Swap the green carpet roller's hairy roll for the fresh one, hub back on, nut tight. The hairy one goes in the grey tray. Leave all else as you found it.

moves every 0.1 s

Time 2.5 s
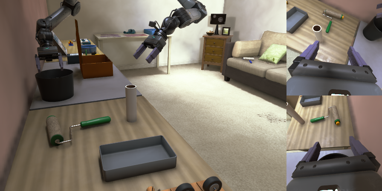C522 R383573513530564429408499460094e383499627 L494558505438565457443499582094e578509598

R500500500500500500462 L500500500500500500460
R499496498502500499500 L501499499500500501460
R498489494504501497500 L503499496500500502460
R500481487508503494500 L507497492500501504500
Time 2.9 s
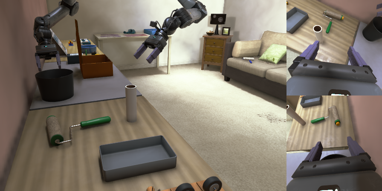C522 R382570512531565431408502460081e381499627 L495558505437565457443498582094e578509598

R507476481512505491500 L511496487500502506500
R516476475513507490500 L516494482499502508461
R523480472512509491500 L519493479500502510500
R528485471512511491500 L521493478500503511500
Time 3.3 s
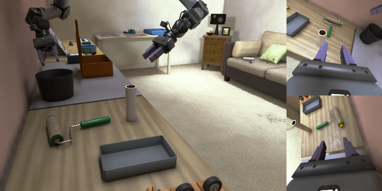C522 R390560500534573441406523475056e369504618 L502555496427555459446490584043e579507595

R531488470511513491500e491528463 L520492476500503511500
R535488470509514492500e498530461 L519492477501503511500
R539489471509514492500e501530457 L520492477502503511500
R539489473508515491500e503528454 L520493476502504510500
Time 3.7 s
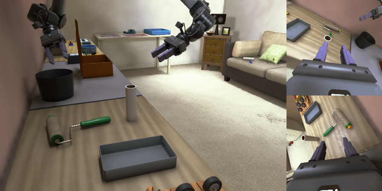C522 R404556489532577445407536496056e367517600 L510552487418544463452481586043e579506585

R540487475508515491500e506526454 L518494476502505509500
R538487480508515492500e510523454 L518494477503506509500
R535488484507516492500e514519457 L519494476504507508500
R530490488506516492500e516516462 L518494478504508506500
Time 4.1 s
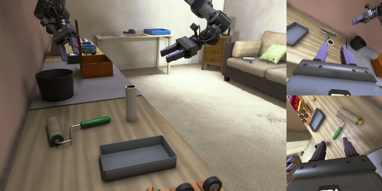C522 R420550479529579446414546522056e371527580 L518550477409533473463471589043e576501566

R525491492506515493500e509510464 L518493481504508503500e490464443
R520493494505514494500e500504465 L519492484504508500500e485457443
R515495495504513495500e503504472 L520490487503508498500e482458450
R512497497504513496500e516507478 L519490490502507497500e483464462
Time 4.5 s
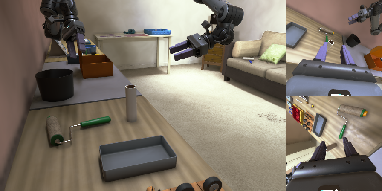C522 R429546476524580445426552543056e374530566 L526546469406532486475466591043e570484543

R512497498503512495500e542511496 L519489494501506495500e490470476
R511498499502511495500e551511510 L517488497500506495500e497476487
R510500501502511496500e531505510 L516489499500506495500e501479492
R509498498502512496500e499500500 L516487499500506495500e504478495
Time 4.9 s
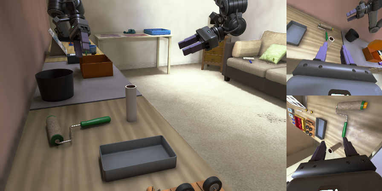C522 R435545475519581444440555559056e390534567 L535539467408539496482467593043e567473535

R510497497502515494500e473495490 L518483500499507494500e505474496
R512497497502517493500e463493481 L521480503499508492500e508470499
R513498498501517493500e469493474 L521478505498508491500e510468501
R513499498501516492500e478494471 L520477507498507491500
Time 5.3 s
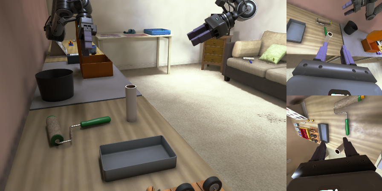C522 R440544474513580442463558572056e378531559 L544530469414550505489472595043e571460534

R513499497501516492500e486494473 L519478509497505491500
R514499497501517492500e492495474 L517480510496504491500
R514500497500517491500e496496474 L515481511495503490500
R514500496500516491500e499496475 L512482510495503490500
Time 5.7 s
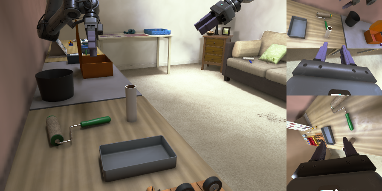C522 R446544472508579440490561579056e374529547 L551521473422563506491480597043e577447539

R514500496500516491500e503496477 L511484510494502491500
R515501496500516491500e506497478 L510486510493502491500
R516501496500516491500 L509486511493502492500
R516501495500516492500 L508486510492502492500
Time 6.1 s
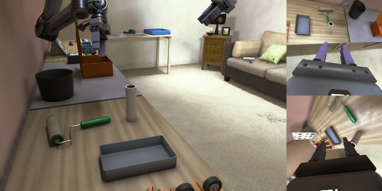C522 R453544470503578438519560577056e376527537 L555515477431573501492491599043e585439549

R517501495500516491500 L508487510492501492500
R517502495500516491500 L507488510492501493500
R517502495500517491500 L507488509492502493500
R518502495500517491500 L507488509492501493500
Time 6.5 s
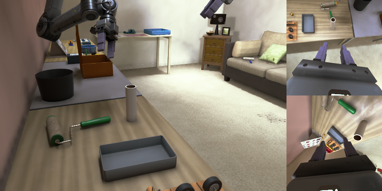C522 R460545468498578438546556569056e382526529 L559509482440580492494505600043e592435561

R519502494500516492500 L507488509491501493500
R519502494500516492500 L507488510491501493500
R519502494499516491500 L507488509491501493500
R519502494499516492500 L507489509491501493500
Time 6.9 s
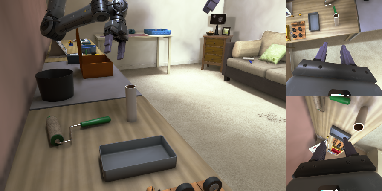C522 R469546465492578438568549554056e390524522 L562504486449584481496520598043e596433573

R520502494500517492500 L506489510491501493500
R521502495500517492500 L507488510491500493500
R521502495500516492500 L507489510492500494500
R521502494500516492500 L506489509492500494500
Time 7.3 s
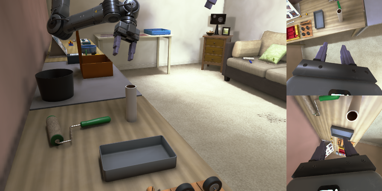C522 R478547463486580441585540534056e400522516 L565499490458586470499533594043e599433585

R522502494501517492500 L506489509491500493500
R522502495501517492500 L506491509492500494500
R522502496500517493500 L505493506495500496500
R522502495500517493500 L502496503497500497500
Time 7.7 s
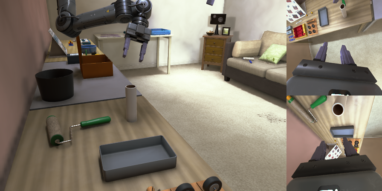C522 R488548460480582446595530509056e412519513 L567496493465585461502542591043e601435595

R523502495500516492500 L501498501
R523502496500516492500
R523502496500517492500
R523501495500517492500
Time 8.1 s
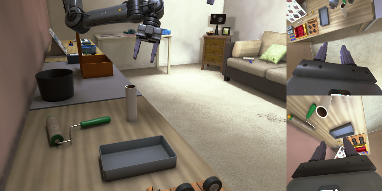C522 R498549458477584452597518484056e424515511 L567495493465585460503543590043e601435595

R523501496500516492500
R523501496500516491500
R523502496499516491500
R521501495499515492500
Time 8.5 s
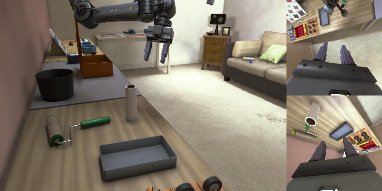C522 R508550456476587457592505460056e435509510 L567495493465585461503543590043e601435595

R518501496499512493500
R512501498499508495500
R505500500
hold
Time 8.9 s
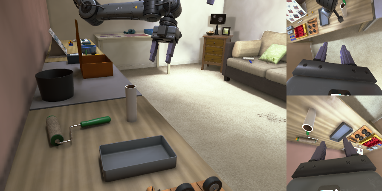C522 R512550455477588459587500451056e441506511 L567495493465585461503543590043e601435595

hold
hold
B500500494
B499501482
B499502469
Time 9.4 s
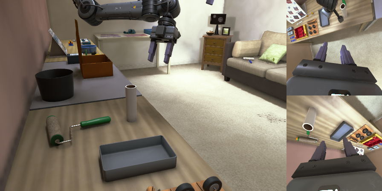C522 R509550454476588459586500449056e439506511 L565495491464585461505543590043e601435592

B498503457
R500500499 B498504446
B497505437
B497505431
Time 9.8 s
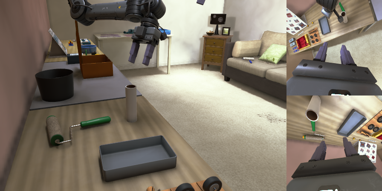C522 R488550449470588464577500436056e428506516 L549495476459585468519543588043e601435570

B497505428
B498505427
B498506428
B497505432
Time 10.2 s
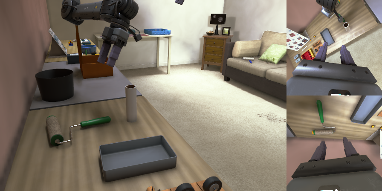C522 R458550447463588471561500421056e414506526 L524495460453585478538543582043e595435540

B497504439
B498504448
B499503459
B499502471
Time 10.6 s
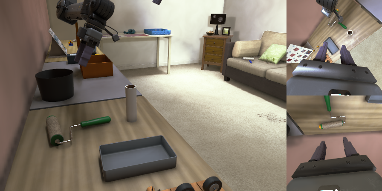C522 R436550450459588478547500412056e406506535 L503495452450585486551543574043e586435519

B499501484
hold
hold
hold
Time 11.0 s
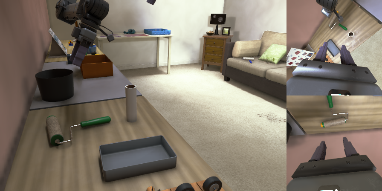C522 R432550451458588479544500410056e404506537 L499495451449585487553543573043e585435516

hold
hold
R500502500 L500502500
R500507500e500507500 L500507500e500507500
R500513500e500514500 L500513500e500514500
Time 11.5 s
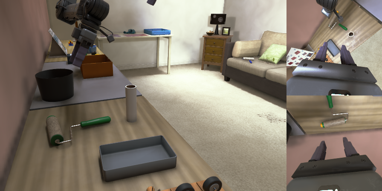C522 R432551450458588479544500410056e404507537 L499497451449585487553543573043e585436516

R500518501e500519500 L500518500e500519500
R500521500e500520500 L500521500e500520500
R500525500e500521501 L500525500e500522500
R500525500e500521501 L500524500e500521500
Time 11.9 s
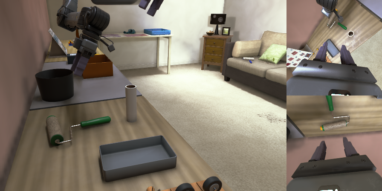C522 R432561451458588479544500410056e405516537 L499506451449585487553543573043e585445516

R500521500e500520500 L500521500e500520500
R500519500e500520500 L500519500e500520500
R500520500e500520500 L500520500e500520500
R500519500e500520500 L500520500e500520500
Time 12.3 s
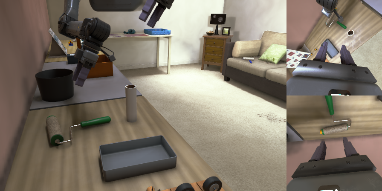C522 R432571451458588479544500410056e405525537 L499516451449585487553543573043e585454516

R500519500e500520500 L500520500e500520500
R500519500e500520500 L500519500e500520500
R500520500e500520500 L500519500e500520500
R500520500e500520500 L500520500e500520500
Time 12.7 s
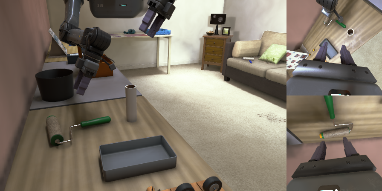C522 R432578451458588479544500410056e405534537 L499523451449585487553543573043e585463516

R500519500e500520500 L500519500e500520500
R500519500e500520500 L500519500e500520500
R500521500e500520500 L500521500e500520500
R500520500e500520500 L500520500e500520500
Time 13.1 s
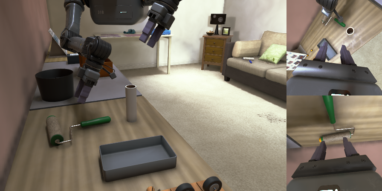C522 R432588451458588479544500410056e405543537 L499534451449585487553543573043e585472516

R500519500e500520500 L500519500e500520500
R500519500e500520500 L500519500e500520500
R500519500e500520500 L500519500e500519500
R500518500e500520500 L500519500e500519500
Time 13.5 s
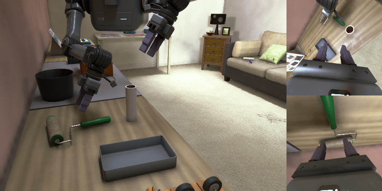C522 R432597451458588479544500410056e405552537 L499542451449585487553543573043e585481516

R500515500e500519499 L500515500e500519500
R500510500e500515499 L500510500e500514500
R500505500
hold
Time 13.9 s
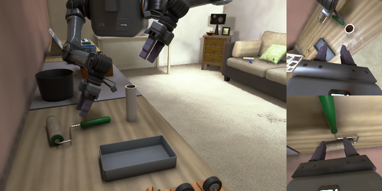C522 R432601451458588479544500410056e404558537 L499547451449585487553543573043e585486516

hold
hold
hold
R502506500500500500494
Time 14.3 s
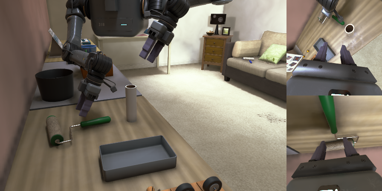C522 R432601451458588479544500410056e404558537 L499547451449585487553543573043e585486516

R504513500500499500500
R505520500
R506524501
R504522501
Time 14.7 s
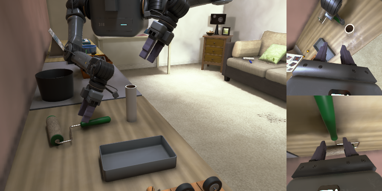C522 R434608451458588479545500411055e407558538 L499547451449585487553543573043e585486516

R502518500
R501515500500499499500
R501512501
R501507501500500500500
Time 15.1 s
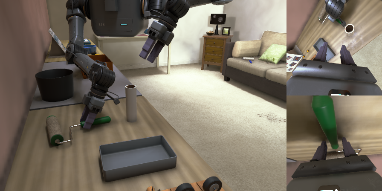C522 R435616451459588479546500411050e409559539 L499547451449585487553543573043e585486516

hold
hold
R500500499500500500460
R499500500500500500460
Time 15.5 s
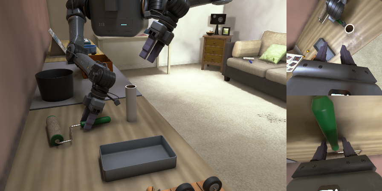C522 R435617451458588479546500411050e409559538 L499547451449585487553543573043e585486516

R500500500500500500460
R500501500500500500460
R500500500500500500466
R500500500
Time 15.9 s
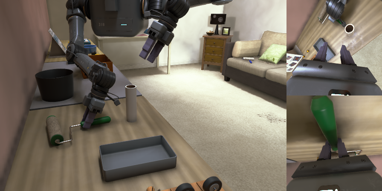C522 R435617451458588479546500411024e409559538 L499547451449585487553543573043e585486516

hold
hold
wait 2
R500491500
R499482498500499501500
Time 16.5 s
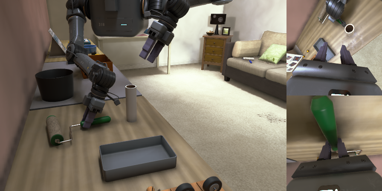C522 R435616451458588479546500411024e409559538 L499547451449585487553543573043e585486516

R495474493501495506500
R492468488501491511500
R490468485501489514500
R489472485502489515500 L501500500
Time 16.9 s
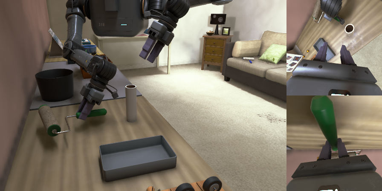C522 R432603447449582475555509417024e406554534 L499547451449585487553543573043e585486516

R489474485502488515500
R490474484502488514500 L501500500501500500500
R490475484502489514500 L501499500
R490475485501489515500
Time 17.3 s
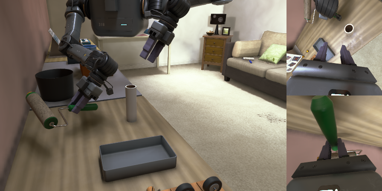C522 R427592440438571467566525429024e405547529 L500547451449585488553542573043e585486516

R491474485501488515500 L501499500
R491474485502488514500
R491474485502489514500 L501499500501500500500
R492475486501489514500
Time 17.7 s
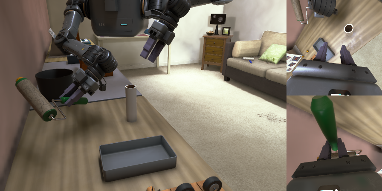C522 R423581434430557457570542443024e402541525 L500546451449585488553542574043e585486516

R495478489501488515500 L501499500
R498480493502488515500 L501500501
R502483496502489514500 L502500501501499500500
R504485498501489514500 L502499500
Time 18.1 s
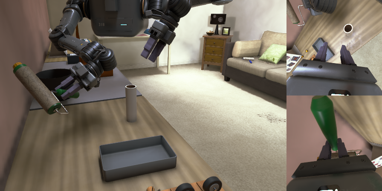C522 R422572430428543445568559457024e398536523 L501546452449585489553541574043e585486516

R506487501501489514500 L502498500501500500500
R508489504502489514500 L502499500
R510490506502488514500 L502499500501500501500
R511492507501488514500 L502499501
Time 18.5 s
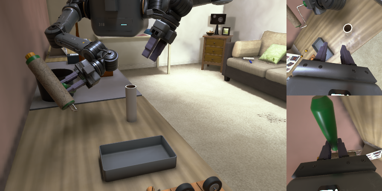C522 R425568431431531435561573469024e393533522 L501546452449585490553540575043e585486517

R512494508501489514500 L502499501501500500500
R513495508502489515500 L502499500
R513494508502488514500 L502498500501499500500
R513495509501488514500 L502498500
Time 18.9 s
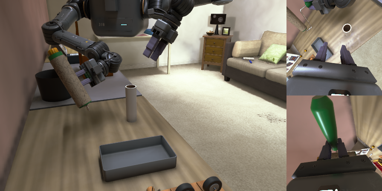C522 R431565435440517422547587484024e390529520 L503545452449585491552539576043e585486517

R513495509501489514500 L502499501501500500500
R513495509502489514500 L503499501502500500500
R513495509502489514500 L503498500
R513496509501489514500 L502498500501500500500
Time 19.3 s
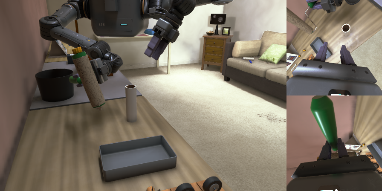C522 R437563439452508412528596493024e388523519 L504545452449585493552538577043e585486517

R514496509501488514500 L502499500
R514495509502488514500 L502499500501500500500
R514496509502489514500 L502499501
R514496509501489514500 L502499501501500500500
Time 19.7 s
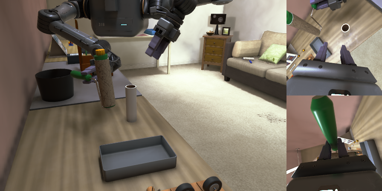C522 R443562444468502405507600500024e388515517 L505544453449586494552537577043e585486517

R514496509501488513500
R514496509502488513500 L501499500501500500500
R515497510502489514500 L502499500
R516497510501489514500 L502499500
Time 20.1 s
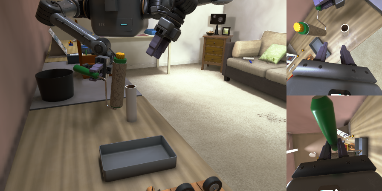C522 R449561447484500401488599502024e390506516 L505544453448586495552536578043e585486517

R515497511501488514500 L502499500501499500500
R515496511502488514500 L501499500
R516496511502488513500 L501499500
R517497512501489513500
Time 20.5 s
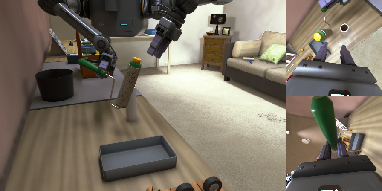C522 R456559452502502400466594501024e396493516 L506544453449586495551535578043e586486517

R515498512501490512500
R512498510501491510500e523476505 L501500500501500501500
R507498506501494506500 L501499500
R504498502500498503500 L502499501
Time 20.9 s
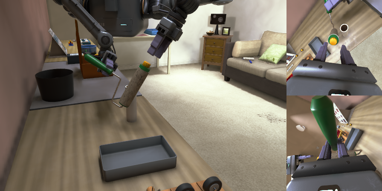C522 R462559457517506402449586496024e405483517 L506543453448585496551535579043e586486518

hold
L500500500
hold
R501500500
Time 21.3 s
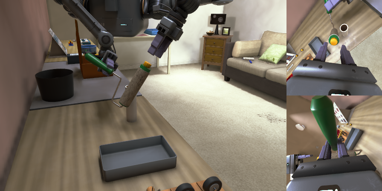C522 R462559457517506402449586496024e405483517 L507543453448585496551535579043e586486518

R501500500500499500500
R500499500
hold
L499501500
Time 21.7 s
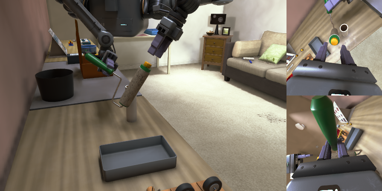C522 R463559458518506402448585496024e406482518 L507543453448585496551535579043e586486518

L495507499501500500500
L491513499
L488517499
L488518499
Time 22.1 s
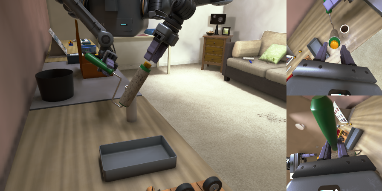C522 R462559458518506402448585496024e406482518 L502549453448585497551534579043e584487516

L490516499
L493511499
L497506499500500500500
hold
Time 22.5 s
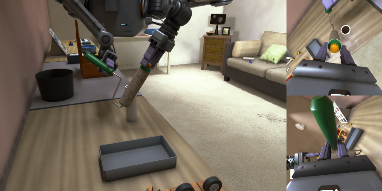C522 R462559458518506402448585496024e406482518 L500554453448585497551534579043e583488514

L500500500
L500500500500500500460
L500500500500500500460
L500499500500500500460
hold
L500500500500500500461
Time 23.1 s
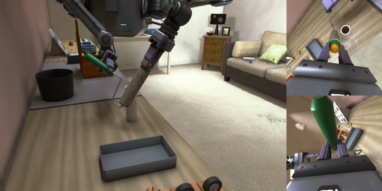C522 R462559457518506402448585496024e406483517 L500553453448585497551534579027e583488514

L500500499
hold
hold
hold
L500500500511481501500
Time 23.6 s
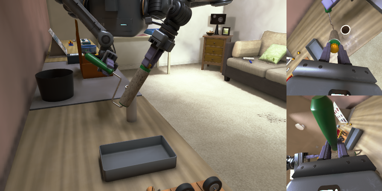C522 R462559457518506402448585496024e405483517 L500553453448585497551534579026e583488514

L500500500523462501500e500499500
L500500499527455502500
L500500499527455502500
L500500500528455502500
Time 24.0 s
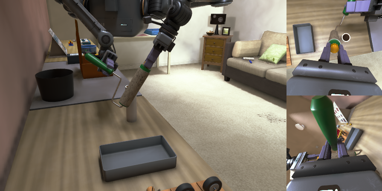C522 R462559457518507402448586496024e405483517 L500553453448585497501504600026e583489514

L500500500528455502500
L500500500527455501500
L500500500528455501500
L500500500528456502500e499500499
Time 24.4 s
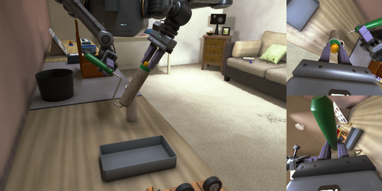C522 R462559458518507402448586497024e405483517 L500553453448585497433462564026e583491513

L500499500527456502500
L500499500527455502500
L500500500528455502500
L500500499528456502500
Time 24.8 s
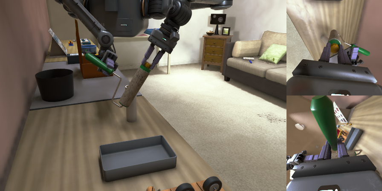C522 R462559458518507402448585497024e405483517 L500553453448585496415448489026e583492513

L500500499528455502500e500501499
L500500500528455502500
L500499500527456502500
L500500500527456502500
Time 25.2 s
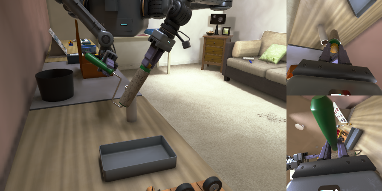C522 R462559457518507402448585497024e405483517 L500553453448585497442462428026e583493513

L500500500528455502500
L500500500528455502500e501499500
L500499500527455502500
L500499500527455502500
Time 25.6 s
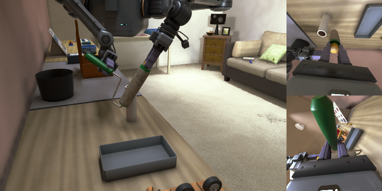C522 R462559457518507402448585497024e405483517 L500553453448585496505499400026e583493513

L500500500528455502500
L500500499528455502500
L500500499525459502512
L500500500515475502500
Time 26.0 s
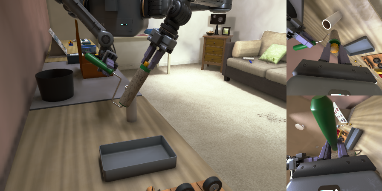C522 R462559457517507402448585497024e405483517 L500553453449586497565537433026e583495512

L500500500506491501500
hold
hold
hold
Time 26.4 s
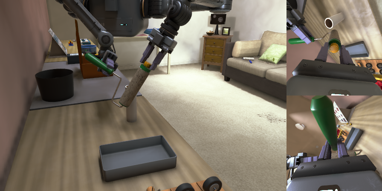C522 R462559458518506402448585496024e406482518 L500553453448585497574543448038e583496512

L500500500498503500500
L500500500488519499500e500496501
L500500500478536498500
L500499500473544498500
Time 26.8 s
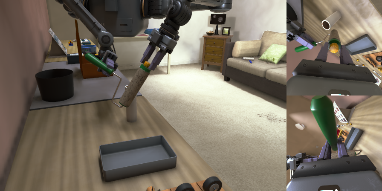C522 R463559458518506402448585496024e406483518 L500553453448586497555531423038e583494513

L500499500473545499500
L500500500473545498500
L500500500473545498500e500496500
L500500500473545498500
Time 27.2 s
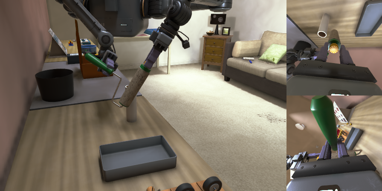C522 R462559458518506402448585496024e406482518 L500553453448585497491492401038e583494513

L500499499472544499500
L500500500472544499500
L500500500473545498500e500496500
L500500500473545498500
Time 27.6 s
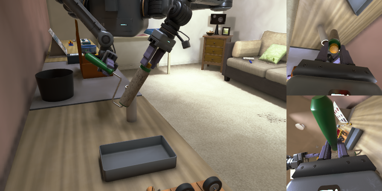C522 R463559458518506402448585496024e406482518 L500553453448585497439460432038e583493513

L500500499472545498500
L500500500472545498500e500495501
L500499500473545498500
L500500500473544498500
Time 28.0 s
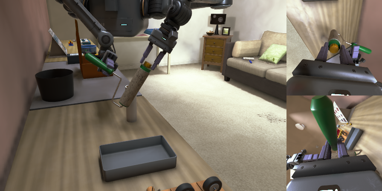C522 R462559458518506402448585496024e406482518 L500553453448585497415448506038e583491513

L500501500473544498500
L501500500473545498500
L500499499473545498500e501494501
L500499499473545499500
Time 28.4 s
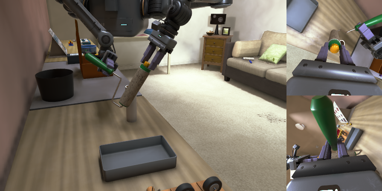C522 R462559458518506402448585496024e406482518 L500553453448586497443468575038e583489513

L500500500473545499500
L500501500473545498500
L500500500472545498500
L500500500472545498500
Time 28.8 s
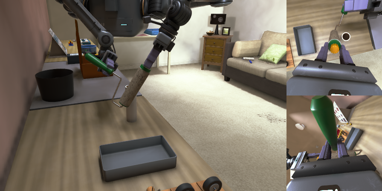C522 R463559458518506402448585496024e406482518 L500553453448586497506507600038e583489513

L500500500475541499500e499494501
L500499499485526499500
hold
L500500500499501500500
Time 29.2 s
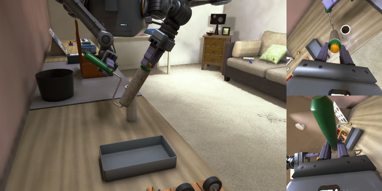C522 R463559458518506402448585496024e406482518 L500553453448586497551533579038e583487513

L500500500500500500462
L500500500
hold
hold
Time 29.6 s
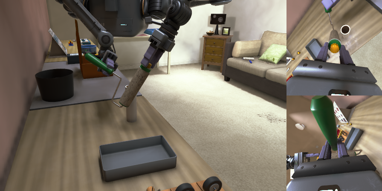C522 R462559457518506402448585496024e406482518 L500553453448586497551533579038e583487513

hold
hold
L500500500502497500500
L500500500511481501500
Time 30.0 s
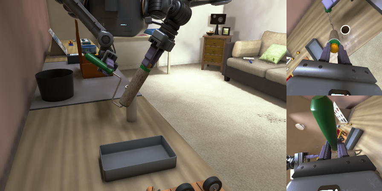C522 R462559457518506402448586496024e406483517 L500553453448586497550532580027e583487513

L500500500521464502500
L500500500526456502500
L500500499527455502500
L500500499527455502500
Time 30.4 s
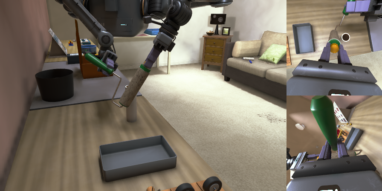C522 R462559457518506402448586496024e406483517 L500553453448585497492499600027e583489514

L500500500527455501500
L500500500527455501500e501501500
L500500500527455502500
L500500499528455502500
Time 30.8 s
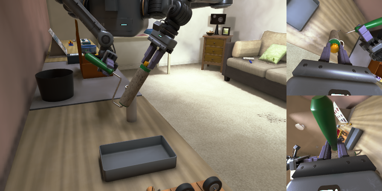C522 R462559457518507402448586496024e406483517 L500553453448585497434462564027e583491514

L500500499528455501500
L500500500527456501500e499499499
L500500500527456502500
L501500500528455502500
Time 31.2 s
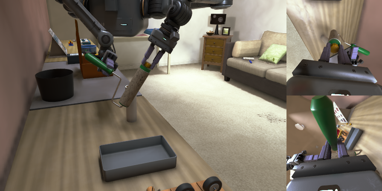C522 R462559457518507402448586497024e406482517 L500553453448585496416447490027e584491514

L500500500528455501500
L500500500528455502500
L500500500528455502500
L500499500528456502500e500501499
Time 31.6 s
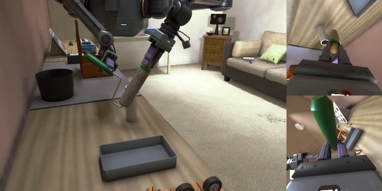C522 R463559457518507402448585497024e405483517 L500553453448585496449465421027e584493513

L500499500528456502500
L500500500528455502500
L500500500528455502500
L500499500528456502500e500499499
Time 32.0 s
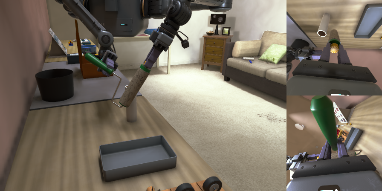C522 R462559458518507402448585497024e405483517 L500553453448586496514504401027e583494513

L500500500528456502500
L500499500527455503500
L500500500526458503511
L500500500516475502500
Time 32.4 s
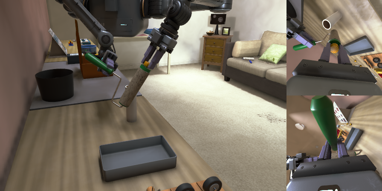C522 R462559457518507402448585496024e405483517 L500553453449586496565536433027e583495513

L500499500506492501500
L500499500
hold
hold
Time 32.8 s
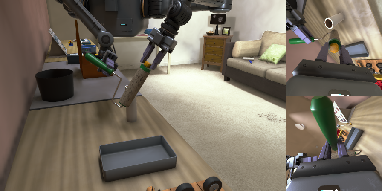C522 R463559458518506402448585496024e406482518 L500553453448586497574543447038e583495513

hold
hold
L500500500488519499500
L500500500477538498500
L500500499473544498500e501494501
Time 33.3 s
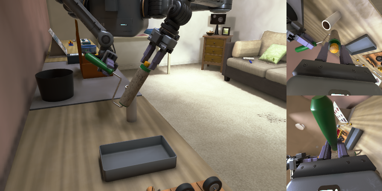C522 R463559458518506402448585496024e406482518 L500553453448586497555531422038e583495512

L500500499473545499500
L500499500473545498500
L500500500472545498500
L500500500472545498500
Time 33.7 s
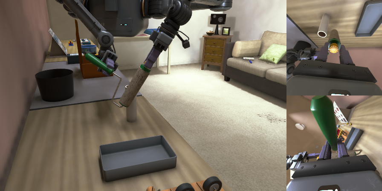C522 R462559458518506402448585496024e406482517 L500553453448585497491491401038e583493513

L500500500473545498500
L500500500473545498500e501495501
L500500500473544499500
L500499500473545499500
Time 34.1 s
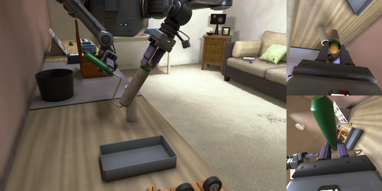C522 R462559457518506402448585496024e406482517 L500553453448585497438460432038e583492513

L500500500473545498500
L500500499472545498500
L500500500472545498500
L500500500473544498500e500494501
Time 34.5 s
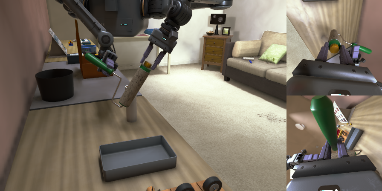C522 R462559458518506402448585496024e406482517 L500553453448585497415448506038e583492513

L500500500473544498500
L500499499473545498500
L500500500473545499500
L500500500473545499500
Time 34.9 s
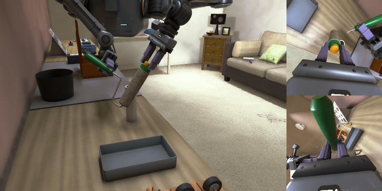C522 R462559457518506402448585496024e406482518 L500553453448585497450472582038e583490513

L500500500473545498500
L500500499472545498500e500494501
L500500500472545498500
L501499500473544498500
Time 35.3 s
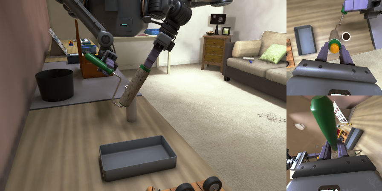C522 R462559458518506402448585496024e406482518 L500553453448585497515513598038e583488514

L500500500475541498500
L500500500485526499500
L500500500495509500500
hold
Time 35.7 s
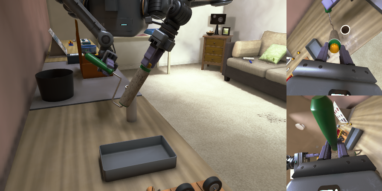C522 R462559458518506402448585496024e406482518 L500553453448585497551534579038e583488514

L500500499500500500462
hold
hold
hold
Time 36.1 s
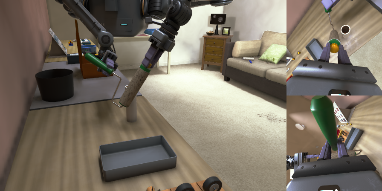C522 R462559457518506402448586496024e406483517 L500553453448585497551534579027e583488514

L500500500502497500500
L500499500511481501500
L500499500522464502500
L500500500527456502500e500500500
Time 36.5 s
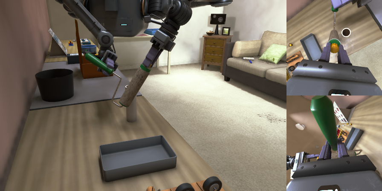C522 R462559458518506402448586496024e406483517 L500553453448585497526519595027e583489514

L500500500527455502500
L500499500527456502500
L500500500527455502500
L500500500528455502500
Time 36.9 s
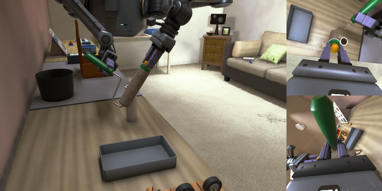C522 R463559458518507402449586496024e406483517 L500553453448585497468484593027e583490514

L500500500528455502500
L500500500528456501500e500499499
L500499500527456502500
L500499499527455502500
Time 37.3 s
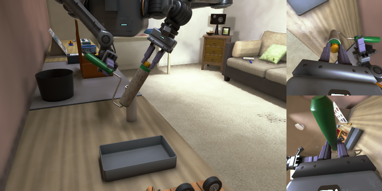C522 R462559457518507402449586497024e406482517 L500553453448585497418451529027e584491514

L500500500528455502500
L500500500528455502500
L500500500528455502500
L500500500528456502500e500501499
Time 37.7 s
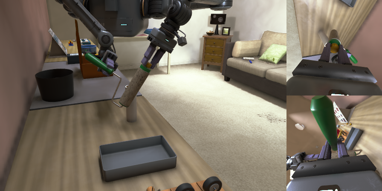C522 R462559458518507402448586497024e405483517 L500553453448585496426453451027e584493513

L500499500528456502500
L500499500528455502500
L500500500528455502500
L500500500528456502500e500500499
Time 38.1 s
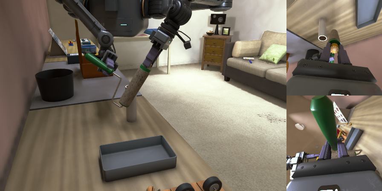C522 R462559458518507402448586497024e406483517 L500553453448586496480484403027e583494513

L500500500527456502500
L500499500527455502500
L501500500528455502500
L500500500528456503500
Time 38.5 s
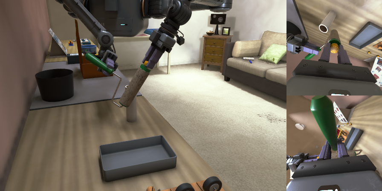C522 R463559458518507402448585496024e406482517 L500553453449586496546524415027e583495513

L500499500526459502511
L500499500516474501500
hold
L500500500501499501500
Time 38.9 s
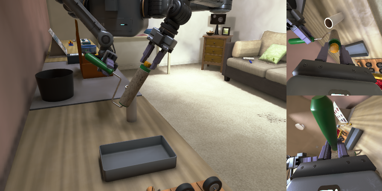C522 R462559458518506402448585496024e406482517 L500553453449586497574542447038e583495512

L500500500498503501500e500496502
L500500500489519500500
L500500500478536498500
L500500500473544498500
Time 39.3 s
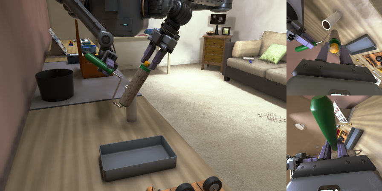C522 R463559458518506402448585496024e406482518 L500553453448585497561535429038e583494513

L500499500473545498500
L500500499473545498500
L500500500473545498500e501494501
L500500500473545498500
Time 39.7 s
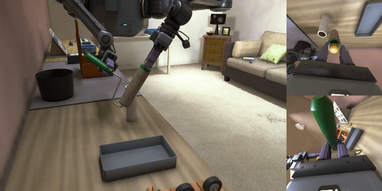C522 R462559458518506402448585496024e406482518 L500553453448585497500496400038e583493513

L500499500472545499500
L500500500473545499500
L500500500473544498500
L500500499472544498500
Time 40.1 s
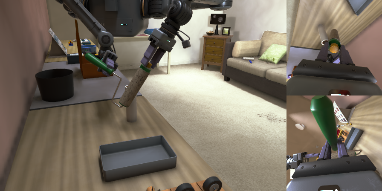C522 R463559458518506402448585496024e406482517 L500553453448585497433457439038e583492513

L500500500472545498500
L500500500473545498500e501494501
L500500500473545498500
L500499499473545498500
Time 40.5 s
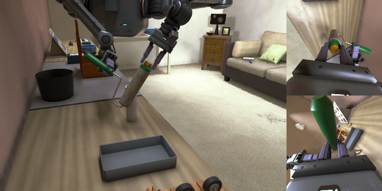C522 R463559458518506402448585496024e406482518 L500553453448585497415449516038e583491513

L500500500473545498500
L500500500473544499500
L500500500473544499500
L500500500472545498500e500496501
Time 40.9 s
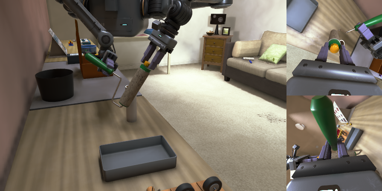C522 R463559458518506402448585496024e406482518 L500553453448585497449472581038e583490513

L500500499472545498500
L500500499473545498500
L500500500473545498500
L500499500473545498500e500494501
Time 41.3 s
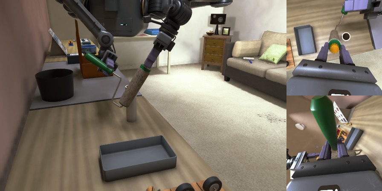C522 R462559458518506402448585496024e406482517 L500553453448585497515512598038e583489513

L501500500475541498500
L500500499484526499500
L500500500
hold
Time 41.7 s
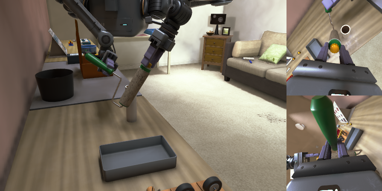C522 R463559458518506402448585496024e406482518 L500553453448586497551534579038e583487514

L500500500500500500462
hold
hold
hold
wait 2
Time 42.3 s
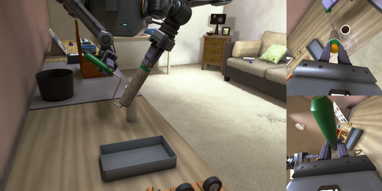C522 R462559458518506402448586496024e406483517 L500553453448586497552534579026e583487514

hold
hold
L500500500512481501500
L500500500523462502500
L500499499527455502500
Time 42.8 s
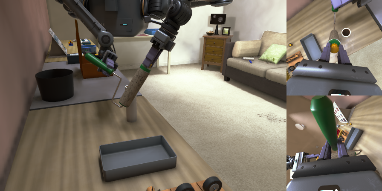C522 R462559458518507402448586496024e406482518 L500553453448585497534524591026e583488514

L500500500527455502500e500502500
L500500500527455502500
L500500500528455502500
L500500500528455502500
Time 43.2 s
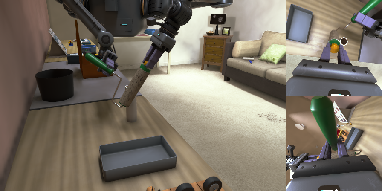C522 R463559458518507402448585496024e406483517 L500553453448585497459478589026e583490514

L500499500527456502500
L500500500527456502500e500500500
L500500500528455502500
L500499500528455502500
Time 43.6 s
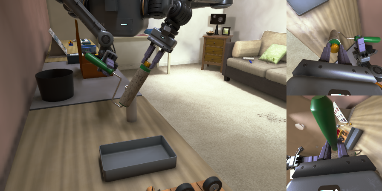C522 R463559458518507402448586496024e406482518 L500553453448585497418451529026e583491514

L500500500528456502500
L500500500528456502500
L500500500528455502500
L500499500527455502500e500498501
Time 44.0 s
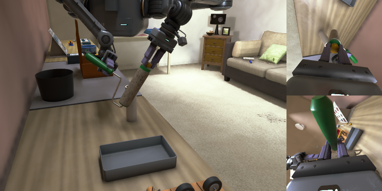C522 R462559458518507402448586496024e406482517 L500553453448585497426453451026e583493513

L500499500527455502500
L500499500528456502500
L500500499528456502500
L500500500528455502500
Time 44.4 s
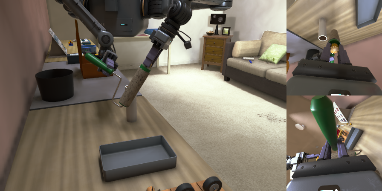C522 R463559458518507402448586496024e405483517 L500553453448585497471479407026e583493513

L500500500528455502500
L500500500527455502500
L500499500527456502500
L500500500528456502500e500500499
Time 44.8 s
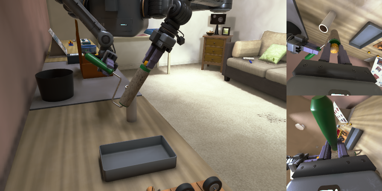C522 R462559457518507402448586496024e406483517 L500553453448586496538519410026e583495513

L500499500526458502500
L501497500516474501500
L503496500
hold
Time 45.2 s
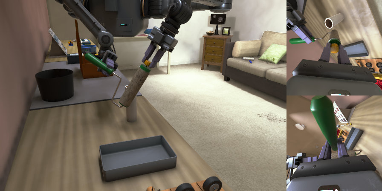C522 R462559458518506402448586496024e406482518 L501552453448586497574542447026e583495513

L501498500500500500500
hold
hold
L504493500
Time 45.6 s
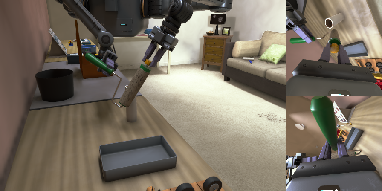C522 R463559458518506402448585496024e406482518 L501551453448586497574543447026e583495513

L508487503
L507489515499504498500
L503496529498509495500
L495506540497512492500
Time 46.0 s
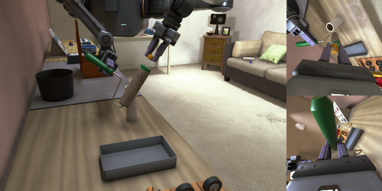C522 R463559457518506402448586496024e406482518 L504548460451587499571539442026e586494516

L490515547497514491500
L488520549497515491500e501497502
L488522547497515491500e497498497
L490528540497515491500e495501492
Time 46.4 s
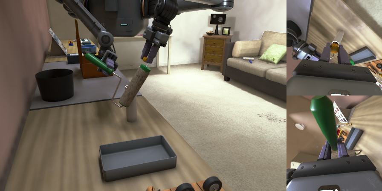C522 R463559458518506402448586496024e406482518 L499555480464593503561526425026e586493517

L493537532497515491500
L496545521497515491500
L498550512496515491500
L500552509496515491500
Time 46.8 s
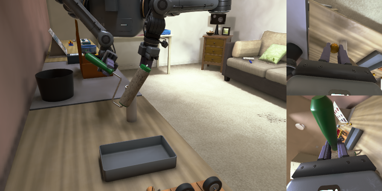C522 R463559458518506402448586496024e406483518 L497575491479598505545514412026e581497509

L500552508496514491500
L500552508496514491500e475515477
L500552508496514491500e473517478
L500550507497513492500e475520481
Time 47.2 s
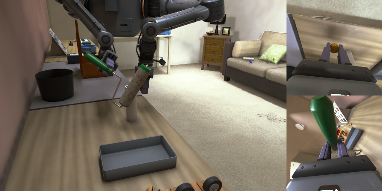C522 R463559457518506402448585496024e406483518 L497598495493600502525504403026e570504500

L500545506497511494500e477521486
L500535503498506496500
L501526501499503498500
L501519500
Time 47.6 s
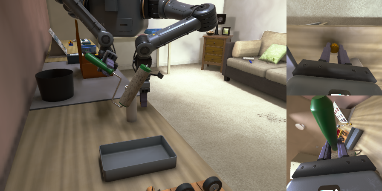C522 R462559458518506402448585496024e406483518 L497615496500600500515500401026e562512495

L500514500500500500518
L500508500
hold
hold
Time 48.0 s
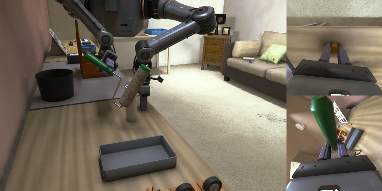C522 R463559457518506402448586496024e406482518 L497619496500600500514500401026e562514495

hold
hold
hold
hold
L500495499
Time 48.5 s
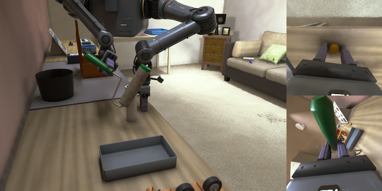C522 R463559458518506402448586496024e406483518 L497619496500600500514500401044e562515495

L500490499
L500483499
L500479500
L500482500
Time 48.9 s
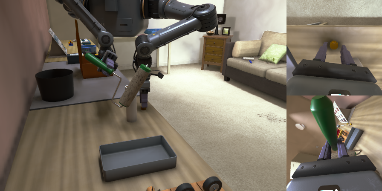C522 R462559458518506402448586496024e406482518 L497612496500600500515500401044e563511496

L500488500500503500500
L500494500500519500500e499493499
L499498500500537500500e497494498
L499500500500545500500
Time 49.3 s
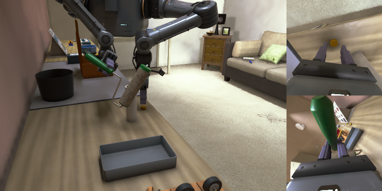C522 R463559458518506402448586496024e406482518 L497609496500600499485499401044e563509495

L500500500500546500500
L501500500500546500500e498495499
L500500499500546500500
L500500499500546500500
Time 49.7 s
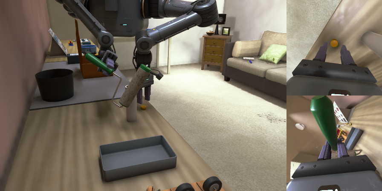C522 R463559458518506402448586496024e406482518 L497609496500600500425500434044e563507495

L500499499499543500524
L501497496496528501500e503494502
L502495492493512503500
L502493489489507505500
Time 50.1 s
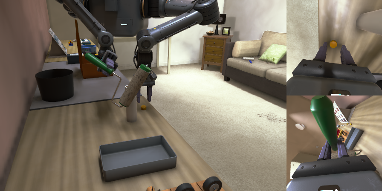C522 R462559458518506402448585496024e406482517 L497608495498600496404497471044e565505496

L502492487486507507500
L502491487486507508500
L502490487486507508500
L502490487485507508500
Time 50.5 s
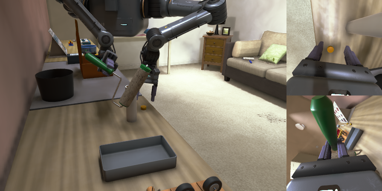C522 R463559458518506402448586496024e406482518 L498604489484595475403480486068e577505506

L501491487485507508500
L501491488486507508500
L501490488485507507500
L501489488485507507500
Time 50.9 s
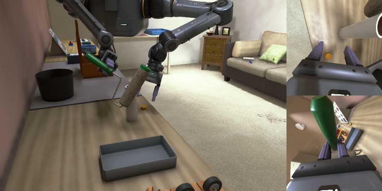C522 R463559458518506402448586496024e406482518 L498599483471585457405468502068e589507521

L501490488485507508500
L502490488485507509500
L502489488485508508500
L501489488485508508500
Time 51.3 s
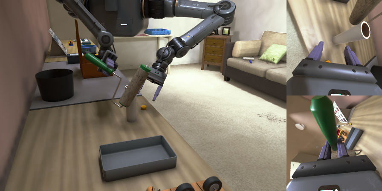C522 R463559458518506402448586496024e406482518 L499595479458572445410460517068e596508533

L501489489485507508500
L501489489485507508500
L502489489485507508500
L502488489485507508500
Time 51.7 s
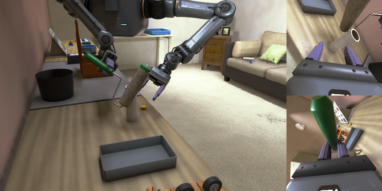C522 R462559458518506402448586496024e406482517 L500590473442550436419456539068e597508537

L502488490485507507500
L501488491485508507500
L501488491485508508500
L502488490485507508500
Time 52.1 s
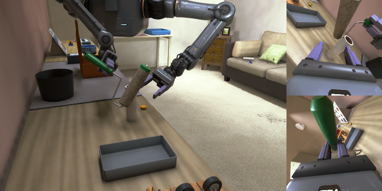C522 R463559458518506402448586496024e406482517 L501585469430528434430459558068e596510535

L502488490486507508500
L500487489486507508500
L499487488485507507500
L495487485485507507500e489516484
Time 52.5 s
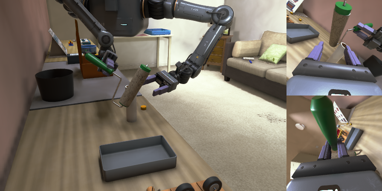C522 R463559458518506402448586496024e406482517 L501580465422508438440464571068e593514529

L490487482487506507500
L483490482492504505500
L479493482496502502500
L477495483498500501500
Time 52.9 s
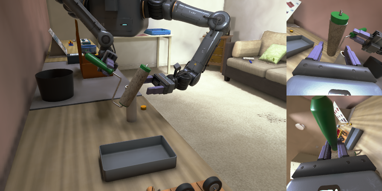C522 R462559458518506402448586496024e406482517 L495575458417491445449472581068e587520522

L478497484
L481498487
L485498490
L492500495
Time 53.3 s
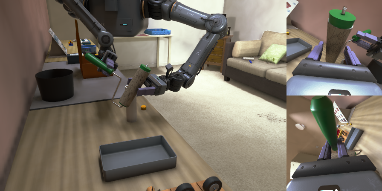C522 R462559457518506402448586496024e406482517 L486574451417490445449473581068e583523517

L498500498
hold
L501499500500500500495
hold
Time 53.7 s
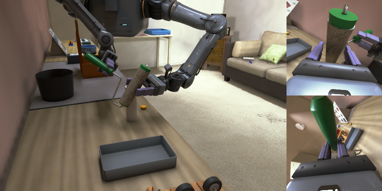C522 R463559458518506402448586496024e406482518 L485574451417490445449473581068e583523516

hold
hold
L500500500500500500495
hold
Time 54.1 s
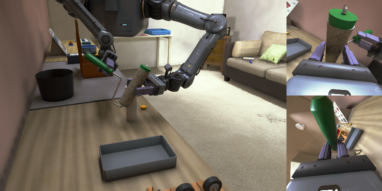C522 R463559458518506402448586496024e406482518 L485573451417490445449473581058e583523516

L500500500500500500495
hold
L500500500500500500495
hold
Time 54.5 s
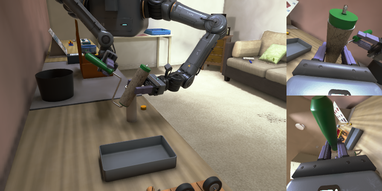C522 R463559458518506402448586496024e406482518 L485574451417490445449473581048e583523516

L500500500500500500495
hold
L500500500500500500495
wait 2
L504493500
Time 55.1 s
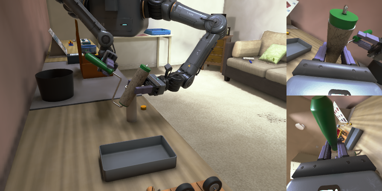C522 R462559458518507402448586496024e406482518 L485574451417490445449473581046e583523516

L508485500
L516474501
L521465502
L524460502
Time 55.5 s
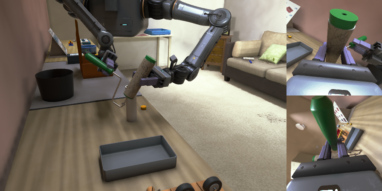C522 R463559458518506402449586496024e406482518 L492563451417490444448473581046e590516523

L525458502
L526458502
L526458503
L526458502
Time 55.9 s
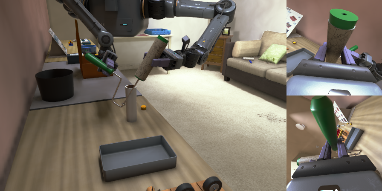C522 R463559458518506402449586496024e406482518 L501547452417490444449473581046e598506539

L525459502e512488539
L520466502
R499500499500501499500 L515476501
R497502497503502497500 L512487499
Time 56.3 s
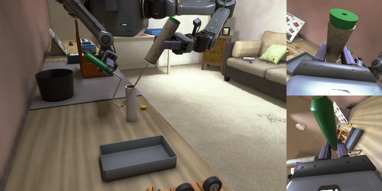C522 R462559457518506402449586496024e405483517 L512530453417491445449473581046e602502553

R494505494507503495500 L512498497
R492507491510504493500 L517515492
R490509489512506492500 L521530489500500499500
R488509488513506491500 L513537488499498494500
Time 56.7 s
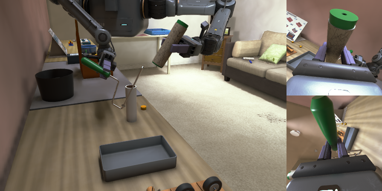C522 R459562454512518402459590512024e399484517 L519536450417491445449473581046e602502551

R488509488513506490500 L501540489498494489500
R489508489513506490500 L490539492497492487500
R489509490514506490500 L484535494497492486500
R489509489514506490500e483505500 L482533494498492485500
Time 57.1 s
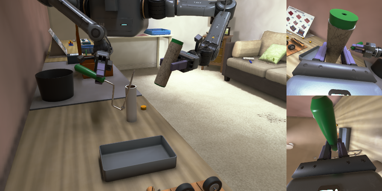C522 R454566449507537407475591534024e389486517 L516553446423503437437487576046e600504544

R490509489513506491500e486505501 L482532494498492484500
R490508490513507491500e486507501 L483532494497492484500
R490508490513507490500e486508501 L484531495497492485500
R489508490513506490500e485507502 L487528495497492486500
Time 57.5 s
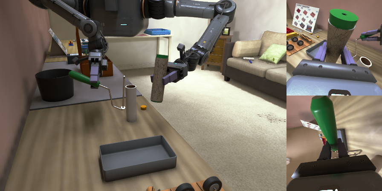C522 R449570444505554416493584554024e383489518 L509567444434518427427506568046e597508536

R490509490513506490500e487508502 L490525496497492485500
R491508490513506490500e491506501 L493522497498492485500
R491509490513506490500 L494519497498492485500
R491510491513506491500 L496518497497492485500
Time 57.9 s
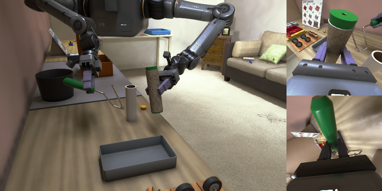C522 R445574440508569428511571569024e378492519 L505577442449528419423527558046e593512528

R491512491513506491500 L496518498497492485500
R492516492513507490500 L497518498497492485500e486510479
R493520493513507490500 L497517498497493486500
R495524495513506490500 L497514498498494488500
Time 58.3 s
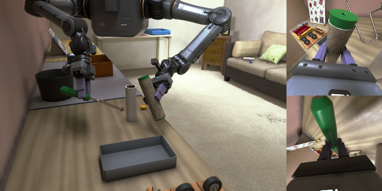C522 R442582436512581442529553580024e377499518 L504585441465534412425547548046e587516520

R496528496513506490500 L498511499499495491500
R497531497513506490500 L500505499499497495500
R497531497513506491500
R498530497513507491500 L500500500
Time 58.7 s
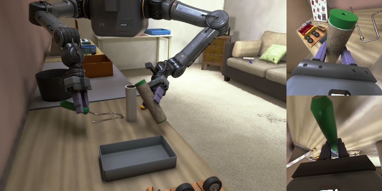C522 R440595435521588458543530585024e380509518 L503588441473536411428554543046e584519516

R497530497513507490500e519520498
R496532497513506490500e525521499
R497531497511506491500e531523499
R499527498508504494500e531520502
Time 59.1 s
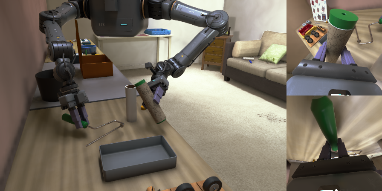C522 R439609434531591473554506584024e391519518 L503588441473536411428554543046e584519516

R499521498504502497500
R498515499
R499511499500501500526
R499506499
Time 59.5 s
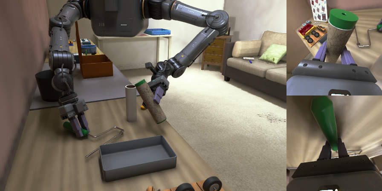C522 R438617433534591476556501583024e400525518 L503588441473536411428554543046e584519516

hold
hold
R500500500
hold
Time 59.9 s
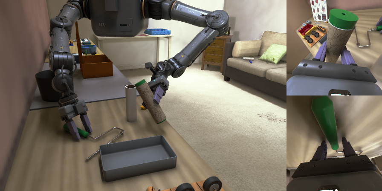C522 R438618433533591476556501583050e400525519 L503588441473536411428554543046e584519516

hold
hold
R497493502
R495484504
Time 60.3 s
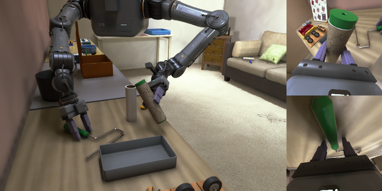C522 R438616434534591476556501583050e398524518 L503588441473536411428554543046e584519516

R493470507501502499500
R498459511502504498508
R511459512504509495500
R525465512506513492500
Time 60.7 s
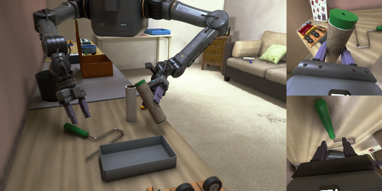C522 R438601438535591476562497578051e382516518 L503588441473535411428553543046e584519516

R533471511507514492500
R534473509507514492500e504493498
R534474509507514491500
R534473509508515492500
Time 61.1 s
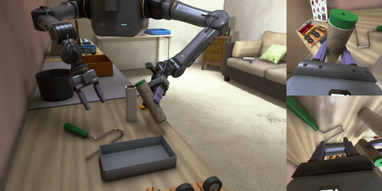C522 R451590442540588476575483564058e382514518 L503588441473536411428554543046e584519516

R536472510508515493500
R538469509508515493500
R539468510508515493500
R540468509508514493500
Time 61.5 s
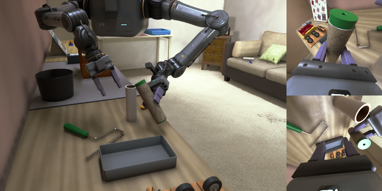C522 R469575446545586477585466539058e388512517 L503588441473536411428554543046e584519516

R541467509509514494500
R539469509509514494500
R533479506506511495500
R524491503504508497500
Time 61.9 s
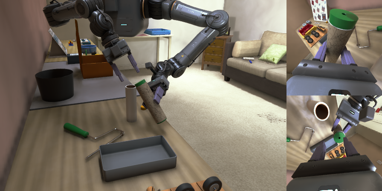C522 R485563450548585478587455519058e400508516 L503588441473536411428554543046e584519516

R514498501
hold
R500501499500500500500
hold
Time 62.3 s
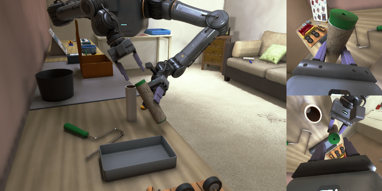C522 R490562450548585478587453513058e403508516 L503588441473536411428554543046e584519516

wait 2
R500500500
hold
R501501500
R503505499e502497500
R505509498e506500500
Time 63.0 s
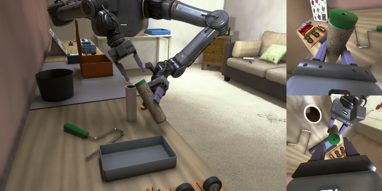C522 R490563450548585478587453513058e404508516 L503588441473536411428554543046e584519516

R507511497e509503501
R507513496
R507511496
R505509498
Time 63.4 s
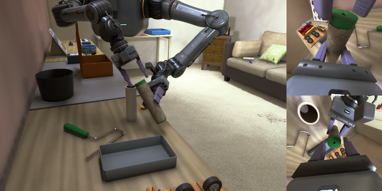C522 R493568448549585478587453513058e408509516 L503588441473536411428554543046e584519516

R503505499
hold
hold
R499500500500500500460
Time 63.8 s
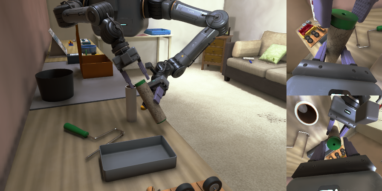C522 R494570448549585478587453513058e409510516 L503588441473536411428554543046e584519516

R499500500500500500460
R500500500500500500460
hold
R501499500500500500460
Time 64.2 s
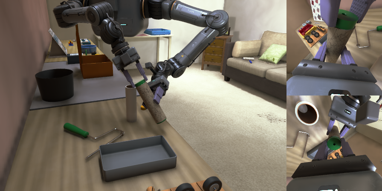C522 R494570448549585478587453513043e409510516 L503588441473536411428554543046e584519516

R500500500500500500460
R500500500500500500490
R500500500500500500490
R500500500500500500490
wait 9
R499497500
R498495501
R496493501
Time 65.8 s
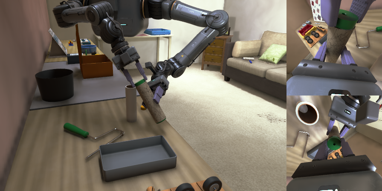C522 R494569448548585478587453513042e409510516 L503587441472535411427553543046e584519516

R496492502
R495492502
R495492502
R495491501
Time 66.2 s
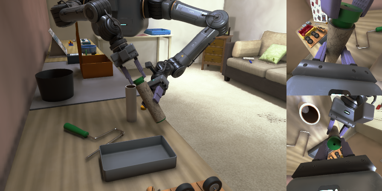C522 R492567449549585478587453513042e406509516 L503587441472535410427553543046e584519516

R495491501
R494489502
R493489503
R495492502
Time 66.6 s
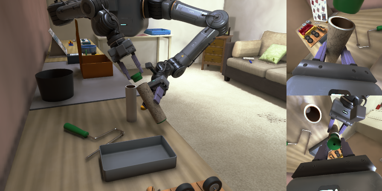C522 R490562450548585478587453513042e403507515 L503588441473536411428554543046e584519516

hold
hold
R500500501
hold
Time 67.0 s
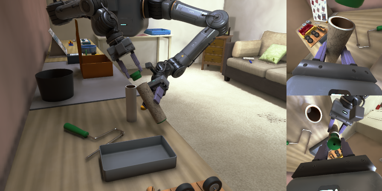C522 R489561450548585478587453513042e402507515 L503588441473536411428554543046e584519516

hold
hold
R498501501
R494504502500499501500
R488507505501497503500
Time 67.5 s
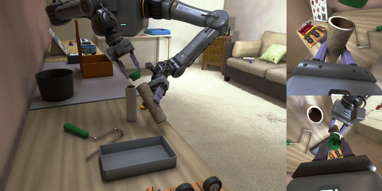C522 R489561451548585478588454513042e401508515 L503588441473536411428554543046e584519516

R483510508501495505500
R479512510501494507500
R475515512502494508500
R473515513501493508500 L501499500502498503500
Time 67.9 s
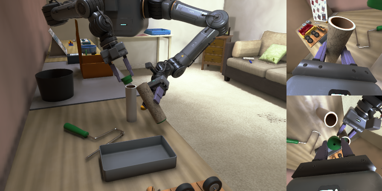C522 R479567455541590484590462520042e396508516 L503588441473536411428554543046e584519516

R472516513501493509500e487497500 L502499501504496507500
R473516513502493509500e489491500 L502499502506495510500
R475516512502493508500e489487500 L502499502508494512500
R477519511502492508500e493486500 L503499502509494513500
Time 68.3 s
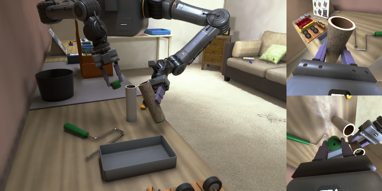C522 R468573460532594489592472528042e391505516 L504588442474539412419541542046e586517518

R479522510501493509500e498486499 L503499503509494514500
R484524508501493509500e505492499 L503499503508494514500
R487526508502493508500e508501500 L503499503508494513500
R489526507502493508500 L502498503509494513500
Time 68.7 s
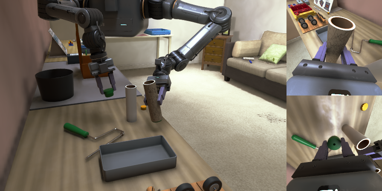C522 R459585465519598495590484540042e392502516 L505587443473546415408515537046e589515521

R490527506502493508500 L502499503509493513500
R491528506502493508500 L502499502508493513500
R490528506501493509500 L502499503508494514500
R491527506501494508500 L502498503509494514500
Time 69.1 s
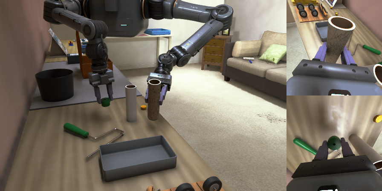C522 R455597468507600499587494549042e398506515 L506587444471551419404491528046e591513524

R493525505501495506500 L502498503509494513500
R494521502501496504500 L502499502509493513500
R496518501501498503500 L501499503509493514500
R498515501500499502500 L502499503508494514500
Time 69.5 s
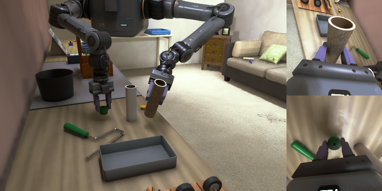C522 R452607469500600501584500554042e403511516 L507586445468556423406468515046e592511527

R500513501 L502498503508494513500
R500512500 L502499503509493513500
R500510500 L502498502508494513500
R500509500 L502498501506495511500
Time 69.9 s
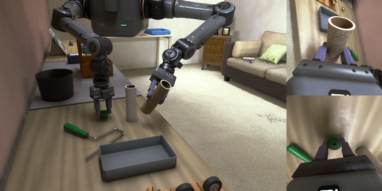C522 R452612470499600501584500554042e405514516 L508586447465558427413451503046e594509530

R500507500500500500514 L501499502505496508500
L500499501503498504500
R500501500 L500499500
hold
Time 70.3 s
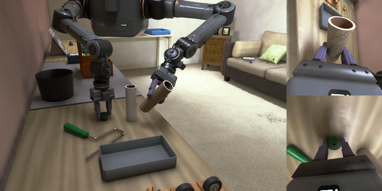C522 R452614470499600501584500554042e405516517 L508585447462559429418443496046e595509530

hold
hold
L500500500500500501500
hold
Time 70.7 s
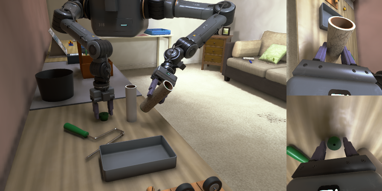C522 R452615470499600501584500554056e405516517 L508585447462559429419442496046e595509530

hold
hold
R500493499 L498499499502498503500
R500486499500500499500 L495499497504496507500
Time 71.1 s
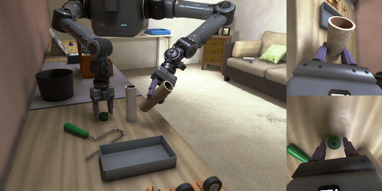C522 R452613470499600501584500554056e405515516 L508585447461559430421439492046e595509530

R501476496500501496500e488484497 L493498495506495510500
R502469493500502493500 L491498495508495512500
R503472490501503489500 L490498495509494513500
R504479489502503486500 L491498495509493513500
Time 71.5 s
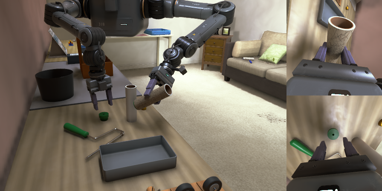C522 R453601466512599501585489551056e398509516 L504585445456560433434428478046e593509528

R504482488501504484500 L491497495508494514500
R505483487501504484500 L491497495508494514500
R504485487501504484500 L491498495508493513500
R504485487501504484500 L492498495508493513500
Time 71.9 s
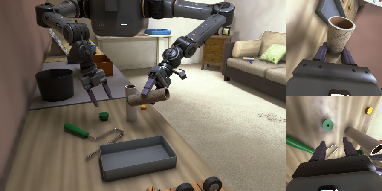C522 R455594461536593501583468546056e388510517 L500584442451559436454420462046e592510525

R503484487501504485500 L492498495509494513500
R504484487501504485500 L492498495509494514500
R505484487501503484500 L491497495508494514500
R504484488501503484500 L492497495508494513500e497498494
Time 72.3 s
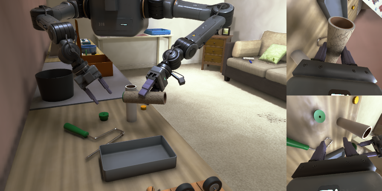C522 R457586455557582500575448541056e381513518 L496583440444556439475418448046e591511523

R503483487500504484500 L492497495508494513500
R503483486500504484500 L491497494508493513500
R503483487501504485500 L491498495509493514500
R504482487501504485500 L491497495509494514500
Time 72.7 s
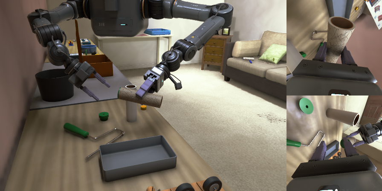C522 R458579449574567497563432536056e377517520 L492582438439552440498424436046e589511521

R504482487501504484500 L492497494508494513500
R503482487501504484500 L492497494508494513500
R502482486501504484500 L493497495507495511500
R503483486501504485500 L495498496505496508500
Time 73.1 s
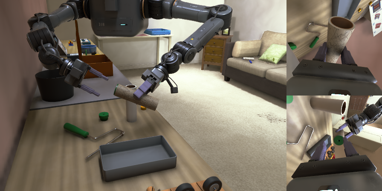C522 R459571443588547492547418532056e376521521 L489581436435548441516433428046e587513519

R508488489501503488500 L497499498
R512494492500502491500 L499500500501499501500
R510498495
R504500498
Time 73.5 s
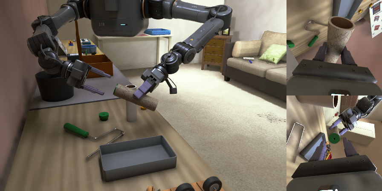C522 R463568440592537490538413531056e380524521 L488581435435548441519434427046e587513518

R501500499500500500500
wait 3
L500499500
hold
hold
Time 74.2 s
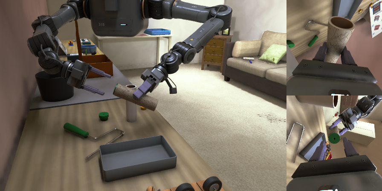C522 R463568440592537490538413531056e381524521 L488580435435548441519434427046e587513518

hold
R505502499
R511505499
R515506499
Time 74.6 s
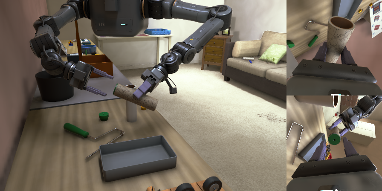C522 R466570439592537490538413531056e383524520 L488580435435548441519434427046e587513518

R515506498e512500497
R512505498
R508503499
R504502500
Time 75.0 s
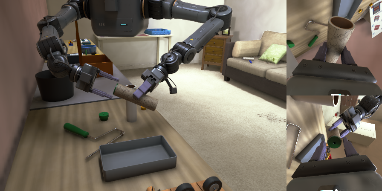C522 R471571439592537491538413531056e387524519 L488580435435548441519434427046e587513518

hold
hold
R500500499500500500460
R500500499500500500460
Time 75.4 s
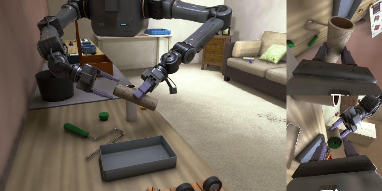C522 R471572439592537490538413531056e388525519 L488580435435548441519434427046e587513518

R500499500500500500460
hold
hold
R500500500500500500460
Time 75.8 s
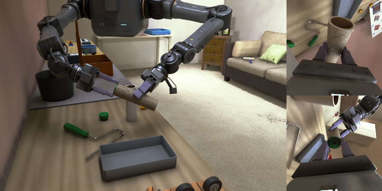C522 R471572439592537490538413531042e388524519 L488580435435548441519434427046e587513518

R500500500500500500490
R500500500500500500490
R500500500500500500490
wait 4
R499500500 L502501500
R497499500 L504502499
R495498500 L506502499
R494497501 L507502499
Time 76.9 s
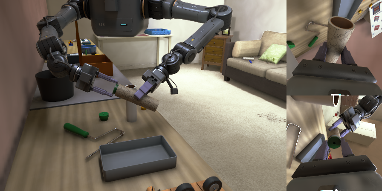C522 R470571439592537490539413531041e387524520 L489581435435547441519434427046e587513519

R494498501 L506502499
R494498500 L506503499
R495498500 L507502500
R495498500 L507502500
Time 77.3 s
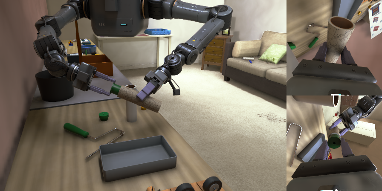C522 R468571439592537490539413530041e385524520 L491582435435547441519434427046e588513520

R496498501 L505502499
R497499500
hold
hold
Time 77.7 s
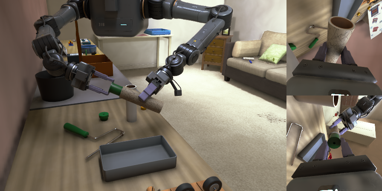C522 R467570439592537490539413531041e384524520 L493582435435548441519434427046e588513520

hold
R497499501 L503501500
R493497501 L507502500
R491497501 L510504499
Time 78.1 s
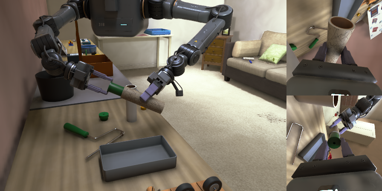C522 R465569440592537490538413531041e382524520 L495583435435547441519434427046e589513521

R491496501 L511504499
R491496501 L511504499
R490496500 L511504499
R490496500 L512504498
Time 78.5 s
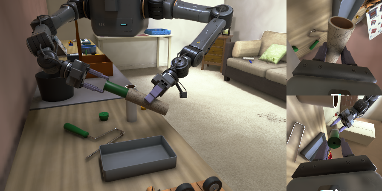C522 R462568440592537490538413531041e379524521 L499585434435547441519434427046e590513522

R491496500 L512504498
R490496501 L511505499
R490496501 L511505499
R490496501 L511505499
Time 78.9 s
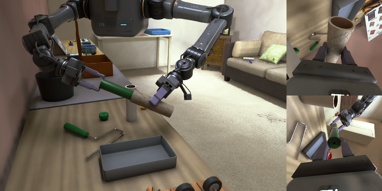C522 R458566440592538490539413530041e376523522 L503587434435547441519434427046e590513524

R491496501 L512504499
R491496501 L512504499
R491497501 L511504499
R494498500 L507502499
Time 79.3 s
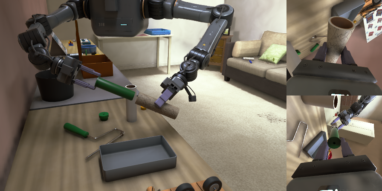C522 R455565441592537490539413531041e373523522 L507588434435548441519434427046e591512525

R497499500 L503501499
hold
hold
hold
L502500496501499500500
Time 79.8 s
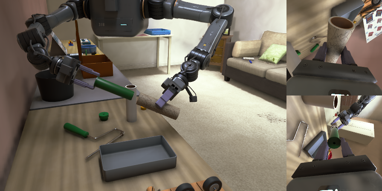C522 R454565441592537490539413531041e373522522 L508589433435548441519434427046e591512525

L504500489504498499500
L498495476509495497500
R500499499 L491490465513492496500e483496473
L486489461514491495500e476495465
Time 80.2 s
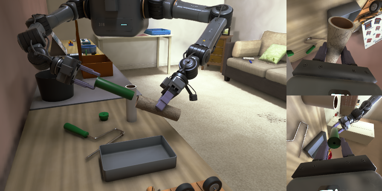C522 R454565441592537490538413530041e373522522 L508587426440555442521441422046e587512519

L486491462515491494500e472494464
L486496466515491494500e467495463
L486502469515491494500
L485510473515490494500
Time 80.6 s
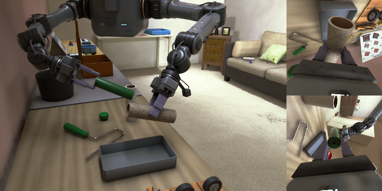C522 R454565441592537490538413531041e373522522 L502585410452572449528458414046e573510502

L484515477515490495500
L484521480515491495500
L484525482515491494500
L485524485513492494500
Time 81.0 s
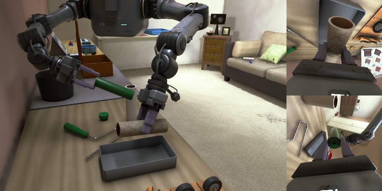C522 R454565441592537490538413531041e373522522 L494594399467587464539478411046e549511488

L488520487511493495500
L494512492507495497500
hold
hold
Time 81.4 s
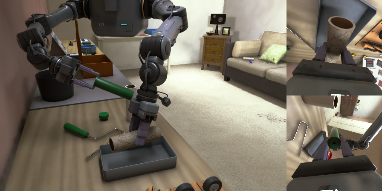C522 R454565440592538490539413531041e373522522 L490600396473592472545486412046e530514484

L502500499
hold
hold
hold
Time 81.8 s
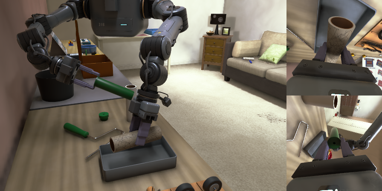C522 R454565441592537490539413531041e373522522 L490600395473592472545486412046e530514484

hold
hold
L500507499
L499514499
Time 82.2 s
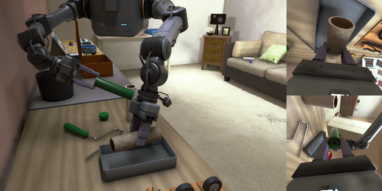C522 R454565440592537490539413531041e373522522 L490601395473592472545486412046e529514484

L499518499
L500519499
L500519499
L500518500
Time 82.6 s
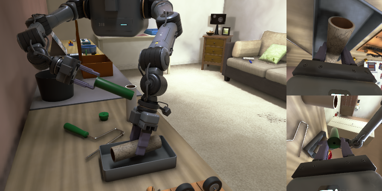C522 R454565441592537490539413531041e373522522 L490608395473592472545486412046e523520484

L500516500
L500514500500500500513
hold
L500502499
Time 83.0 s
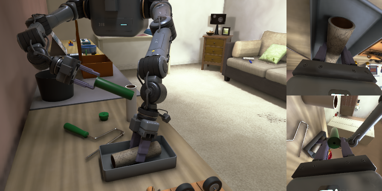C522 R454565441592537490539413531041e373522522 L490615395473592472545486412047e518524485

hold
hold
hold
hold
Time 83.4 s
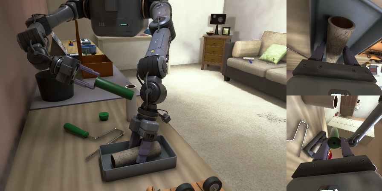C522 R454565441592537490539413531041e373522522 L490615395473592472545486412059e517524485

L501492500
L501481501
L502467502499501499500
L504459507497503498500e548473500
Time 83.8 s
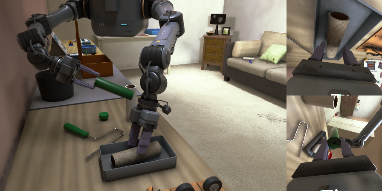C522 R454565441592537490539413531041e373522522 L490604396474592471544484411059e526518484

L509467515494508497500
L513481523491512495515
L513491527489513495500
L512495527489513495500
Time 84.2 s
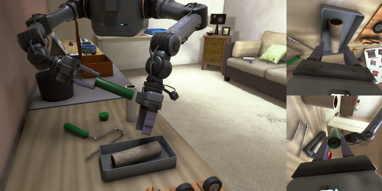C522 R454565441592537490539413531041e373522522 L496596404475589463529470409063e551511489

L512497526489513494500
L512498525489513494500
L512498525489514495500
L512498525489514495500
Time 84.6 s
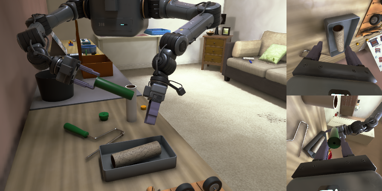C522 R454565441592537490539413531041e373522522 L502595416474583452505451413074e568510499

L512497524489513494500
L512497524489513494500
L512498524488513495500
L512498524488513495500
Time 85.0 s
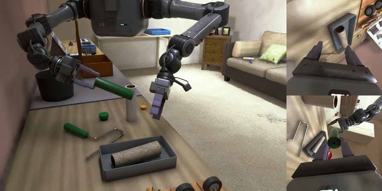C522 R454565441592537490539413531041e373522522 L507594427470576443483437424074e580509510

L512497524489513494500
L512497524489513494500
L512497524489513494500
L512497524488513494500
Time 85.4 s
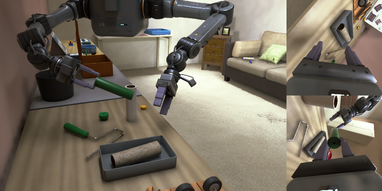C522 R454565441592537490539413531041e373522522 L513592438465569437463428442074e590509522

L512497525488513495500
L512496525489513495500
L512497526489514494500
L510497525488514494500
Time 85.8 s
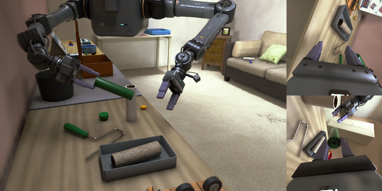C522 R454565441592537490539413531041e373522522 L518591449457561433447423464074e597507535

L506498521488513494500
L502499517488513494500
L498499514489513494500
L496499512489513494500
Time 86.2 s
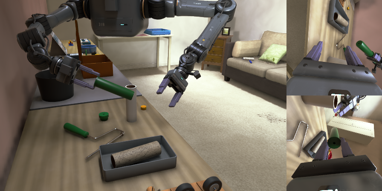C522 R454565441592537490539413531041e373522522 L519590457449553432435425490074e599505542

L495500510488513494500
L494501509488513494500
L492500508489513495500
L492500507489513495500
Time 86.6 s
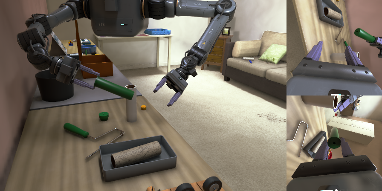C522 R454565441592537490539413531041e373522522 L516590460441547434430430513074e599506542

L492501507489513494500
L491501507488513494500
L491501507488513494500
L491501507489513494500
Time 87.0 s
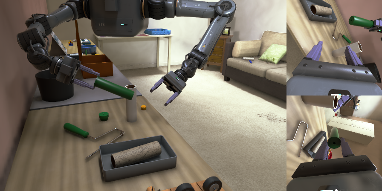C522 R454565441592537490539413531041e373522522 L512590464431541440429443542074e599507541

L491501506489513494500
L491501506489513494500
L491501506489513494500
L491501507488513494500
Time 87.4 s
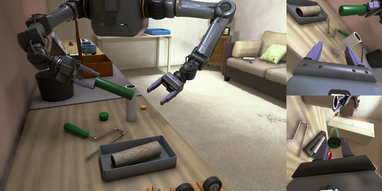C522 R454565441592537490539413531041e373522522 L508591467423537448436459565074e598508539

L492501507488513494500
L492502507489513494500
L491502507489513494500
L491501507489513494500
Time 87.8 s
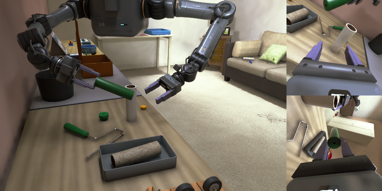C522 R454565441592537490539413531041e373522522 L504592470417536457448478582074e597509537

L491501507489513494500
L491501507489512494500
L492502506490511495500
L493502506491510496500
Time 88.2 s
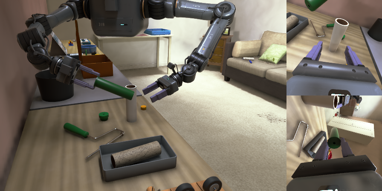C522 R454565441592537490539413531041e373522522 L500592473413537467462496593074e597509535

L496501504494507497500
L498500502
hold
L499500500500500500500
hold
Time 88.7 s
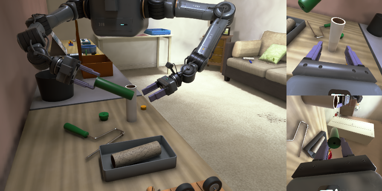C522 R454565441592537490539413531041e373522522 L500592474413537469467500594074e596510535

L500500500
hold
hold
L493503497
L485506494
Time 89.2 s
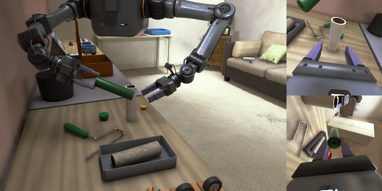C522 R454565441592537490538413531041e373522522 L499593473413537469467500594074e596510534

L477509492
L474511490
L474511491
L476510492
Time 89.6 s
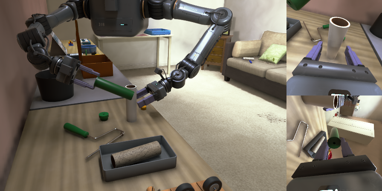C522 R454565441592537490539413531041e373522522 L486598469412537469467500594074e590516525

L480508493
L485506494
L492504497
hold
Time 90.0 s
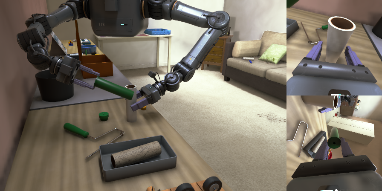C522 R454565441592537490539413531041e373522522 L481600467413537469467500594074e586520520

L500500500
L500500500500500500497
L500500500
hold
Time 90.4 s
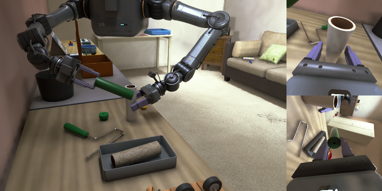C522 R454565441592537490539413531041e373522522 L481600467413537469467500594071e586520520

hold
L500500500500500500497
hold
L500500500500500500497
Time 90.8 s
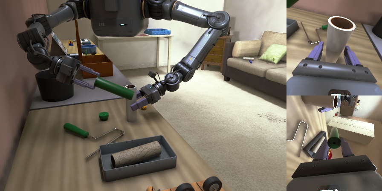C522 R454565441592537490539413531041e373522522 L481600467413537469467500594068e586520520

hold
L500500500500500500497
hold
L500500500500500500497
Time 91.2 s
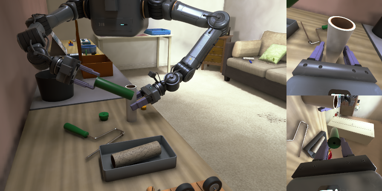C522 R454565441592537490539413531041e373522522 L481600467413537469467500594059e586520520

hold
L500500500500500500497
hold
L500500500500500500497
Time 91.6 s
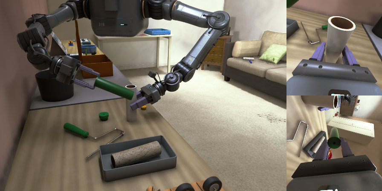C522 R454565441592537490539413531041e373522522 L481600467413537469467500594053e586520520

hold
L500500500500500500497
hold
L500500500500500500497
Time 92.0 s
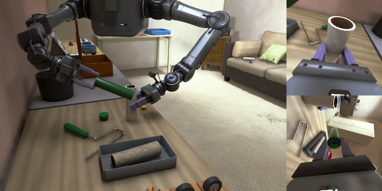C522 R454565441592537490539413531041e373522522 L481600467413537469467500594047e586520520

hold
L500500500500501500497
hold
L500500500500500500500
L500500500500500500497
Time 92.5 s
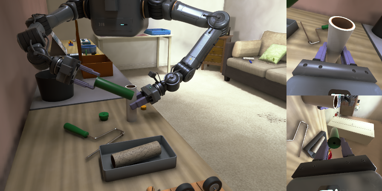C522 R454565441592537490539413531041e373522522 L481600467412537469467500594044e586520520

hold
hold
L500491500
L500483499501499500500
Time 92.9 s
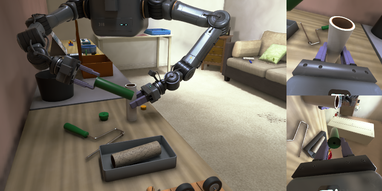C522 R454565441592537490539413531041e373522522 L481599467412537470467500595043e587519520

L503480493505496502500
L506482486509494505500
L508491483512493507500
L509500481513491508500
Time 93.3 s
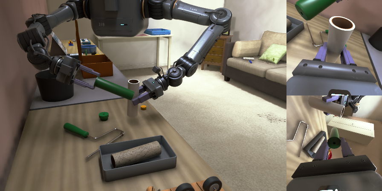C522 R454565440592537490539413531041e373522522 L484592461413535467459483590043e589517522

L508505482514491509500
L508506482514491508500
L508505482514491508500
L508506482514491508500
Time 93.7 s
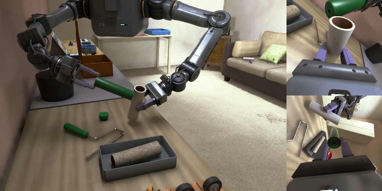C522 R454565441592537490539413531041e373522522 L487595453413532462451459577043e587519520

L508506482514491508500
L508505482513491508500
L509506482513491508500
L509506482514490508500e495504495
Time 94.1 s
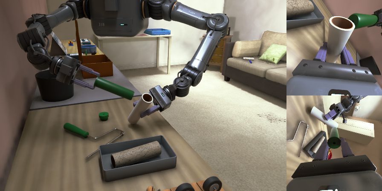C522 R454565441592537490539413531041e373522522 L491597445415530457448438559043e585523519

L508506482514491507500
L508505481514491508500
R500500500 L509505483514491508500
L509504486514491508500
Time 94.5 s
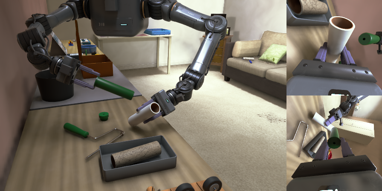C522 R454565441592537490539413531041e373522522 L494600437418530452450421536043e583525517

L509502488514491508500
L508500491514491507500
L508498492513491507500
L509498494514491508500
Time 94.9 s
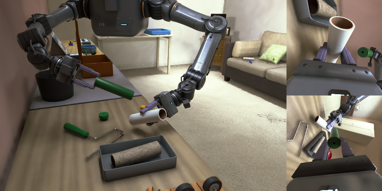C522 R454565441592537490539413531041e373522522 L498600433421532447457411511043e583525518

L509497496514491508500
L508496497514491508500
L507495497514491508500
L507495498514491508500
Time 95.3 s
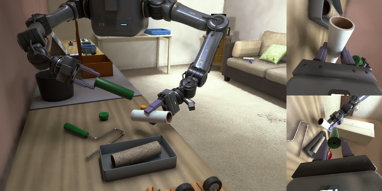C522 R454565441592537490539413531041e373522522 L501598432424534444467406489043e585524520

L508495499514491508500
L507494500513491508500
L507494500514491507500
L507493500514491508500
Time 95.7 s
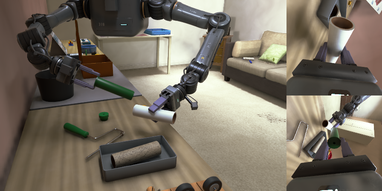C522 R454565441592537490539413531041e373522522 L505595432429538441483409462043e587521522

L508493500514492508500
L507494501514492508500
L507493501513491508500
L508494501514491508500
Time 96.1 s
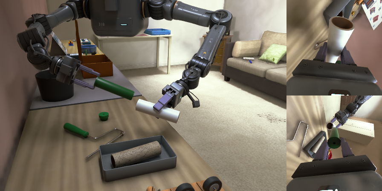C522 R454565441592537490539413531041e373522522 L508593432432542440501418442043e590518525

L507494501514491508500
L506493501513492507500
L500492502512493506500
L495491501509494505500
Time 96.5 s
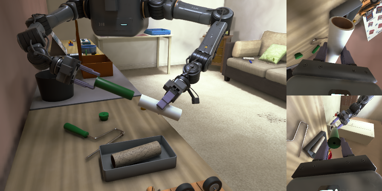C522 R454565441592537490539413531041e373522522 L509589433434547441516432429043e592516527

L494494501505497503500
L497498501
L499499500
hold
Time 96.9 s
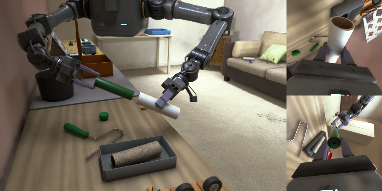C522 R454565441592537490539413531041e373522522 L508588433435547441519434427043e592515527

hold
hold
R503501500 L497499500
R505502500 L494498500
R506502499 L493498501
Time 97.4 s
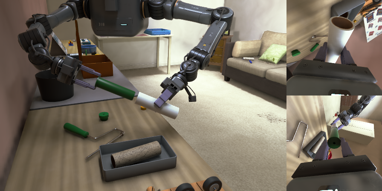C522 R455565441592537490539413531041e374522522 L507588433435547441518434427043e591515526

R505502499 L494498501
R504502499 L495497500
R504502500 L495497500
R505502500 L494497500
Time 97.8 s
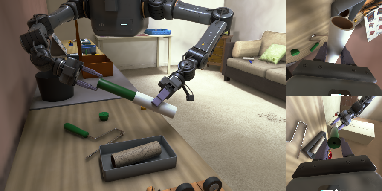C522 R456566440592537490539413531041e375523522 L505587433435548441518434427043e591515526

R507502500 L492496501
R508502500 L491496501
hold
R503501501 L496498500
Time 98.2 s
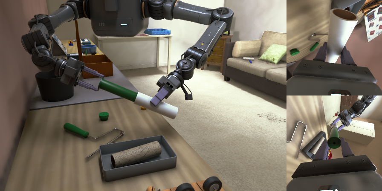C522 R458566440592537490539413531041e376523521 L504587433435548441518434427043e591516525

R503501501
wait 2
L496498501499500501496
hold
L496498500500501501500
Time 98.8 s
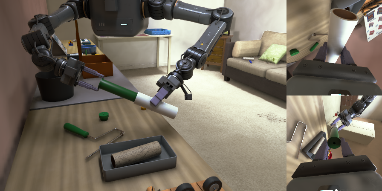C522 R458566440592538490539413531041e376523522 L503587434436548440519434427043e591516526

hold
L497498500500501501496
R503501501500499500500
hold
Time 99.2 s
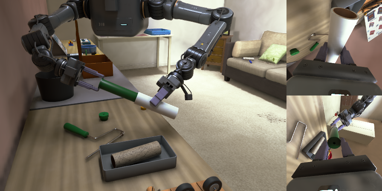C522 R458566440592537490538413530041e376523521 L503587433435548441518434427042e591516525

L497498500500501501506
hold
hold
R503501501 L495498501
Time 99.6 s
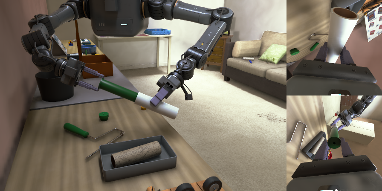C522 R458566440592537490538413530041e376523521 L503587433435548441518434427042e591516525

R504501501 L494497501
R506502500 L493497501
R507503500 L492496500
R508503501 L490496501
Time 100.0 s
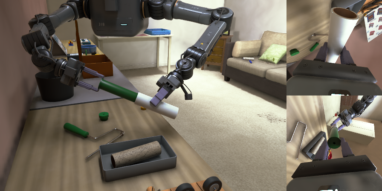C522 R458567440592537490538413530041e377523521 L504587433436548440518434427042e591516525

R509503501 L489495501499501502500
R511503501 L488494502
R512503501 L487493501
R512503502 L486493501
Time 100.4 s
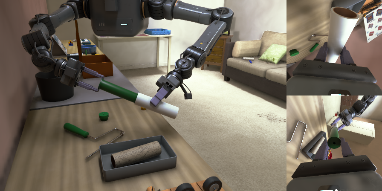C522 R458567439592538490539413531041e377522521 L503587434437549440519434427042e591515525

R512503502
hold
hold
R513503502 L485493501
R514504502 L484493501
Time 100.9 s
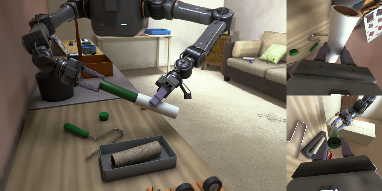C522 R458567439592538490539413531041e377522521 L503587434437549440519434427042e591516525

L484492501
R514504502 L485492501
R514504502 L484492501
R514504503 L484492501
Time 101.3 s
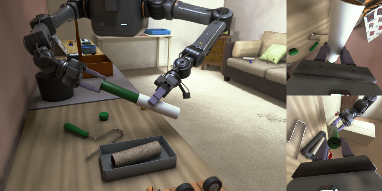C522 R459567439592538490539413531041e378523521 L502586434437549440519434427042e591516525

R514504503 L483492502
R514504503 L484493502
L485493501
R512503502
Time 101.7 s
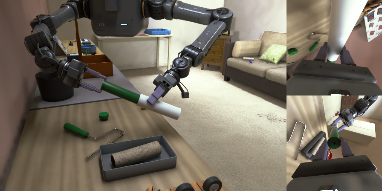C522 R460568439592538490539413531041e379523521 L501586434437549439519434427042e590516525

hold
hold
hold
L487494501499503503504
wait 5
L488494502499503503504
hold
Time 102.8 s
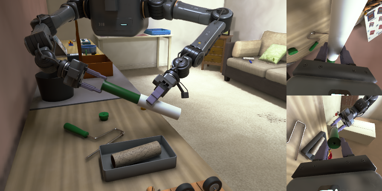C522 R460568439592538490539413530041e379523521 L500585434437549440519434427041e590516525

hold
hold
R512503503 L486494501
R513504502 L485493501e497498494
R514504503 L484493502e496499493
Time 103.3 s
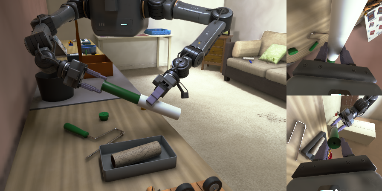C522 R460568439592538490539413530041e380523521 L500586434437549439519434427041e590515524

R515503502 L483491501e497501495
R517504503 L481491502499503503500e497503496
R518505503 L480491502
R519505503 L479490503
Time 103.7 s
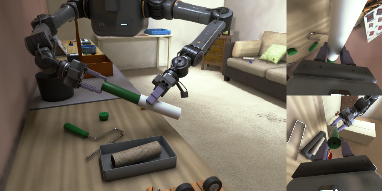C522 R461568438592538490539413530041e380523520 L500585434438550439519434427041e590515524

R519505504 L478490503
R519505504
L479490502
L479490502
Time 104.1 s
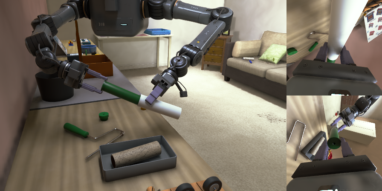C522 R461568438592538489539413530041e380523520 L499585434439550439519434427041e590515524

hold
hold
R517504504
R516504504 L483492501
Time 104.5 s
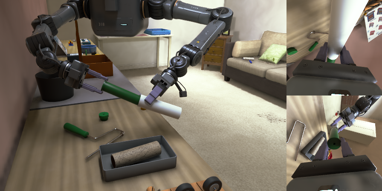C522 R462568438592538489539413530041e381523520 L499585434438550439519434427041e590515524

R512503503 L486493501499504504500
R508502502 L489495501499503505500
R504501501 L492497501
R501500501 L496498500500502504500
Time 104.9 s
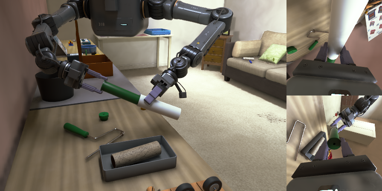C522 R461568438592538490539413531041e381522520 L498585434436547440520435427041e590516524

L497499500500501503500
L498499500
R502500501
hold
L498498500500501501509
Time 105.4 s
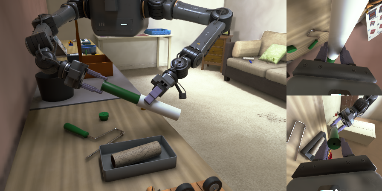C522 R461568438592538490539413531041e381522520 L498585434435546440521435427040e590516524

hold
hold
L498499500
hold
L499499500500500500509
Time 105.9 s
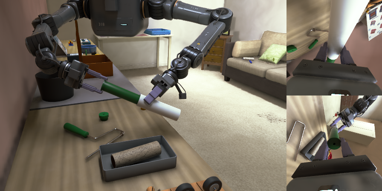C522 R461568438592537491539413531041e381522520 L498585434434546440521435427042e590516524

L499499500
hold
hold
L501500500499500500507
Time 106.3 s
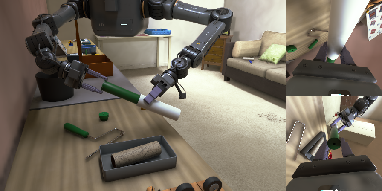C522 R461568439592537491538413531041e381522520 L498585434434546440521435427043e590516524

L503501499
L506502499500500500500
L509504499
L512505499
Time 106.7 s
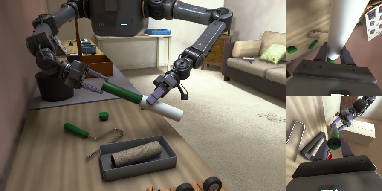C522 R462568439592537491538413531041e382523520 L500586434434546440521435427042e590516524

L512505499
L508503500
L503502500
hold
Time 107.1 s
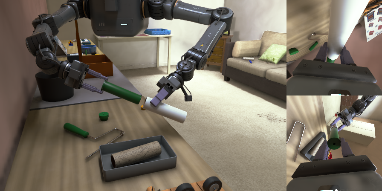C522 R462568439592537491538413531041e382522520 L503587434434546440521435427042e591516525

L500500500
hold
hold
R495498501 L502502501497502499500
R491495502499499501500 L503503503494504498500
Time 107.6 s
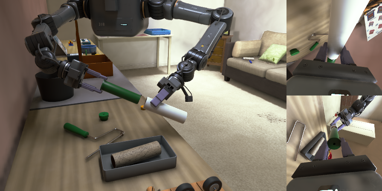C522 R461568439592537491538413531041e381522520 L504587434434545440520434428042e591516525

R491492507497495503500 L498504506490507497500
R495490511495491506500 L493503507486509495500
R496490513494490507500 L491503508485510495500
R497489513494489507500 L491503508485510495500
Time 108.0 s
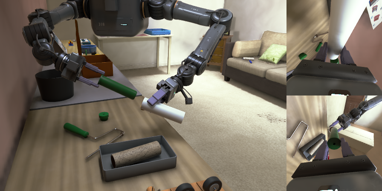C522 R458564444589545499541419543041e378517520 L501589437428537441505418442042e590518525

R497490513494489507500 L491503509485509495500
R498490512494489508500 L491503509485509495500
R497491513494490508500 L491503509485510495500
R497491512494490507500 L491503509485510495500
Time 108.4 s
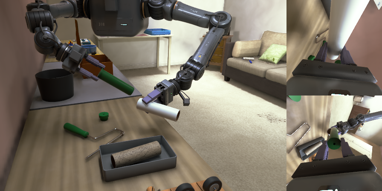C522 R457559449583556508542429556041e378508518 L497591441422530445491408463042e589520525

R497492512494489507500 L491503509486510495500
R498491511494489507500 L491503509486510495500
R497491511494490507500 L492503509485510495500
R497491511494490507500 L491503509485510495500
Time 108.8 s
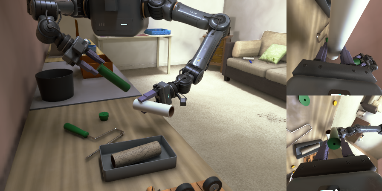C522 R456556454575564514540438568041e379499518 L494592445417525450481403484042e588523524

R497492511494489508500 L491503509485510495500
R497492510493489508500 L491503509485510495500
R497491510493490507500 L491504510485510495500
R496491510494490507500 L490504511485509495500e496501494
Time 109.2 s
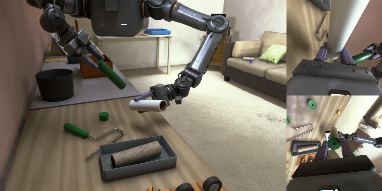C522 R454552458564574519534450580041e381490518 L490593449411521458473404510042e586525522

R496491510494489507500 L490504512486509495500
R497492510494489508500 L489503512485510495500
R497492510494490508500 L487504513485510494500
R496491510494490507500e505477505 L486504515485510494500
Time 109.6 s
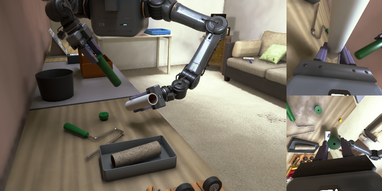C522 R453548463552583521526462589041e384481519 L485595455408519467469412536042e584526519

R496491510494490507500 L485505517486510495500
R496491509494490508500 L484505517486510495500
R496492509494489508500 L484505517485510495500
R497491510494489507500 L484504517485510495500
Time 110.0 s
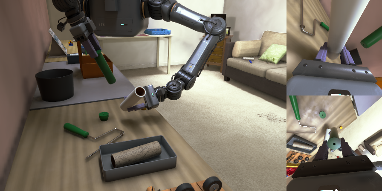C522 R451544468537591520513474596041e387471522 L477598463405521478470427562042e582527517

R496491510494490507500 L484504517485510495500
R496491509494490507500 L484504517485510495500
R497490509494490507500 L485505517485510495500
R497490510494490508500 L486505516486510495500
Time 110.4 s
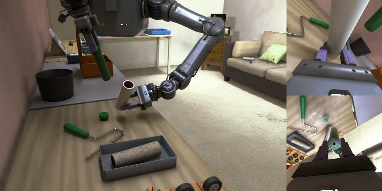C522 R449540472524596515500484599041e389463525 L470600471404524488476446581042e580527514

R496490510494489508500 L485505516486510494500
R496489509494489507500 L485505517485510494500
R496489509494490507500 L485505517485510495500
R497490511494490507500 L485505517485510495500
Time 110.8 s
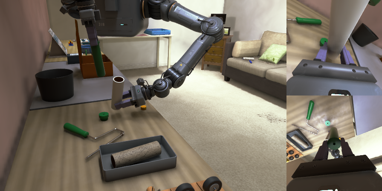C522 R447535476511599509486493599041e392455529 L463602478405530496486468594042e577526511

R500491513494490507500 L485506516485510495500e491496489
R503492515494490507500 L485505516486510495500
R507496516495492505500 L485505517486510495500
R511501516497495503500 L485507517486509495500
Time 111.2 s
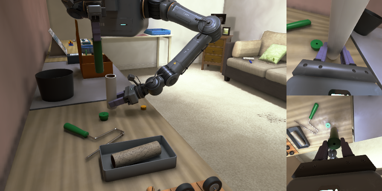C522 R449533483501600501473499596041e394448534 L457604486407537503500491600042e573525507

R512505514e506496503 L488512513489507496500
R512506511e506499501 L493517508493505497500
R512506510500500500500e504502498 L496512504496502499500
R511505509 L499505501
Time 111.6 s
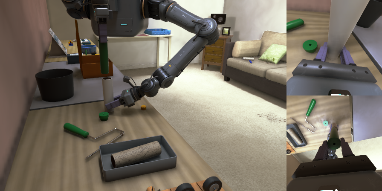C522 R455535488500600501472499596041e396448534 L454610489409540505505500600042e569527504

R507504506 L500501500500500500500
R503502502 L500500500
hold
hold
hold
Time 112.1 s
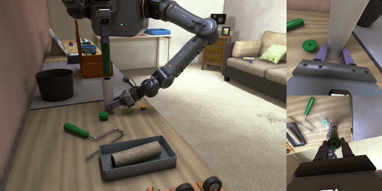C522 R456536489500600501472499596041e397448533 L454610489409541505506500600042e569527504

L500503500
L500506500
L500507500
L500506500500500500514
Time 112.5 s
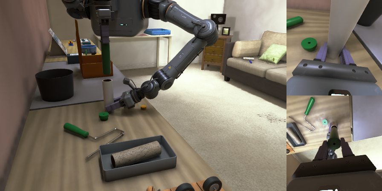C522 R456536489500600501472499596041e397448534 L454612489409540505506500600042e568528504

L500504500
L500503500500500500500
hold
hold
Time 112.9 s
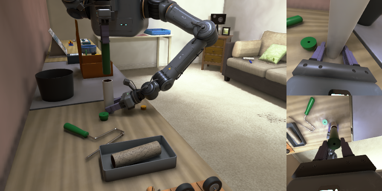C522 R456536489500600501472499596041e397448533 L454613489409540505506500600056e568529504

L500500500
L500499500
L500494500
L500488500500500501500
L500481500
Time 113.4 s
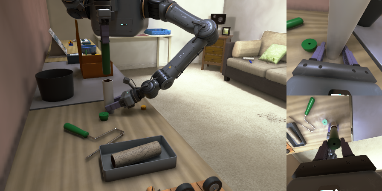C522 R456536489500600501472499596041e397448534 L454611489408540505506500600056e569528504

L499477500500500501500
L498476500500500502500
L499479500
L500487500
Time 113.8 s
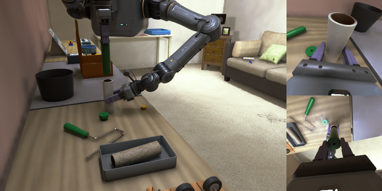C522 R456536489500600501472499596041e397448534 L453601489408538505506500600056e572524506

hold
L499499500
L499499500
hold
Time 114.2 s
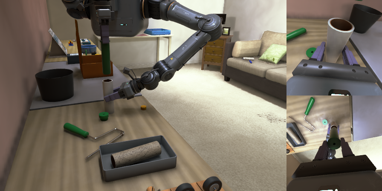C522 R456536489500600501472499596041e397448534 L453599489408538505506500600056e573523506

hold
hold
R500507500
R500514500
R500516500
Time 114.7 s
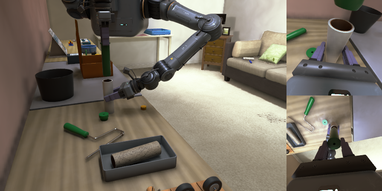C522 R456539489500600501472499596041e396450532 L453599489408538505506500600056e573523506

R500516500
R500514500
R499511500
R499509500
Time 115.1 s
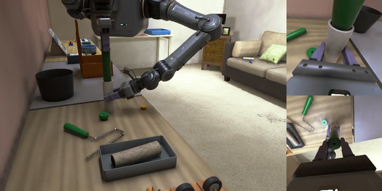C522 R456545489500600501472499596041e396453530 L453599489408538505506500600056e573523506

R500508500
R500506500
R500503500
R500501500
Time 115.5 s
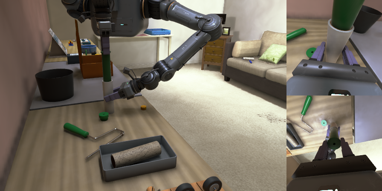C522 R456548489500600501472499596041e396455529 L453599489408538505506500600056e573523506

hold
hold
R500506500
R500513500
R500518500
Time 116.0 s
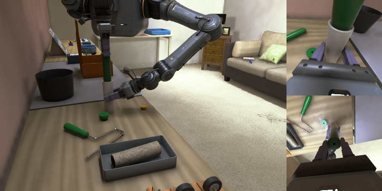C522 R456551489500600501472499596041e396456528 L453599489408538505506500600056e573523506

R500521500
R500522500
R500522500e503509495
R500521500
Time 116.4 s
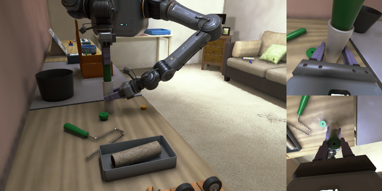C522 R456560489500600501472499596041e397461525 L453599489408538505506500600056e573523506

R499521501
R500522501
R500522500
R500521500
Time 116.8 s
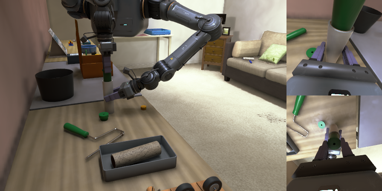C522 R456569489500600501472499596041e397466523 L453599489408538505506500600056e573523506

R500519500
R500516500
R500513500
R500511500
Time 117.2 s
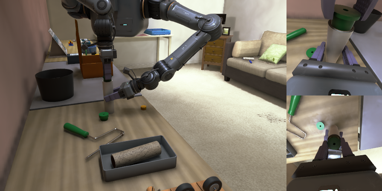C522 R456576489500600501472499596041e398471521 L453599489408538505506500600056e573523506

R500509500500500500510
R500505500500500500509
hold
hold
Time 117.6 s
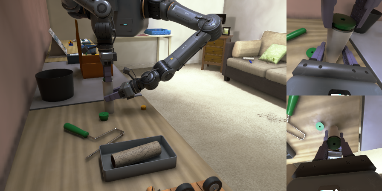C522 R456579489500600501472499596041e398472520 L453599489408538505506500600056e573523506

hold
hold
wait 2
R500498500
R500496500499500500460
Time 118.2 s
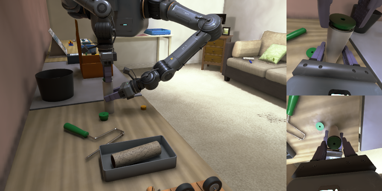C522 R456579489500600501472499596050e398472520 L453599489408538505506500600056e573523506

R499497500499500500460
R500499500500500500490
R500500500500500500490
R500500500500500500490
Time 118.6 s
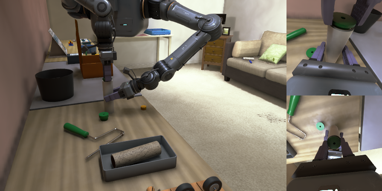C522 R456578489500600500472500596041e398472520 L453599489408538505506500600056e573523506

R500501500
R500503500
R500504500
R500504500
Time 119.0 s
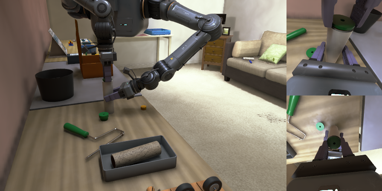C522 R456579489500600500472500596041e398472520 L453599489408538505506500600056e573523506

R500503500
R500503500
hold
hold
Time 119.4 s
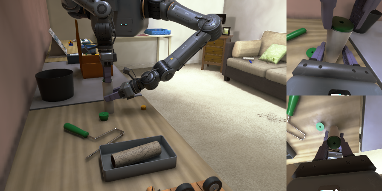C522 R456580489500600500472500596041e398473520 L453599489408538505506500600056e573523506

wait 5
R500502501
hold
hold
R500501500
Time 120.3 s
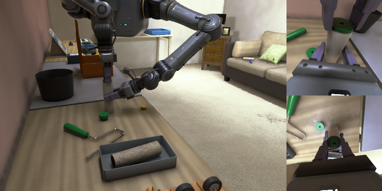C522 R456580489500600500472500596041e398473520 L453599489408538505506500600056e573523506

hold
R500499500
R500496500
R500494500e502494502
R500493500
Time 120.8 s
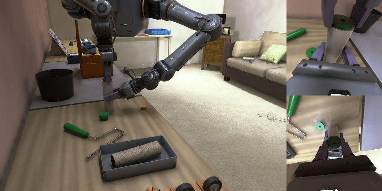C522 R456579489500600500472500596041e398472520 L453599489408538505506500600056e573523506

R501495500
R500497500
R500498500
hold
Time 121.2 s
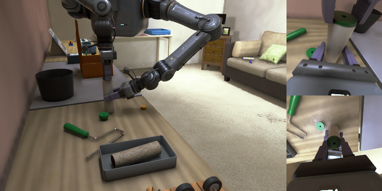C522 R456577489500600500472500596041e398471521 L453599489408538505506500600056e573523506

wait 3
R500499499
hold
R500499500
hold
hold
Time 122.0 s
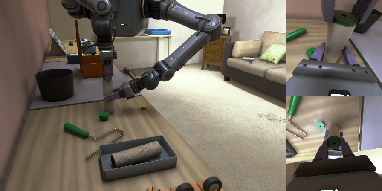C522 R456577489500600500472500596041e398470521 L453599489408538505506500600056e573523506

R500495500 L508497500
R500490499 L516493499501500501512
R501486498501501499500 L527489498502499501500e518486513
R502484495502503498500 L533485496505497501500
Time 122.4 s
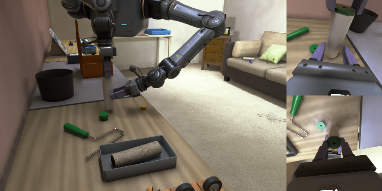C522 R456572488501600501473499596041e397469522 L462596488407537505504498600063e578519509

R503486489503506496500 L531483495509494503500
R504491485505509494500 L525484494513492504500
R504495484506510493500 L518485494514491505500
R504497483506510493500 L515487493514491505500
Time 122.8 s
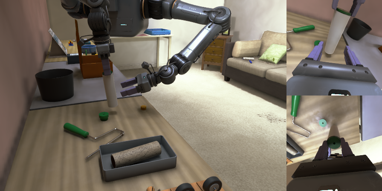C522 R458568482511599508486494599041e395471521 L472589486405531499492479597068e586515518

R504498482506510493500 L513489493515491505500
R504498482506510493500 L511489493515490505500
R504498483506510493500 L510489494514490505500
R505498483506510493500 L510490494514490505500
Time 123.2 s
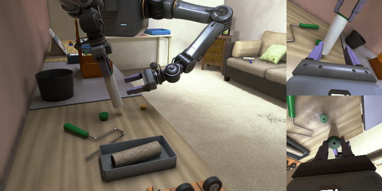C522 R459568474523596515500485599041e394477519 L477584483404525491481457588068e590514524

R505498483506510493500 L510490494514490505500
R505497482505510493500 L510490493514491505500
R505498483505510492500 L510490493515491505500
R505498484506509492500 L510489494515490505500
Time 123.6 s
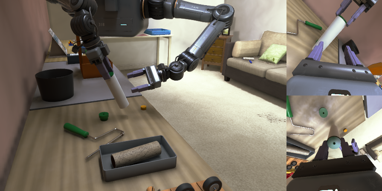C522 R462567466537591518513475596041e395483517 L482579480404521482473436572068e593512528

R504499485506509493500 L510490494514490505500
R504500486506510493500 L511491493514490505500
R504500487506511493500 L510491492514491505500
R504500488506510493500 L509492492514491505500
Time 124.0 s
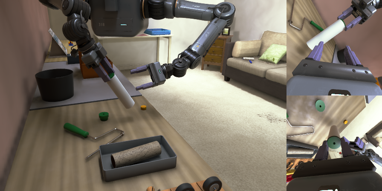C522 R463567460549585520524465590041e396489516 L486575477406519472469420552068e596510533

R504501488506510493500 L509493491514490505500
R505501489506510493500 L509493490515490505500
R504501490506510492500 L508494490515491505500
R504502490506510492500 L507495489514491505500
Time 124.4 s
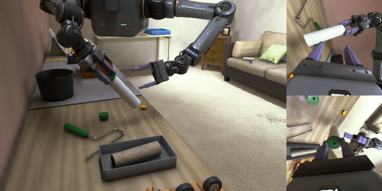C522 R465567456562576519532453582041e396496515 L490572472409519463469409528068e597509536

R503502490506510493500 L507496488514490505500
R504502490506510493500 L507497488514490505500
R504502491506510493500 L506498488514490505500
R504502491506510492500 L505499487515491505500
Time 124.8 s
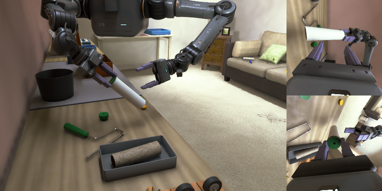C522 R467568452572568516539442572041e395503515 L493571467414522454474403502068e598508538

R503502491506510492500 L504499487515491505500
R503502491506510493500 L504500487514490504500
R504502492506509493500 L504501487514490504500
R503502492506510492500 L505501487514491505500
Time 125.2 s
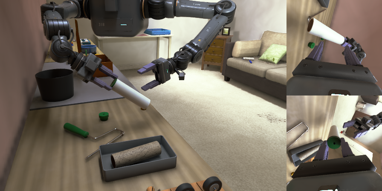C522 R469569448581558510541431560041e394509516 L495571461419527447483404477068e598507537

R503502491506510492500 L505500487514491505500
R503502491506510493500 L504500487515490505500
R504502491506510493500 L504500487515490505500
R503502491506510493500 L504501487514491504500
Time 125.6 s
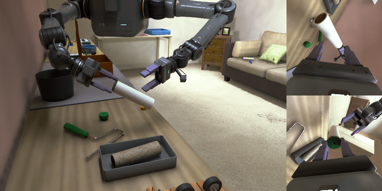C522 R470570444587549503542423548041e391516517 L496571456425532443494410457068e597507537

R502502490506510493500 L504501488514491504500
R502502490506509492500 L504501487514490505500
R503502492505509493500 L504501487515490505500
R503502493505508494500 L504501487515491504500
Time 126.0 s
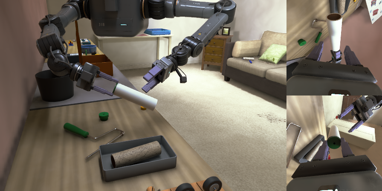C522 R471571440592539493539414534041e390523519 L498572450431542441509424436068e597507535

R501501495 L504500488513491504500
R501500498501501498500 L504500489511492504500
L502501494507496502500
R500500500500501500500 L500501498503499501500
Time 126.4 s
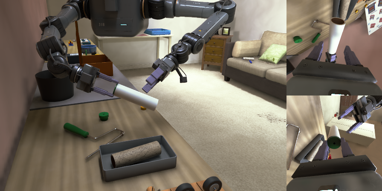C522 R471572439593537491538413531041e391525519 L499572446435547441518434427068e596507533

hold
hold
hold
L497503496500499500497
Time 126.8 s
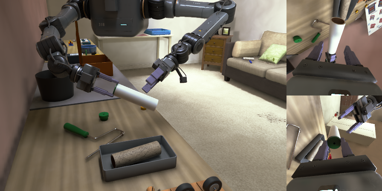C522 R471572439592537491538413531041e390525519 L499572446435547441519434427068e596507533

L492507493501499500496
L486510489e491504481
Re498499500 L482512485500500501500e487506476
L482512484500500501497e487506477
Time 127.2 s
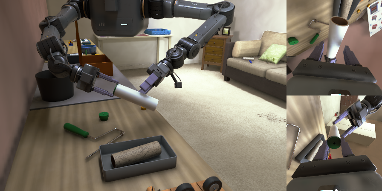C522 R471572439592537491538413531041e390525519 L493577440434547441520435427061e592509525

L485512487
R500500500500500499500 L488508489500500500497
L491507492
R500500500 L495503496
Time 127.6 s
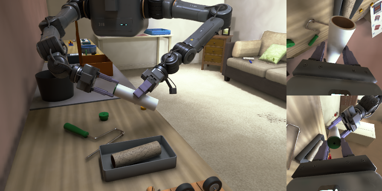C522 R471572439593536491538413531041e390525519 L488581436434547441520435427058e587512518

L499501498
hold
L500500500500500500497
L500500501500500500496
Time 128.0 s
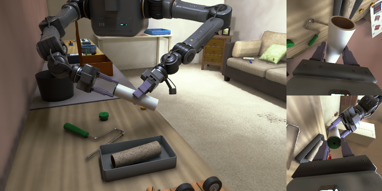C522 R471572439593537491538413531041e389525519 L488581436434547441520435427055e586512518

hold
L500500500500499500497
hold
L500500500500500500497
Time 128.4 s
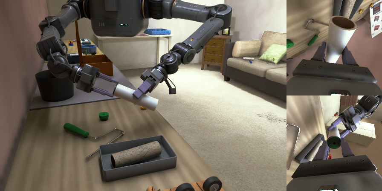C522 R471572439593537491538413531041e389525519 L488581436435547440520435427051e587512518

hold
L500500500500500500497
hold
L500500500500500500497
hold
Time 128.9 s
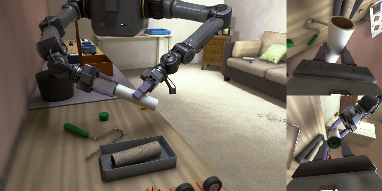C522 R471572439593537491538413531041e390525519 L488581436435547440520435427044e587512518

hold
hold
hold
R500500500500500500517
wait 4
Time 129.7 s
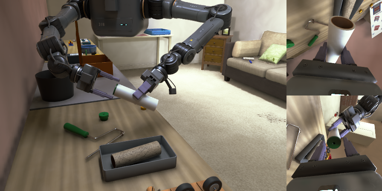C522 R471572439593537491538413531058e390525519 L488581436435547440520435427044e587512518

hold
R497499500
R492496501
R484495503500500502500
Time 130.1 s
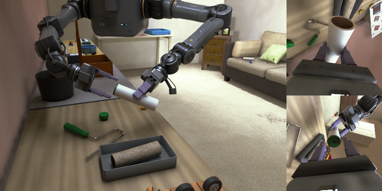C522 R469571439592537491538413531058e388525519 L488581436435547440520435427044e587512518

R476496506500499504500
R475501509499498508500 L501500501498501498500
R484509512499497512500 L504500502496503495500
R492515514499496514500 L507501504494505491500
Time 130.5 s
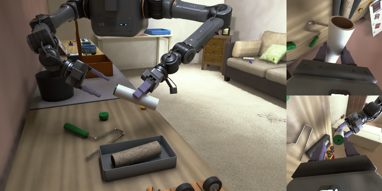C522 R460573444587550493549419533058e378523521 L489581437435548440514431429044e587512518

R497517514499496515500 L509502505492506487500
R497517513499496515500 L510503505491506486500
R496517513499496515500 L510503505491507486500
R497517513499496515500 L509502506491507485500
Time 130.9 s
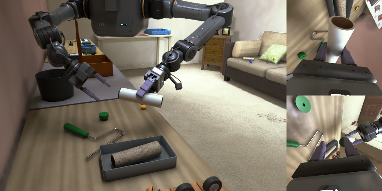C522 R459580450573568497564433537058e378520520 L493582439440553440491421439044e589510521

R498516513499496515500e505488495 L509502506491507485500
R497516513499497516500 L509502505491507486500
R496517512499497516500 L510503505491507486500
R496516512500496515500 L509502506491507485500
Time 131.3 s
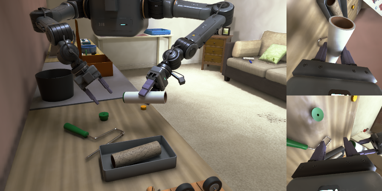C522 R457588455555583500576450542058e380515519 L497583441446557438467418453044e590509523

R496515513500496515500 L510502505491506485500
R496515512499497515500 L510502504491506486500
R496516512499497515500 L509503506491507486500
R495516512499496515500 L509502506491507486500
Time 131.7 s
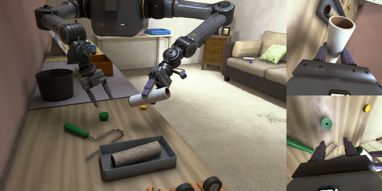C522 R455595461535594501583469547058e386513517 L501584444453560435445422469044e592509525

R496515513499496515500 L510501505491507485500
R496515513499496515500 L509502505491507485500
R495515513499496516500 L509502505491507486500
R495514512499497515500 L509501505491507487500
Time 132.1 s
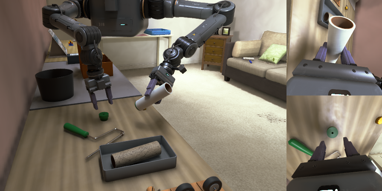C522 R453601467512599501585489552058e395511516 L505585446459560431426434486044e593508528

R497512510499497513500e521496500 L510501504492506488500
R497509507499498509500e516492499 L507501503494504491500
R498504504500499505500e510492500 L503500502497502495500
R499501501
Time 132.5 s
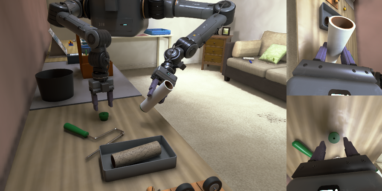C522 R452605469501600500584499554058e402509516 L508585447462559429419442495044e594508530

R500501500500500501500
R500501501 L500500500499500500500
hold
L500500500500500500500
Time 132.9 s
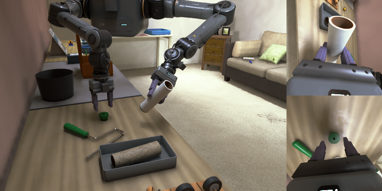C522 R452605469500600500584500554058e402509516 L508586447462559429419442496044e594508530

hold
hold
hold
R500506500
R500512500
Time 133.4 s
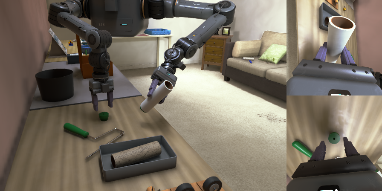C522 R452606469500600500584500554058e403510516 L508586447462559429419442495044e594508530

R500516500
R500517500
R500515500
R500511499
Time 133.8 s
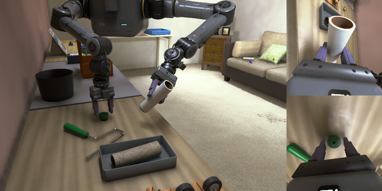C522 R452613469500600500584500554058e404514516 L508586447462559429419442495044e594508530

R500506499
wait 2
R500500500500500500460
R500500500500500500460
R500500500500500500460
hold
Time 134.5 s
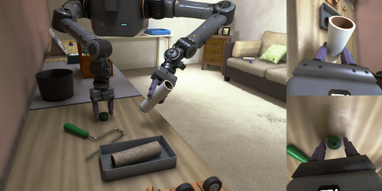C522 R452614469500600500584500554058e405515517 L508586447462559429419442495044e594508530

hold
R500500500500500500460
R500500500500500500490
R500500500500500500490
R500500500500500500490
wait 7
R500496500
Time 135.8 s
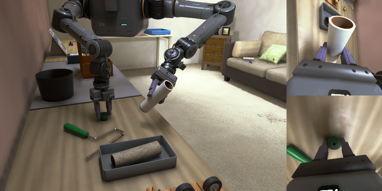C522 R452614469500600500584500554042e405515517 L508586447462559429419442495044e594508530

R500492500
R500484499
R501478499500501499500
R503473498499502497500
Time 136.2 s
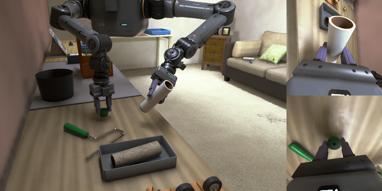C522 R453608469501600500584499554042e403511516 L508586447462559429419442495044e594508530

R505470497499504495500e486482497 L500500500500500499500
R508469495499506493500 L499500499498502497500
R511469494499507492500 L499500498496503494500
R511470493499507491500 L499501498494504490500
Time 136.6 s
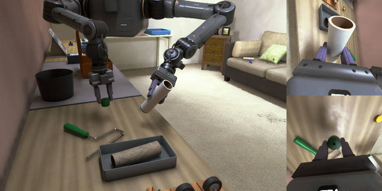C522 R456594467510599497588492547042e396505515 L508586447463559428416446499044e594509530

R511470493499507491500 L498502498492506487500e496500492
R512470493498508491500 L498502497491507486500
R513472492498508491500 L499500496491507486500
R515475492499507491500 L499502498492506487500
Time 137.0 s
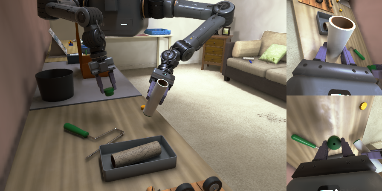C522 R461583464521597493591483538042e390501516 L507586446467557424408463512044e592509526

R517478491499507492500 L498501498492506487500
R518483491499506493500 L498501497492506486500
R519487491498505494500 L498501497491507486500
R519489492498505494500 L498501497491507487500
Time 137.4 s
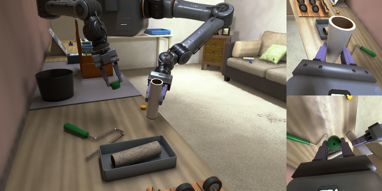C522 R469573460533594489592472528042e391501516 L506587444471553420404488526044e591511524

R519489492499505494500 L499501498492506487500
R519490491499505494500 L498500497492506487500
R519490491499505494500 L498501497491507487500
R518489491499505494500 L498501497491507486500
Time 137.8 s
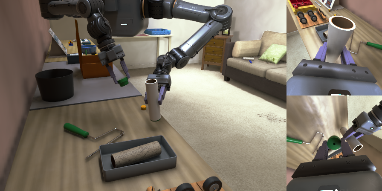C522 R477569456540590484591464522042e394502515 L505587443473547416407511536044e589514521

R518489491499505495500 L498501497491506486500
R518489491499505495500e509497500 L498500497491506487500e494503492
R518489491499504494500e508498499 L498501498492507487500
R516491492499504495500e508501500 L497500497492506486500
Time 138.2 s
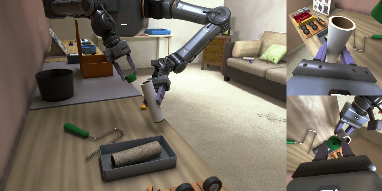C522 R485564452546587480589456516042e399501515 L505588442474541413416535542044e586515518

R514493494499504496500e506500499 L497501497492506487500
R508495497e504500499 L498501498493505489500
R503497499499500499500e500500499 L498500498494504492500
R501500499 L499500499497502496500
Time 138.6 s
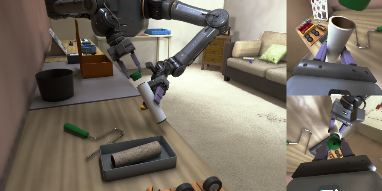C522 R489561450548585478587453513042e400501515 L504588441474537411426551543044e584518515

hold
R501500500 L500500500500500500500
hold
hold
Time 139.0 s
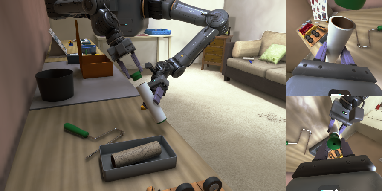C522 R490561450549584477587453514042e401501515 L503588441474536411427554543044e583518515

hold
R503505499
R506510498
R507511498
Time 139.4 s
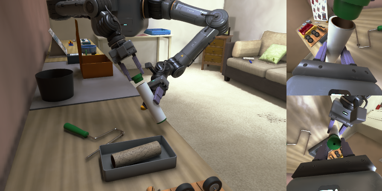C522 R491564450549584478587453514042e402502515 L503588441474536411427554543044e583518515

R506509497
R505508497
R504507498
R502505499
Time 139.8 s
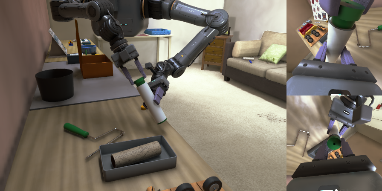C522 R493567449549584477587453514042e406504515 L504589441474536411427554543044e583518515

R502503500
hold
L499497500500501500496
L499497500499501500509
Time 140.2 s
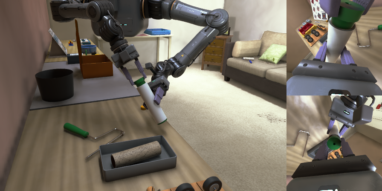C522 R493567449549584477587453513042e406504516 L504589441474537411428554543044e584518515

R501502500501500500500
hold
R501502500500500500500
L499498500500500500500
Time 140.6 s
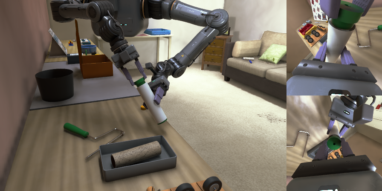C522 R493568449549584478587453513042e406504516 L504588441473536411428554543045e584518515

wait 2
L499499500
hold
L499499500
L498497500
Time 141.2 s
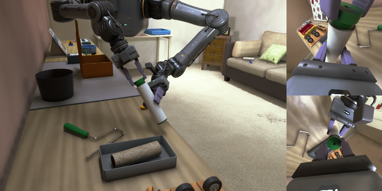C522 R493568449549584478587453513042e406504516 L504588441474536411428554543045e584518515

L497496501
L497494501
R501501500 L496493502
L496493502
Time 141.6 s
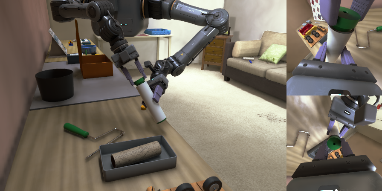C522 R493568449549584478587453513042e406504515 L503587441474537411428554543045e584517516

L496494501
L497495501
L498496501
hold
hold
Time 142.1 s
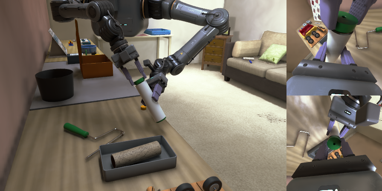C522 R493568449549584478587453513042e406504516 L502585442474537411428554543045e584517516

hold
L499498500500500501507
hold
hold
L499499500
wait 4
R502503499
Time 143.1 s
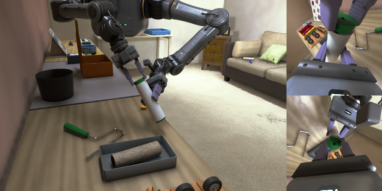C522 R493568449549584478587453513042e406504516 L502585442474536411427554543044e584517516

R503505499
R504506498
R504507498
R504506498
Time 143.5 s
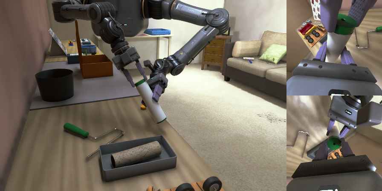C522 R494569448549584478587453513042e408505516 L502586441474537411428554543045e584517516

R504506499
hold
hold
R501501501500500500509 L496494501498501501509
R499497502500500500514
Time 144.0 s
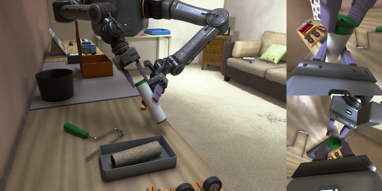C522 R494569448549584478587453513042e408505516 L502586441474537411427554543045e584517516

R499498501
L499498500
hold
hold
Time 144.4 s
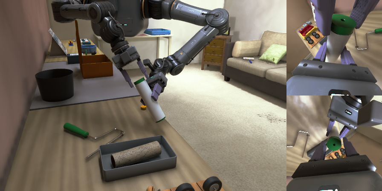C522 R494569448549584478587453513056e407505516 L501585442473536410427554543045e584517515

hold
R499499500
R496494502
R491489503
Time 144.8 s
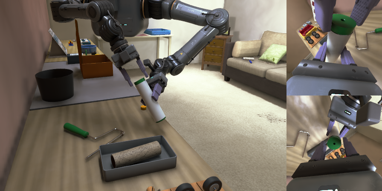C522 R493567449549584478587453513056e406504516 L502585442473536410427554543045e584517516

R480489502498497501500
R470494500496493503500
R464508497494490504500e470497499
R462523494493487505500
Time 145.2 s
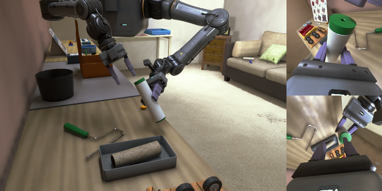C522 R481566449548585477587458524056e394503515 L502585442473536410427554543045e584517516

R462530492493486506500
R463530491493486506500
R463529491492486506500
R463529491492487505500
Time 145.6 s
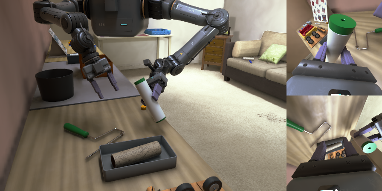C522 R463581445544587477582471550056e386506517 L502585442473536410427554543045e584517516

R464528492492487505500
R466526492492486506500
R467525492493486506500e491502503
R467525491493487506500e493502502
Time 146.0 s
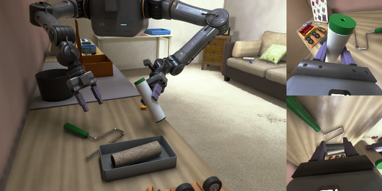C522 R449591442542587476573483566056e380509518 L502585442473536410427554543045e584517516

R467524492492487506500e491504503
R469524493492487506500e493506502
R473521493494488505500
R478516494495491503500
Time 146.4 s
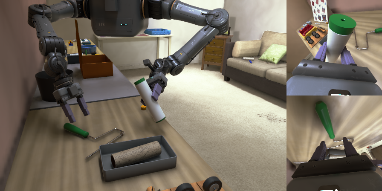C522 R435602438540588475558497582056e377511519 L502585442473536410427554543045e584517516

R488509497497495502500
R495504499
R500501499
R500501500
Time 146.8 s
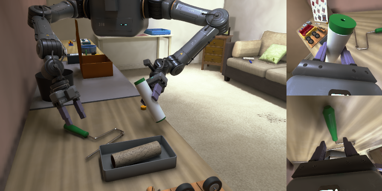C522 R432604437539588474555500583056e377512519 L502585442473536410427554543045e584517516

hold
hold
hold
R502505498500500500494
R505510497
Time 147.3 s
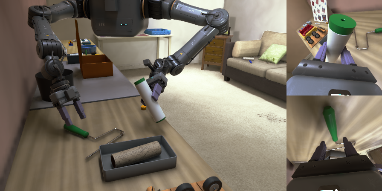C522 R432605437539588474555500583056e378513519 L502585442473536410427554543045e584517516

R509516496500501500500
R510520495
R509520495500501500500
R507515495
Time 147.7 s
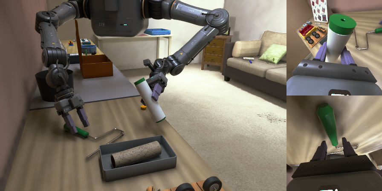C522 R436612436539588474556499583050e386519518 L502585442473536410427554543045e584517516

R505512495
R504510497
R503506498
hold
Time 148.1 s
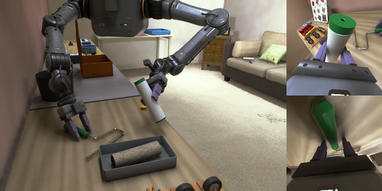C522 R438617434539588474557499583050e392523518 L502585442473536410427554543045e584517516

R500500500
R500500500500500500460
R500500500500500500460
R500500500500500500460
hold
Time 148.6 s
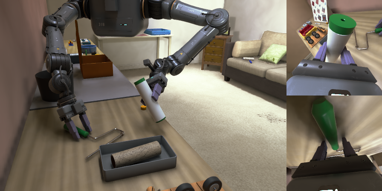C522 R438617434539588474557500582050e392523518 L502585442473536410427554543045e584517516

hold
R500500500500500500463
hold
hold
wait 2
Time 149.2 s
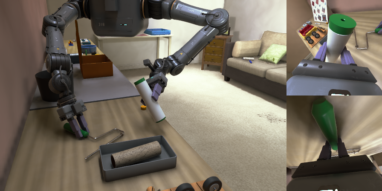C522 R438617434539588474557500582024e392523518 L502585442473536410427554543045e584517516

R500492500
R501483500499500501500
R500472500495498504500
R501465502491495507500e474470497
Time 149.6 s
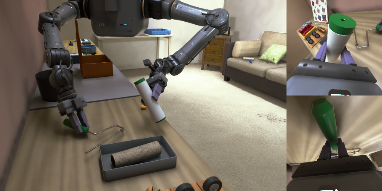C522 R438613434537589472556502583024e386518518 L502585442473536410427554543045e584517516

R502464503488494509500e477467498
R504467503487494509500e483471499
R504469503487493509500e487472501
R503469503487493510500
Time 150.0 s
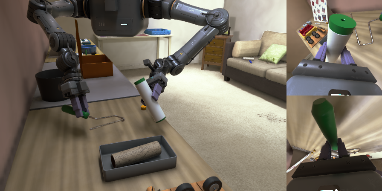C522 R440597435529587459547524585024e378504518 L502585442473536410427554543045e584517515

R503468503487494510500
R503468503487494510500
R505472504487493510500 L501496500501502504500
R506476505487493510500 L503491501502505508500
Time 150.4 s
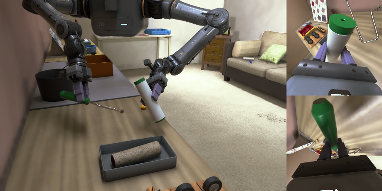C522 R441582437520580443531550581024e375494519 L502584442471536411427552544045e585516516

R508480506487494510500e505481501 L505487501502507512500
R508483508487494510500e508482500 L505485501503508515500
R509486509487494510500 L505484501503508516500
R509488509487494510500 L506483501503508516500
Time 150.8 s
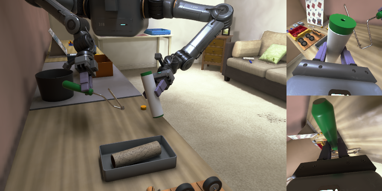C522 R444575440515571431516567572024e377486519 L503579442457532416423536553045e591511525

R509490509487494510500 L507482502503509516500
R510490509487493510500 L508480502502509516500
R511490510487493510500e515490499 L510477503502509516500
R509491510487494510500e518491498 L512474503503508517500
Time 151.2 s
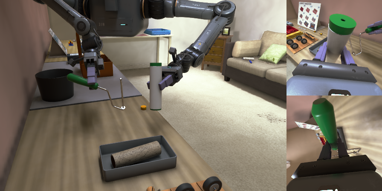C522 R449570445512556418495583556024e382482519 L507569443437521425426512566045e596508534

R510491510487494510500 L515470505503508517500
R511491510487494510500 L517466505502509516500
R510491510487494511500 L519465505502509516500
R511490510487493510500 L519464506503508516500
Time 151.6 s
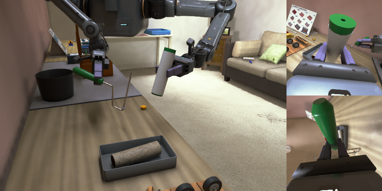C522 R454566449512541409477590537024e390479519 L515555446424507435435490575045e600505543

R511491510487493510500 L518462507503508516500
R510491510486494510500e514501499 L515460508503508515500
R511490511486494510500 L503455509502506511500
R511490511487494510500 L490454510501504506500e504499522
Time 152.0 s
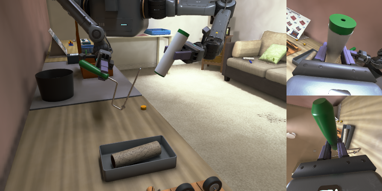C522 R458562454517524404460590515024e397478518 L520537449418493444447474581045e602502551

R511490511488494509500 L483465510501502502500
R509493510490495508500 L484478507501501500500
R506495505494497505500 L490490504
R502498501497499502500
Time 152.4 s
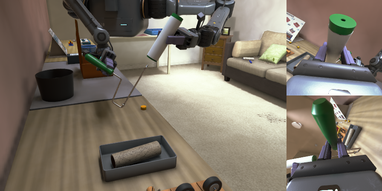C522 R462559458522512403449586499024e405476519 L514526453417493445449472581045e603502556

L499501499
hold
R501499500
hold
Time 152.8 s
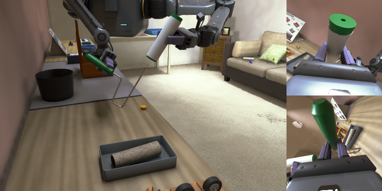C522 R462559458522511403449586498024e406477519 L514527452417493445449472581045e602502556

R500500500
hold
L500500500
L498504500
L495509500
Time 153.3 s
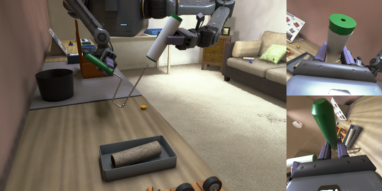C522 R463559458522511403449586499024e405477519 L514528452417493445449472581045e602502555

L494511499
L494511499500500499500
L495509499
L496507499
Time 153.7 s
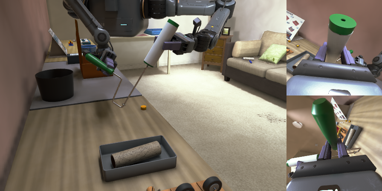C522 R463559458522511403449586499024e405477519 L511532452416494445449473582045e602503552

L497506499
L497505500
L498503500
L499502500
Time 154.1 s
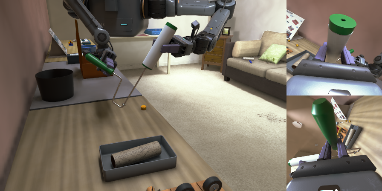C522 R463559458522511403449586499024e405477519 L510534452416494445449473581045e601503550

hold
hold
hold
L496505499
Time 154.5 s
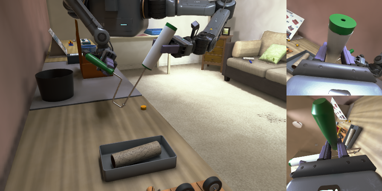C522 R463559458522511403449586499024e406477519 L510535452416494445449473581045e601503550

L491513499
L486523499
L481530498
L479534498
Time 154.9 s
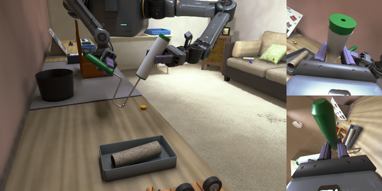C522 R463559458522511403449586499024e405477519 L503546451416494446449473582045e599505541

L479535498
L479534499
L479533499
L483528499e484512473
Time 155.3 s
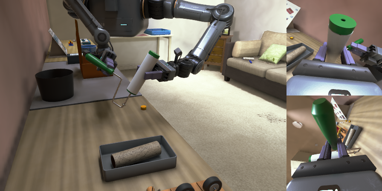C522 R463559458522511403449586499024e405477519 L493561451416494446449473582045e593512527

L487522499
L490516498
L492514499
L493511499
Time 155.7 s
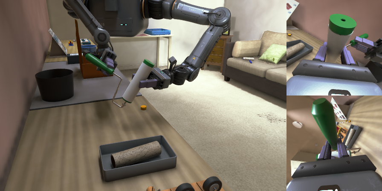C522 R463559458522511403449586499024e406477519 L490568451416493445449473582045e587516520

L493511499
L493510499
L494509500
L497506500
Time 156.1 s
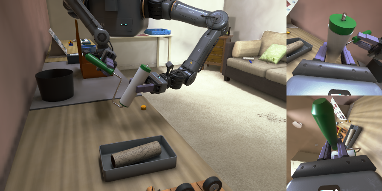C522 R462559458522512403449586499024e405477519 L486573451416493445449473582045e584519517

hold
L500500500
hold
L499500500500500500521
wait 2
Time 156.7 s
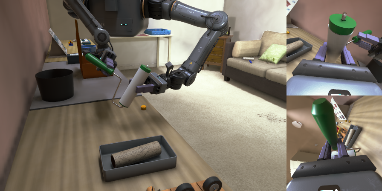C522 R462559458522512403449586499024e405477519 L486573450417493445449473581045e584520516

hold
hold
hold
L502500500
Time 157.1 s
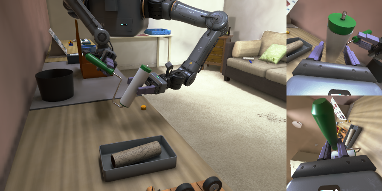C522 R463559458522512403449586499024e405477519 L486573451416493445449473582066e584520516

L507500504
L514501509
L524503516e515496520
L531504521501499499500
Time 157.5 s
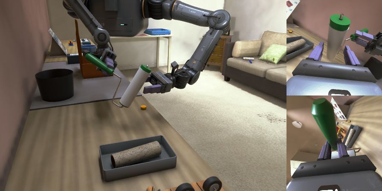C522 R462559458522512403449586499024e406477519 L494574456417494445448473581066e588519521

R500499500499500500500 L529507524505497497500
R500499500 L521511522510495495500
L512513518513494494500
L504513514514493493500
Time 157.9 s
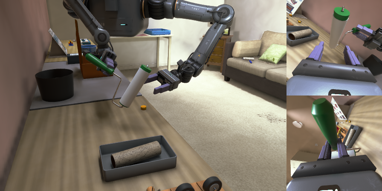C522 R463559458522511403449586498024e406477519 L502578464421507440441466573066e595513532

L500513511514493493500
L498513510514493493500
L497513510515493492500
L497512510515493492497
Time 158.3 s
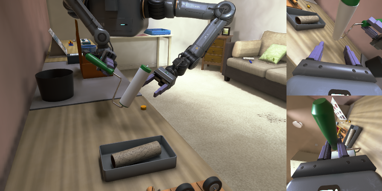C522 R462559458522511403449586498024e406477519 L501584469431532435428458556066e598509538

L498512509515492492500
L498512509515492492500
L497512510515493493500
L498512510515493493500
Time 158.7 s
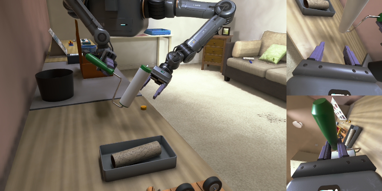C522 R462559458522511403449586498024e406477519 L501589473442552437419457539063e598508539

L498511510514493492497
L498511511514493492500
L497511511515493493497
L497511511515493493500
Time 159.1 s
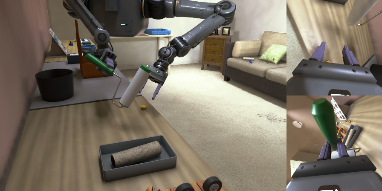C522 R463559458522511403449586498024e406477519 L500594479457573446410460518057e597508535

L498511511515492492497
L498511512515492492500
L498511512515493492497e481501464
L499511512515493492500e476499461
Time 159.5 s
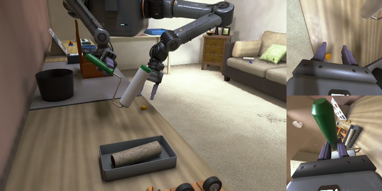C522 R462559458522511403449586498024e406477519 L499599484470586458405468502051e591509523

L499511512515492492497
L498512513516492492500
L498511514516493492500
L498511514515493492500
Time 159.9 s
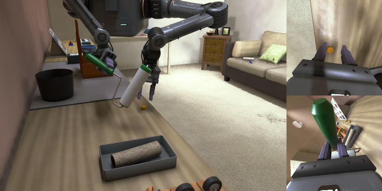C522 R462559458522511403449586498024e406477519 L498603489485596476403481485048e579510508

L497511515515492492500
L497510515515492492500
L498508512513494493500
L498506509510492495500
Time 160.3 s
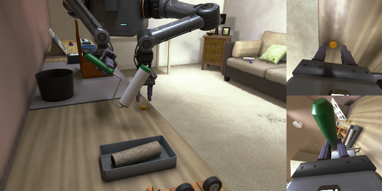C522 R462559458522511403449586498024e406477519 L497608495498600497404498471048e567511498

L499504506505478498500e491502494
L500502502502462500500e497501499
L500500500501455500500
L500500500500454500500
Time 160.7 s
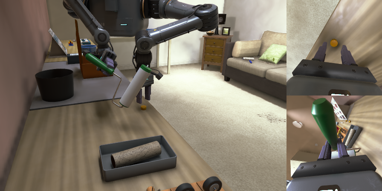C522 R463559458522511403449586498024e406477519 L497608496500600500435500424048e565512497

L500500500500454500500
L500500500500454500500
L500500500500454500500e499501500
L500500500500457500500e497492497
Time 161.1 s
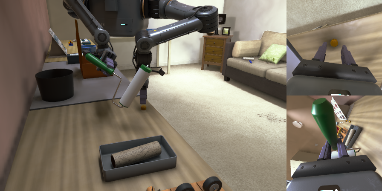C522 R463559458522511403449586498024e406477519 L497608496500600500500500400048e565514497

L500500499500474500500
L500501499500491500500
hold
hold
hold
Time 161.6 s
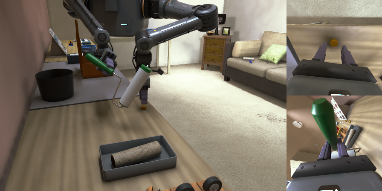C522 R462559458522511403449586498024e406477519 L497609496500600500515500401048e564512497

L500506501
L501513501
L501516501
L501517501
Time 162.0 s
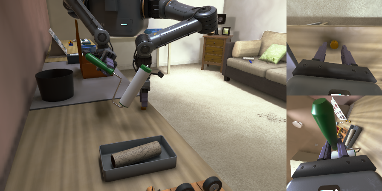C522 R463559458522511403449586498024e406477519 L497613497500600500515500401048e564515497

L500515500
L500512500e496502498
L500506500e497501499
L500502499e499501500
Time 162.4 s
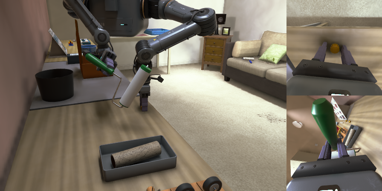C522 R462559458522511403449586498024e406477519 L497619497500600500515500401048e563516496

hold
L500499499500500500460
L500499499500500500460
L500500500500500500460
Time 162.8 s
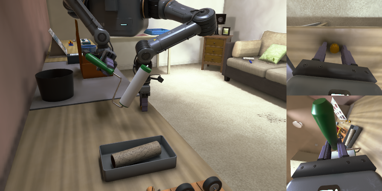C522 R462559458522511403449586498024e406477519 L497619497500600500515500401046e563516496

L500500500500500500460
L500500500500500500468
hold
hold
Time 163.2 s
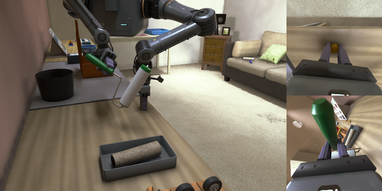C522 R462559458522511403449586498024e406477519 L497619497500600500515500401026e563516496

hold
L500492500
L500482500
L500470498500499502500
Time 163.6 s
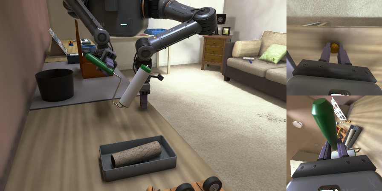C522 R462559458522511403449586498024e406477519 L497615497500600500515500401026e564515497

L500460496501497504500
L501453494501494506500
L501451492502492508500
Re501500500 L500450492502492508500e524477519
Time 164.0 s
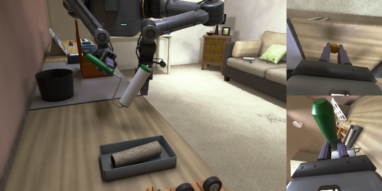C522 R462559458522511403449586498024e406477519 L497598495492600501521502402026e573506502

Re501501500 L500450492502492509500e521479519
L500450491502491509500e522483521
L501451491502491509500e520487521
Re499499500 L501451488502492509500e516488519
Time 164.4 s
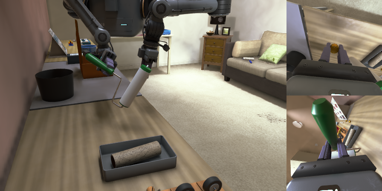C522 R462559458522511403449586498024e406476519 L497573491477597501535509407026e582498511

L502454482502492509500e514490517
L505462473502491510500e512495516
L508469463502491510500
L511476457502491509500
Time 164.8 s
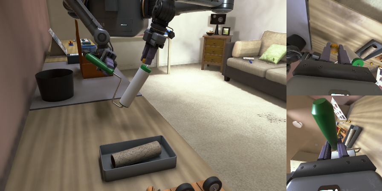C522 R463559458522511403449586498024e406477519 L499555479463593501545518412026e587495518

L511481454502491509500
L511483453501492509500
L511484456501492508500
L506493466501493506500
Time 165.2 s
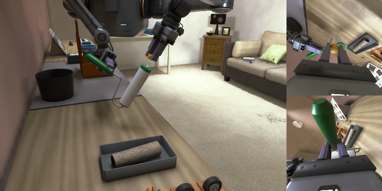C522 R462559458522511403449586498024e405477519 L504548461452588498551526418026e586495517

L499502478500496504500
L497504490
L498502497
hold
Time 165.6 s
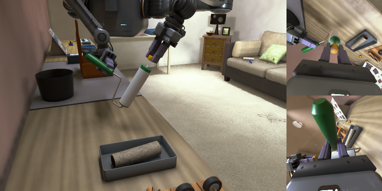C522 R462559458522511403449586498024e406477519 L504548453448585496554530421026e585495515

hold
hold
L498506500
L496511500500499501500
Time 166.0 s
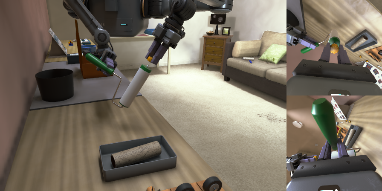C522 R463559458522511403449586498024e406477519 L504549453448585496554529421026e585496515

L495510500502495501500
L496507500505491500500
L497505499508488501500
L498504499509486501500
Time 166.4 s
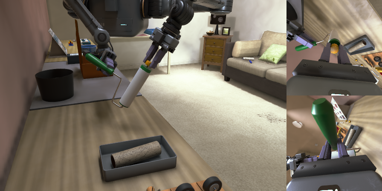C522 R462559458522511403449586498024e406477519 L502553453447585496563536431026e585497514

L498503500508486501500e500497501
L498503500507488500500
L499502500504493500500
L500501499502497500500
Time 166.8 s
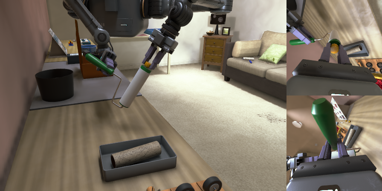C522 R462559458522511403448586498024e406477519 L501554453447585496573542446026e584497514

hold
hold
R500499500499500499500
hold
hold
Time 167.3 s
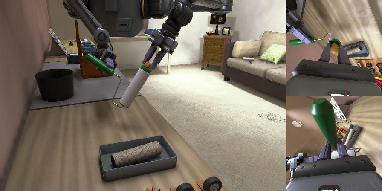C522 R463559458522512403448586499024e406476519 L501554453447585496573543447026e584497514

L500500500488518499500
L500500500477537498500
L500501500473543497500
L500500499472544497500
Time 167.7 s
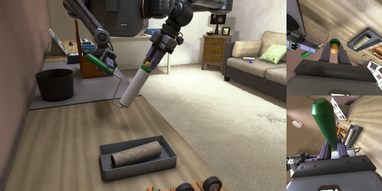C522 R463559458522511403448586498024e406477519 L501554453447585496542521412026e585496514

L500500500472545497500
L500500500472545497500
L500500500472545498500e499497501
L500500500473544498500
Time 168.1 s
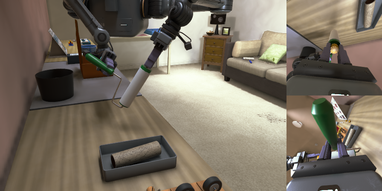C522 R463559458522511403448586498024e406476519 L501554453447585496475480405026e585496514

L500500500473544497500
L499500500472545497500
L499501500472545498500e500497501
L500501500473544498500
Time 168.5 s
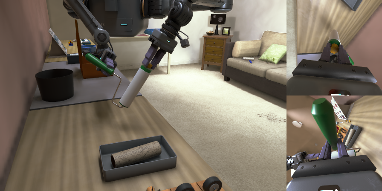C522 R462559458522511403448586498024e406476519 L501554453447585495424451457026e585495514

L500500500473544498500
L500500500472545497500
L500500500472545497500
L500500500473545498500e499495500
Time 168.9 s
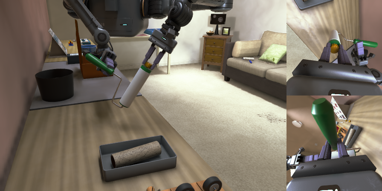C522 R463559458522511403448586498024e406476519 L501554453447585495417450526026e585494514

L500500500473544498500
L500500500473544497500
L500501500473545497500
L501501500472545498500
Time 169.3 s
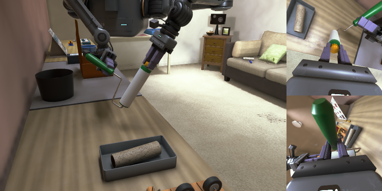C522 R463559458522512403448585498024e406476519 L501554453447585496464482591026e584493514

L501500500472545498500
L501500500473544497500e499494500
L500500500473544497500
L500500500474542497512
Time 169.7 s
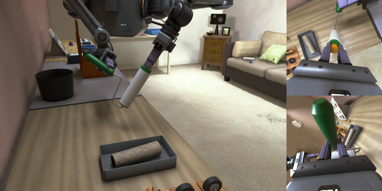C522 R463559458522512403448585498024e406476519 L501554453447585496530523593026e585491515

L501501500484526498500
L501500499495509499500
hold
L499499500502497500500
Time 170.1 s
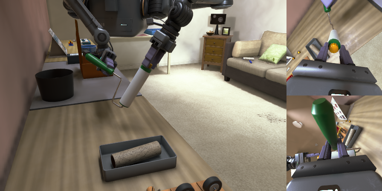C522 R463559458522511403449586498024e406477519 L501554453448585496551535579038e584491515

L500500500511481501500
L500500500522464502500
L500500500527457503500
L500500500527456503500
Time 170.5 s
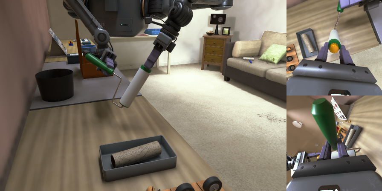C522 R463559458522511403449586498024e406477519 L501554453447585496509510599038e584492515

L500500500527455502500e499498500
L500500500528455502500
L499499499528455503500
L500500500527455503500
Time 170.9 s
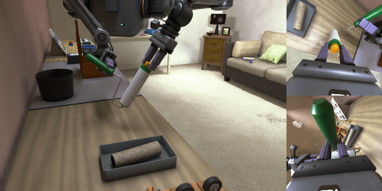C522 R463559458522511403449586498024e406477519 L501554453447585496445470578038e584493514

L500500500527456502500
L500500500528456502500
L500499499528455503500
L500500499527455503500
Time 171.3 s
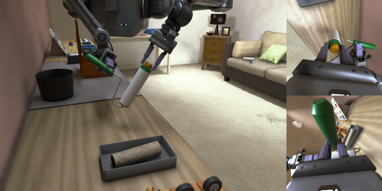C522 R462559458522511403449586498024e406477519 L501554453447585496415448509038e584494514

L500500500527455502500e500501500
L500500500528456502500
L500500500527456503500
L500500500527455503500
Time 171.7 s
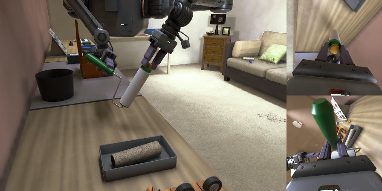C522 R462559458522511403449586498024e406477519 L501554453447585495437457435038e585495514

L500500500528455502500e500500499
L500500499528456503500
L500500499527456503500
L500500500528455502500
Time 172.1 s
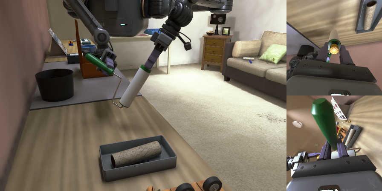C522 R463559458522511403449586498024e406477519 L501554453447585495497493400038e585496514

L500500500528455502500
L500500500527456503500e500500501
L500500500527456503500
L500499500526459502500
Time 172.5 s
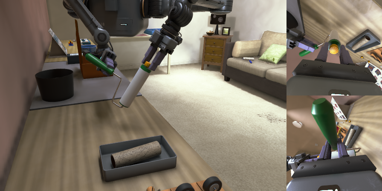C522 R463559458522511403449586498024e406476519 L501554453447585495559533426038e585497514

L500500500516474501500
L500500500505491501500
hold
L500500499500500500462
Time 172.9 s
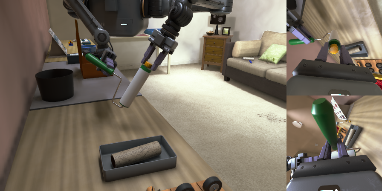C522 R463559458522511403449586498024e406476519 L501554453447585495574543447038e585497514

hold
hold
hold
hold
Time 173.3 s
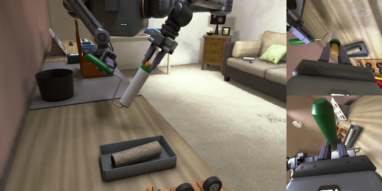C522 R463559458522511403449586498024e406477519 L501554453448585495574543447027e584497514

hold
L501500500498503500500
L501500500488519499500
L501500500478536498500
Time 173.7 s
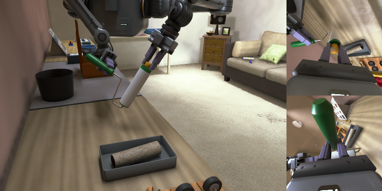C522 R463559458522511403448586498024e406476519 L501554453447585495566538435026e584497514

L500500500473543497500e500495501
L500499500472544497500
L501499500473545497500
L500500500473545497500
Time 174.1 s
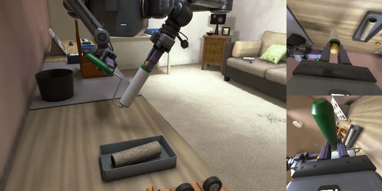C522 R463559458522511403449586498024e406477519 L501554453448585495518505402026e584496514

L500500500473544498500
L500500500472545498500
L501500500472545498500e501495502
L500500500473545497500
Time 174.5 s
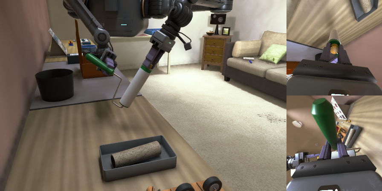C522 R463559458522511403448586498024e406476519 L501554453447585495445462425026e585495514

L500499500473544497500
L500500500473544498500
L501500500472545498500
L501500500472545498500
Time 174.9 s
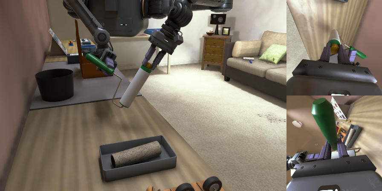C522 R463559458522511403448586498024e406476519 L501554453447585495415447495026e585494514

L500500500473545497500
L500500500473545497500e501495500
L500500500473545498500
L501500500473544498500
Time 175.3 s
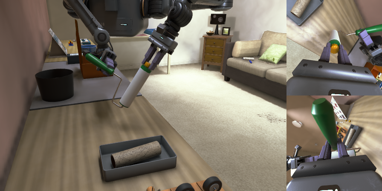C522 R463559458522512403448586498024e406476519 L501554453447585496437464569026e584493514

L501500500473545497500
L501499500472545497500
L501500500473545498500
L501500500473545498500e500494501
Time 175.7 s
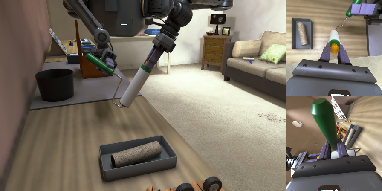C522 R463559458522512403448586498024e406476519 L501554453447585496497503600026e585493514

L500500500473544497500
L501499500474541497511
L501500500484526498500
L501500499495509499500
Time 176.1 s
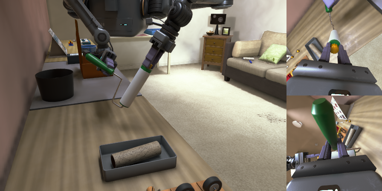C522 R463559458522511403448586498024e406476519 L501554453448585495549535580026e584491515

hold
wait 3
L500500500
hold
hold
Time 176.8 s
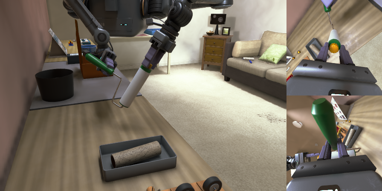C522 R462559458522511403449586498024e406477519 L501554453448585496550535579037e584491515

L500500500512481502500
L500500500523462503500
L500500500527456502500
L500500500528456502500
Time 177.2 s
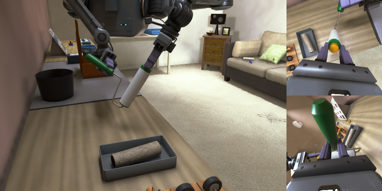C522 R463559458522511403449586498024e406477519 L501554453448585496508510599037e584492515

L499499499527456503500
L500500500527455503500e500501501
L500500500528455502500
L500500500528456502500
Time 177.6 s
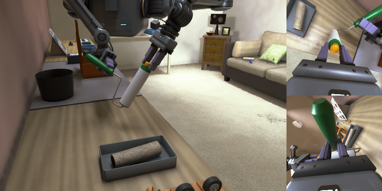C522 R463559458522511403449586498024e406476519 L501554453448585496445470578037e584493514

L500500500527456503500
L500499499527455503500
L500500500528455502500e501499500
L500500500528455502500
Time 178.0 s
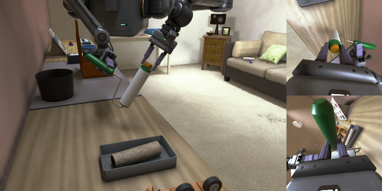C522 R463559458522511403449586498024e406477519 L501554453447585496415448509037e584494514

L500500499527455503500
L500500500527456503500
L500500500528456502500
L500500500528455502500
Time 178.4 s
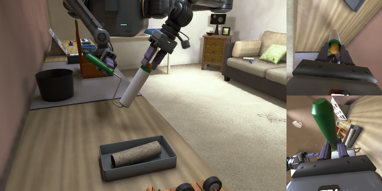C522 R463559458522511403449586498024e406477519 L501554453447585496437458435037e584495514

L500500499527455502500
L500500500527456503500e501499501
L500500500528456503500
L500499500528455503500
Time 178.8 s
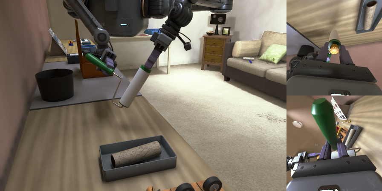C522 R463559458522511403449586498024e406476519 L501554453447585495489488401037e584496514

L500500500528455502500
L500501500528456502500
L500500499527456503500
L500499500525458503500
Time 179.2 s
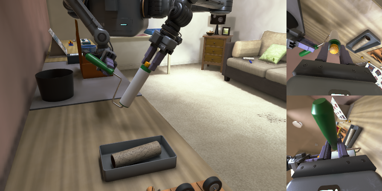C522 R463559458522511403449586498024e406477519 L501554453448585496553529420037e584497514

L500500500516474501500
L500500500506491500500
hold
L500500500500500500462
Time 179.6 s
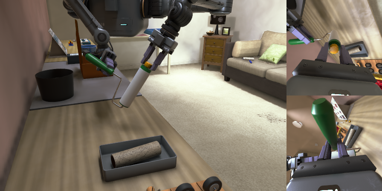C522 R463559458522511403449586498024e406476519 L501554453448585496574543448037e584498514

hold
hold
hold
hold
hold
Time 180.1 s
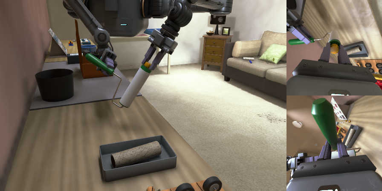C522 R463559458522511403449586498024e406477519 L501554453448585496574543448027e584498514

L501500499498503500500e501497501
L501500499488519499500e500496501
L501500500478536498500
L500500500473544498500
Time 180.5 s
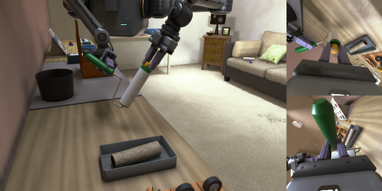C522 R463559458522511403449586498024e406477519 L501554453448585496556530423027e584497514

L500499500472545498500
L500499500472544497500
L500500500472544497500e499496501
L500500500473545498500
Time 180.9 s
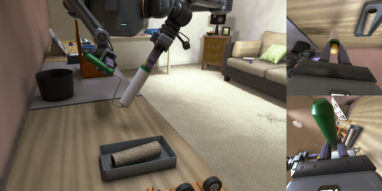C522 R463559458522511403449586498024e406476519 L501554453448585495501495400027e584496514

L500500500473545498500
L500500500473545498500
L500500500473545498500
L500500500472545498500e501495502
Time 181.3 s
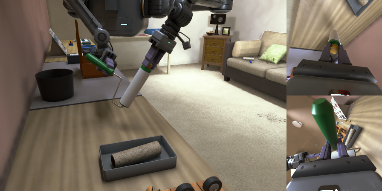C522 R463559458522512403449586498024e406476519 L501554453448585495434456440027e584496514

L500499500472545498500
L501499500473545497500
L500500500473545497500
L500500500473544498500
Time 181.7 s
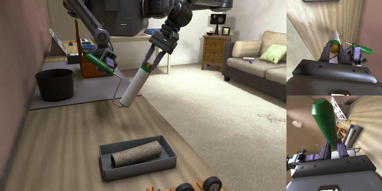C522 R463559458522512403449586498024e406476519 L500554453448585495416449516027e584494514

L501500500473545498500
L501500500473545497500
L500500500473544497500e499495500
L501500500473545497500
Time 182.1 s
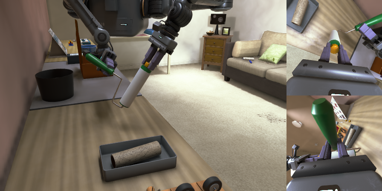C522 R463559458522512403449586498024e406476519 L500554453447585495442468575027e584493514

L501500500473545497500
L501500500473545497500
L501500500472545497500
L501500500473544497500e501495501
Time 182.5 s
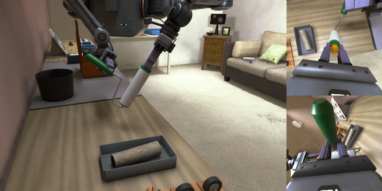C522 R463559458522512403449586498024e406476519 L500554453447585495514514598027e584492514

L501500500475541498511
L501500499484526498500
hold
L501500500
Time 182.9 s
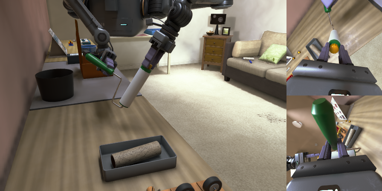C522 R462559458522511403449586498024e406477519 L501554453448585495550535579038e584491515

L500500500500500500500
L500500500
L500500500502497500500
L500500500512481501500
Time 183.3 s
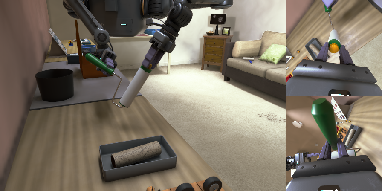C522 R463559458522511403449586498024e406476519 L501554453448585496546532583038e584491515

L500500500522464502500
L500500500527457503500
L500499500527456503500
L500500499527456502500e501500500
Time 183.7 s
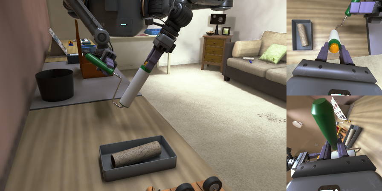C522 R463559458522511403449586498024e406476519 L501554453447585495483495598038e585493514

L500500500528455502500
L500499500528455503500
L500500500527455503500
L500500500527456502500
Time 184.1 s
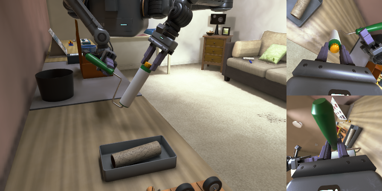C522 R463559458522511403449586498024e406477519 L501554453447585495428459556038e585494514

L500500499528456502500e499500498
L500500499528455503500
L500500500527455503500
L500500500527455502500
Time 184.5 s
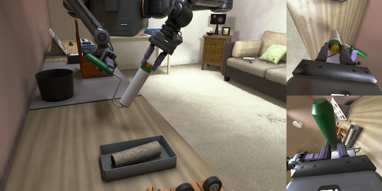C522 R463559458522511403449586498024e406476519 L501555453447585495417448479038e585495514

L500500500528456502500
L500500500528456503500e499499500
L500500500527455503500
L500499500527455502500
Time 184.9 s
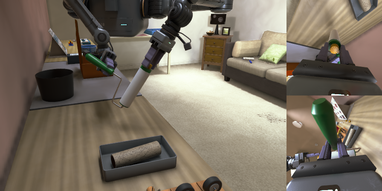C522 R463559458522511403449586498024e406477519 L501554453447585495450464421038e585495514

L500500500528456502500
L500500499528456503500
L500500499527455503500
L500500500528455502500
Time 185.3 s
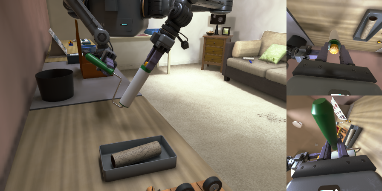C522 R463559458522511403449586498024e406477519 L501554453447585495514503401038e584497514

L500500500528456503500e500499500
L500500499527456503500
L501499500526458502500
L500500501516474501500
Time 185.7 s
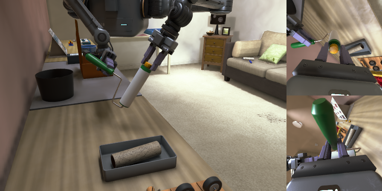C522 R463559458522511403449586498024e406477519 L501554453448585496572541444038e584497514

L499500500505491501500
hold
L500500499500500500462
hold
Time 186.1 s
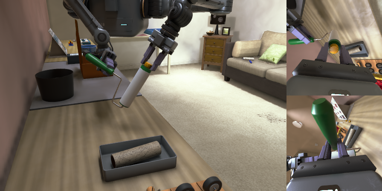C522 R463559458522511403449586498024e406477519 L501554453447585495574543448038e584497514

L500500500
hold
hold
hold
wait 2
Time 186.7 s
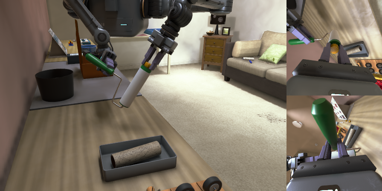C522 R463559458522511403449586498024e406477519 L500554453447585495574543447026e584497514

L501500500488519499500
L501500500477538497500
L500500500473544497500
L500500499472545497500e499496500
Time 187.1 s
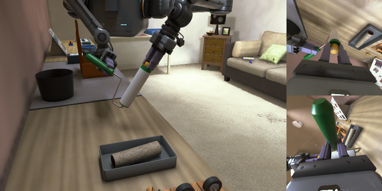C522 R463559458522511403449586498024e406476519 L501555453447585495542521412026e584497514

L500500500472545497500
L501499500473544497500
L500500500473544497500
L500500500472545498500
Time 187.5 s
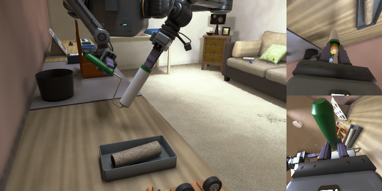C522 R463559458522511403449586498024e406476519 L500555453448585495468475409026e584496514

L500500500472545498500e501494502
L501500500473545497500
L501499499472545497500
L500500500472544498500
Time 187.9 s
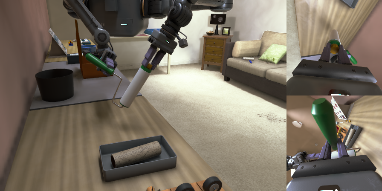C522 R463559458522511403449586498024e406476519 L501554453448585495424451457026e584494514

L500500500473544498500
L501500500473545497500
L500500500472545497500
L500500500473545498500
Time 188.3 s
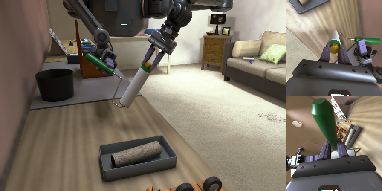C522 R463559458523511403449586498024e406476519 L500555453448585495419452535026e584494514

L501500500473545498500e500494501
L501499500473544498500
L501499500473545497500
L501500500472545497500
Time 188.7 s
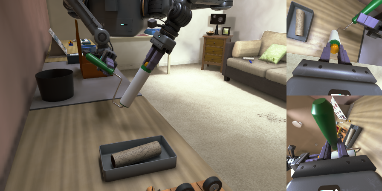C522 R463559458522512403449586498024e406476519 L500554453448585495472488595026e584492514

L500500500473545498500
L501500500473545498500
L501500500473545497500
L501500500475541497500
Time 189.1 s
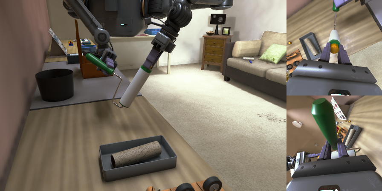C522 R463559458522511403448586498024e406477519 L501555453448585495536527589027e584492514

L501500500484526499500
L500500501494511500500
hold
hold
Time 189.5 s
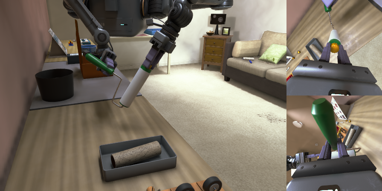C522 R463559458522511403449586498024e406476519 L501555453447585495550535579026e584492515

L499500500495508499500e500496500
L500500500491515499500
L500500500493512499500
L500500501
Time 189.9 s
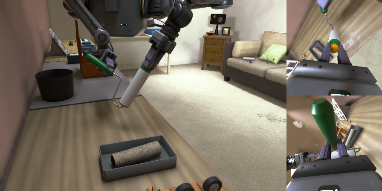C522 R463559458522510403449586497024e406478519 L501555453447585495559541570026e584491515

hold
hold
L500500501499503500520
hold
hold
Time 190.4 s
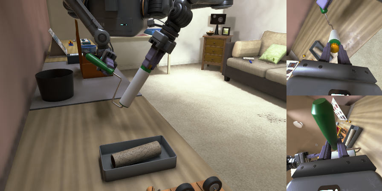C522 R463559458522510403449586498024e406477519 L501555453447585495560541569033e584491515

hold
L500499499
hold
L500499500
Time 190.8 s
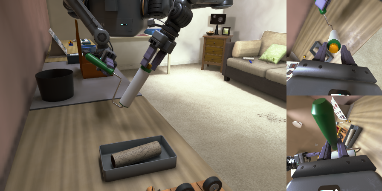C522 R463559458522511403449586498024e406476519 L501555453447585496561541568046e584491515

L503495500
L506490500
L510484500
L512479500
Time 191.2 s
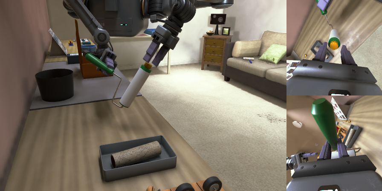C522 R463559458522511403449586498024e406476519 L504549453447585496561541568046e585490516

R496500496499503496500 L508475495
R491500492499506492500 L503475489
R487500489498509489500 L498481488
R486500488498511486500 L496490491
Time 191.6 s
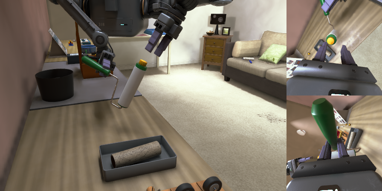C522 R459559455515508401458591501024e400483517 L505540450447585496561541568046e584487515

R485502488498512485500 L497496495
R484502488497512486500
R485501488497511486500
R486501489498511485500 L500500500
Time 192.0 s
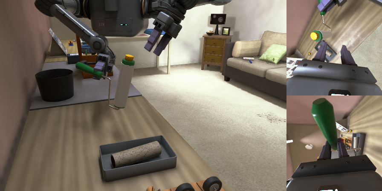C522 R451560449496503400482598504024e391496516 L504539449447585496561541568046e583486513

R485502489498512486500
R486502489498512486500
R487502490497511485500
R486502490497511485500
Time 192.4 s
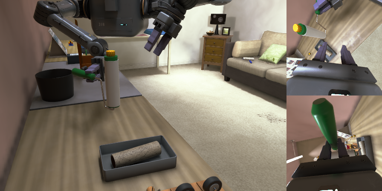C522 R445561445478503402505600502024e387508516 L504539449447585496561541568046e583486514

R486502490498512486500
R486502490498512486500
R487503490498511486500
R487502490497511486500
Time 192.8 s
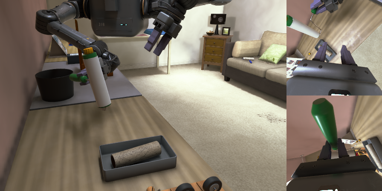C522 R439563440461507408526596496024e385517518 L504539449447585496561541568046e583486514

R487502491497512486500
R487503491498512486500
R487503491498511486500
R487503490497511486500
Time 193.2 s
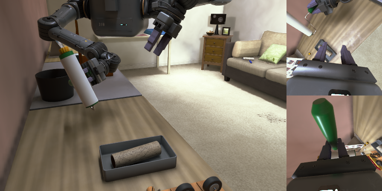C522 R433564436447514416545588487024e386524520 L504539449447585496561541568046e583486514

R487503490497511486500
R487503491498511485500
R487503491498512486500
R487504490497512486500
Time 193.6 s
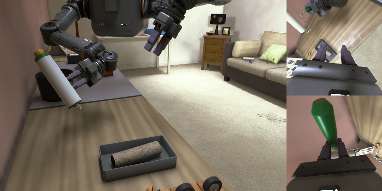C522 R427566433438524425558578476024e388530521 L504540449447585496561541568046e583486514

R488504490497511486500
R488505491498511486500
R490508493498511486500
R493510496497511486500
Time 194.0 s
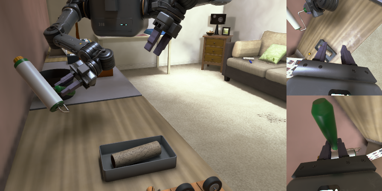C522 R422569429432536436568562462024e392534522 L504539449447585496561541568046e583486514

R497513501497512486500
R500517506498512487500
R505521511498511487500
R508523514497511486500
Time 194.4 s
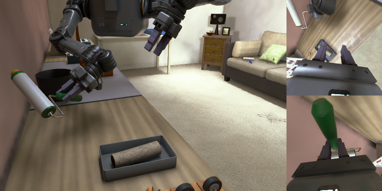C522 R422578432431551449572543446024e397539524 L504539449447585496561541568046e583486514

R509524515497511486500
R510524515498511487500
R510524515498512487500
R510524515498512487500
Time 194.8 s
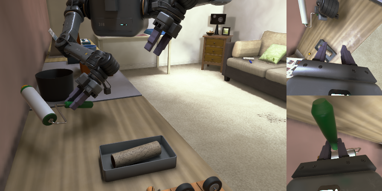C522 R427589439435564460568526431024e402545528 L504539449447585496561541568046e583486514

R510524515498511486500
R510524514497511486500
R510524514497511487500
R511524515498512487500
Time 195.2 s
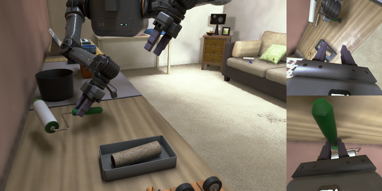C522 R431601446444576468558510419024e405552532 L504539449447585496561541568046e583486514

R511524515498512486500
R510525514498511487500
R507524510498508491500
R504522506499504495500
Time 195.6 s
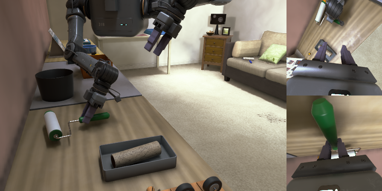C522 R435612451454585474546498411024e408558537 L504540449447585496561541568046e583486514

R502517502499502498500
R501513501500501499526
R501506500
hold
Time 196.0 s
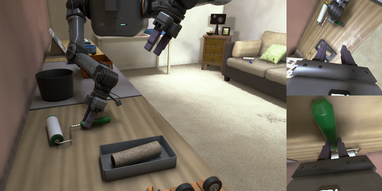C522 R436616451455586475545497411024e410559539 L504539449447585496561541568046e583486514

hold
hold
hold
hold
hold
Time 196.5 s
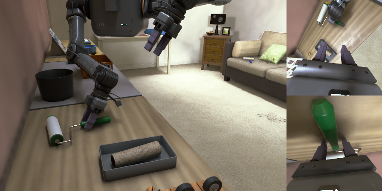C522 R436617451455585475545497411050e410559539 L504539449447585496561541568046e583486514

R502494501
R504486503
R508475505
R511467506
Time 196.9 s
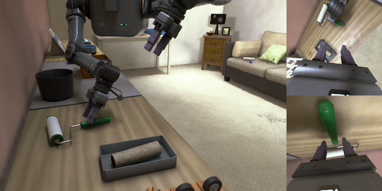C522 R437610453455585475545497411050e408559538 L504539449447585496561541568046e583486514

R511468506
R508475505
R504486503
R502495501
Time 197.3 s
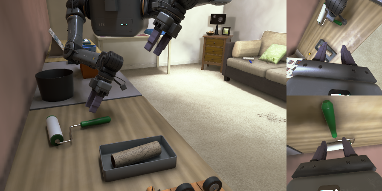C522 R441599455455585474545497411050e407557536 L504539449447585496561541568046e583486514

R501499500
R500499500
hold
hold
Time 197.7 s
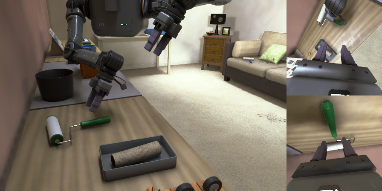C522 R441599455455585475545498411050e407556536 L504539449447585496561541568046e583486514

hold
hold
hold
hold
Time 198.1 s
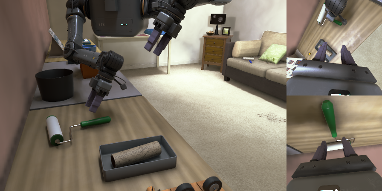C522 R441599455455585475545498411050e407556536 L504539449447585496561541568046e583486514

hold
hold
hold
hold
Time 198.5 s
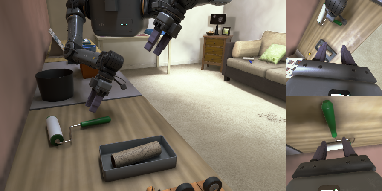C522 R441599455455585475545498411050e407556536 L504539449447585496561541568046e583486514

done
